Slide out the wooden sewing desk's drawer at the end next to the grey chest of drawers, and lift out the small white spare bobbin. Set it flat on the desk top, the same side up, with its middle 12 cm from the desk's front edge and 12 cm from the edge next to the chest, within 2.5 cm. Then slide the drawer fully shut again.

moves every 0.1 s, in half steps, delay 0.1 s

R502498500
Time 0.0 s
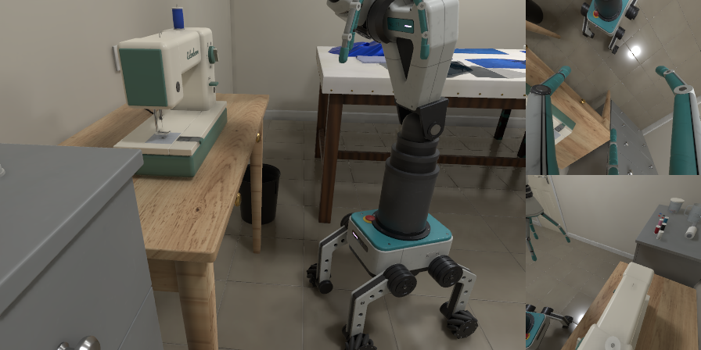C526 R554522438500600500524500403175t500404700i583548700m417548700e514465519

B500502499
B500507497
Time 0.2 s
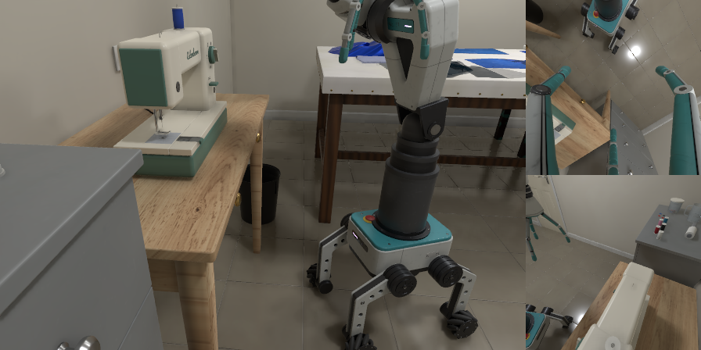C526 R554522438500600500524500403175t500404700i583548700m417548700e514465519

B501514493
B501521489
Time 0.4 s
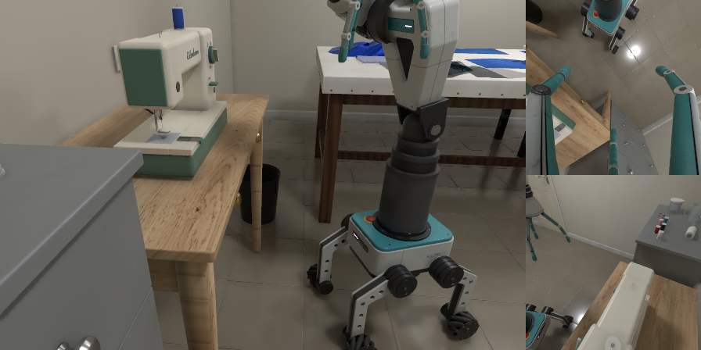C526 R554522437500600499523499403175t500404700i583548700m417548700e514465518

B501528486
B501534483
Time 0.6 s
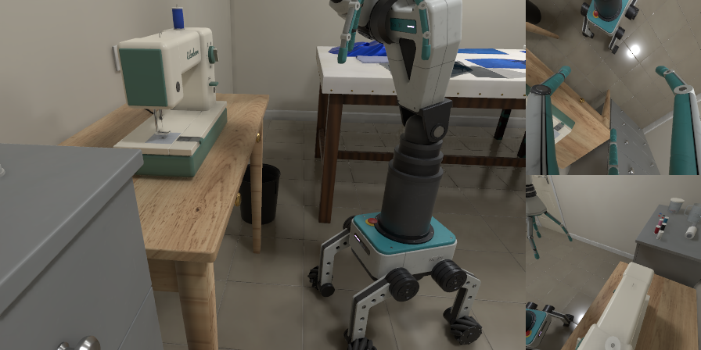C526 R553522433500600499522499402175t500404700i583548700m417548700e515465515

B502540480
B502545478
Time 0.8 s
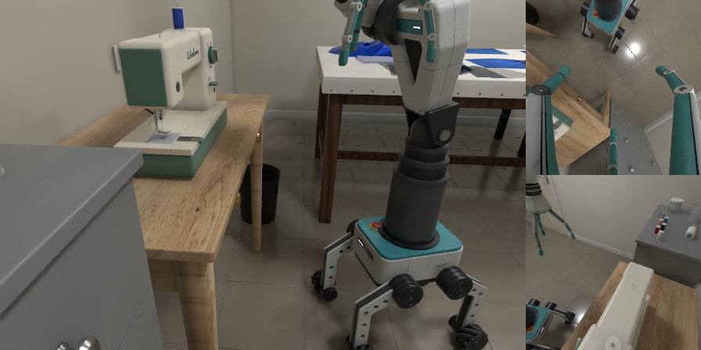C526 R553522429500600500520500402175t500404700i583548700m417548700e517465510

B502550475
B503555472
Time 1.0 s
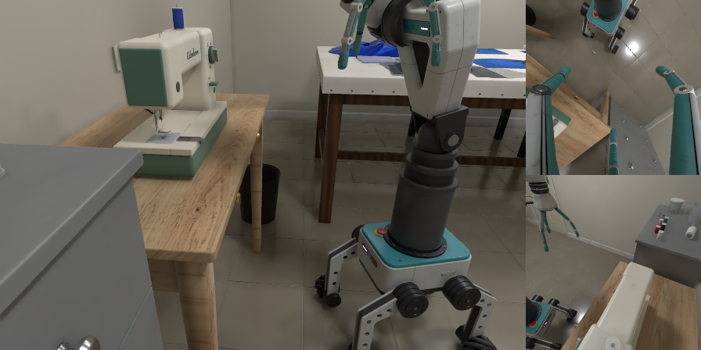C526 R552522419500600500515500401175t500404700i583548700m417548700e519465504

B504559470
B504563469
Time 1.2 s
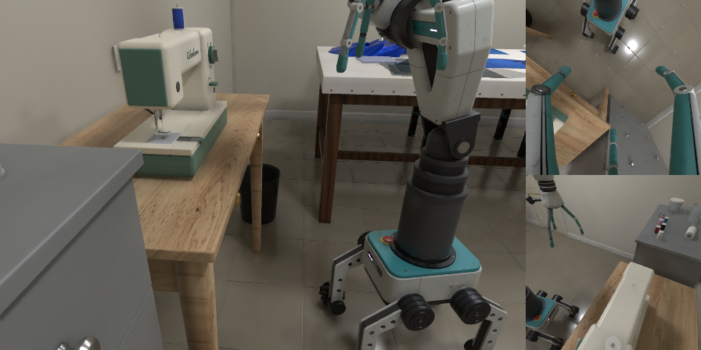C526 R550522410500600500511500401175t500404700i583548700m417548700e521465497

B504566467
B504568466
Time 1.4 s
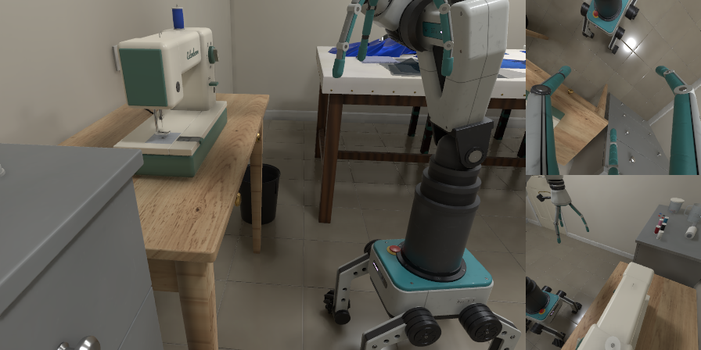C526 R547522400500600500506500400175t500404700i583548700m417548700e522465488

B504570465
B504571464
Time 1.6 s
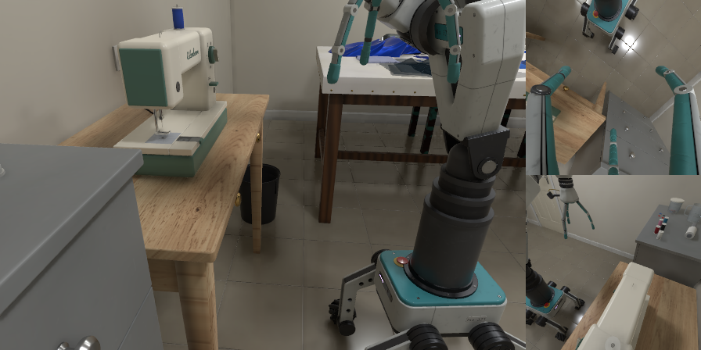C526 R545522392500600500502500400175t500404700i583548700m417548700e524465479

B504571464
B504571465
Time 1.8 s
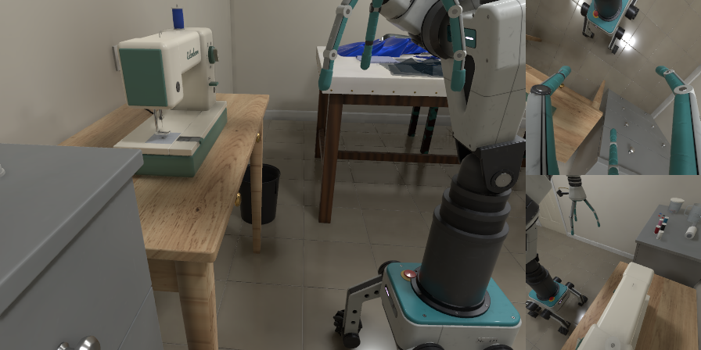C526 R540522378500600500495500400175t500404700i583548700m417548700e525465469

B505570465
B505569465
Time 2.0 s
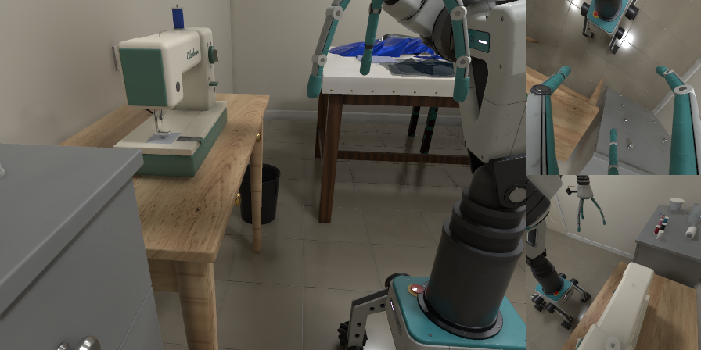C526 R536522367500600500490500401175t500404700i583548700m417548700e526465459

B504567467
B503563468
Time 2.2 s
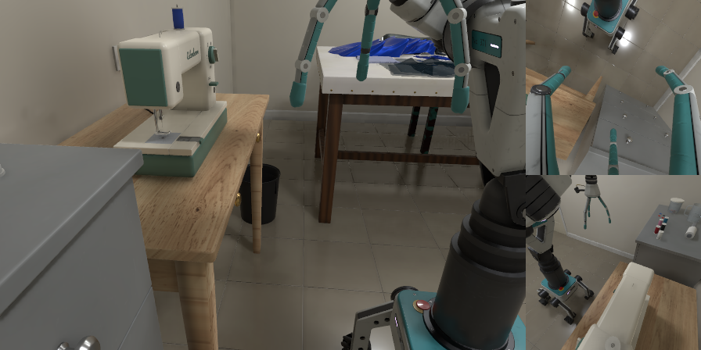C526 R532522360500600500486500401175t500404700i583548700m417548700e525465449

B503559470
B503556472
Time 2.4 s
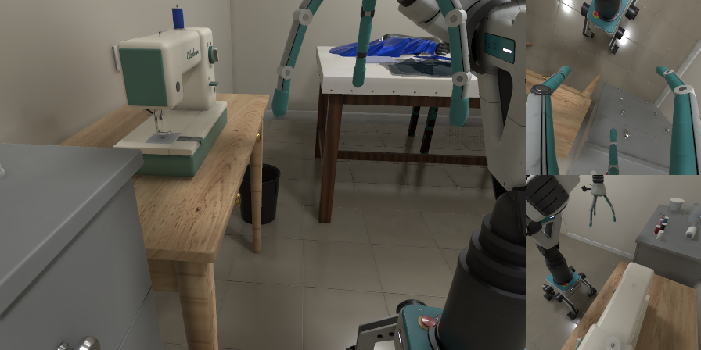C526 R526522348500600500480500402175t500404700i583548700m417548700e525465441

B503551474
B502546477
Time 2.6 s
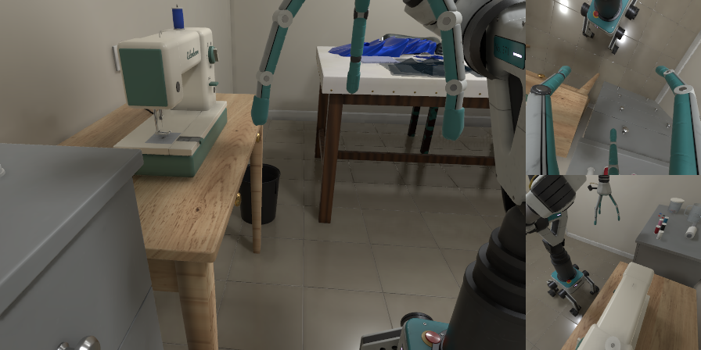C526 R521522340500600500476500403175t500404700i583548700m417548700e524465433

B502541480
B502535483
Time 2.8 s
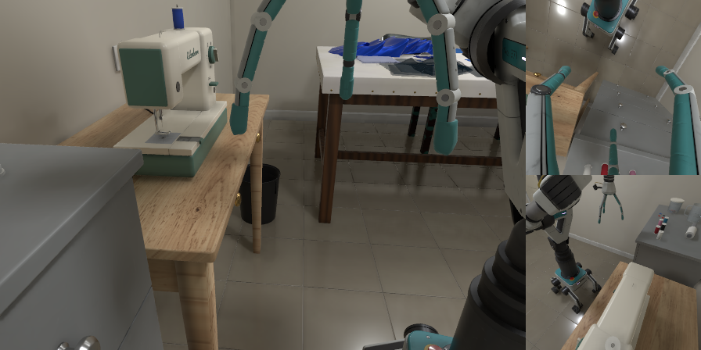C526 R518522335500600500473500404175t500404700i583548700m417548700e523465426

B501528486
B501521489
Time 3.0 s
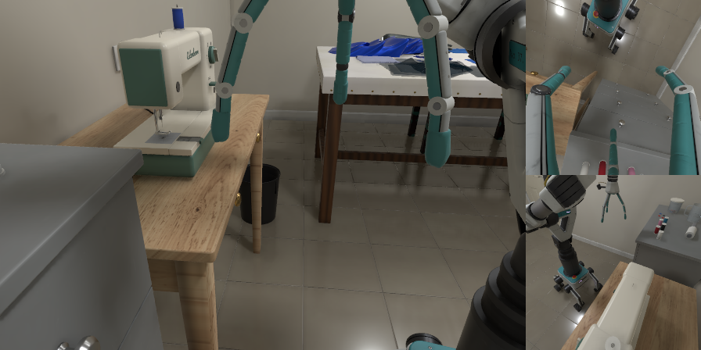C526 R513522329500600500470500405175t500404700i583548700m417548700e522465421

B501515492
R503498503 B500508496
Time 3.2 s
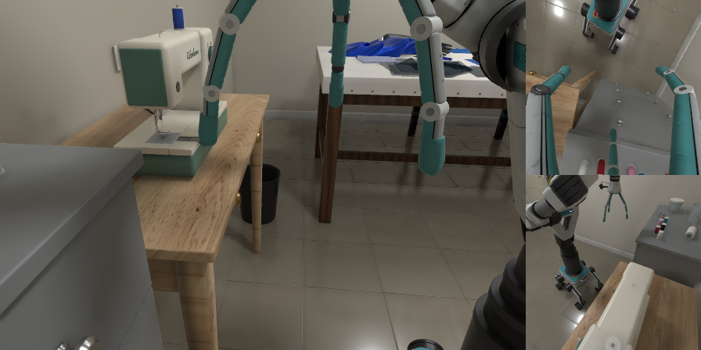C526 R512522327500600500468500405175t500404700i583548700m417548700e522465418

hold
hold
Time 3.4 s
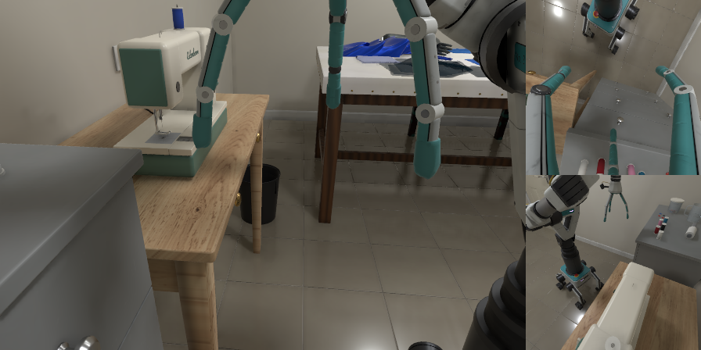C526 R511522326500600500468500405175t500404700i583548700m417548700e521465417

hold
hold
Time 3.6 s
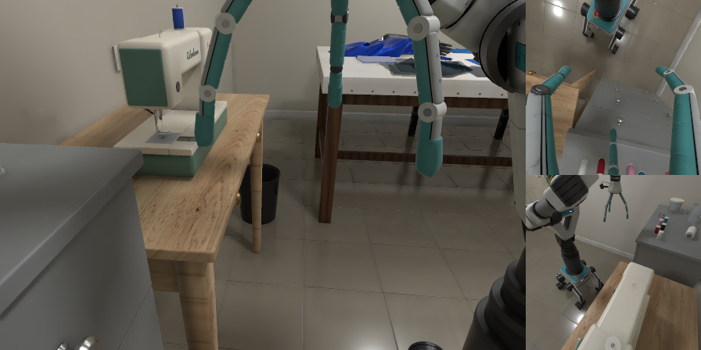C526 R511522327500600500468500405175t500404700i583548700m417548700e521465417

hold
hold
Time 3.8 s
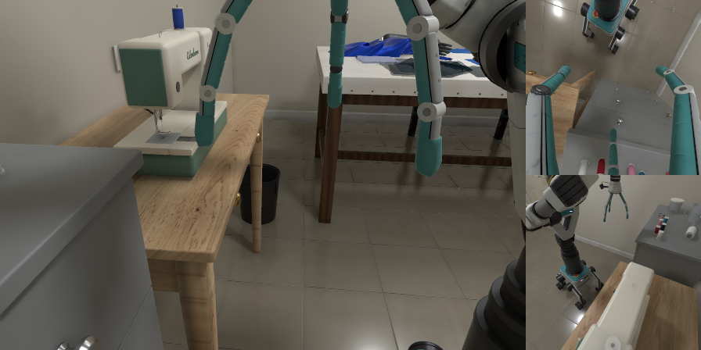C526 R511522327500600500468500405175t500404700i583548700m417548700e521465417

hold
R502500500
Re499500504
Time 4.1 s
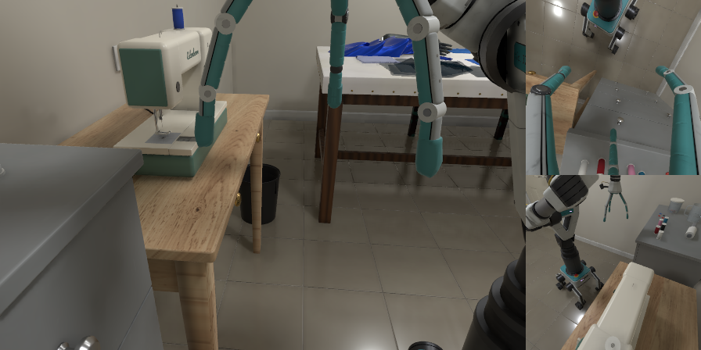C526 R511522327500600500468500405175t500404700i583548700m417548700e521465416

hold
Re503492503
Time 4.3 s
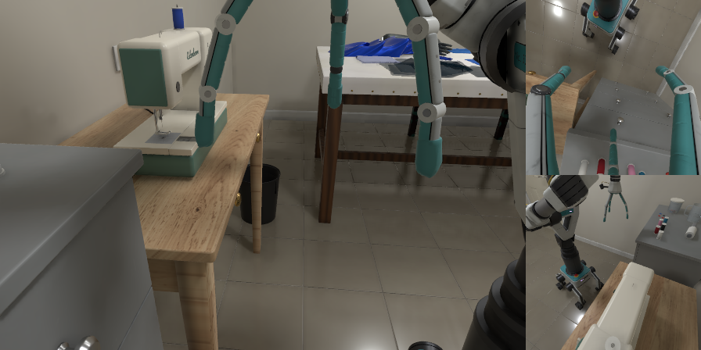C526 R511522327500600500468500405175t500404700i583548700m417548700e521465417

R501502498e503492503
Re505486505
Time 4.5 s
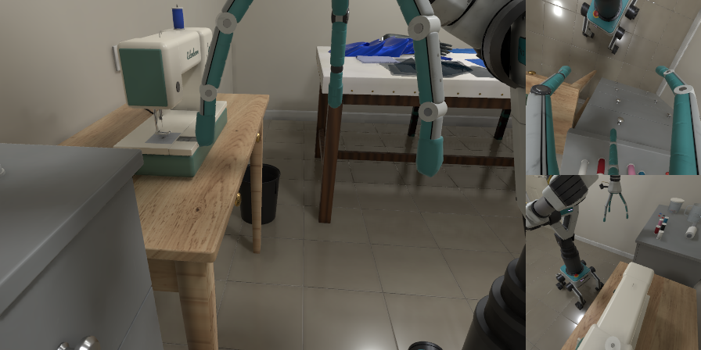C526 R512522327500600500468500405175t500404700i583548700m417548700e522464417

hold
Re505484505
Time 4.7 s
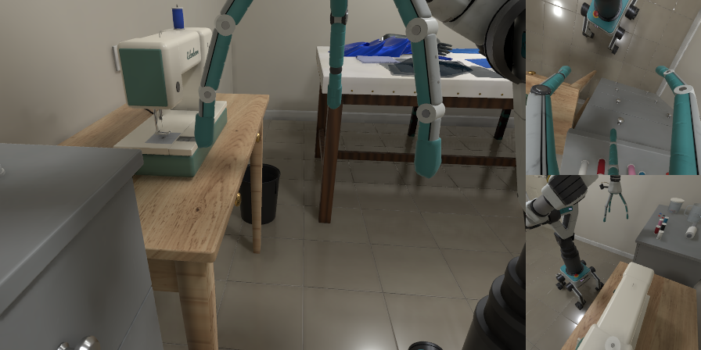C526 R511522327500600500468500405175t500404700i583548700m417548700e522463417

Re505484505
Re509476504
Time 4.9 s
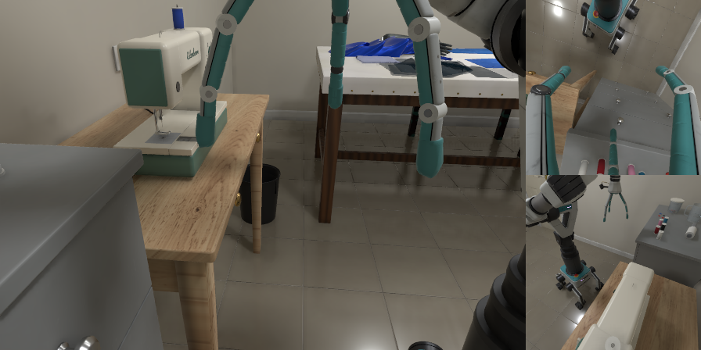C526 R512522327500600500468500405175t500404700i583548700m417548700e523462417

Re509476504
Re507478504
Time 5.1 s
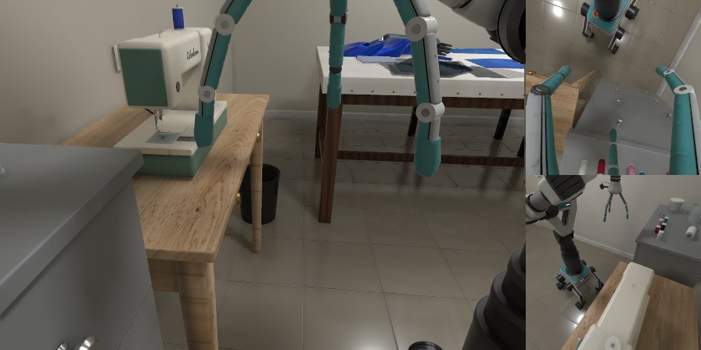C526 R511522327500600500468500405175t500404700i583548700m417548700e523459417

Re507474504
Re507474504
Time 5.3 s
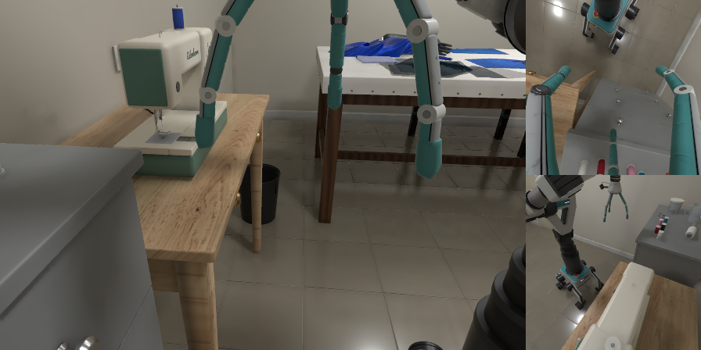C526 R511522327500600500468500405175t500404700i583548700m417548700e524457417

Re509470502
Re507472502
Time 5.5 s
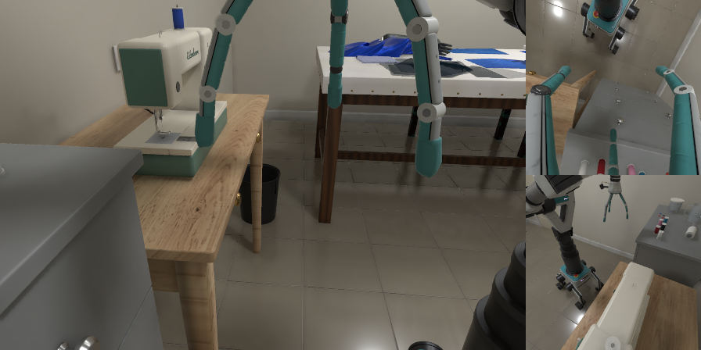C526 R511522327500600500468500405175t500404700i583548700m417548700e525455417

Re507470502
Re507470502
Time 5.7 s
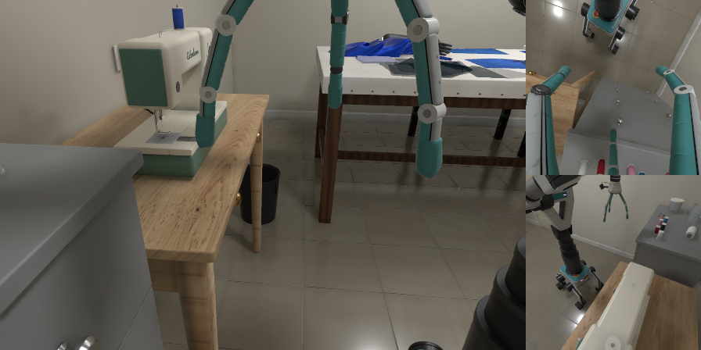C526 R511522327500600500468500405175t500404700i583548700m417548700e526452417

Re506470501
Re504472501
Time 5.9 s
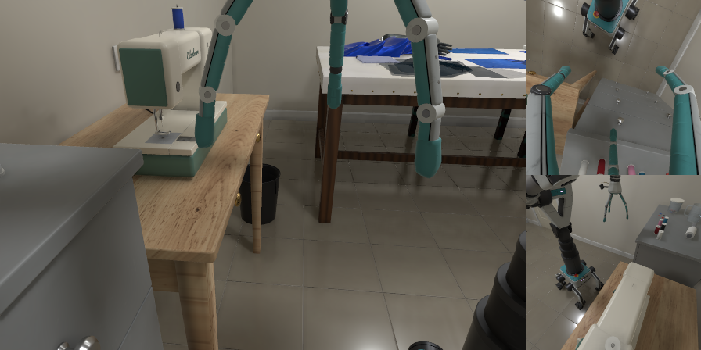C526 R512522327500600500468500405175t500404700i583548700m417548700e527449417

Re504472501
Re504470499
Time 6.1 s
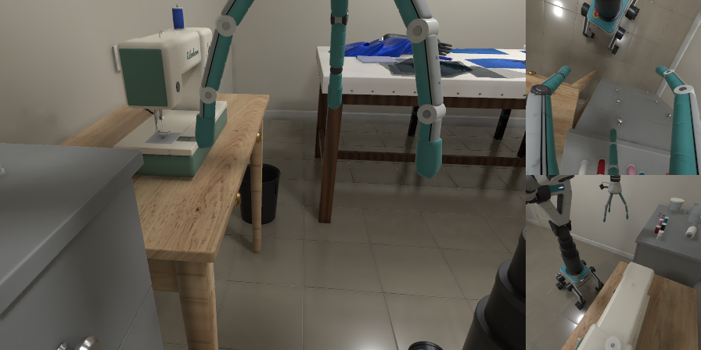C526 R511522327500600500468500405175t500404700i583548700m417548700e527447417

Re504470499
Re502472500
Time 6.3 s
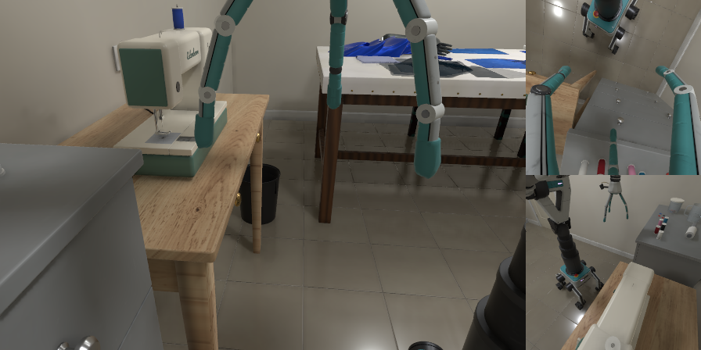C526 R511522327500600500468500405175t500404700i583548700m417548700e527444417

Re502472500
Re501472498
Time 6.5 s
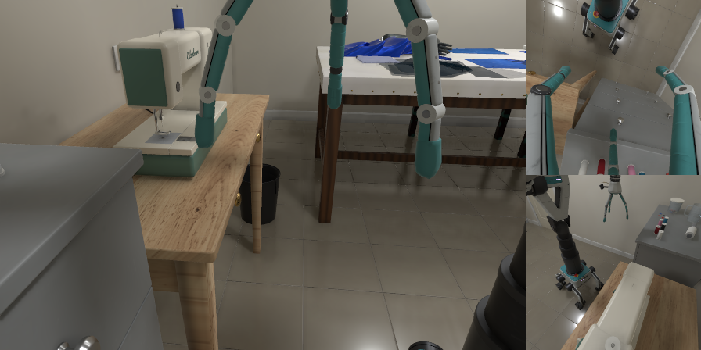C526 R511522327500600500468500405175t500404700i583548700m417548700e528441417

Re500472498
Re500474498
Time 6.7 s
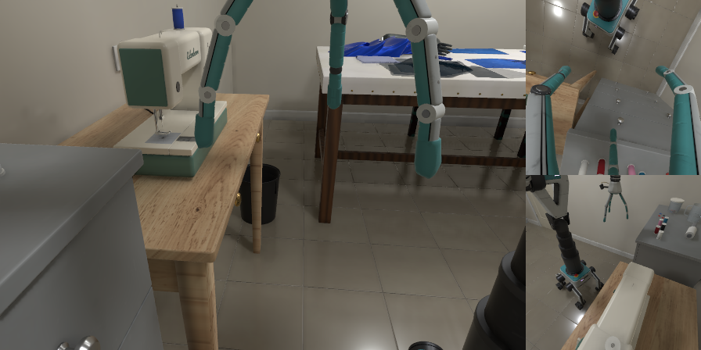C526 R511522327500600500468500405175t500404700i583548700m417548700e528439417

Re500472498
Re500472498
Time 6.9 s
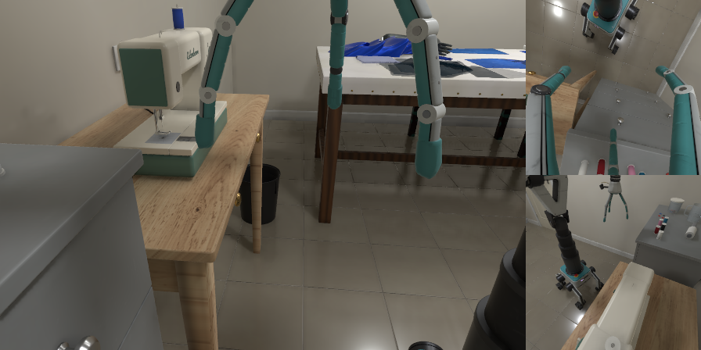C526 R511522327500600500468500405175t500404700i583548700m417548700e528436416

Re499474496
Re497476497
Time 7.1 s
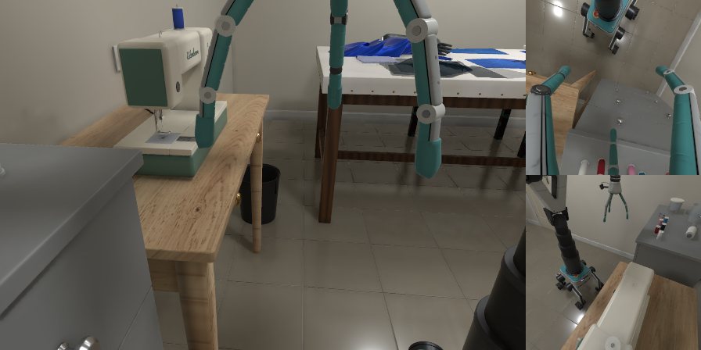C526 R511522327500600500468500405175t500404700i583548700m417548700e528434416

Re497476497
Re497474497
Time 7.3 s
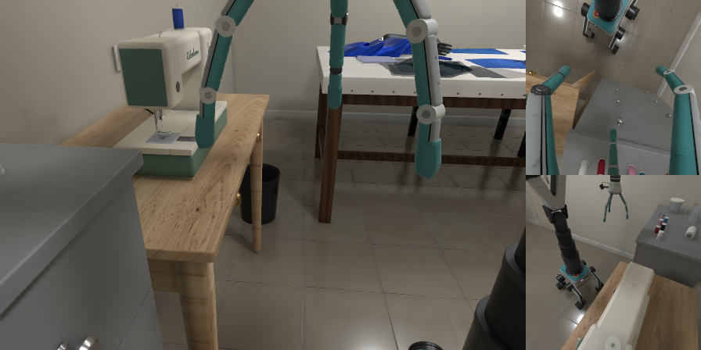C526 R511522327500600500468500405175t500404700i583548700m417548700e528431415

Re497474497
R501498498e497478497
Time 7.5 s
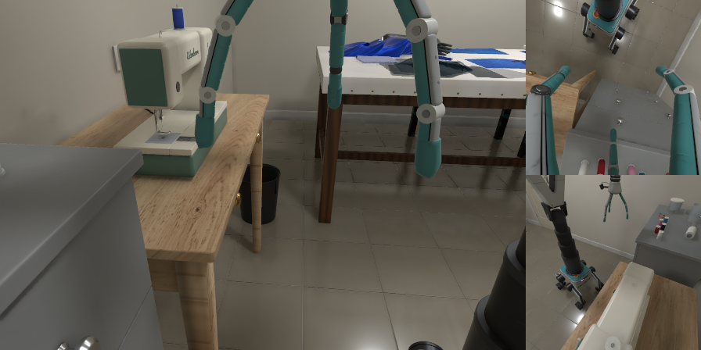C526 R511522327500600500468500405175t500404700i583548700m417548700e528429415

Re498482499
Re498484499
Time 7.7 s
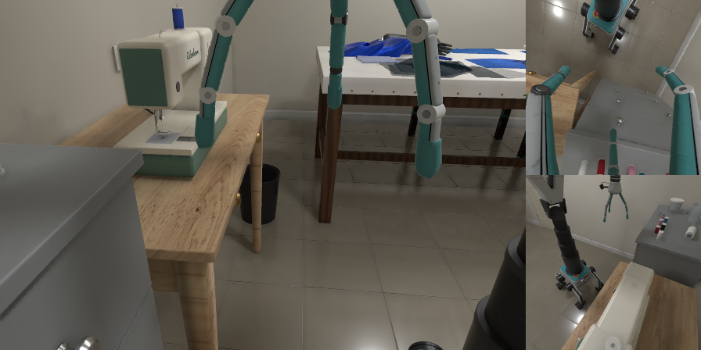C526 R511522327500600500468500405175t500404700i583548700m417548700e527427414

hold
R501496498e500488498
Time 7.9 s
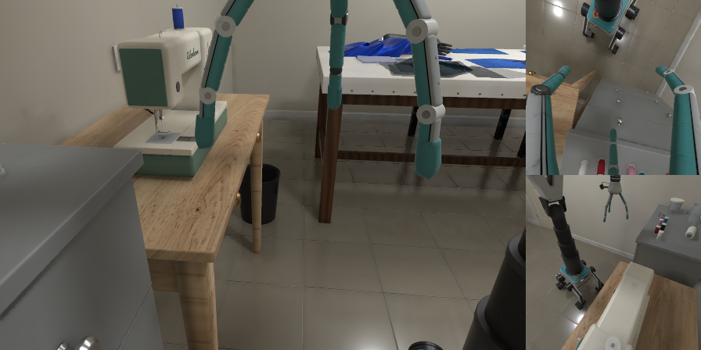C526 R511522327500600500468500405175t500404700i583548700m417548700e527425414

Re500490498
Re500488498
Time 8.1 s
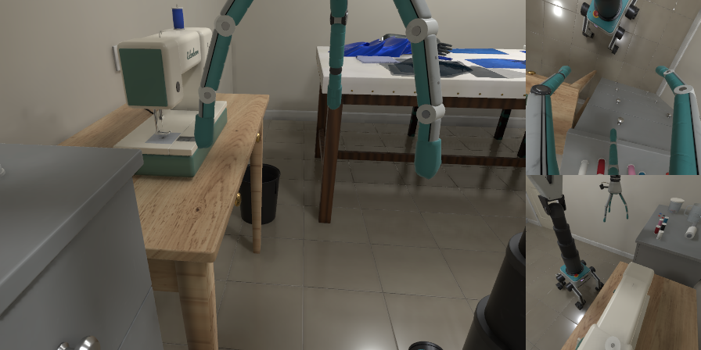C526 R511522327500600500468500405175t500404700i583548700m417548700e527425414

Re498494500
hold
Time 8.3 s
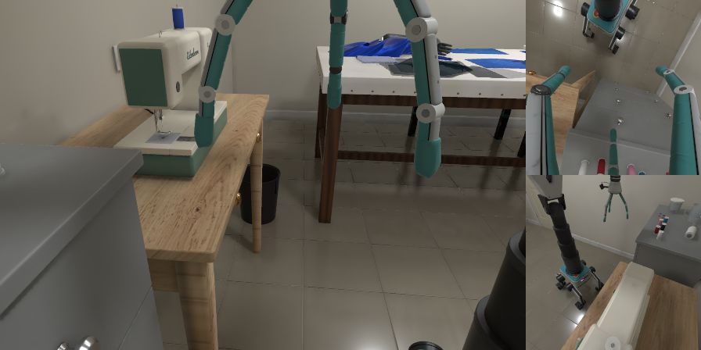C526 R511522327500600500468500405175t500404700i583548700m417548700e527423414

hold
hold
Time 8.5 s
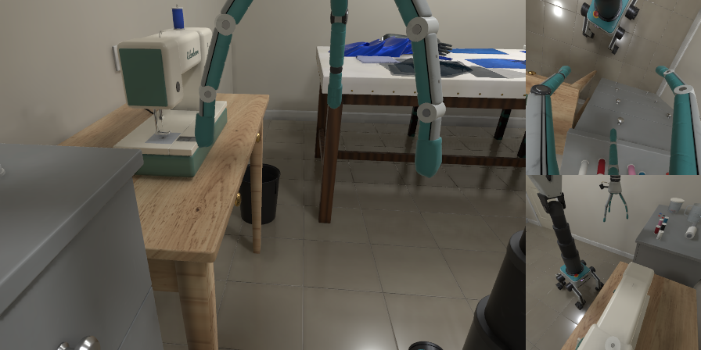C526 R511522327500600500468500405175t500404700i583548700m417548700e527423414

hold
R506510515497506505500t500502500i498499500m502499500
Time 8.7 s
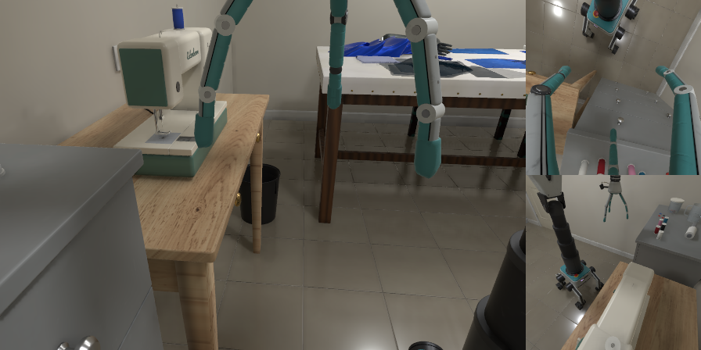C526 R511522327500600500468500405175t500404700i583548700m417548700e527423414

R508524533495512512500t500508500i493496500m507496500
R512544559488518519500t500512500i490494500m510494500
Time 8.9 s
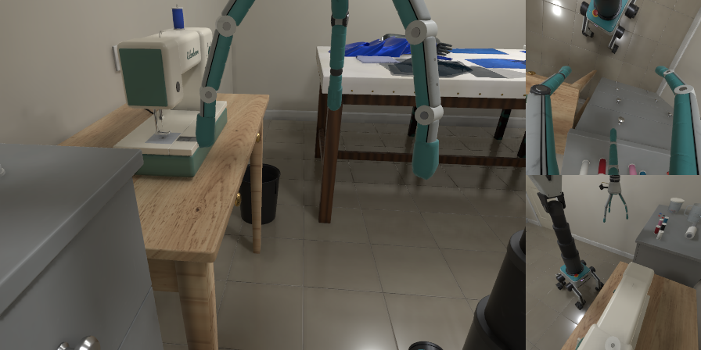C526 R512523328499600499466498406175t500406700i582547700m418547700e527423414

R516556574485524524500t500511500i490495500m510495500
R519566586481528525500t500511500i491495500m509495500
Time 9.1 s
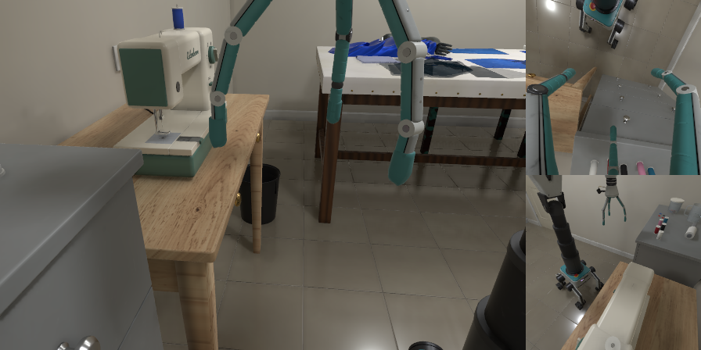C526 R512527333492600496461493408157t500415700i574543700m426543700e527424420

R522568589480530528500t500511500i491495500m509495500
R522570589480530528500t500511500i491494500m509494500
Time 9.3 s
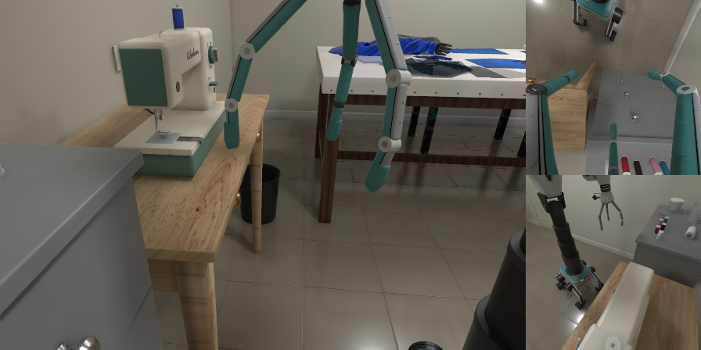C526 R512533340484598492454485412144t500422700i568540700m432540700e529427429

R522572589480530530500t500511500i491494500m509494500
R521572587482530529500t500511500i490494500m510494500
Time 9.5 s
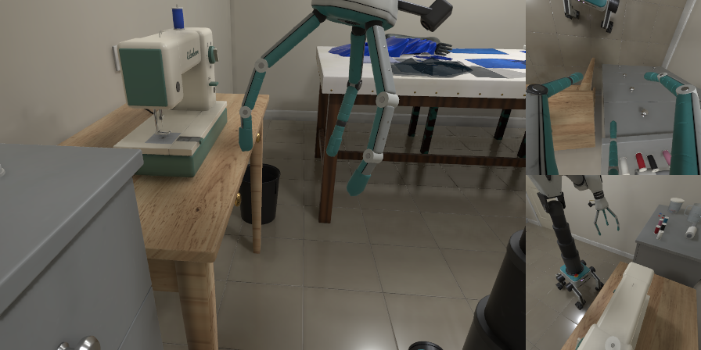C526 R514539348475596488448476418129t500429700i562536700m438536700e532433439

R520572588482530529500t500511500i490495500m510495500
R517572586480530530500t500511500i490495500m510495500e603648617
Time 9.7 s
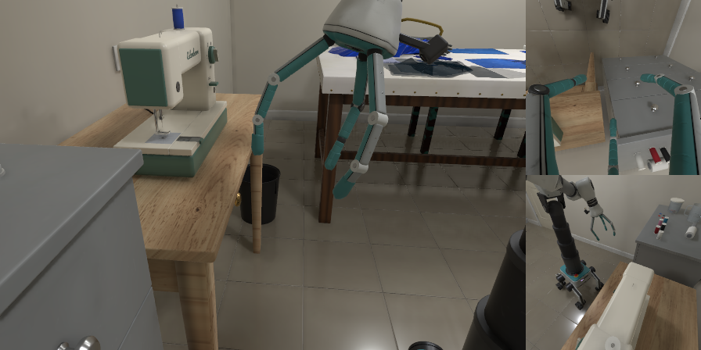C526 R515546356466593486443467424114t500437700i555532700m445532700e536442449

R513572587480530530500t500511500i490494500m510494500e641672620
R512572592481530531500t500511500i490494500m510494500e672674612
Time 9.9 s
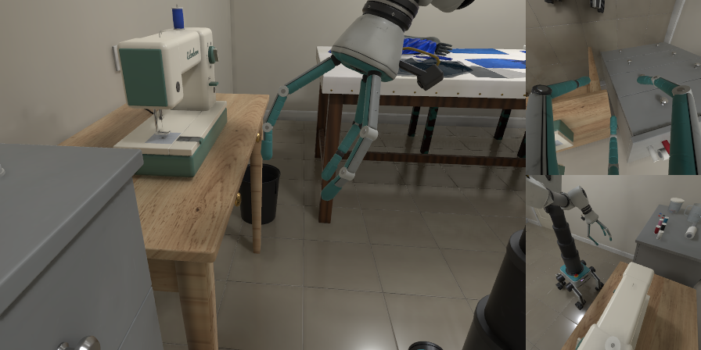C526 R515552363457589484440458432100t500445700i549529700m451529700e544454458

R507572597483530531500t500512500i490494500m510494500e673638593
R504572600483532531500t500512500i490494500m510494500e658596574
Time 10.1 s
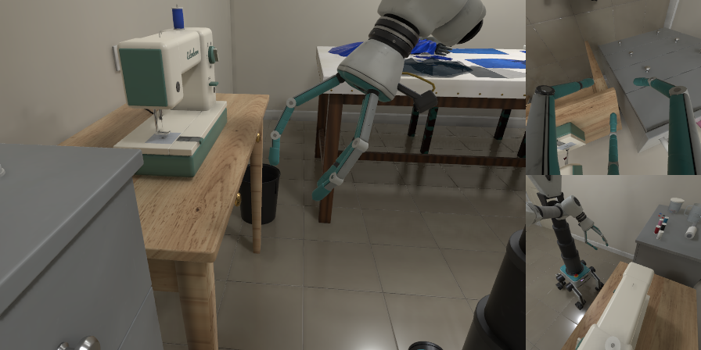C526 R515558371448584483438449440084t500452700i543525700m457525700e557469468

R500572599483530531500t500511500i490494500m510494500e640564558
R495570598483530531500t500504499i494497499m506497499e624546546
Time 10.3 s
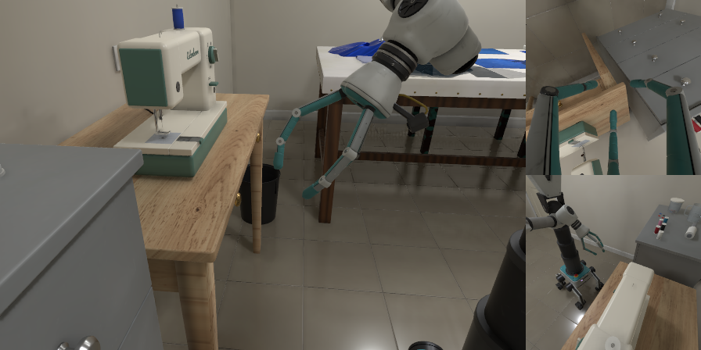C526 R515564381439578484437441449069t500460700i536521700m464521700e571479475

R492570601483530531500t500514497i482490496m518490496e613538534
R488570602481530531500t500502500i498499500m502499500e601532525
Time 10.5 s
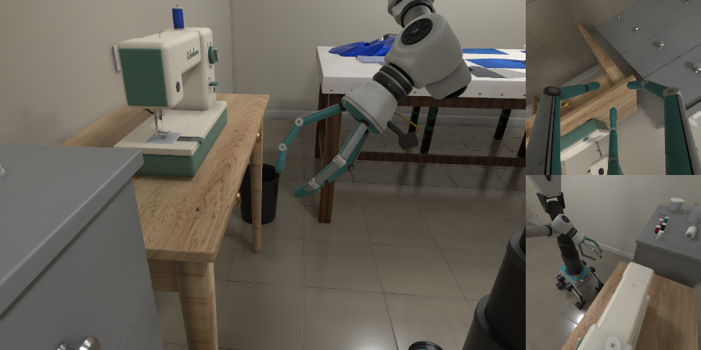C526 R514569389431572487438433458059t500464699i531518699m469518699e582483479

R485570605481530531500t500509499i490494499m510494499e586530514
R481568606483528531500t500495502i507504502m494504502e569528506
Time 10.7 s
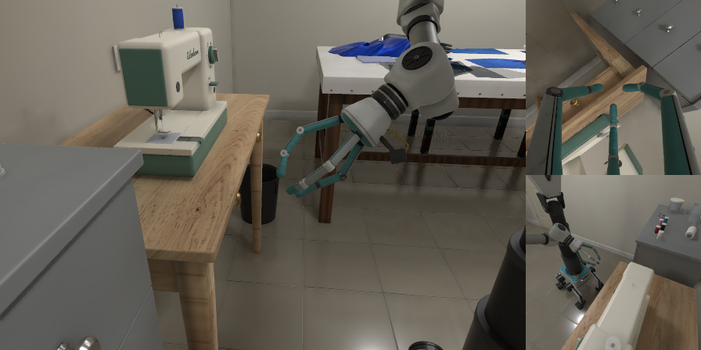C526 R512575399424564490441426468046t500469699i525515698m475515698e591487481

R476568605482528529500t500496501i505503501e553530497
R474566605482530529500t500494501m493504501e538532489
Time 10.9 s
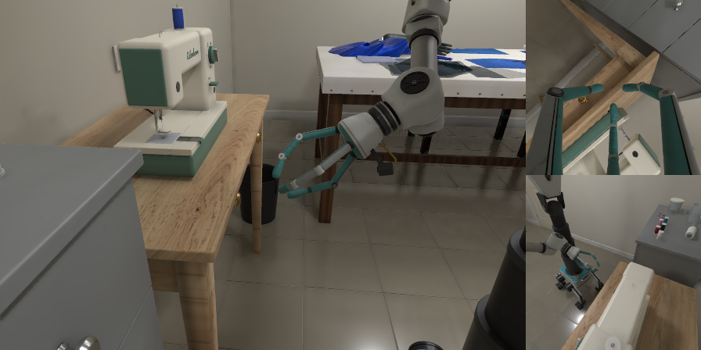C526 R510581408418557493446419477047t500469699i526515699m475515699e597489481

R472564606482530529500i502501500e524536480
R471562602482530527500m499500500e512538474
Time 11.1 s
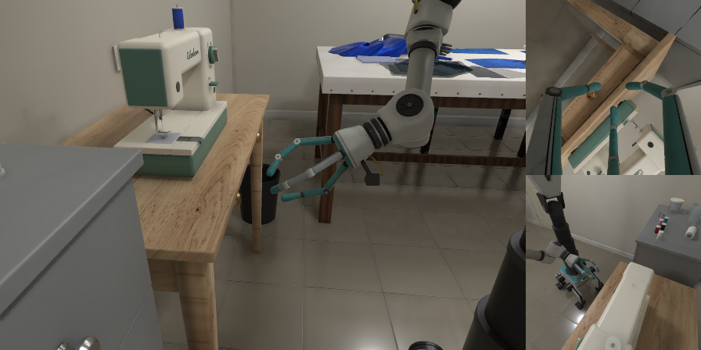C526 R507586418413549498451414486055t500466700i529517699m471517699e600492481

R474558595484528527500e503538470
R478548578487522522500
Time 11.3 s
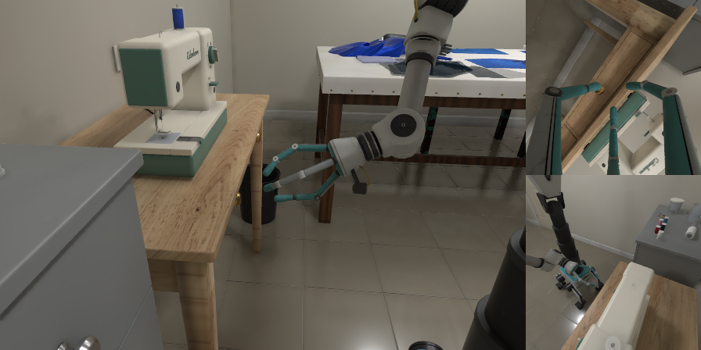C526 R505592428409542504458410495056t500466700i530517699m470517699e602495478

R485534555489516515500
R492518533494510508500
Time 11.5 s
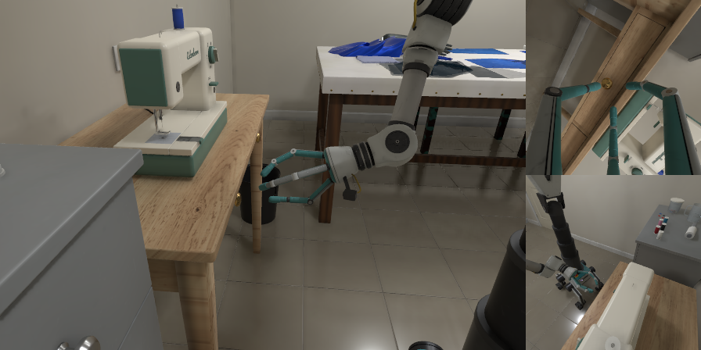C526 R502596435407536508464407501056t500466700i530517699m470517699e601499475

hold
hold
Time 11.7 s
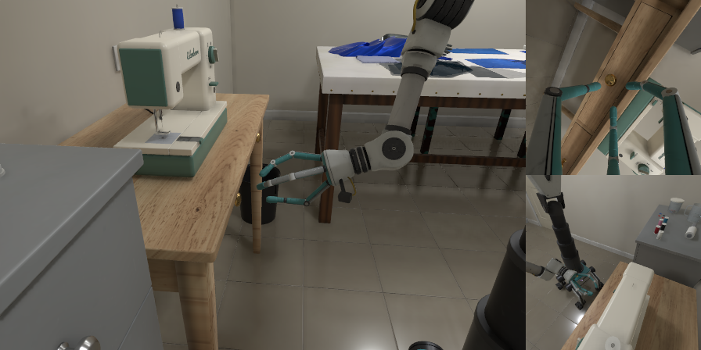C526 R502597438407534510466406504056t500466700i530517699m470517699e601501474

hold
R500496498
hold
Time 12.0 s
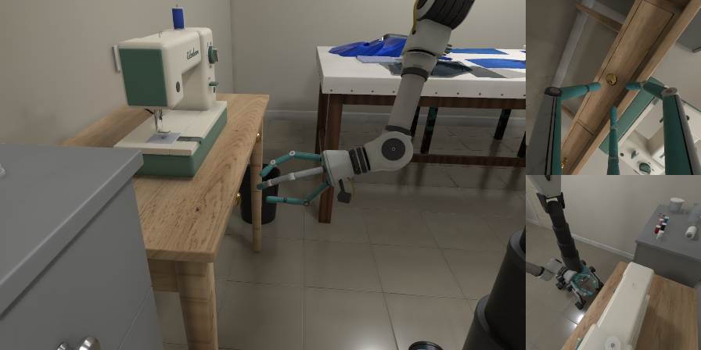C526 R502597438407535510466406504056t500466700i530517699m470517699e601501474

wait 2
R501494498
hold
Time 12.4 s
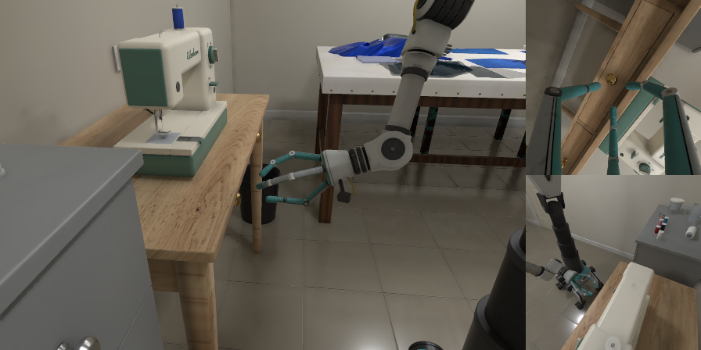C526 R502597438407535510466406504056t500466700i530517699m470517699e601501474

hold
hold
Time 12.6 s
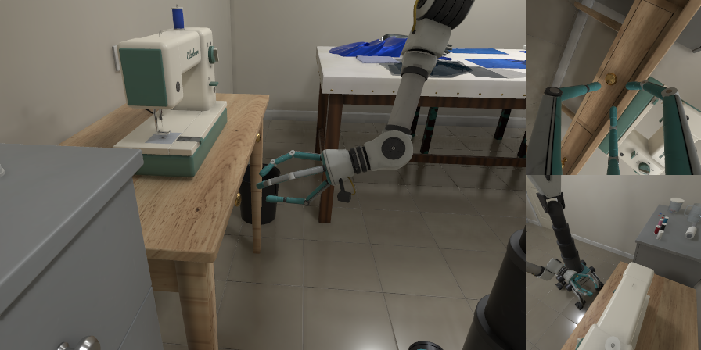C526 R502597438407535510466406504056t500466700i530517699m470517699e601501474

hold
R487506497500500502500t500501500
R470514495t500509498i490494498m510494498
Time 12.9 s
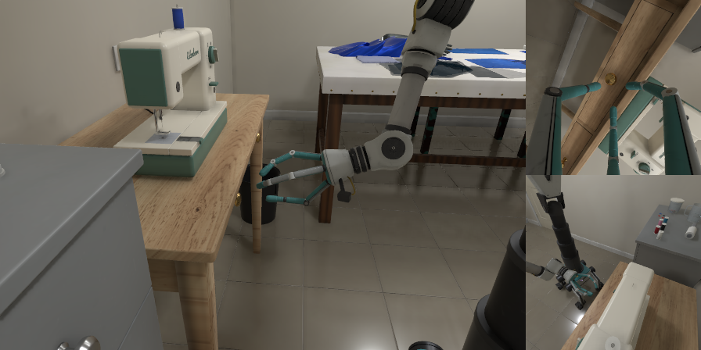C526 R502597438407535510466406504056t500466700i530517699m470517699e601501474

R455522494t500502500i498499500m502499500
R447526494t500505499i494497499m506496499
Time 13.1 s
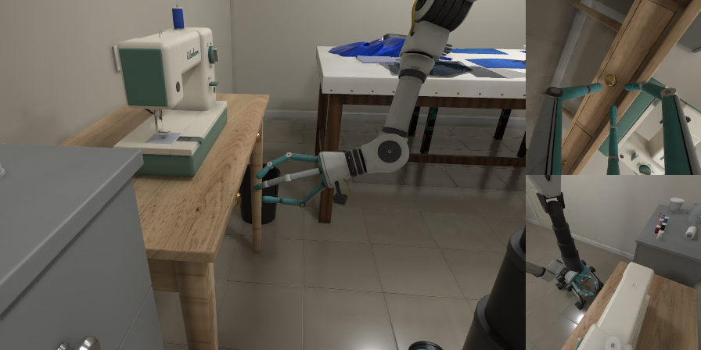C526 R499598438406534510467406504044t500471699i525514698m475514699e600502473

R445528495t500499501i502501501m498501501
R447528494
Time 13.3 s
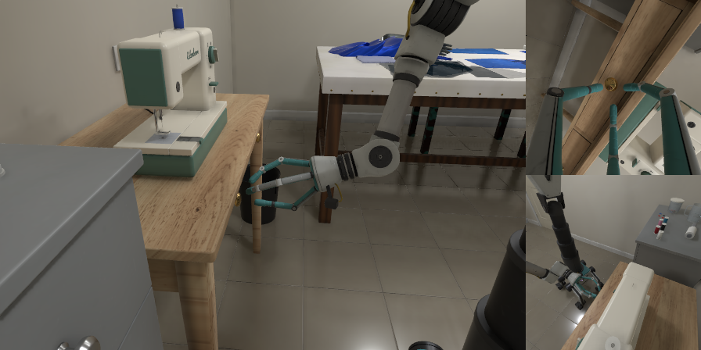C526 R494601438406533510467406504043t500472699i524514699m476514699e597504470

R453526495
R462520497
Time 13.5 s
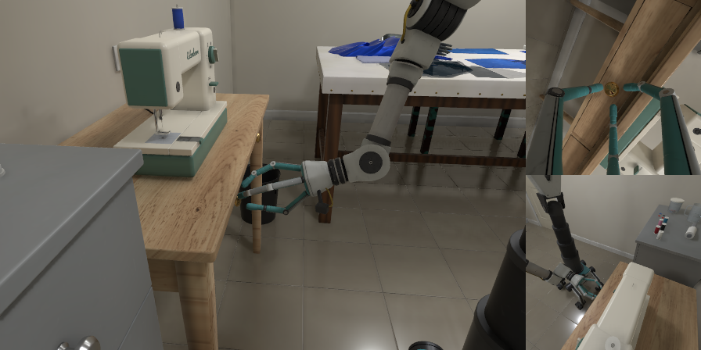C526 R489604437406533510467406504046t500470700i525515699m475515699e594506466

R477512497
hold
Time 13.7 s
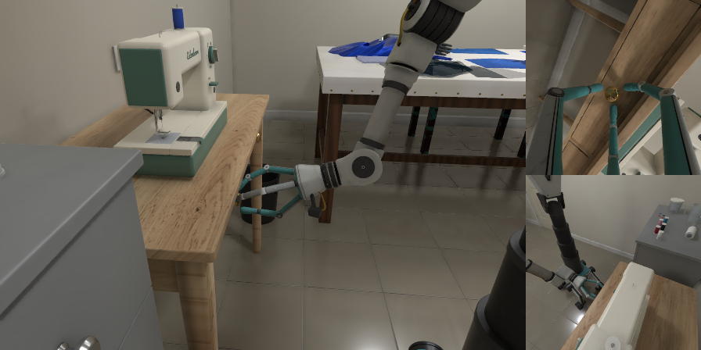C526 R486606437406533510467406504046t500470700i526515699m474515699e592507463

hold
hold
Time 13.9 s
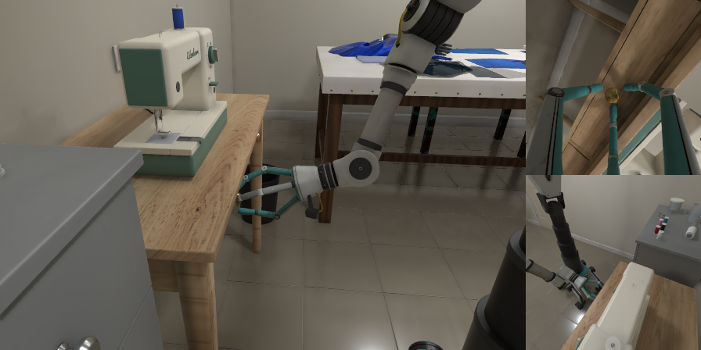C526 R485606437406534510466406504046t500470700i526515699m474515699e591508462

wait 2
Rt500505500i496498500m504498500
hold
Rt500505500i496498500m504498500
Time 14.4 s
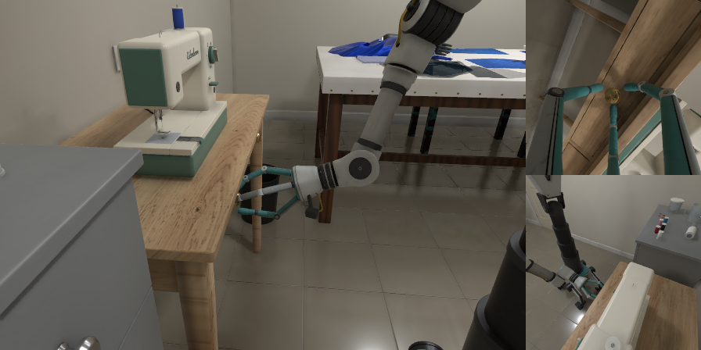C526 R485606437406534510466406504044t500472700i525514699m475514699e591508462

Rt500505500i496498500m504498500
Rt500505500i496498500m504497500
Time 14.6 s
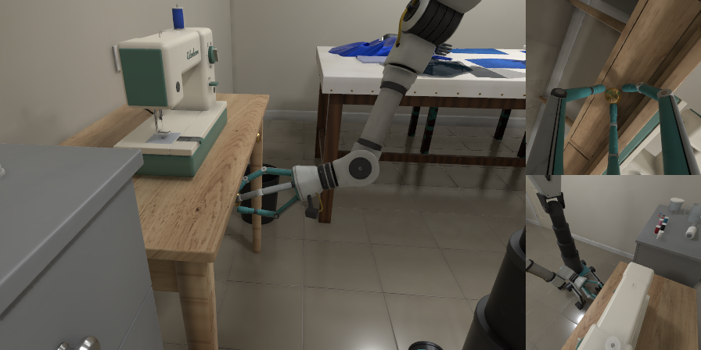C526 R485606437406534510466406504037t500475700i522513699m478513699e591508462

Rt500505500i496498500m500499500
Rt500500499i496497500
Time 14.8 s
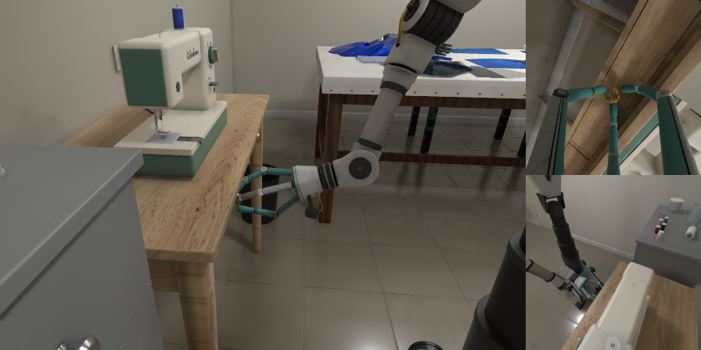C526 R485606437406534510466406504033t500478700i519511699m479512700e591507462

Rt500502499i499499500m502499499
Rt500513496i487492495m517490494
Rt500523493i476486490m528484490
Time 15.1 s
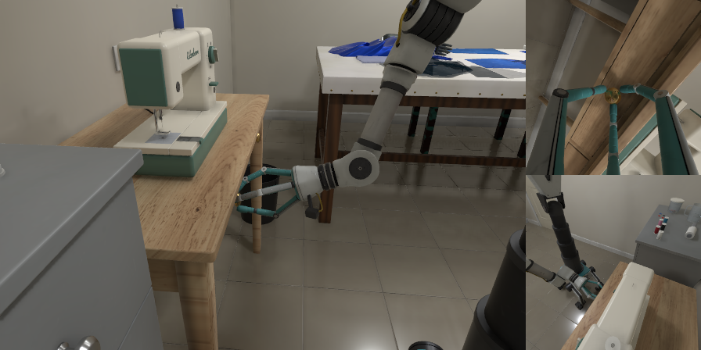C526 R485606437406534510466406504032t500478699i518510700m479512700e591508462

R512496497t500523492i474485489m528483489e499496502
R530496495t500524492i472485488m529482488e508496508
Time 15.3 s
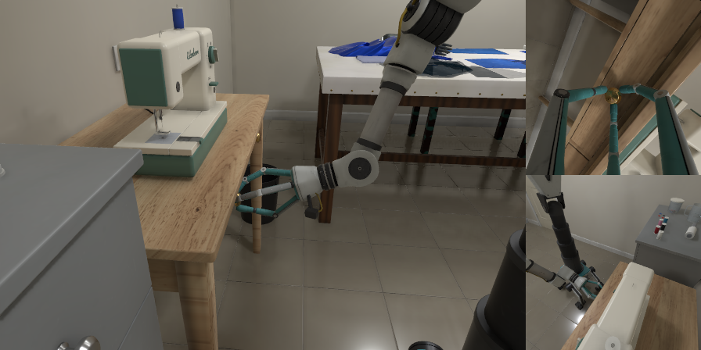C526 R485606437406534510466406504028t500480699i517509699m481512699e591508462

R553496491t500527490i469483485m532479485e522496515
R580496489t500530488i465481483m536477483e539498523
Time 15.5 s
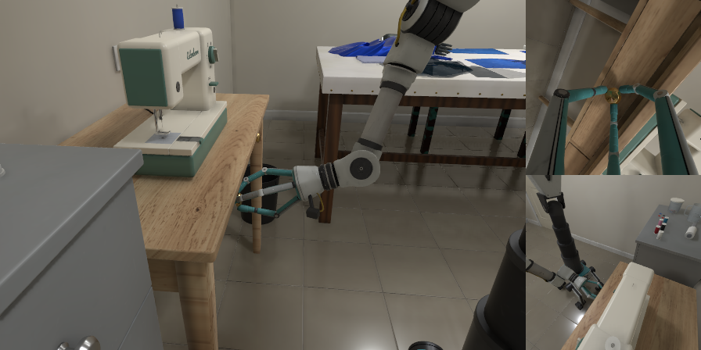C526 R486606437406534510466406504028t500480699i517509699m481512699e591507463

R606496486t500531488i464481483m537476482e552498528
R620496487t500530488i465481483m536476482e561498528
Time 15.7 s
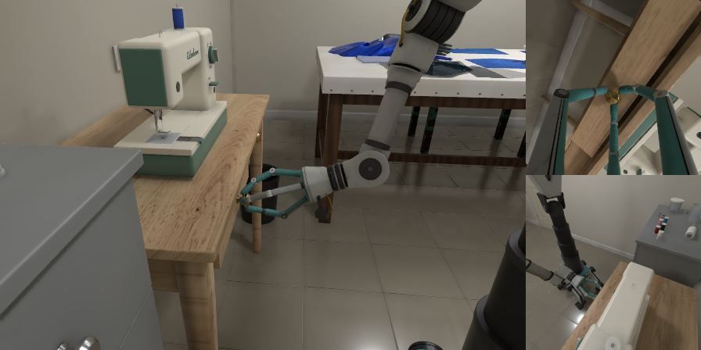C526 R493607436407534510466406504024t500481698i514509698m484512699e593507464

R624492486t500530488i475485487m524480487e562496526
R624494484t500529489i477488489m522482489e559498523
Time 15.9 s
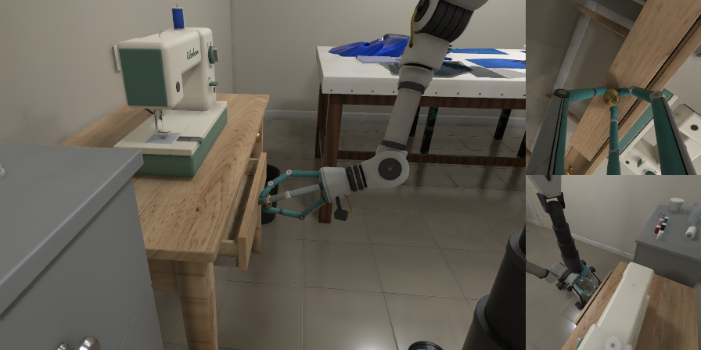C526 R500607436407534510466406504013t500482698i508504696m490507696e598507467

R626494485e561498520
R628494485i478487489m521481489e560498516
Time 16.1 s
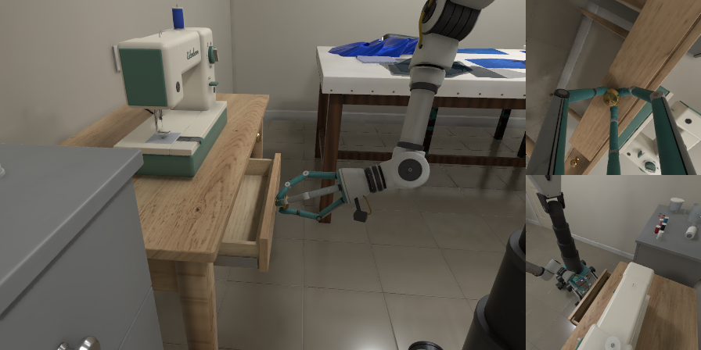C526 R513607434407534511466406504013t500482698i508504696m490507696e603507468

R628494485t500530488i478486489m521480489e559498514
R628494485e556498511
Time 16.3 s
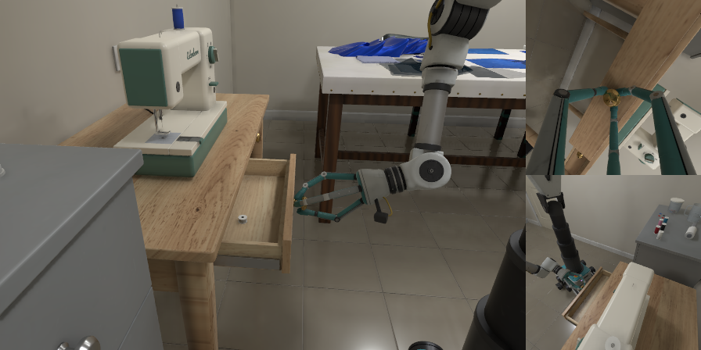C526 R524607433407534511466406504013t500482698i508504696m490507696e609507470

R626494485t500529489m520480489e556498509
R624494486i479485489m520479489e555498505
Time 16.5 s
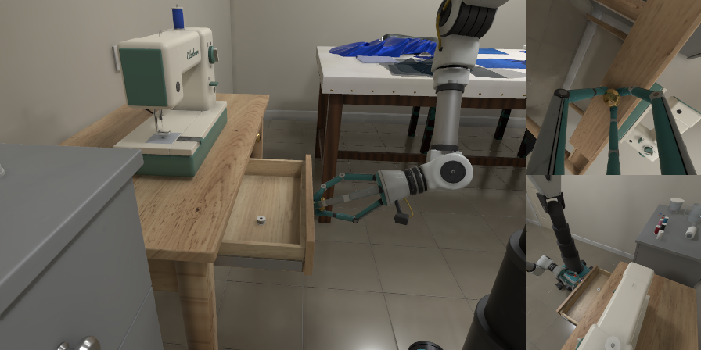C526 R534607432407534511466406504013t500482698i508504696m490507696e613507470

R614494486e550500502
R602494487m519478489e544500502
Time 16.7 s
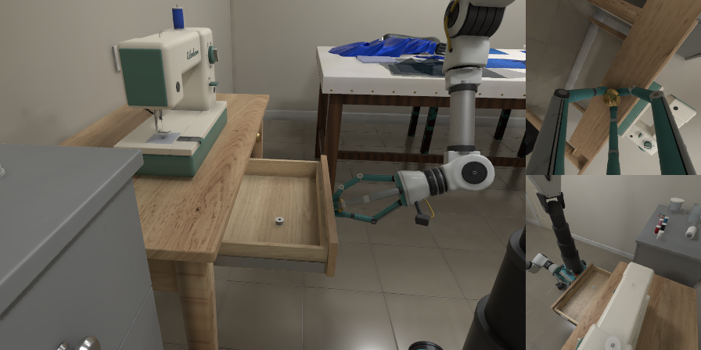C526 R544607431407534511466406504013t500482698i508504696m490506696e618507471

R584494490e535500500
R564494492e527500500
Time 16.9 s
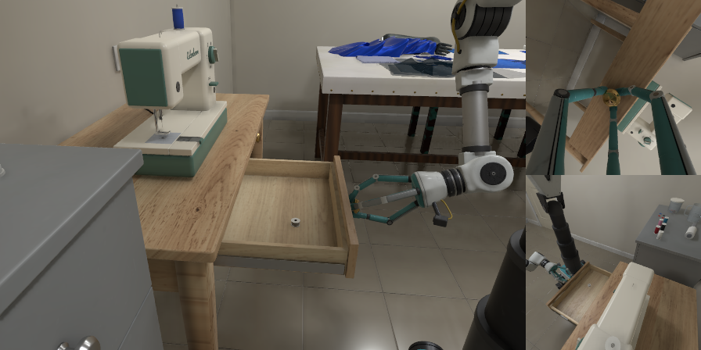C526 R553606430407534511466406504013t500481698i508503696m490506696e622507471

R542494494t500530488i480485489m518478489
hold
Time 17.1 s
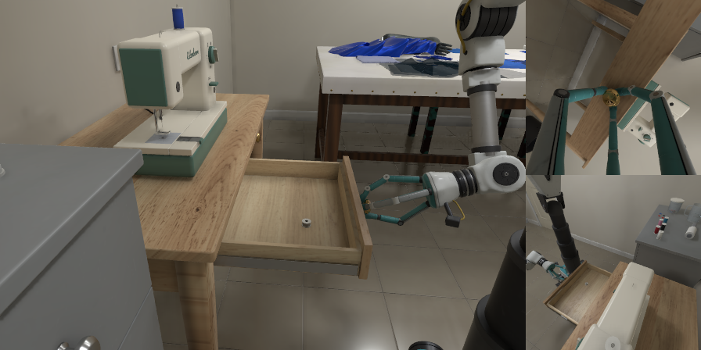C526 R557606429407534511466406504013t500481698i508503696m489505696e624507470

hold
Ri481486490m517478490
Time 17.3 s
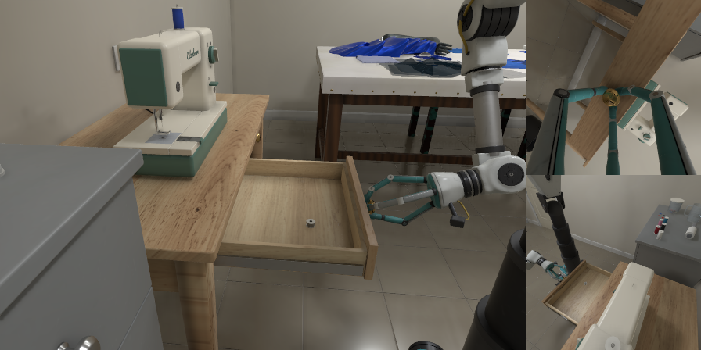C526 R559606429407534511466406504013t500481698i508502696m489505696e625507470

R504496499
hold
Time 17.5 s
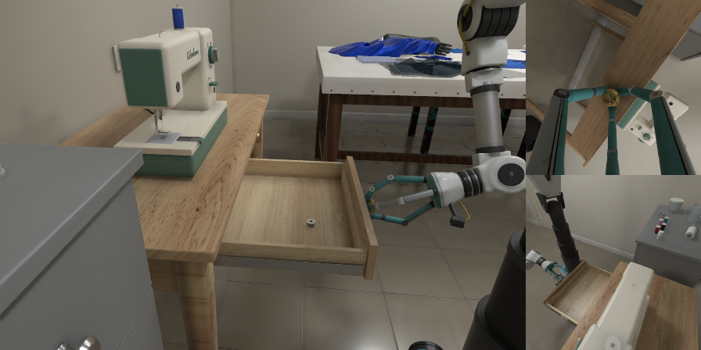C526 R559606429407534511466406504013t500481698i508502696m488502696e625507470

Rt500532487m519488491
Ri485496494m515495495
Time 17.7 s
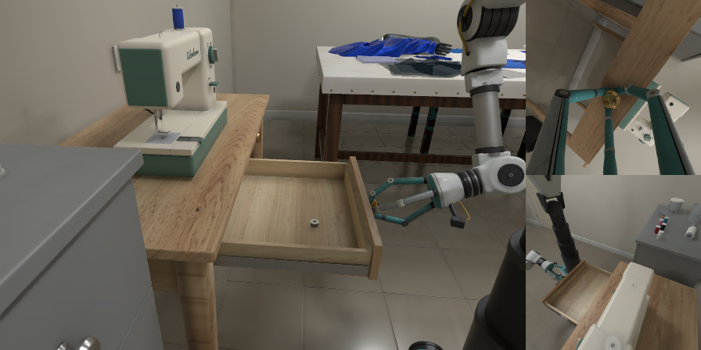C526 R560607429407534510466406504010t500485697i505495693m491493694e625507470

R501490498t500522491i488497495m511496496
Rt500507498i496499499m504498499
R503490497t500499500i501500500m499500500
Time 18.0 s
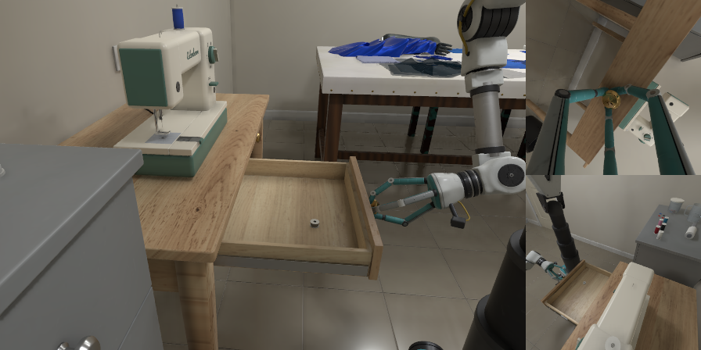C526 R560607429407534510466406504010t500485697i506495693m491493694e625507470

R505492497t500499500i501501500
R508494498t500500499i501503500m499502500
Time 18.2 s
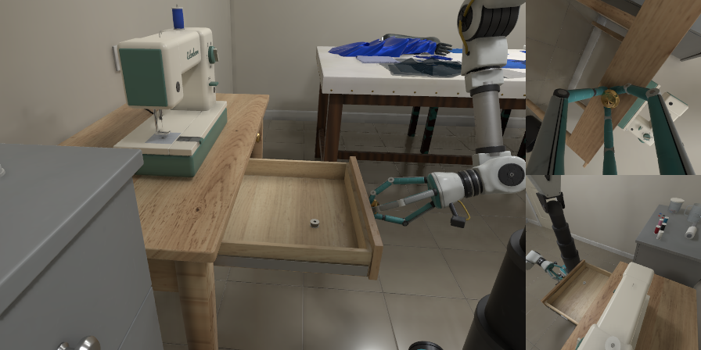C526 R560607429406534510466406504014t500482698i507493694m490492694e625507470

R510496498t500501499i502504500m498503500
R514494497t500497500i507508502m493508502
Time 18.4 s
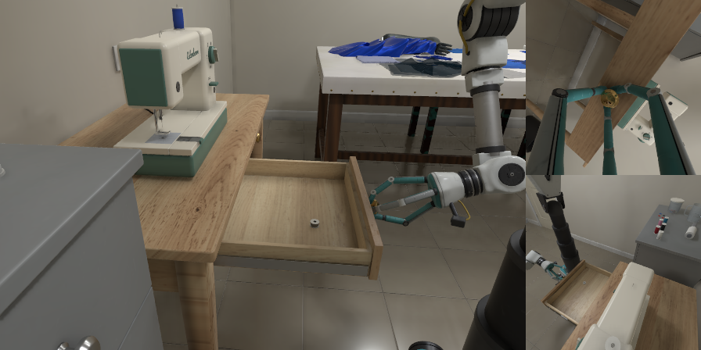C526 R560606429406534510467406504017t500479698i509494694m489492694e625507470

R530488495t500488501i518517504m484517504
R546476493499500496500t500483501i522522505m479521504
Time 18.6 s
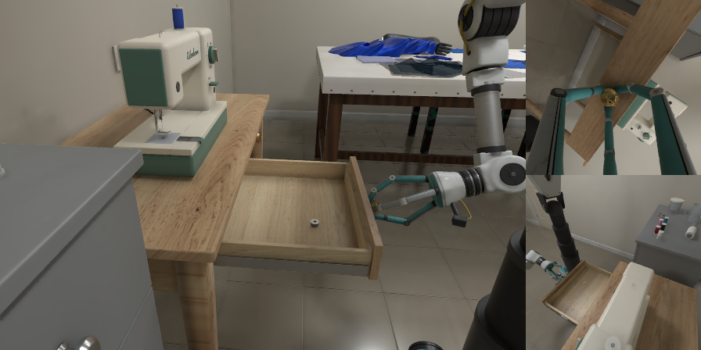C526 R561606429406533510467406504022t500476698i513499695m484498695e626507470

R542452494500498484500t500484501i513514503m489515503
R525430494501496471500t500496500m498507501
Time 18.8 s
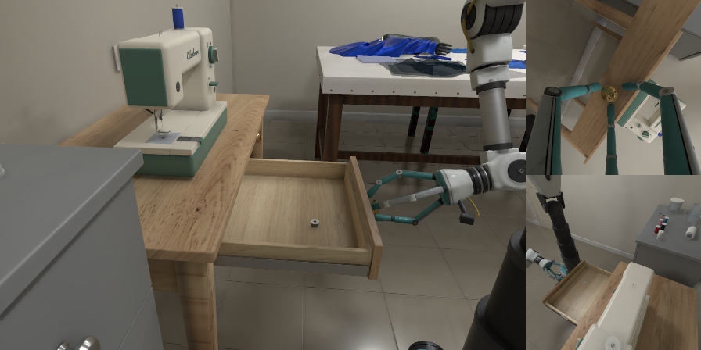C526 R565604429407535510465406504054t500463699i528515699m470513698e628506471

R504414493501494461500t500505501e512398583
R492412492500494457500t500507500
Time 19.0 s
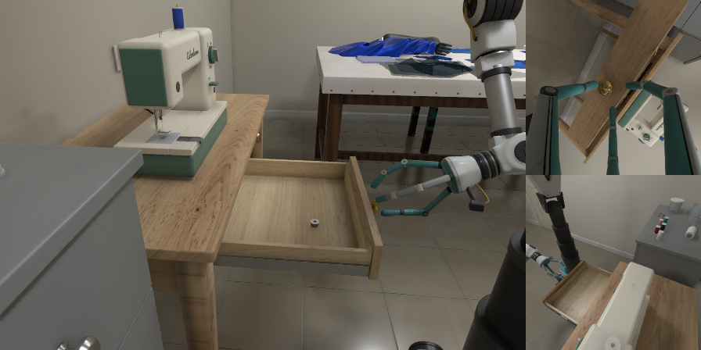C526 R567598428411544510456410503058t500461699i530517699m470516699e630500477

R482414492500492457500
R477418491497492455500i499500501
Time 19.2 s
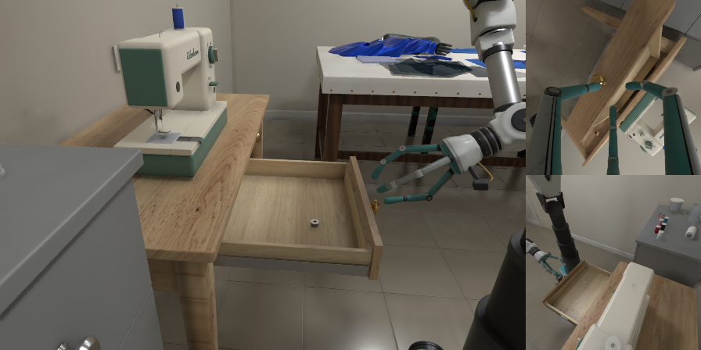C526 R566591428417556508444417502055t500466699i530517699m471516699e631491484

R469426491497494455500
R460438489497494455500
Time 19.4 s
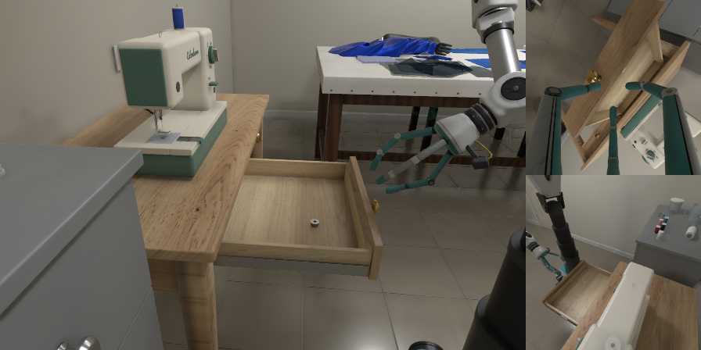C526 R565586427425566506434425502054t500467699i529517699m471516699e632483489

R451452485500494457500
R443466485499494455500e455468517
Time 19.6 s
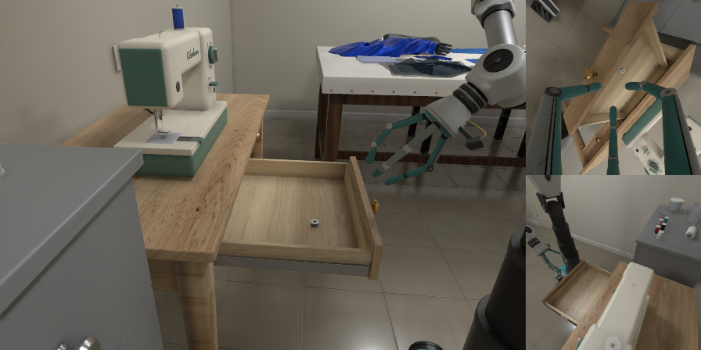C526 R562581427435576504424435501054t500467699i529517700m471516699e632476492

R437478485499494455500
R432488484499496453500
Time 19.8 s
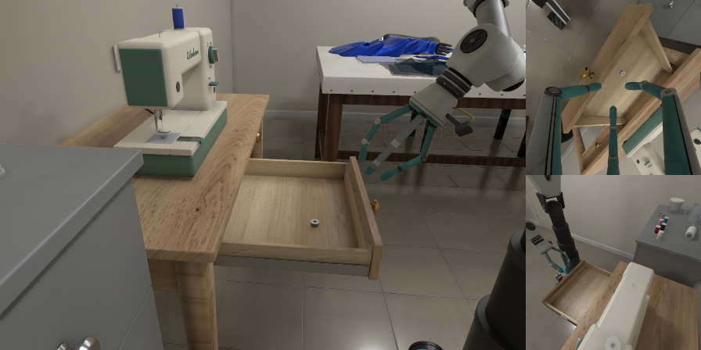C526 R557579426445584503416445500054t500467699i529517700m471516699e629474493

R432494482499496453500
R430498482501496452500
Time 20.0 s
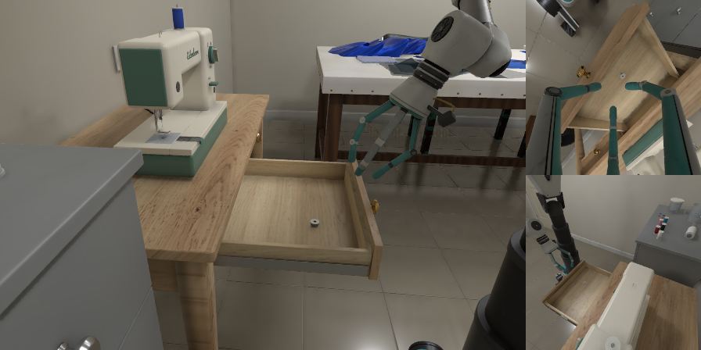C526 R552579424457590502410457499054t500467699i529517700m471516699e622473494

R428506485501494452500
R428518485501496454500e365486478
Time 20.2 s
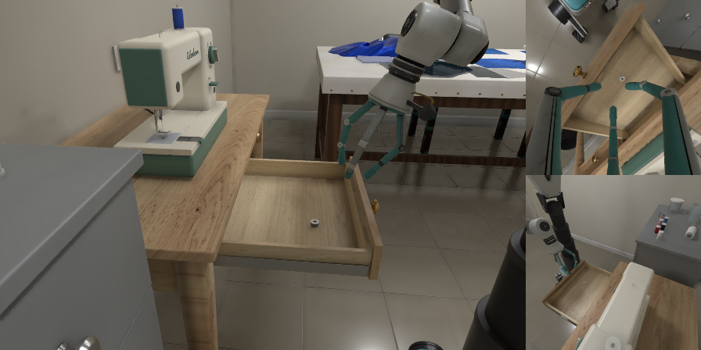C526 R546579423470595501405470497054t500467699i529517700m471516699e612473493

R427538487500496457500
R430558490499498463500
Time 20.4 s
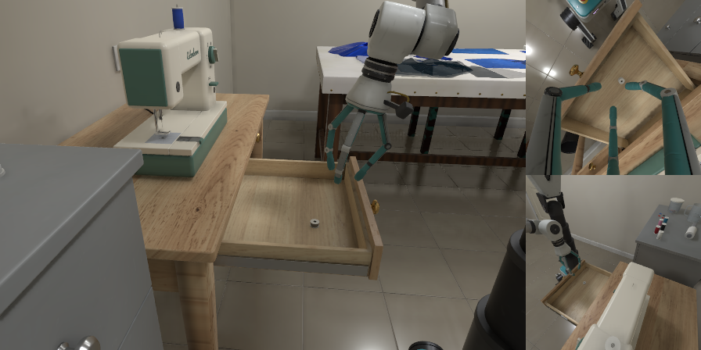C526 R541582422482598501402482496054t500467699i529517700m471516699e601472492

R443560493500498473500
R458550496500500482500
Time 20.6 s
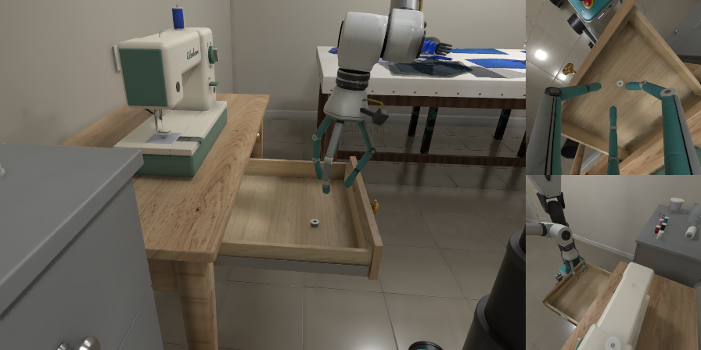C526 R537586422491600500401491495054t500467699i529517700m471516699e589472488

R479530497
R491514498
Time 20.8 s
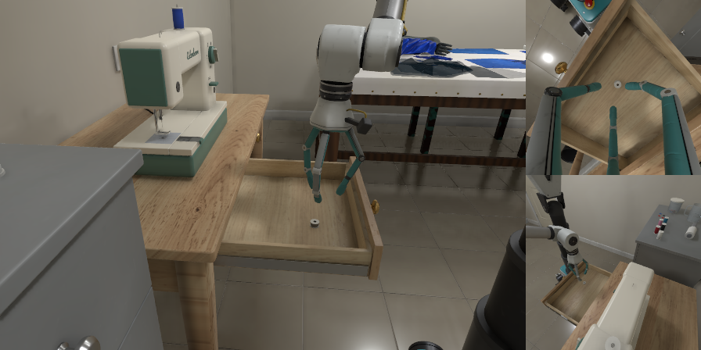C526 R532592421498600500400498495054t500467699i529517700m471516699e583474485

hold
hold
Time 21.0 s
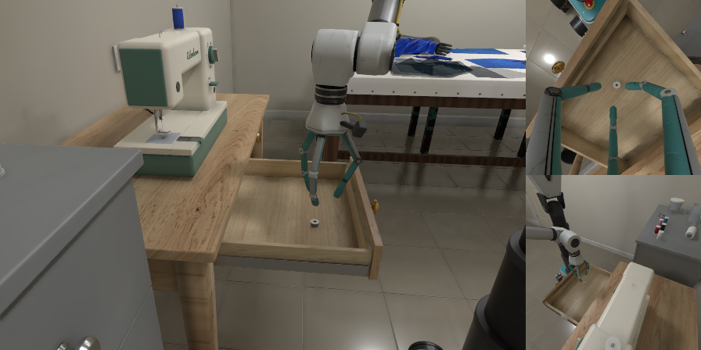C526 R531593421499600500400499495054t500467699i529517700m471516699e581475483

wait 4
R504500499
hold
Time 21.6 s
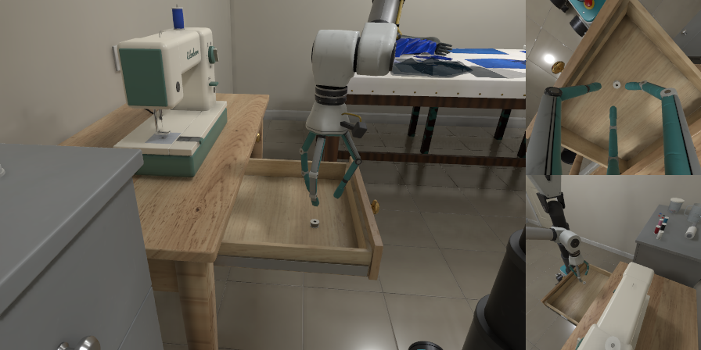C526 R531593421499600500400499495054t500467699i529517700m471516699e581475483

hold
hold
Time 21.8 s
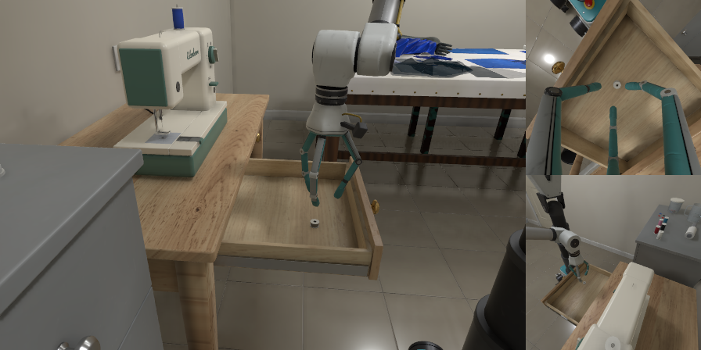C526 R532593421499600500400499495054t500467699i529517700m471516699e581475483

R497514495t500502500i497498499m502499500
R492532494t500504500i495497499m504498500
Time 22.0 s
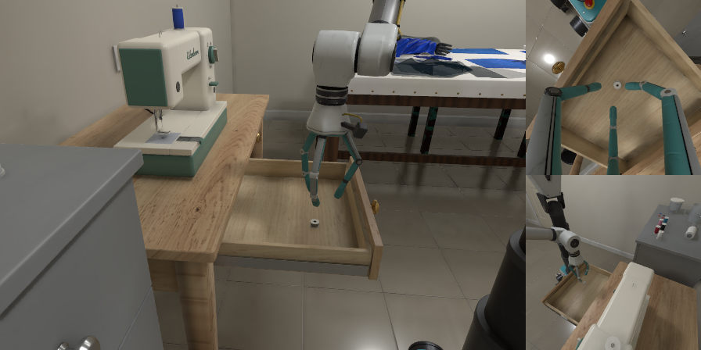C526 R532593421499600500400499495054t500467699i529517700m471516699e582475483

R487550491500500498500t500504500i495497500
R485558491t500504500m504498500
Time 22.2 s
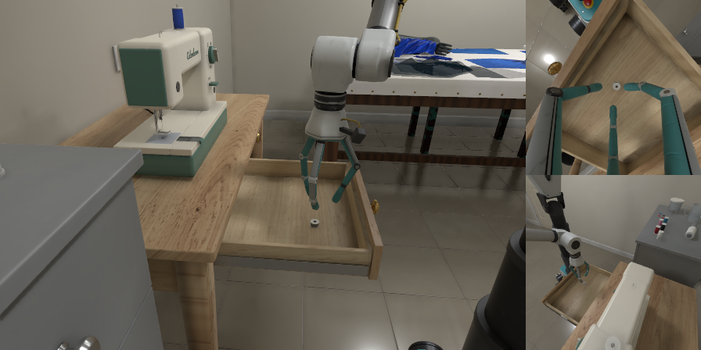C526 R531597421499600500400499495047t500470699i525514699m474515699e581476482

R488556495i497498500m503498500e484526475
R495550495t500512497i486492495m514492496
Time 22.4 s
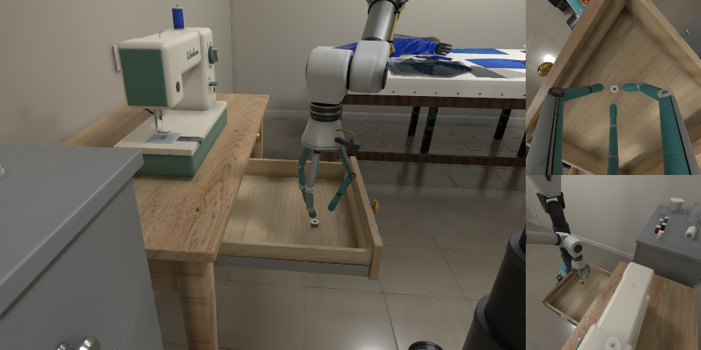C526 R530602420500600500400500495042t500472699i523513700m476514699e579479480

R498540499t500501500i498499500m501499500
R501532498t500498501i504502501m497502501
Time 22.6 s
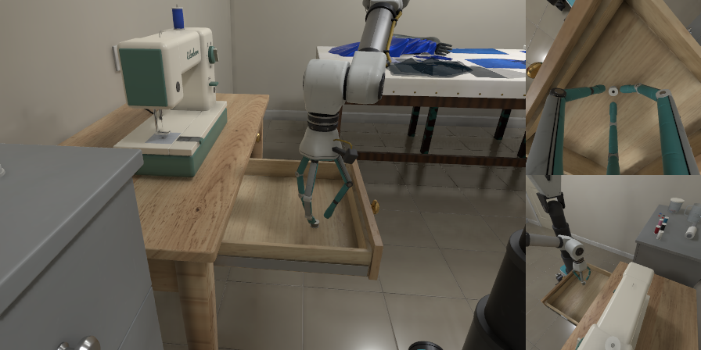C526 R529606420500600500400500495026t500479698i515509697m483510697e578481478

hold
R501508498
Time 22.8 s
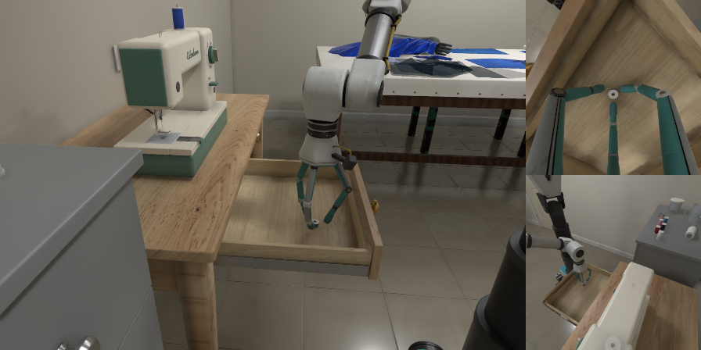C526 R529609420500600500400500495037t500474699i521512699m478512699e578483477

hold
hold
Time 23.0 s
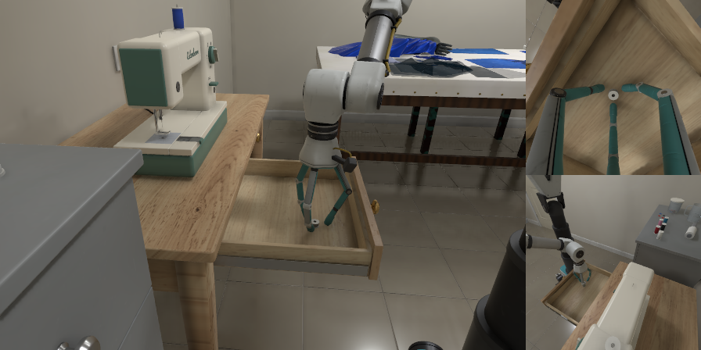C526 R529610420500600500400500495039t500474699i522513699m477513699e578483476

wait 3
R500502500
R498504500
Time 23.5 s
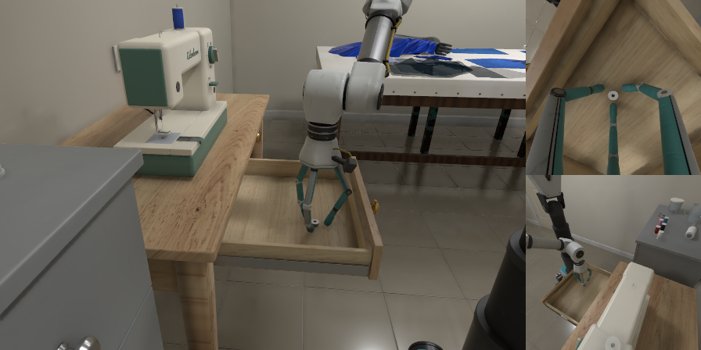C526 R529610420500600500400500495039t500474699i522513699m477513699e578484476

R498504500
hold
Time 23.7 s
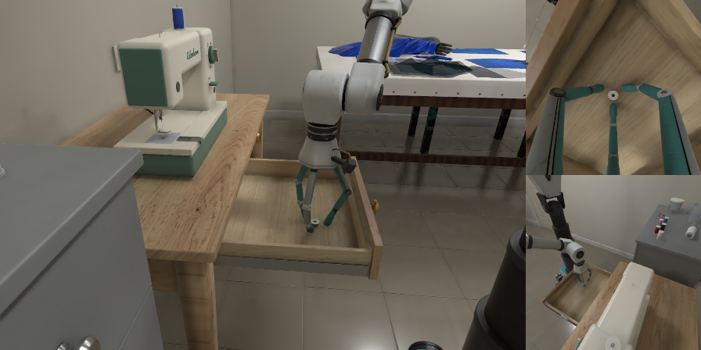C526 R529610420500600500400500495039t500474699i522512699m477513699e578484476

Ri501501501
Rm500501501
Ri501502501
hold
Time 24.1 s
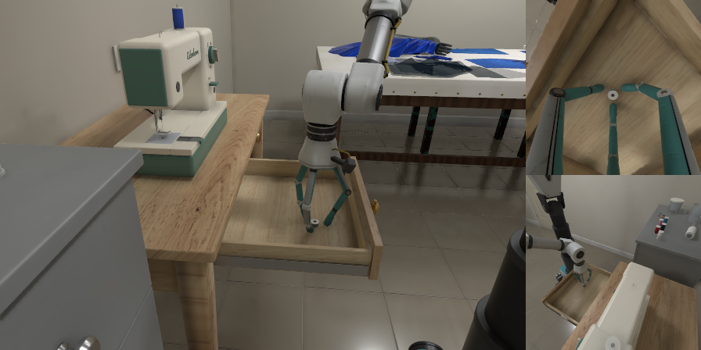C526 R529610420500600500400500495039t500473699i523512699m478512699e577484476

Rt500505500i496499500m504498500
R501498498
R503496497t500505500
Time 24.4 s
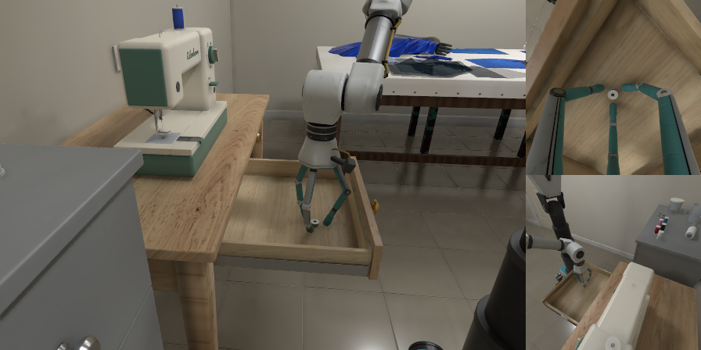C526 R529610421500600500400500495038t500475699i522512699m478512699e578484476

Rt500505500i496498500m504498500
Rt500505500i496498500m504498500
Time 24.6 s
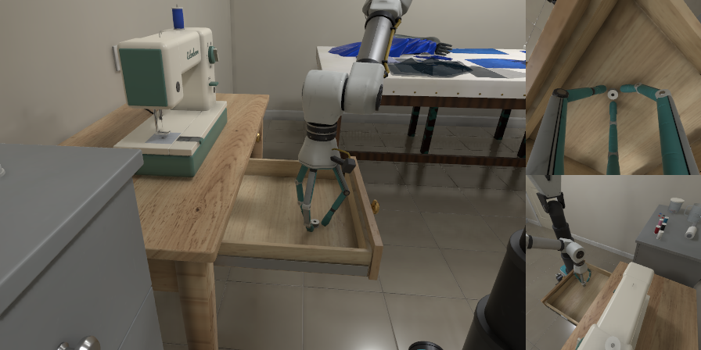C526 R529610421500600500400500495030t500478699i519511699m481511699e578484476

Rt500505500
Rt500505500i496498500m504498500
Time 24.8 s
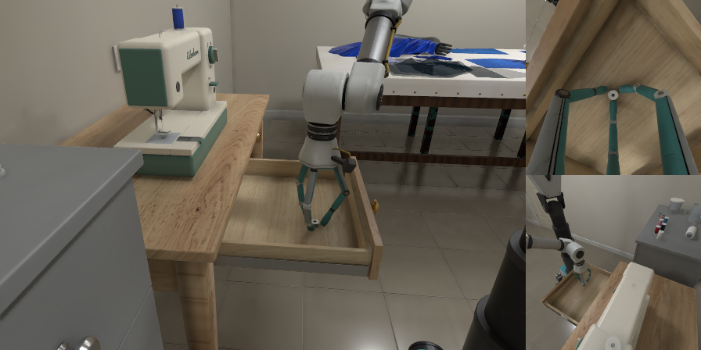C526 R529610420500600500400500495025t500482699i517509699m483509699e578484476

Rt500505500
Rt500505500i496498500m504498500
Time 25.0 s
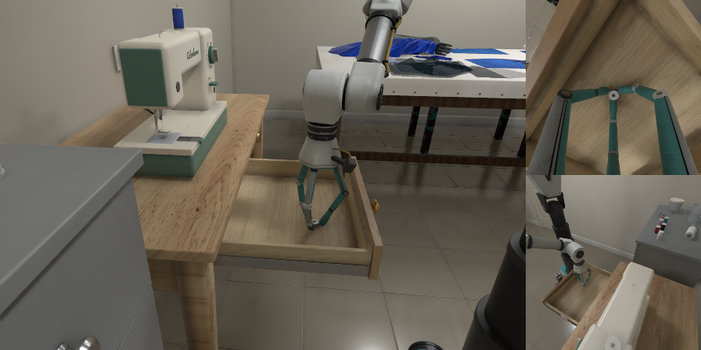C526 R529610420500600500400500495020t500485699i515508699m485508699e578484476

Rt500502499i497498499m503498499
Rt500507497i490494496m510494496
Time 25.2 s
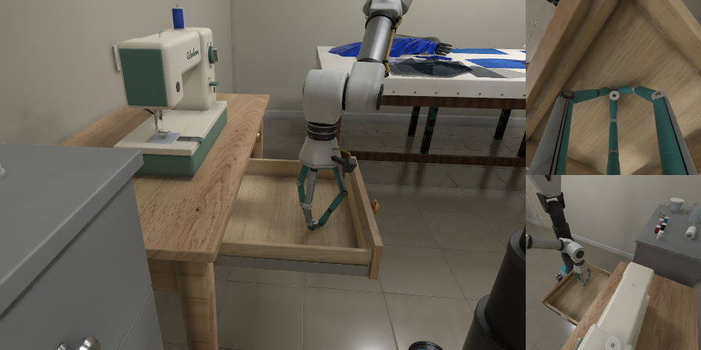C526 R529610420500600500400500495017t500487700i514508700m486508700e578484476

Rt500512495i484491493m516490493
R500484498t500513495i483491493m517490493
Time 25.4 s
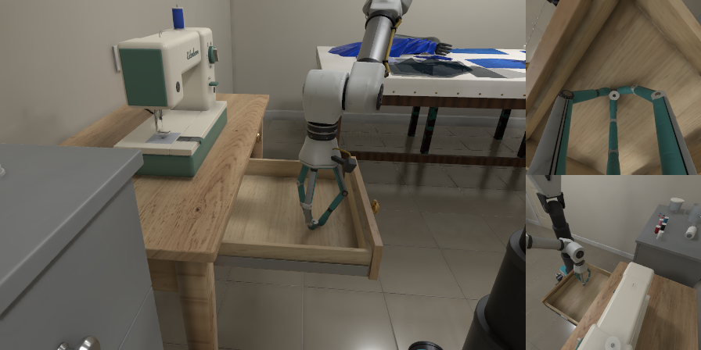C526 R529610420500600500400500495016t500488699i513507699m487508699e578484476

R501462498t500512496
R500430498t500511496e502462524
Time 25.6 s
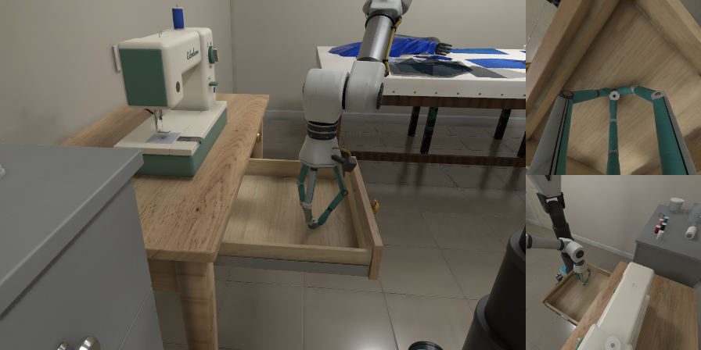C526 R529609420500600500400500495015t500488698i513507699m487507699e578483476

R501402498e504446534
R501380498e505436538
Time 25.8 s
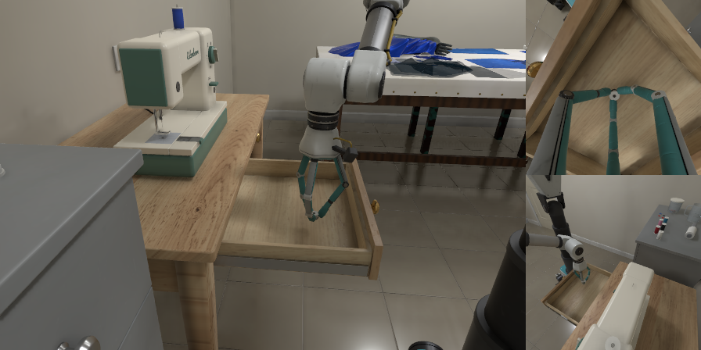C526 R529603420500600500400500495015t500488698i513507699m487507699e578481478

R499370496e507432537
R484376485
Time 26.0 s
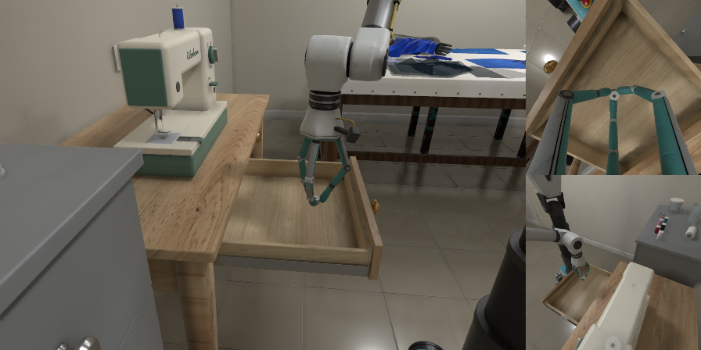C526 R529592420499600500400499495015t500488698i513507699m487507699e579476482

R458396465
R429426445501500498500
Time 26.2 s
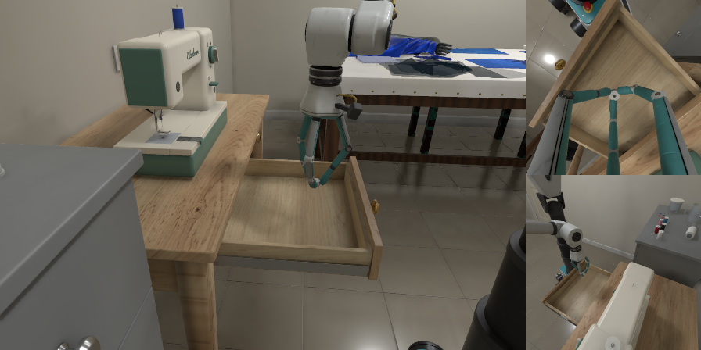C526 R527582419499600500400499495015t500488698i513507699m487507699e579470484

R407460430
R395482423
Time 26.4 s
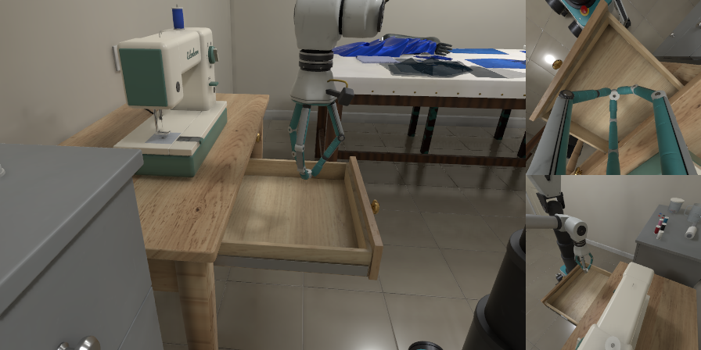C526 R521576415500600500400500495015t500489698i513507699m487507699e574468483

R390494422502502500500e409506422
R385496427e414504418
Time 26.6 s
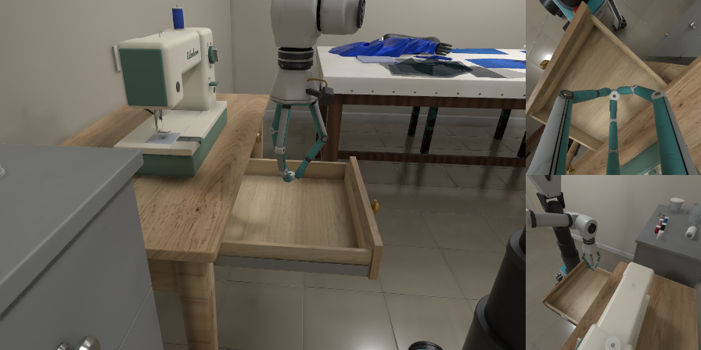C526 R512575408501600500400501495015t500489698i513507699m487507699e566468477

R381496436500502502500e422502416
R377498450i483492494m518491493e430502416
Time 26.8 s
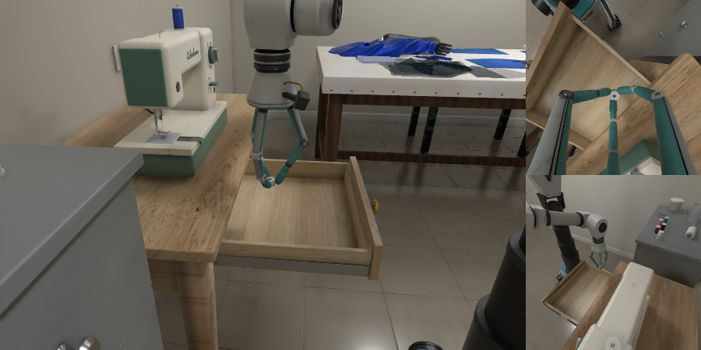C526 R501575402501600501400501496015t500489698i513507699m487507699e558469469

R372496464e436500415
R370496481e442500413
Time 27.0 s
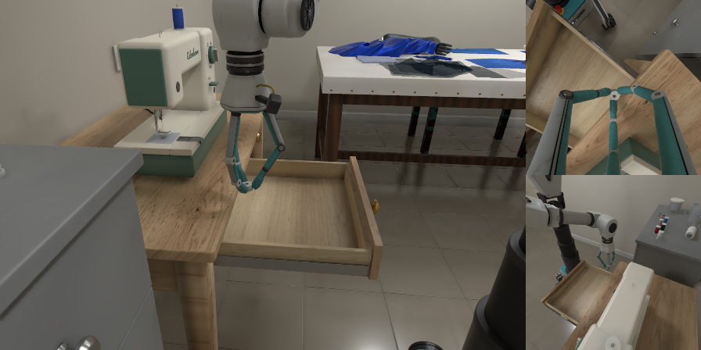C526 R490575398501600501400501496015t500489698i513507699m487508699e551469461

R369496493500502502500e447500410
R369500503e449504403
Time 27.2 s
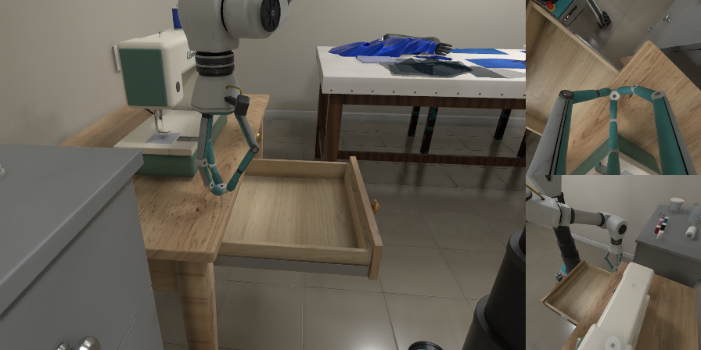C526 R482575397501600500400501496015t500489698i513507699m487508699e545469454

R374504508e453508392
R397518507
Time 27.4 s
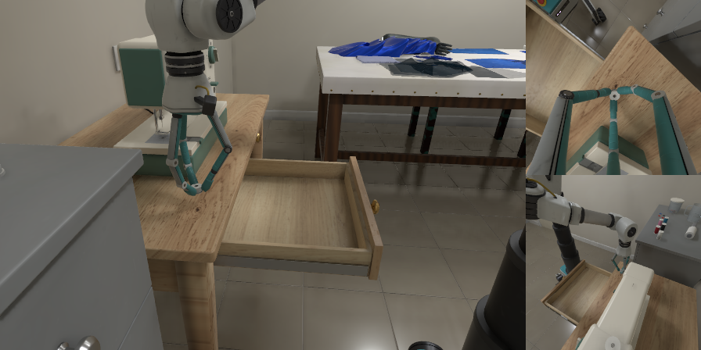C526 R467575398501600500400501497015t500489698i513507699m487508699e541469445

R434536506
R470548503
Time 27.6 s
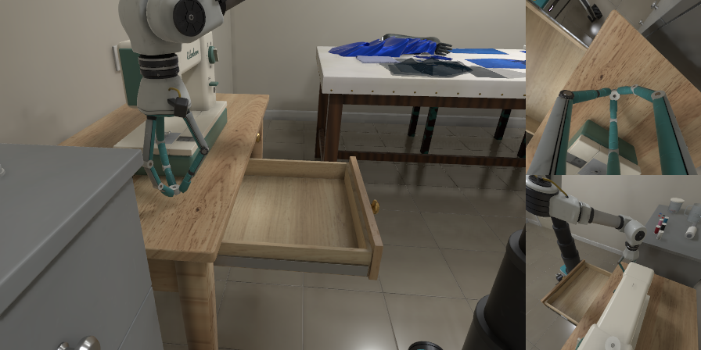C526 R458577398501600500400501497015t500489698i513508699m487508699e537470436

R490544502
R498530500t500510497i482493493
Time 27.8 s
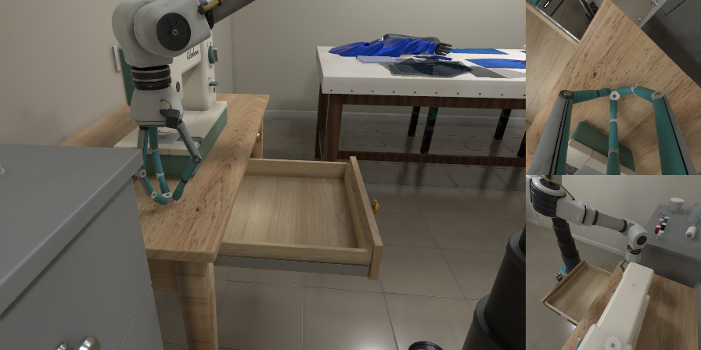C526 R456580399501600500400501497015t500489698i513507699m487508699e536473429

hold
hold
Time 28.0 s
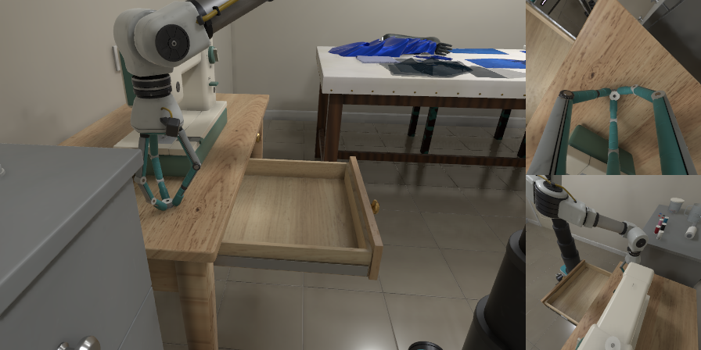C526 R456584399500600500400500497015t500489698i513508699m487508699e536475426

hold
Rt500507498i487494496m514493495
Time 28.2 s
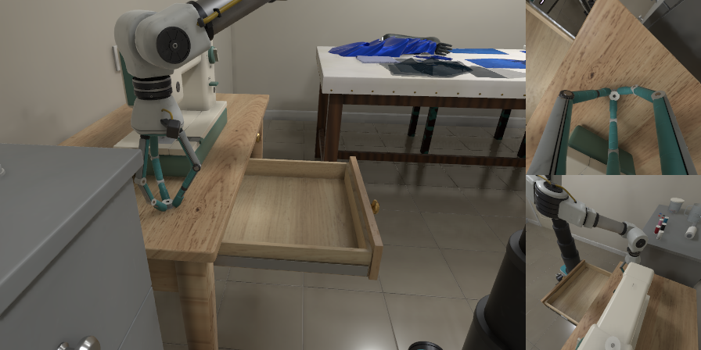C526 R456584399500600501400500497015t500489698i513508699m487508699e536475426

Rt500503500i496498499m505498499
Rt500499500i501500500m499500500
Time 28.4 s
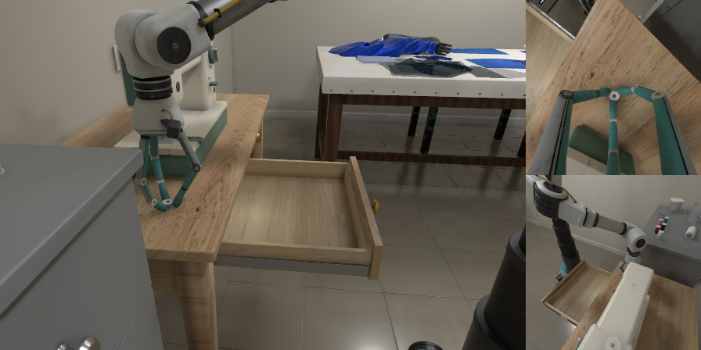C526 R456584399500600501400500497016t500488699i513508699m486508699e536475426

Ri501501500m499501500
Rt500498500i501501500m499501500
Rt500498500i502501500m498501500
Rt500493500i505503500m495503500
Rt500493500i507504500m493504500
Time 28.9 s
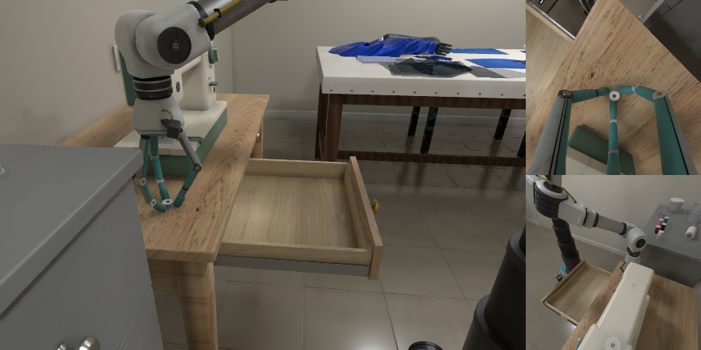C526 R456584399500600501400500497020t500486699i515509699m485509699e536475426

Rt500494501i507504501m493504501
Ri506503501
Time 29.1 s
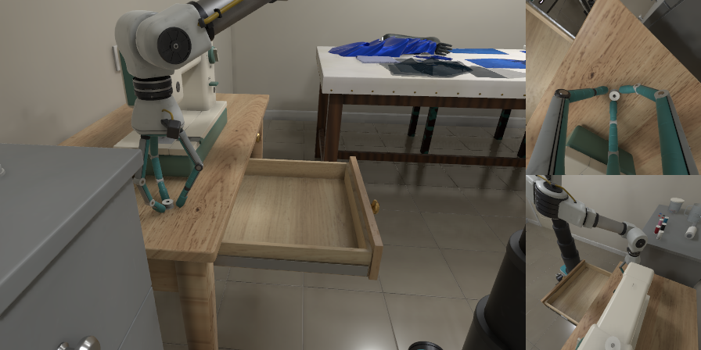C526 R456584399500600501400500497028t500480699i518511699m482511699e536475426

R501494498t500498501m497502501
R501476498t500498500
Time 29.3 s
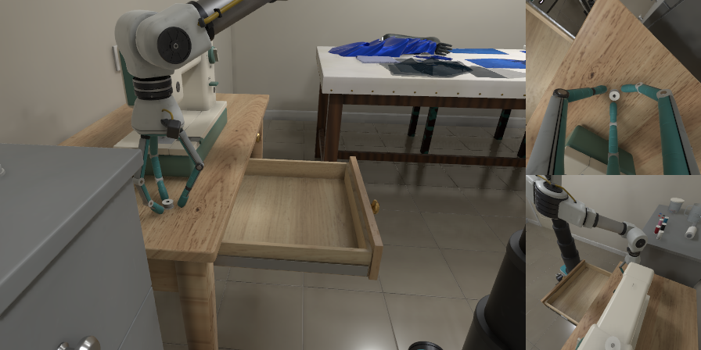C526 R456584399500600501400500497034t500479699i521512699m479512699e536475426

R504454499t500498500m499500500
R523436501499500504500t500499500i497498500m503498500e503464571
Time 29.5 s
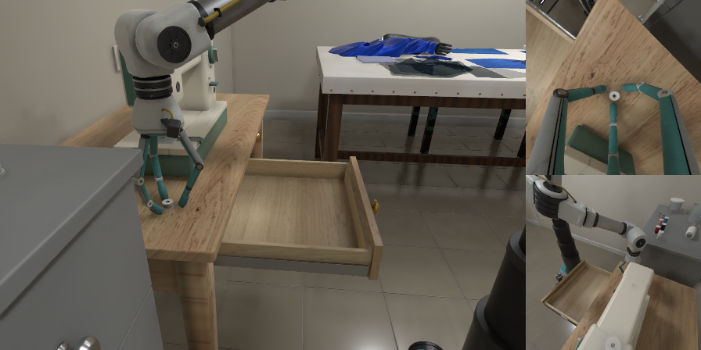C526 R456584399500600501400500497038t500477700i524514699m477513700e536475427

R549434500500502508500i496498500e519458604
R587452501499502513500t500501500
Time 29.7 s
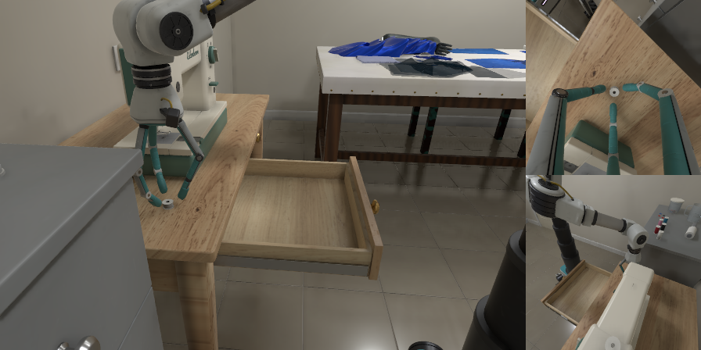C526 R456578399499600501400499497038t500477700i523513699m478513700e536472432

R615474500500504516500
R634490500498504519500
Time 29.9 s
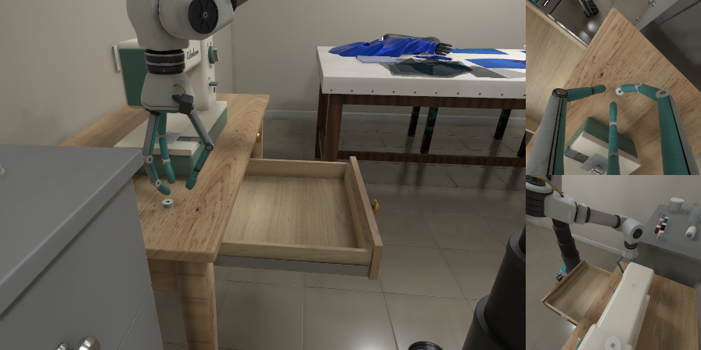C526 R462574399495600501400495498034t500477700i520512699m480512700e539468443

R642496498497504521500
R642498500497502523500e589516604
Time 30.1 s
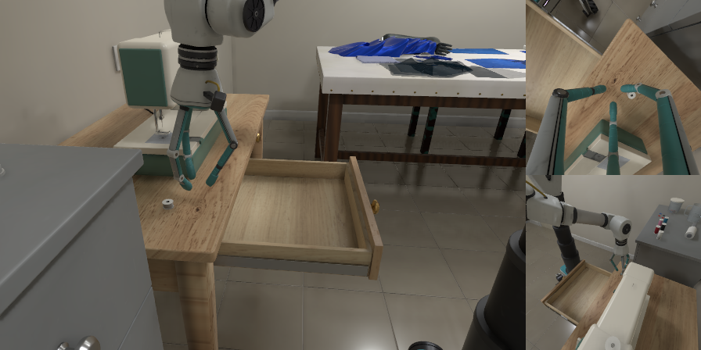C526 R472573400489599501401489499033t500477700i520512699m480511700e546468455

R641500504497500523500e595522592
R641504511498500525500e603528586
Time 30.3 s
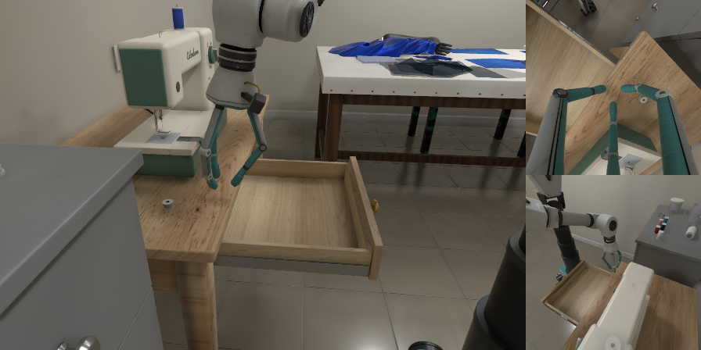C526 R484572400482598501402482500033t500477700i520512699m480511700e554470464

R638506516498500527500e614534579
R637506520497500530500e625536574
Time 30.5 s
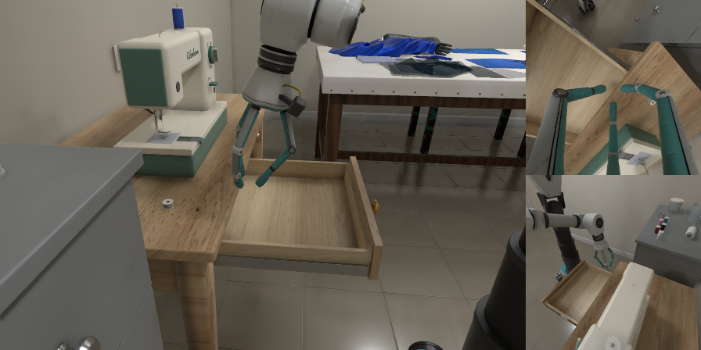C526 R496573401475597501403475500033t500477700i520512699m480511700e562472472

R636506524497498530500e636536567
R635508529497498532500e647532561
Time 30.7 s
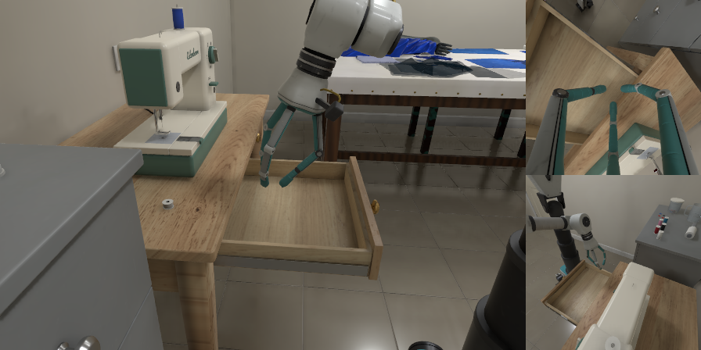C526 R507573403467594500406467500033t500477700i520512699m480511700e572475478

R635510531497500532500e653528553
R635510531498500533500e657520544
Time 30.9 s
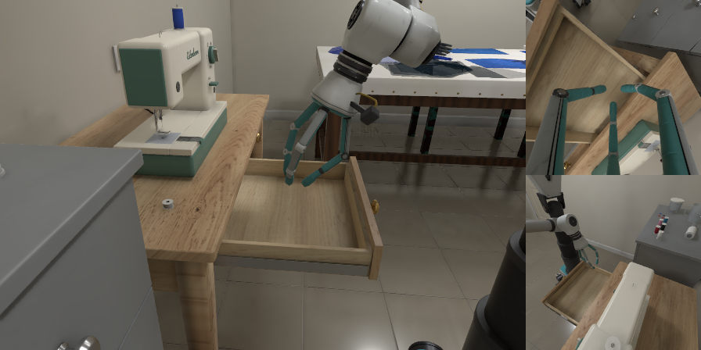C526 R518574405458591499409458500033t500477700i520512699m480511700e585478483

R635512531498502533500e655512536
R634514533498504535500e649502527
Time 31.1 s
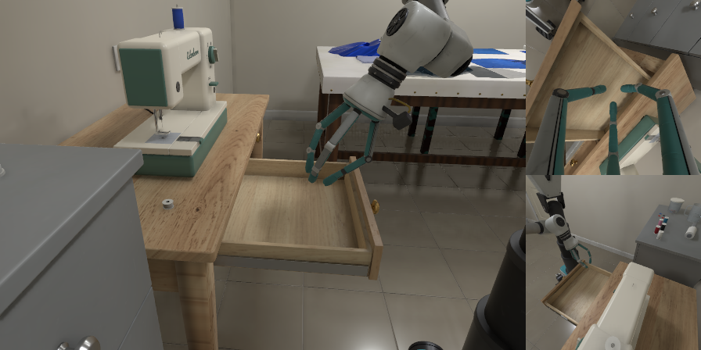C526 R529575408450586499414450501033t500477700i520512699m480511700e598481487

R632516535498506535500e639494519
R633518537499508537500e622492511
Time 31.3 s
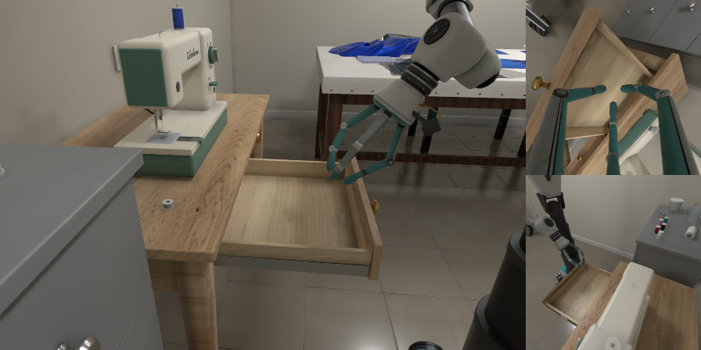C526 R540575411441581499419441503033t500477700i520512699m480511700e610482489

R633522537499510537500
R630532536497510540500e597508491
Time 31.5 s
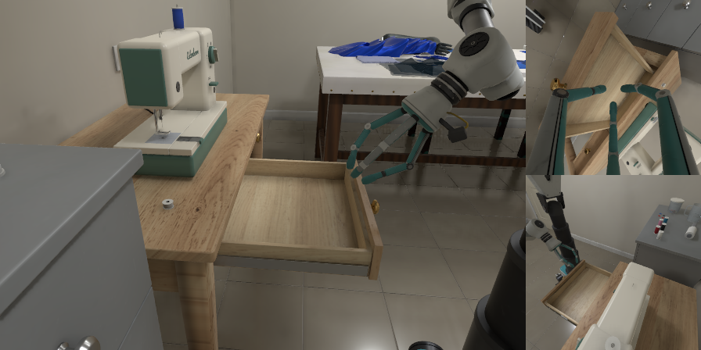C526 R548576414435576500424435504033t500477700i520512699m480511700e621481490

R622544536497512540500
R603568534497512538500
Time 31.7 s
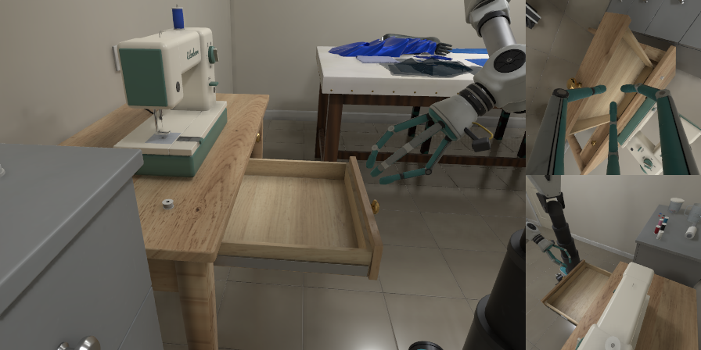C526 R561579418425566503434425508033t500477700i520512699m480511700e629482490

R580588532498510533500
R550604527499510529500
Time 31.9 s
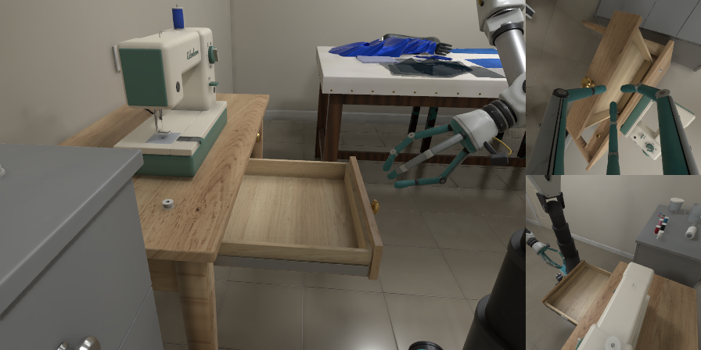C526 R571583422418557505443418511033t500477700i520512699m480511700e634486487

R526608520499508523500
R512592514499506515500e488572443
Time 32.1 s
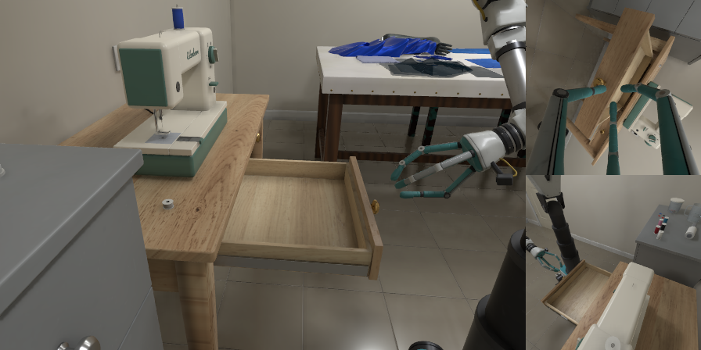C526 R576592425413550507452413512033t500477700i520512699m480511700e635493482

R502570510500506508500e487552456
R501540506501504504500
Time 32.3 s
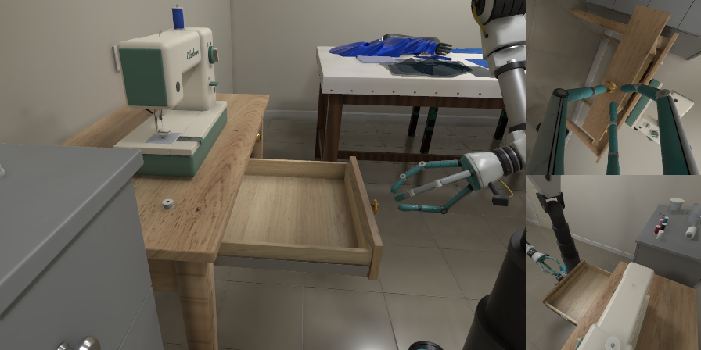C526 R577600426411544509457411514033t500477700i520512699m480511700e634500476

hold
hold
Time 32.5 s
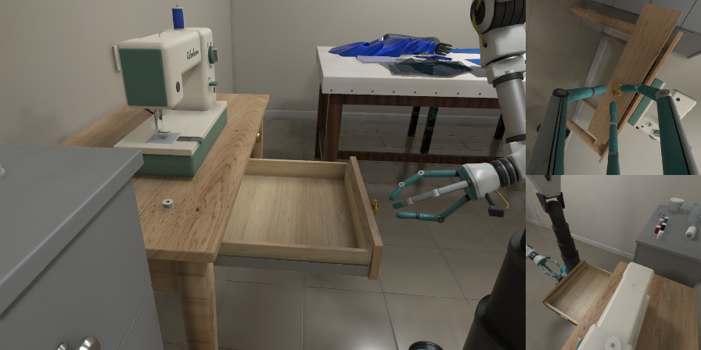C526 R577605427410542510459410514033t500477700i520512699m480511700e633503473

R500500500
hold
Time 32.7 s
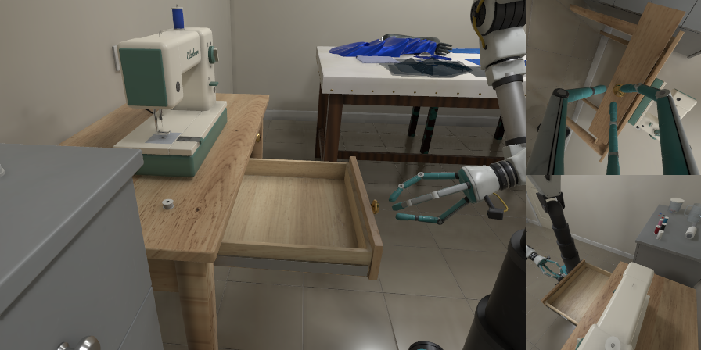C526 R577605427410542510459410514033t500477700i520512699m480511700e633504473

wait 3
R498498499
hold
hold
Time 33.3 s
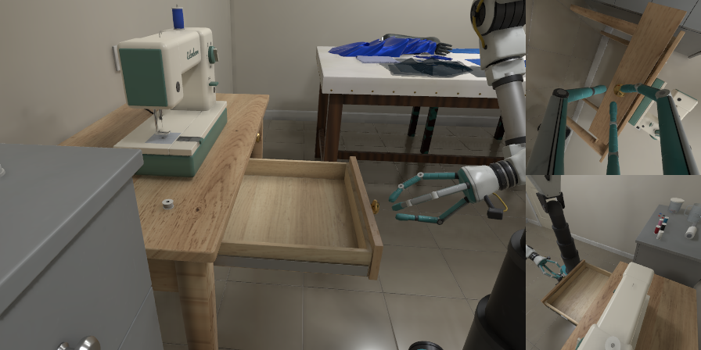C526 R577606427410543510459410514033t500477700i520512699m480511700e633504473

hold
R488498501t500503500i498499500m503498500
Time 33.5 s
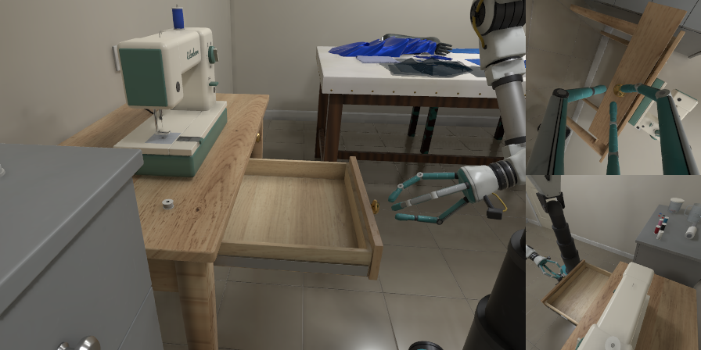C526 R577605427410543510459410514033t500477700i520512699m480511700e633504473

R476500502498500500500t500505500i496498500m505497500
R466500502t500505500i496498500m505497500
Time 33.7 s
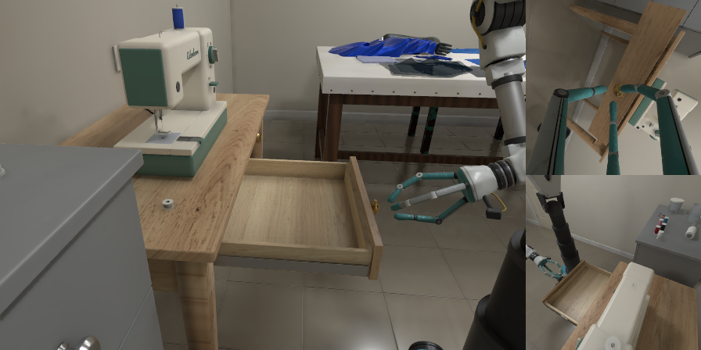C526 R576605428410542510459410514029t500479700i519511699m482510700e633504473

R464500503t500505500i496498500m505497500
R462498503t500505500i496497500m505497500
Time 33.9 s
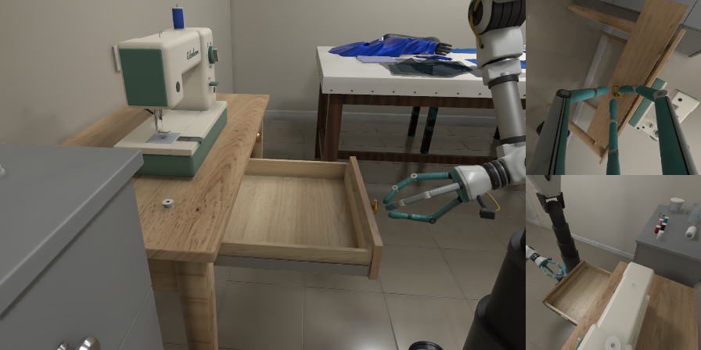C526 R573606428410542510459410515022t500483700i516510699m485508700e632503473

R460498504t500505500i496497500m505497500
R448498505t500505500i496498501m505497500
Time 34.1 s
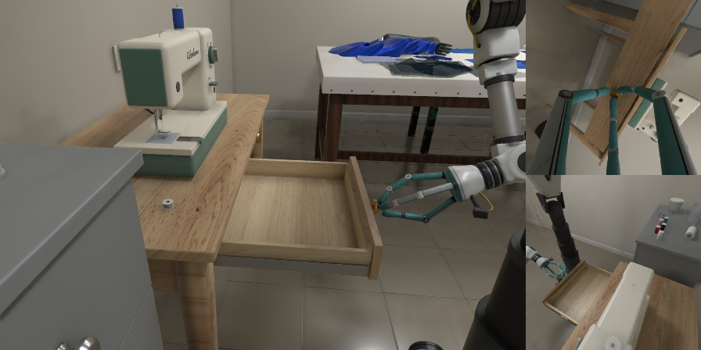C526 R570606428410542510459410515017t500485700i514508699m487507700e631503474

R428498507t500504500i497500501
R405498509t500503500i496500501e458496506
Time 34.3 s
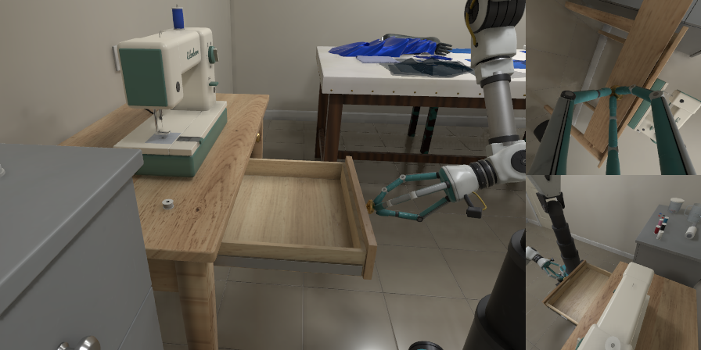C526 R566606429410543510459410515008t500490700i511504699m491504700e630503474

R389498509t500504499i496500499m505498498e450496506
R377498510t500501500i498501501m501501500e445498503
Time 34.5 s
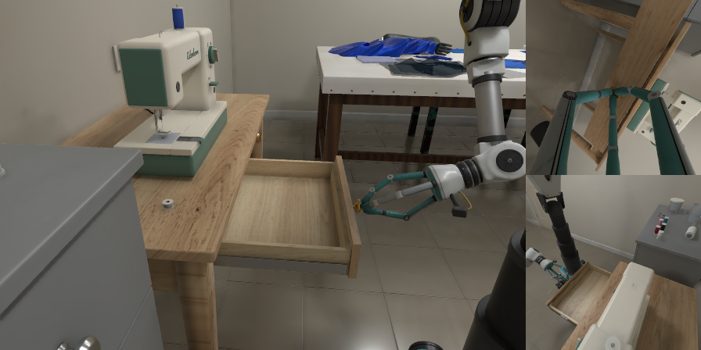C526 R558606430410542510459410515004t500491700i508503699m492503699e627503475

R371498511e445498501
R367498512t500499500e444498499
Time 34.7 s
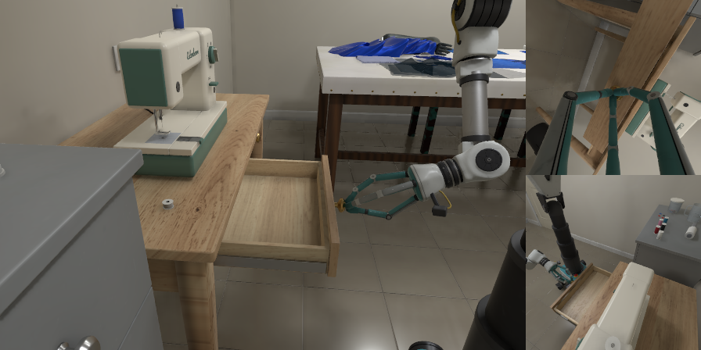C526 R548606431410542510459410515001t500492699i506503698m494503699e623503475

R367498512i501502501m499502501e444498497
R367498512i501503501m498502501e441500494
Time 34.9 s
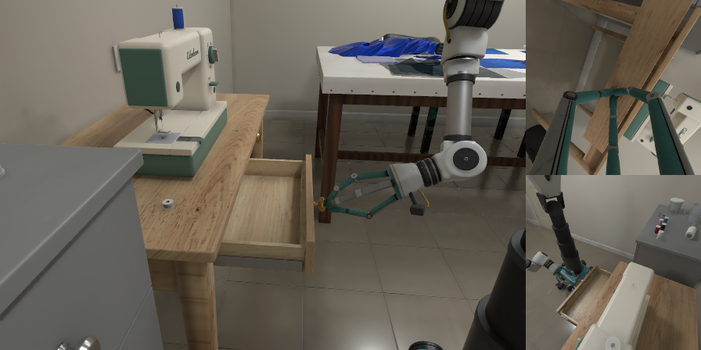C526 R537606432410542510459410515002t500492699i506503699m494503699e618503475

R369498512m498502501e440500490
R369496512m498502501e439500488
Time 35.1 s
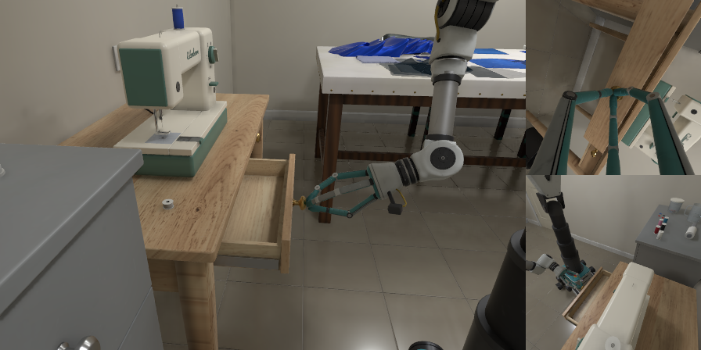C526 R526606433410542510459410515002t500492699i506504699m494504699e613503474

R371496511i502502501e438500484
R381496511i502503502m498502501
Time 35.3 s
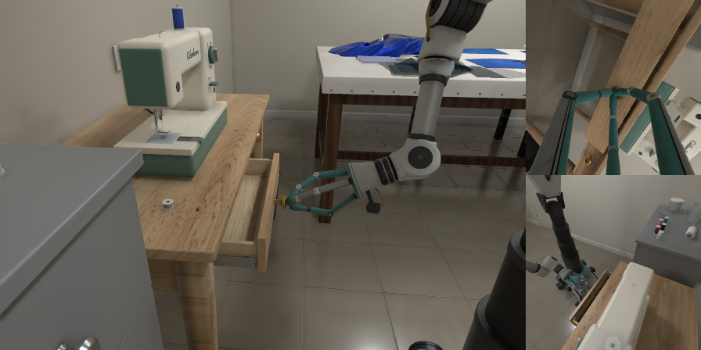C526 R515606434410542510459410515003t500492699i506504699m493504699e608503473

R393496510
R417496506i503503502
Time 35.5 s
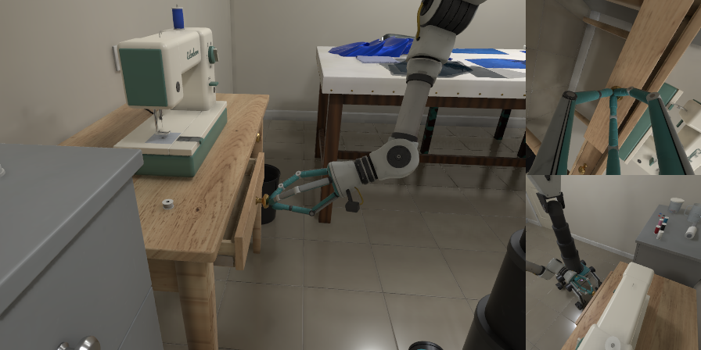C526 R505606435410542510459410515003t500492699i506504699m493504699e603504471

R437496505
R455496503
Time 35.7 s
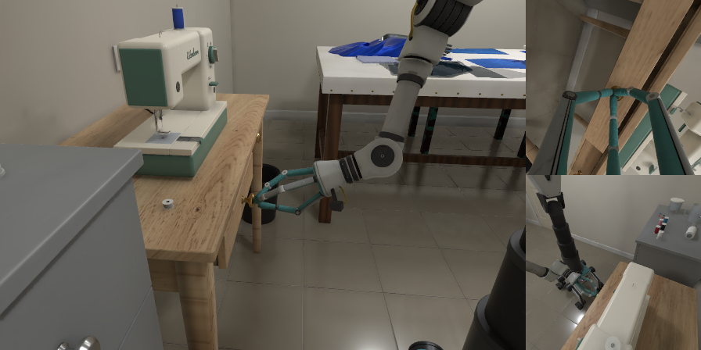C526 R498606436410542510459410515004t500492699i506504700m492505700e599504470

R466496502
R469496501i503503501
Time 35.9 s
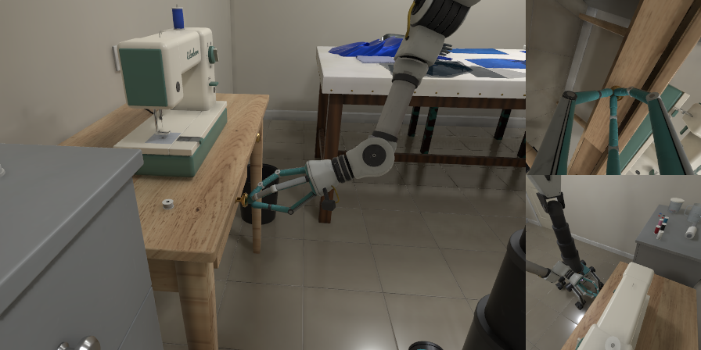C526 R494606437410542510459410515004t500492699i507504700m492505700e597504469

R473498500m500499500
R484498500i499499499m501499499
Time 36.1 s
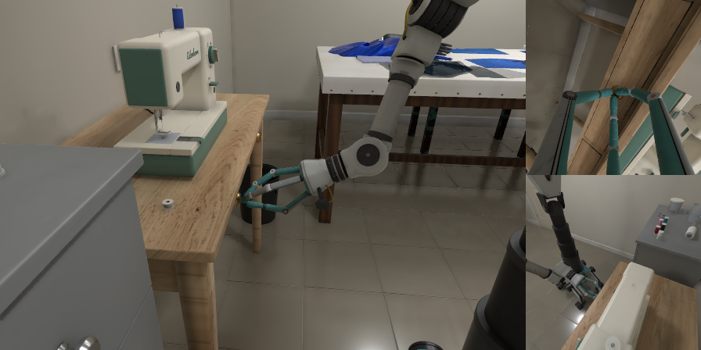C526 R491606437410542510459410515007t500492699i509506701m492505700e596504468

Ri499499499
Ri499500500
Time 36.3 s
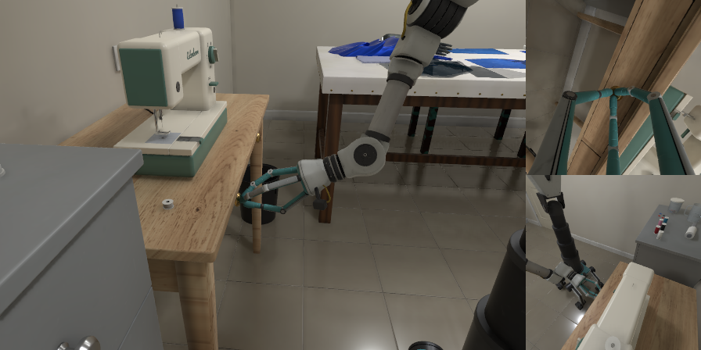C526 R490606437410542510459410515004t500492699i508504699m492504699e595504468

hold
hold
R522498497t500494500i507505501m493504501e504496507
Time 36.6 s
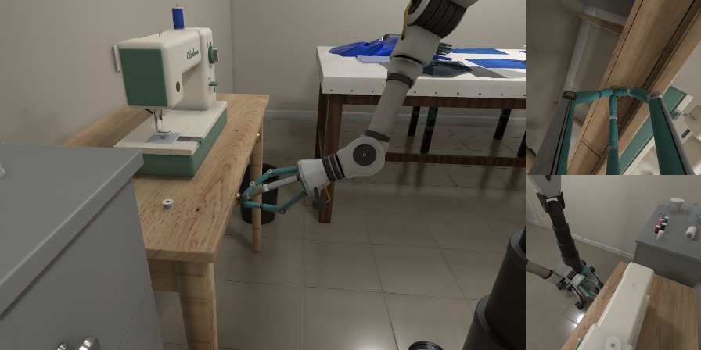C526 R490606437410543510459410515003t500492699i507503699m493504699e595504468

R548496492t500488500i513510501m487508501
R584490490t500484500i517511500m484510500
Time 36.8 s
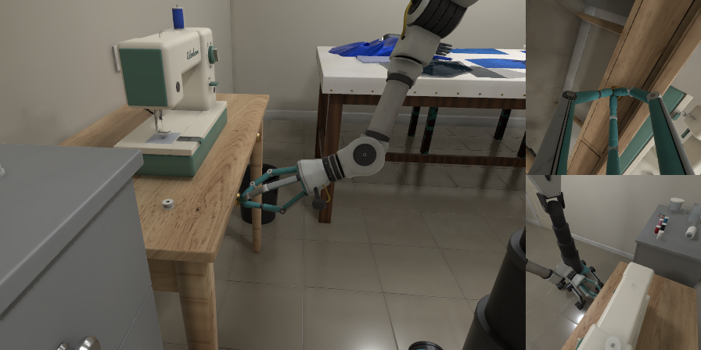C526 R490606437410542510459410515006t500490699i508504699m491505699e595504468

R608478488t500483500i515508500m486508500
R618466487t500484500i513507500m487508500e563478540
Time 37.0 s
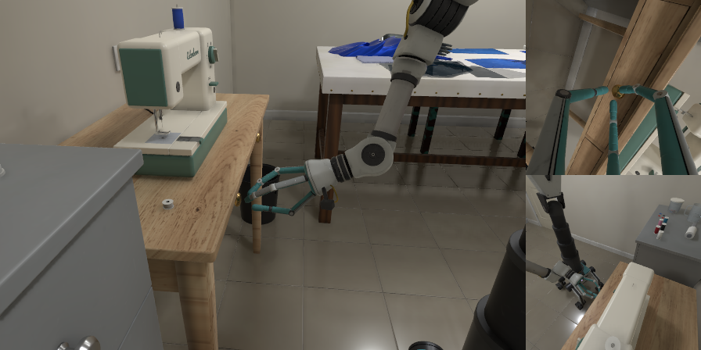C526 R496606436410543510459410515031t500479699i519512700m481511700e598504470

R614460486t500484500i513507500m487508500
R592464488t500484500i514508500m485508500
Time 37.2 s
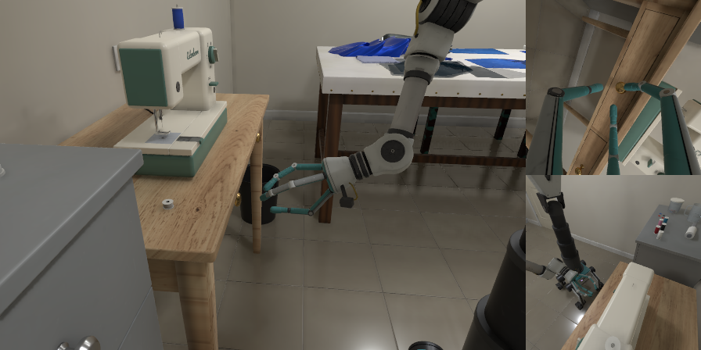C526 R507603435410543510459410515051t500468699i528516700m473516700e604502473

R569472489t500483500i515508500m485508500
R540482494t500483500i515509500m485508500
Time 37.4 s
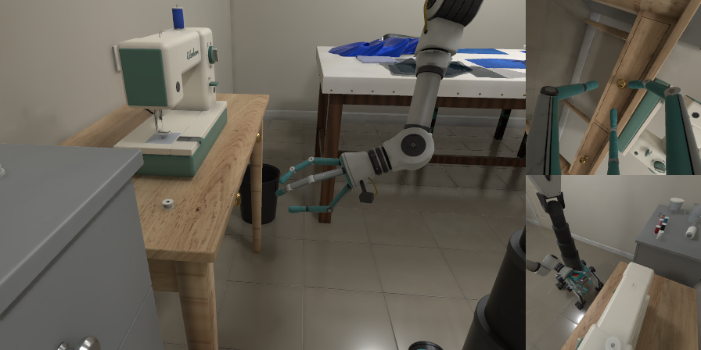C526 R515600434410543510459410515072t500457699i537521700m463521700e609500476

Rt500484500i515509500m485509500
Rt500484500i515509500m485509500
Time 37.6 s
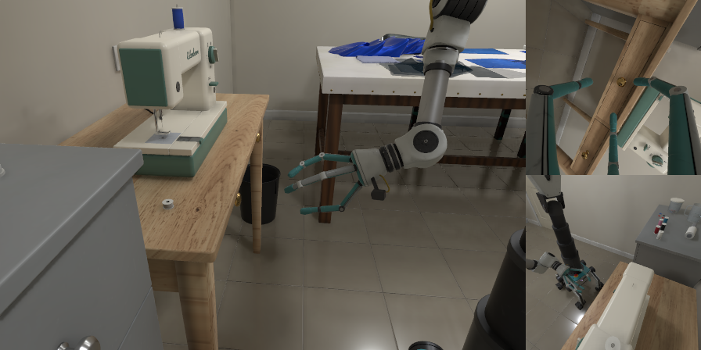C526 R520598434410543510459410515095t500445699i547527700m453527700e611499478

Rt500484500i515508500m485509500
R501498498t500484500i514508500m486508500
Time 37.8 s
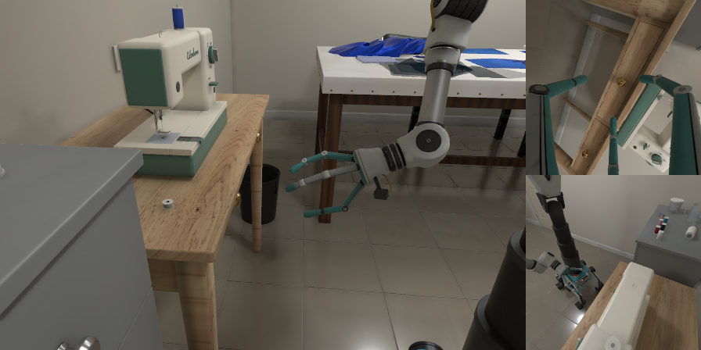C526 R520598434410543510459410515118t500434700i557533700m443533700e612499478

hold
hold
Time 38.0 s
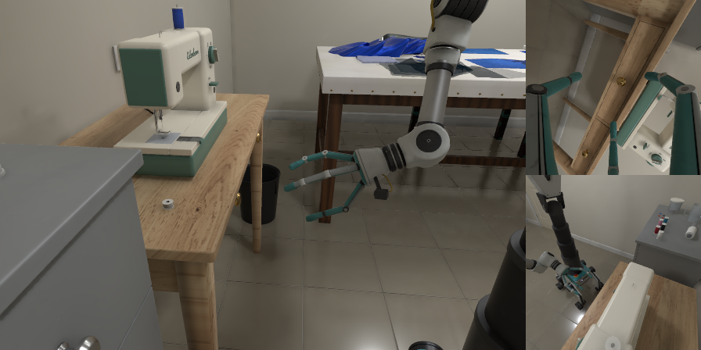C526 R520598434410543510459410515141t500423700i567538700m434538700e612499478

hold
R501496498
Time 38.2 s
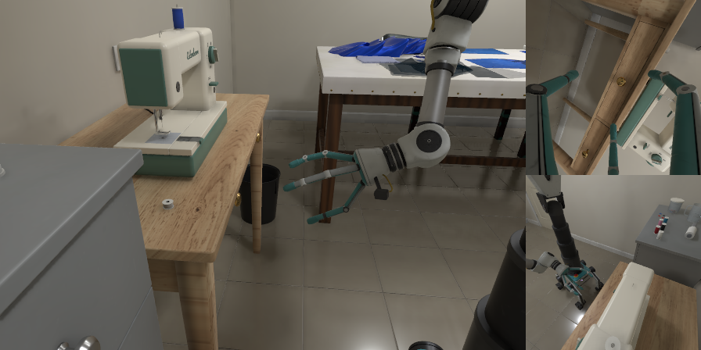C526 R520598434410543510459410515149t500419700i570541700m430541700e612499478

hold
hold
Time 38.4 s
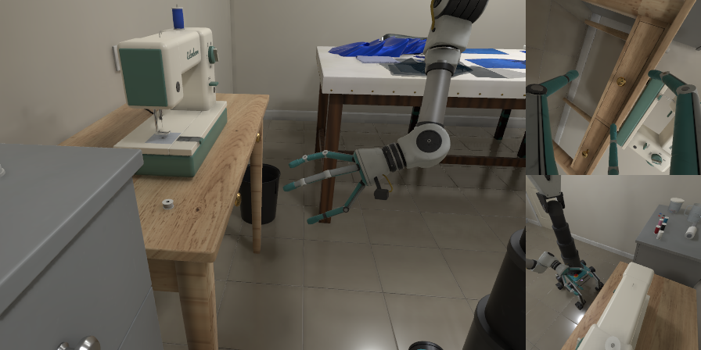C526 R520598434410542510459410515150t500419700i570541700m430541700e612499478

hold
hold
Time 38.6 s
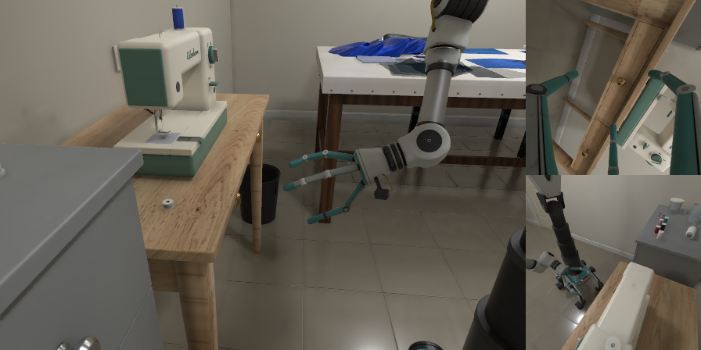C526 R521598434410543510459410515150t500419700i570541700m430541700e612499478

hold
hold
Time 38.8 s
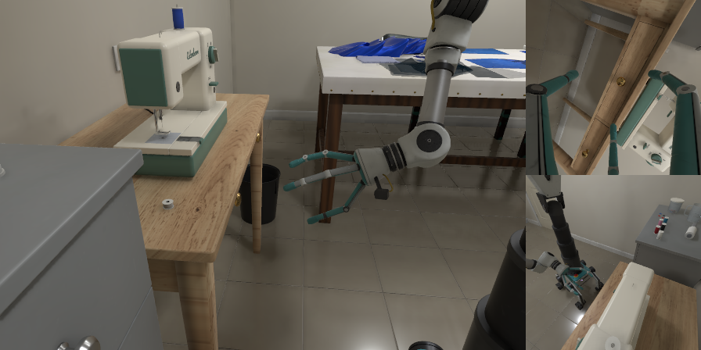C526 R521598434410543510459410515150t500419700i570541700m430541700e612499478

done
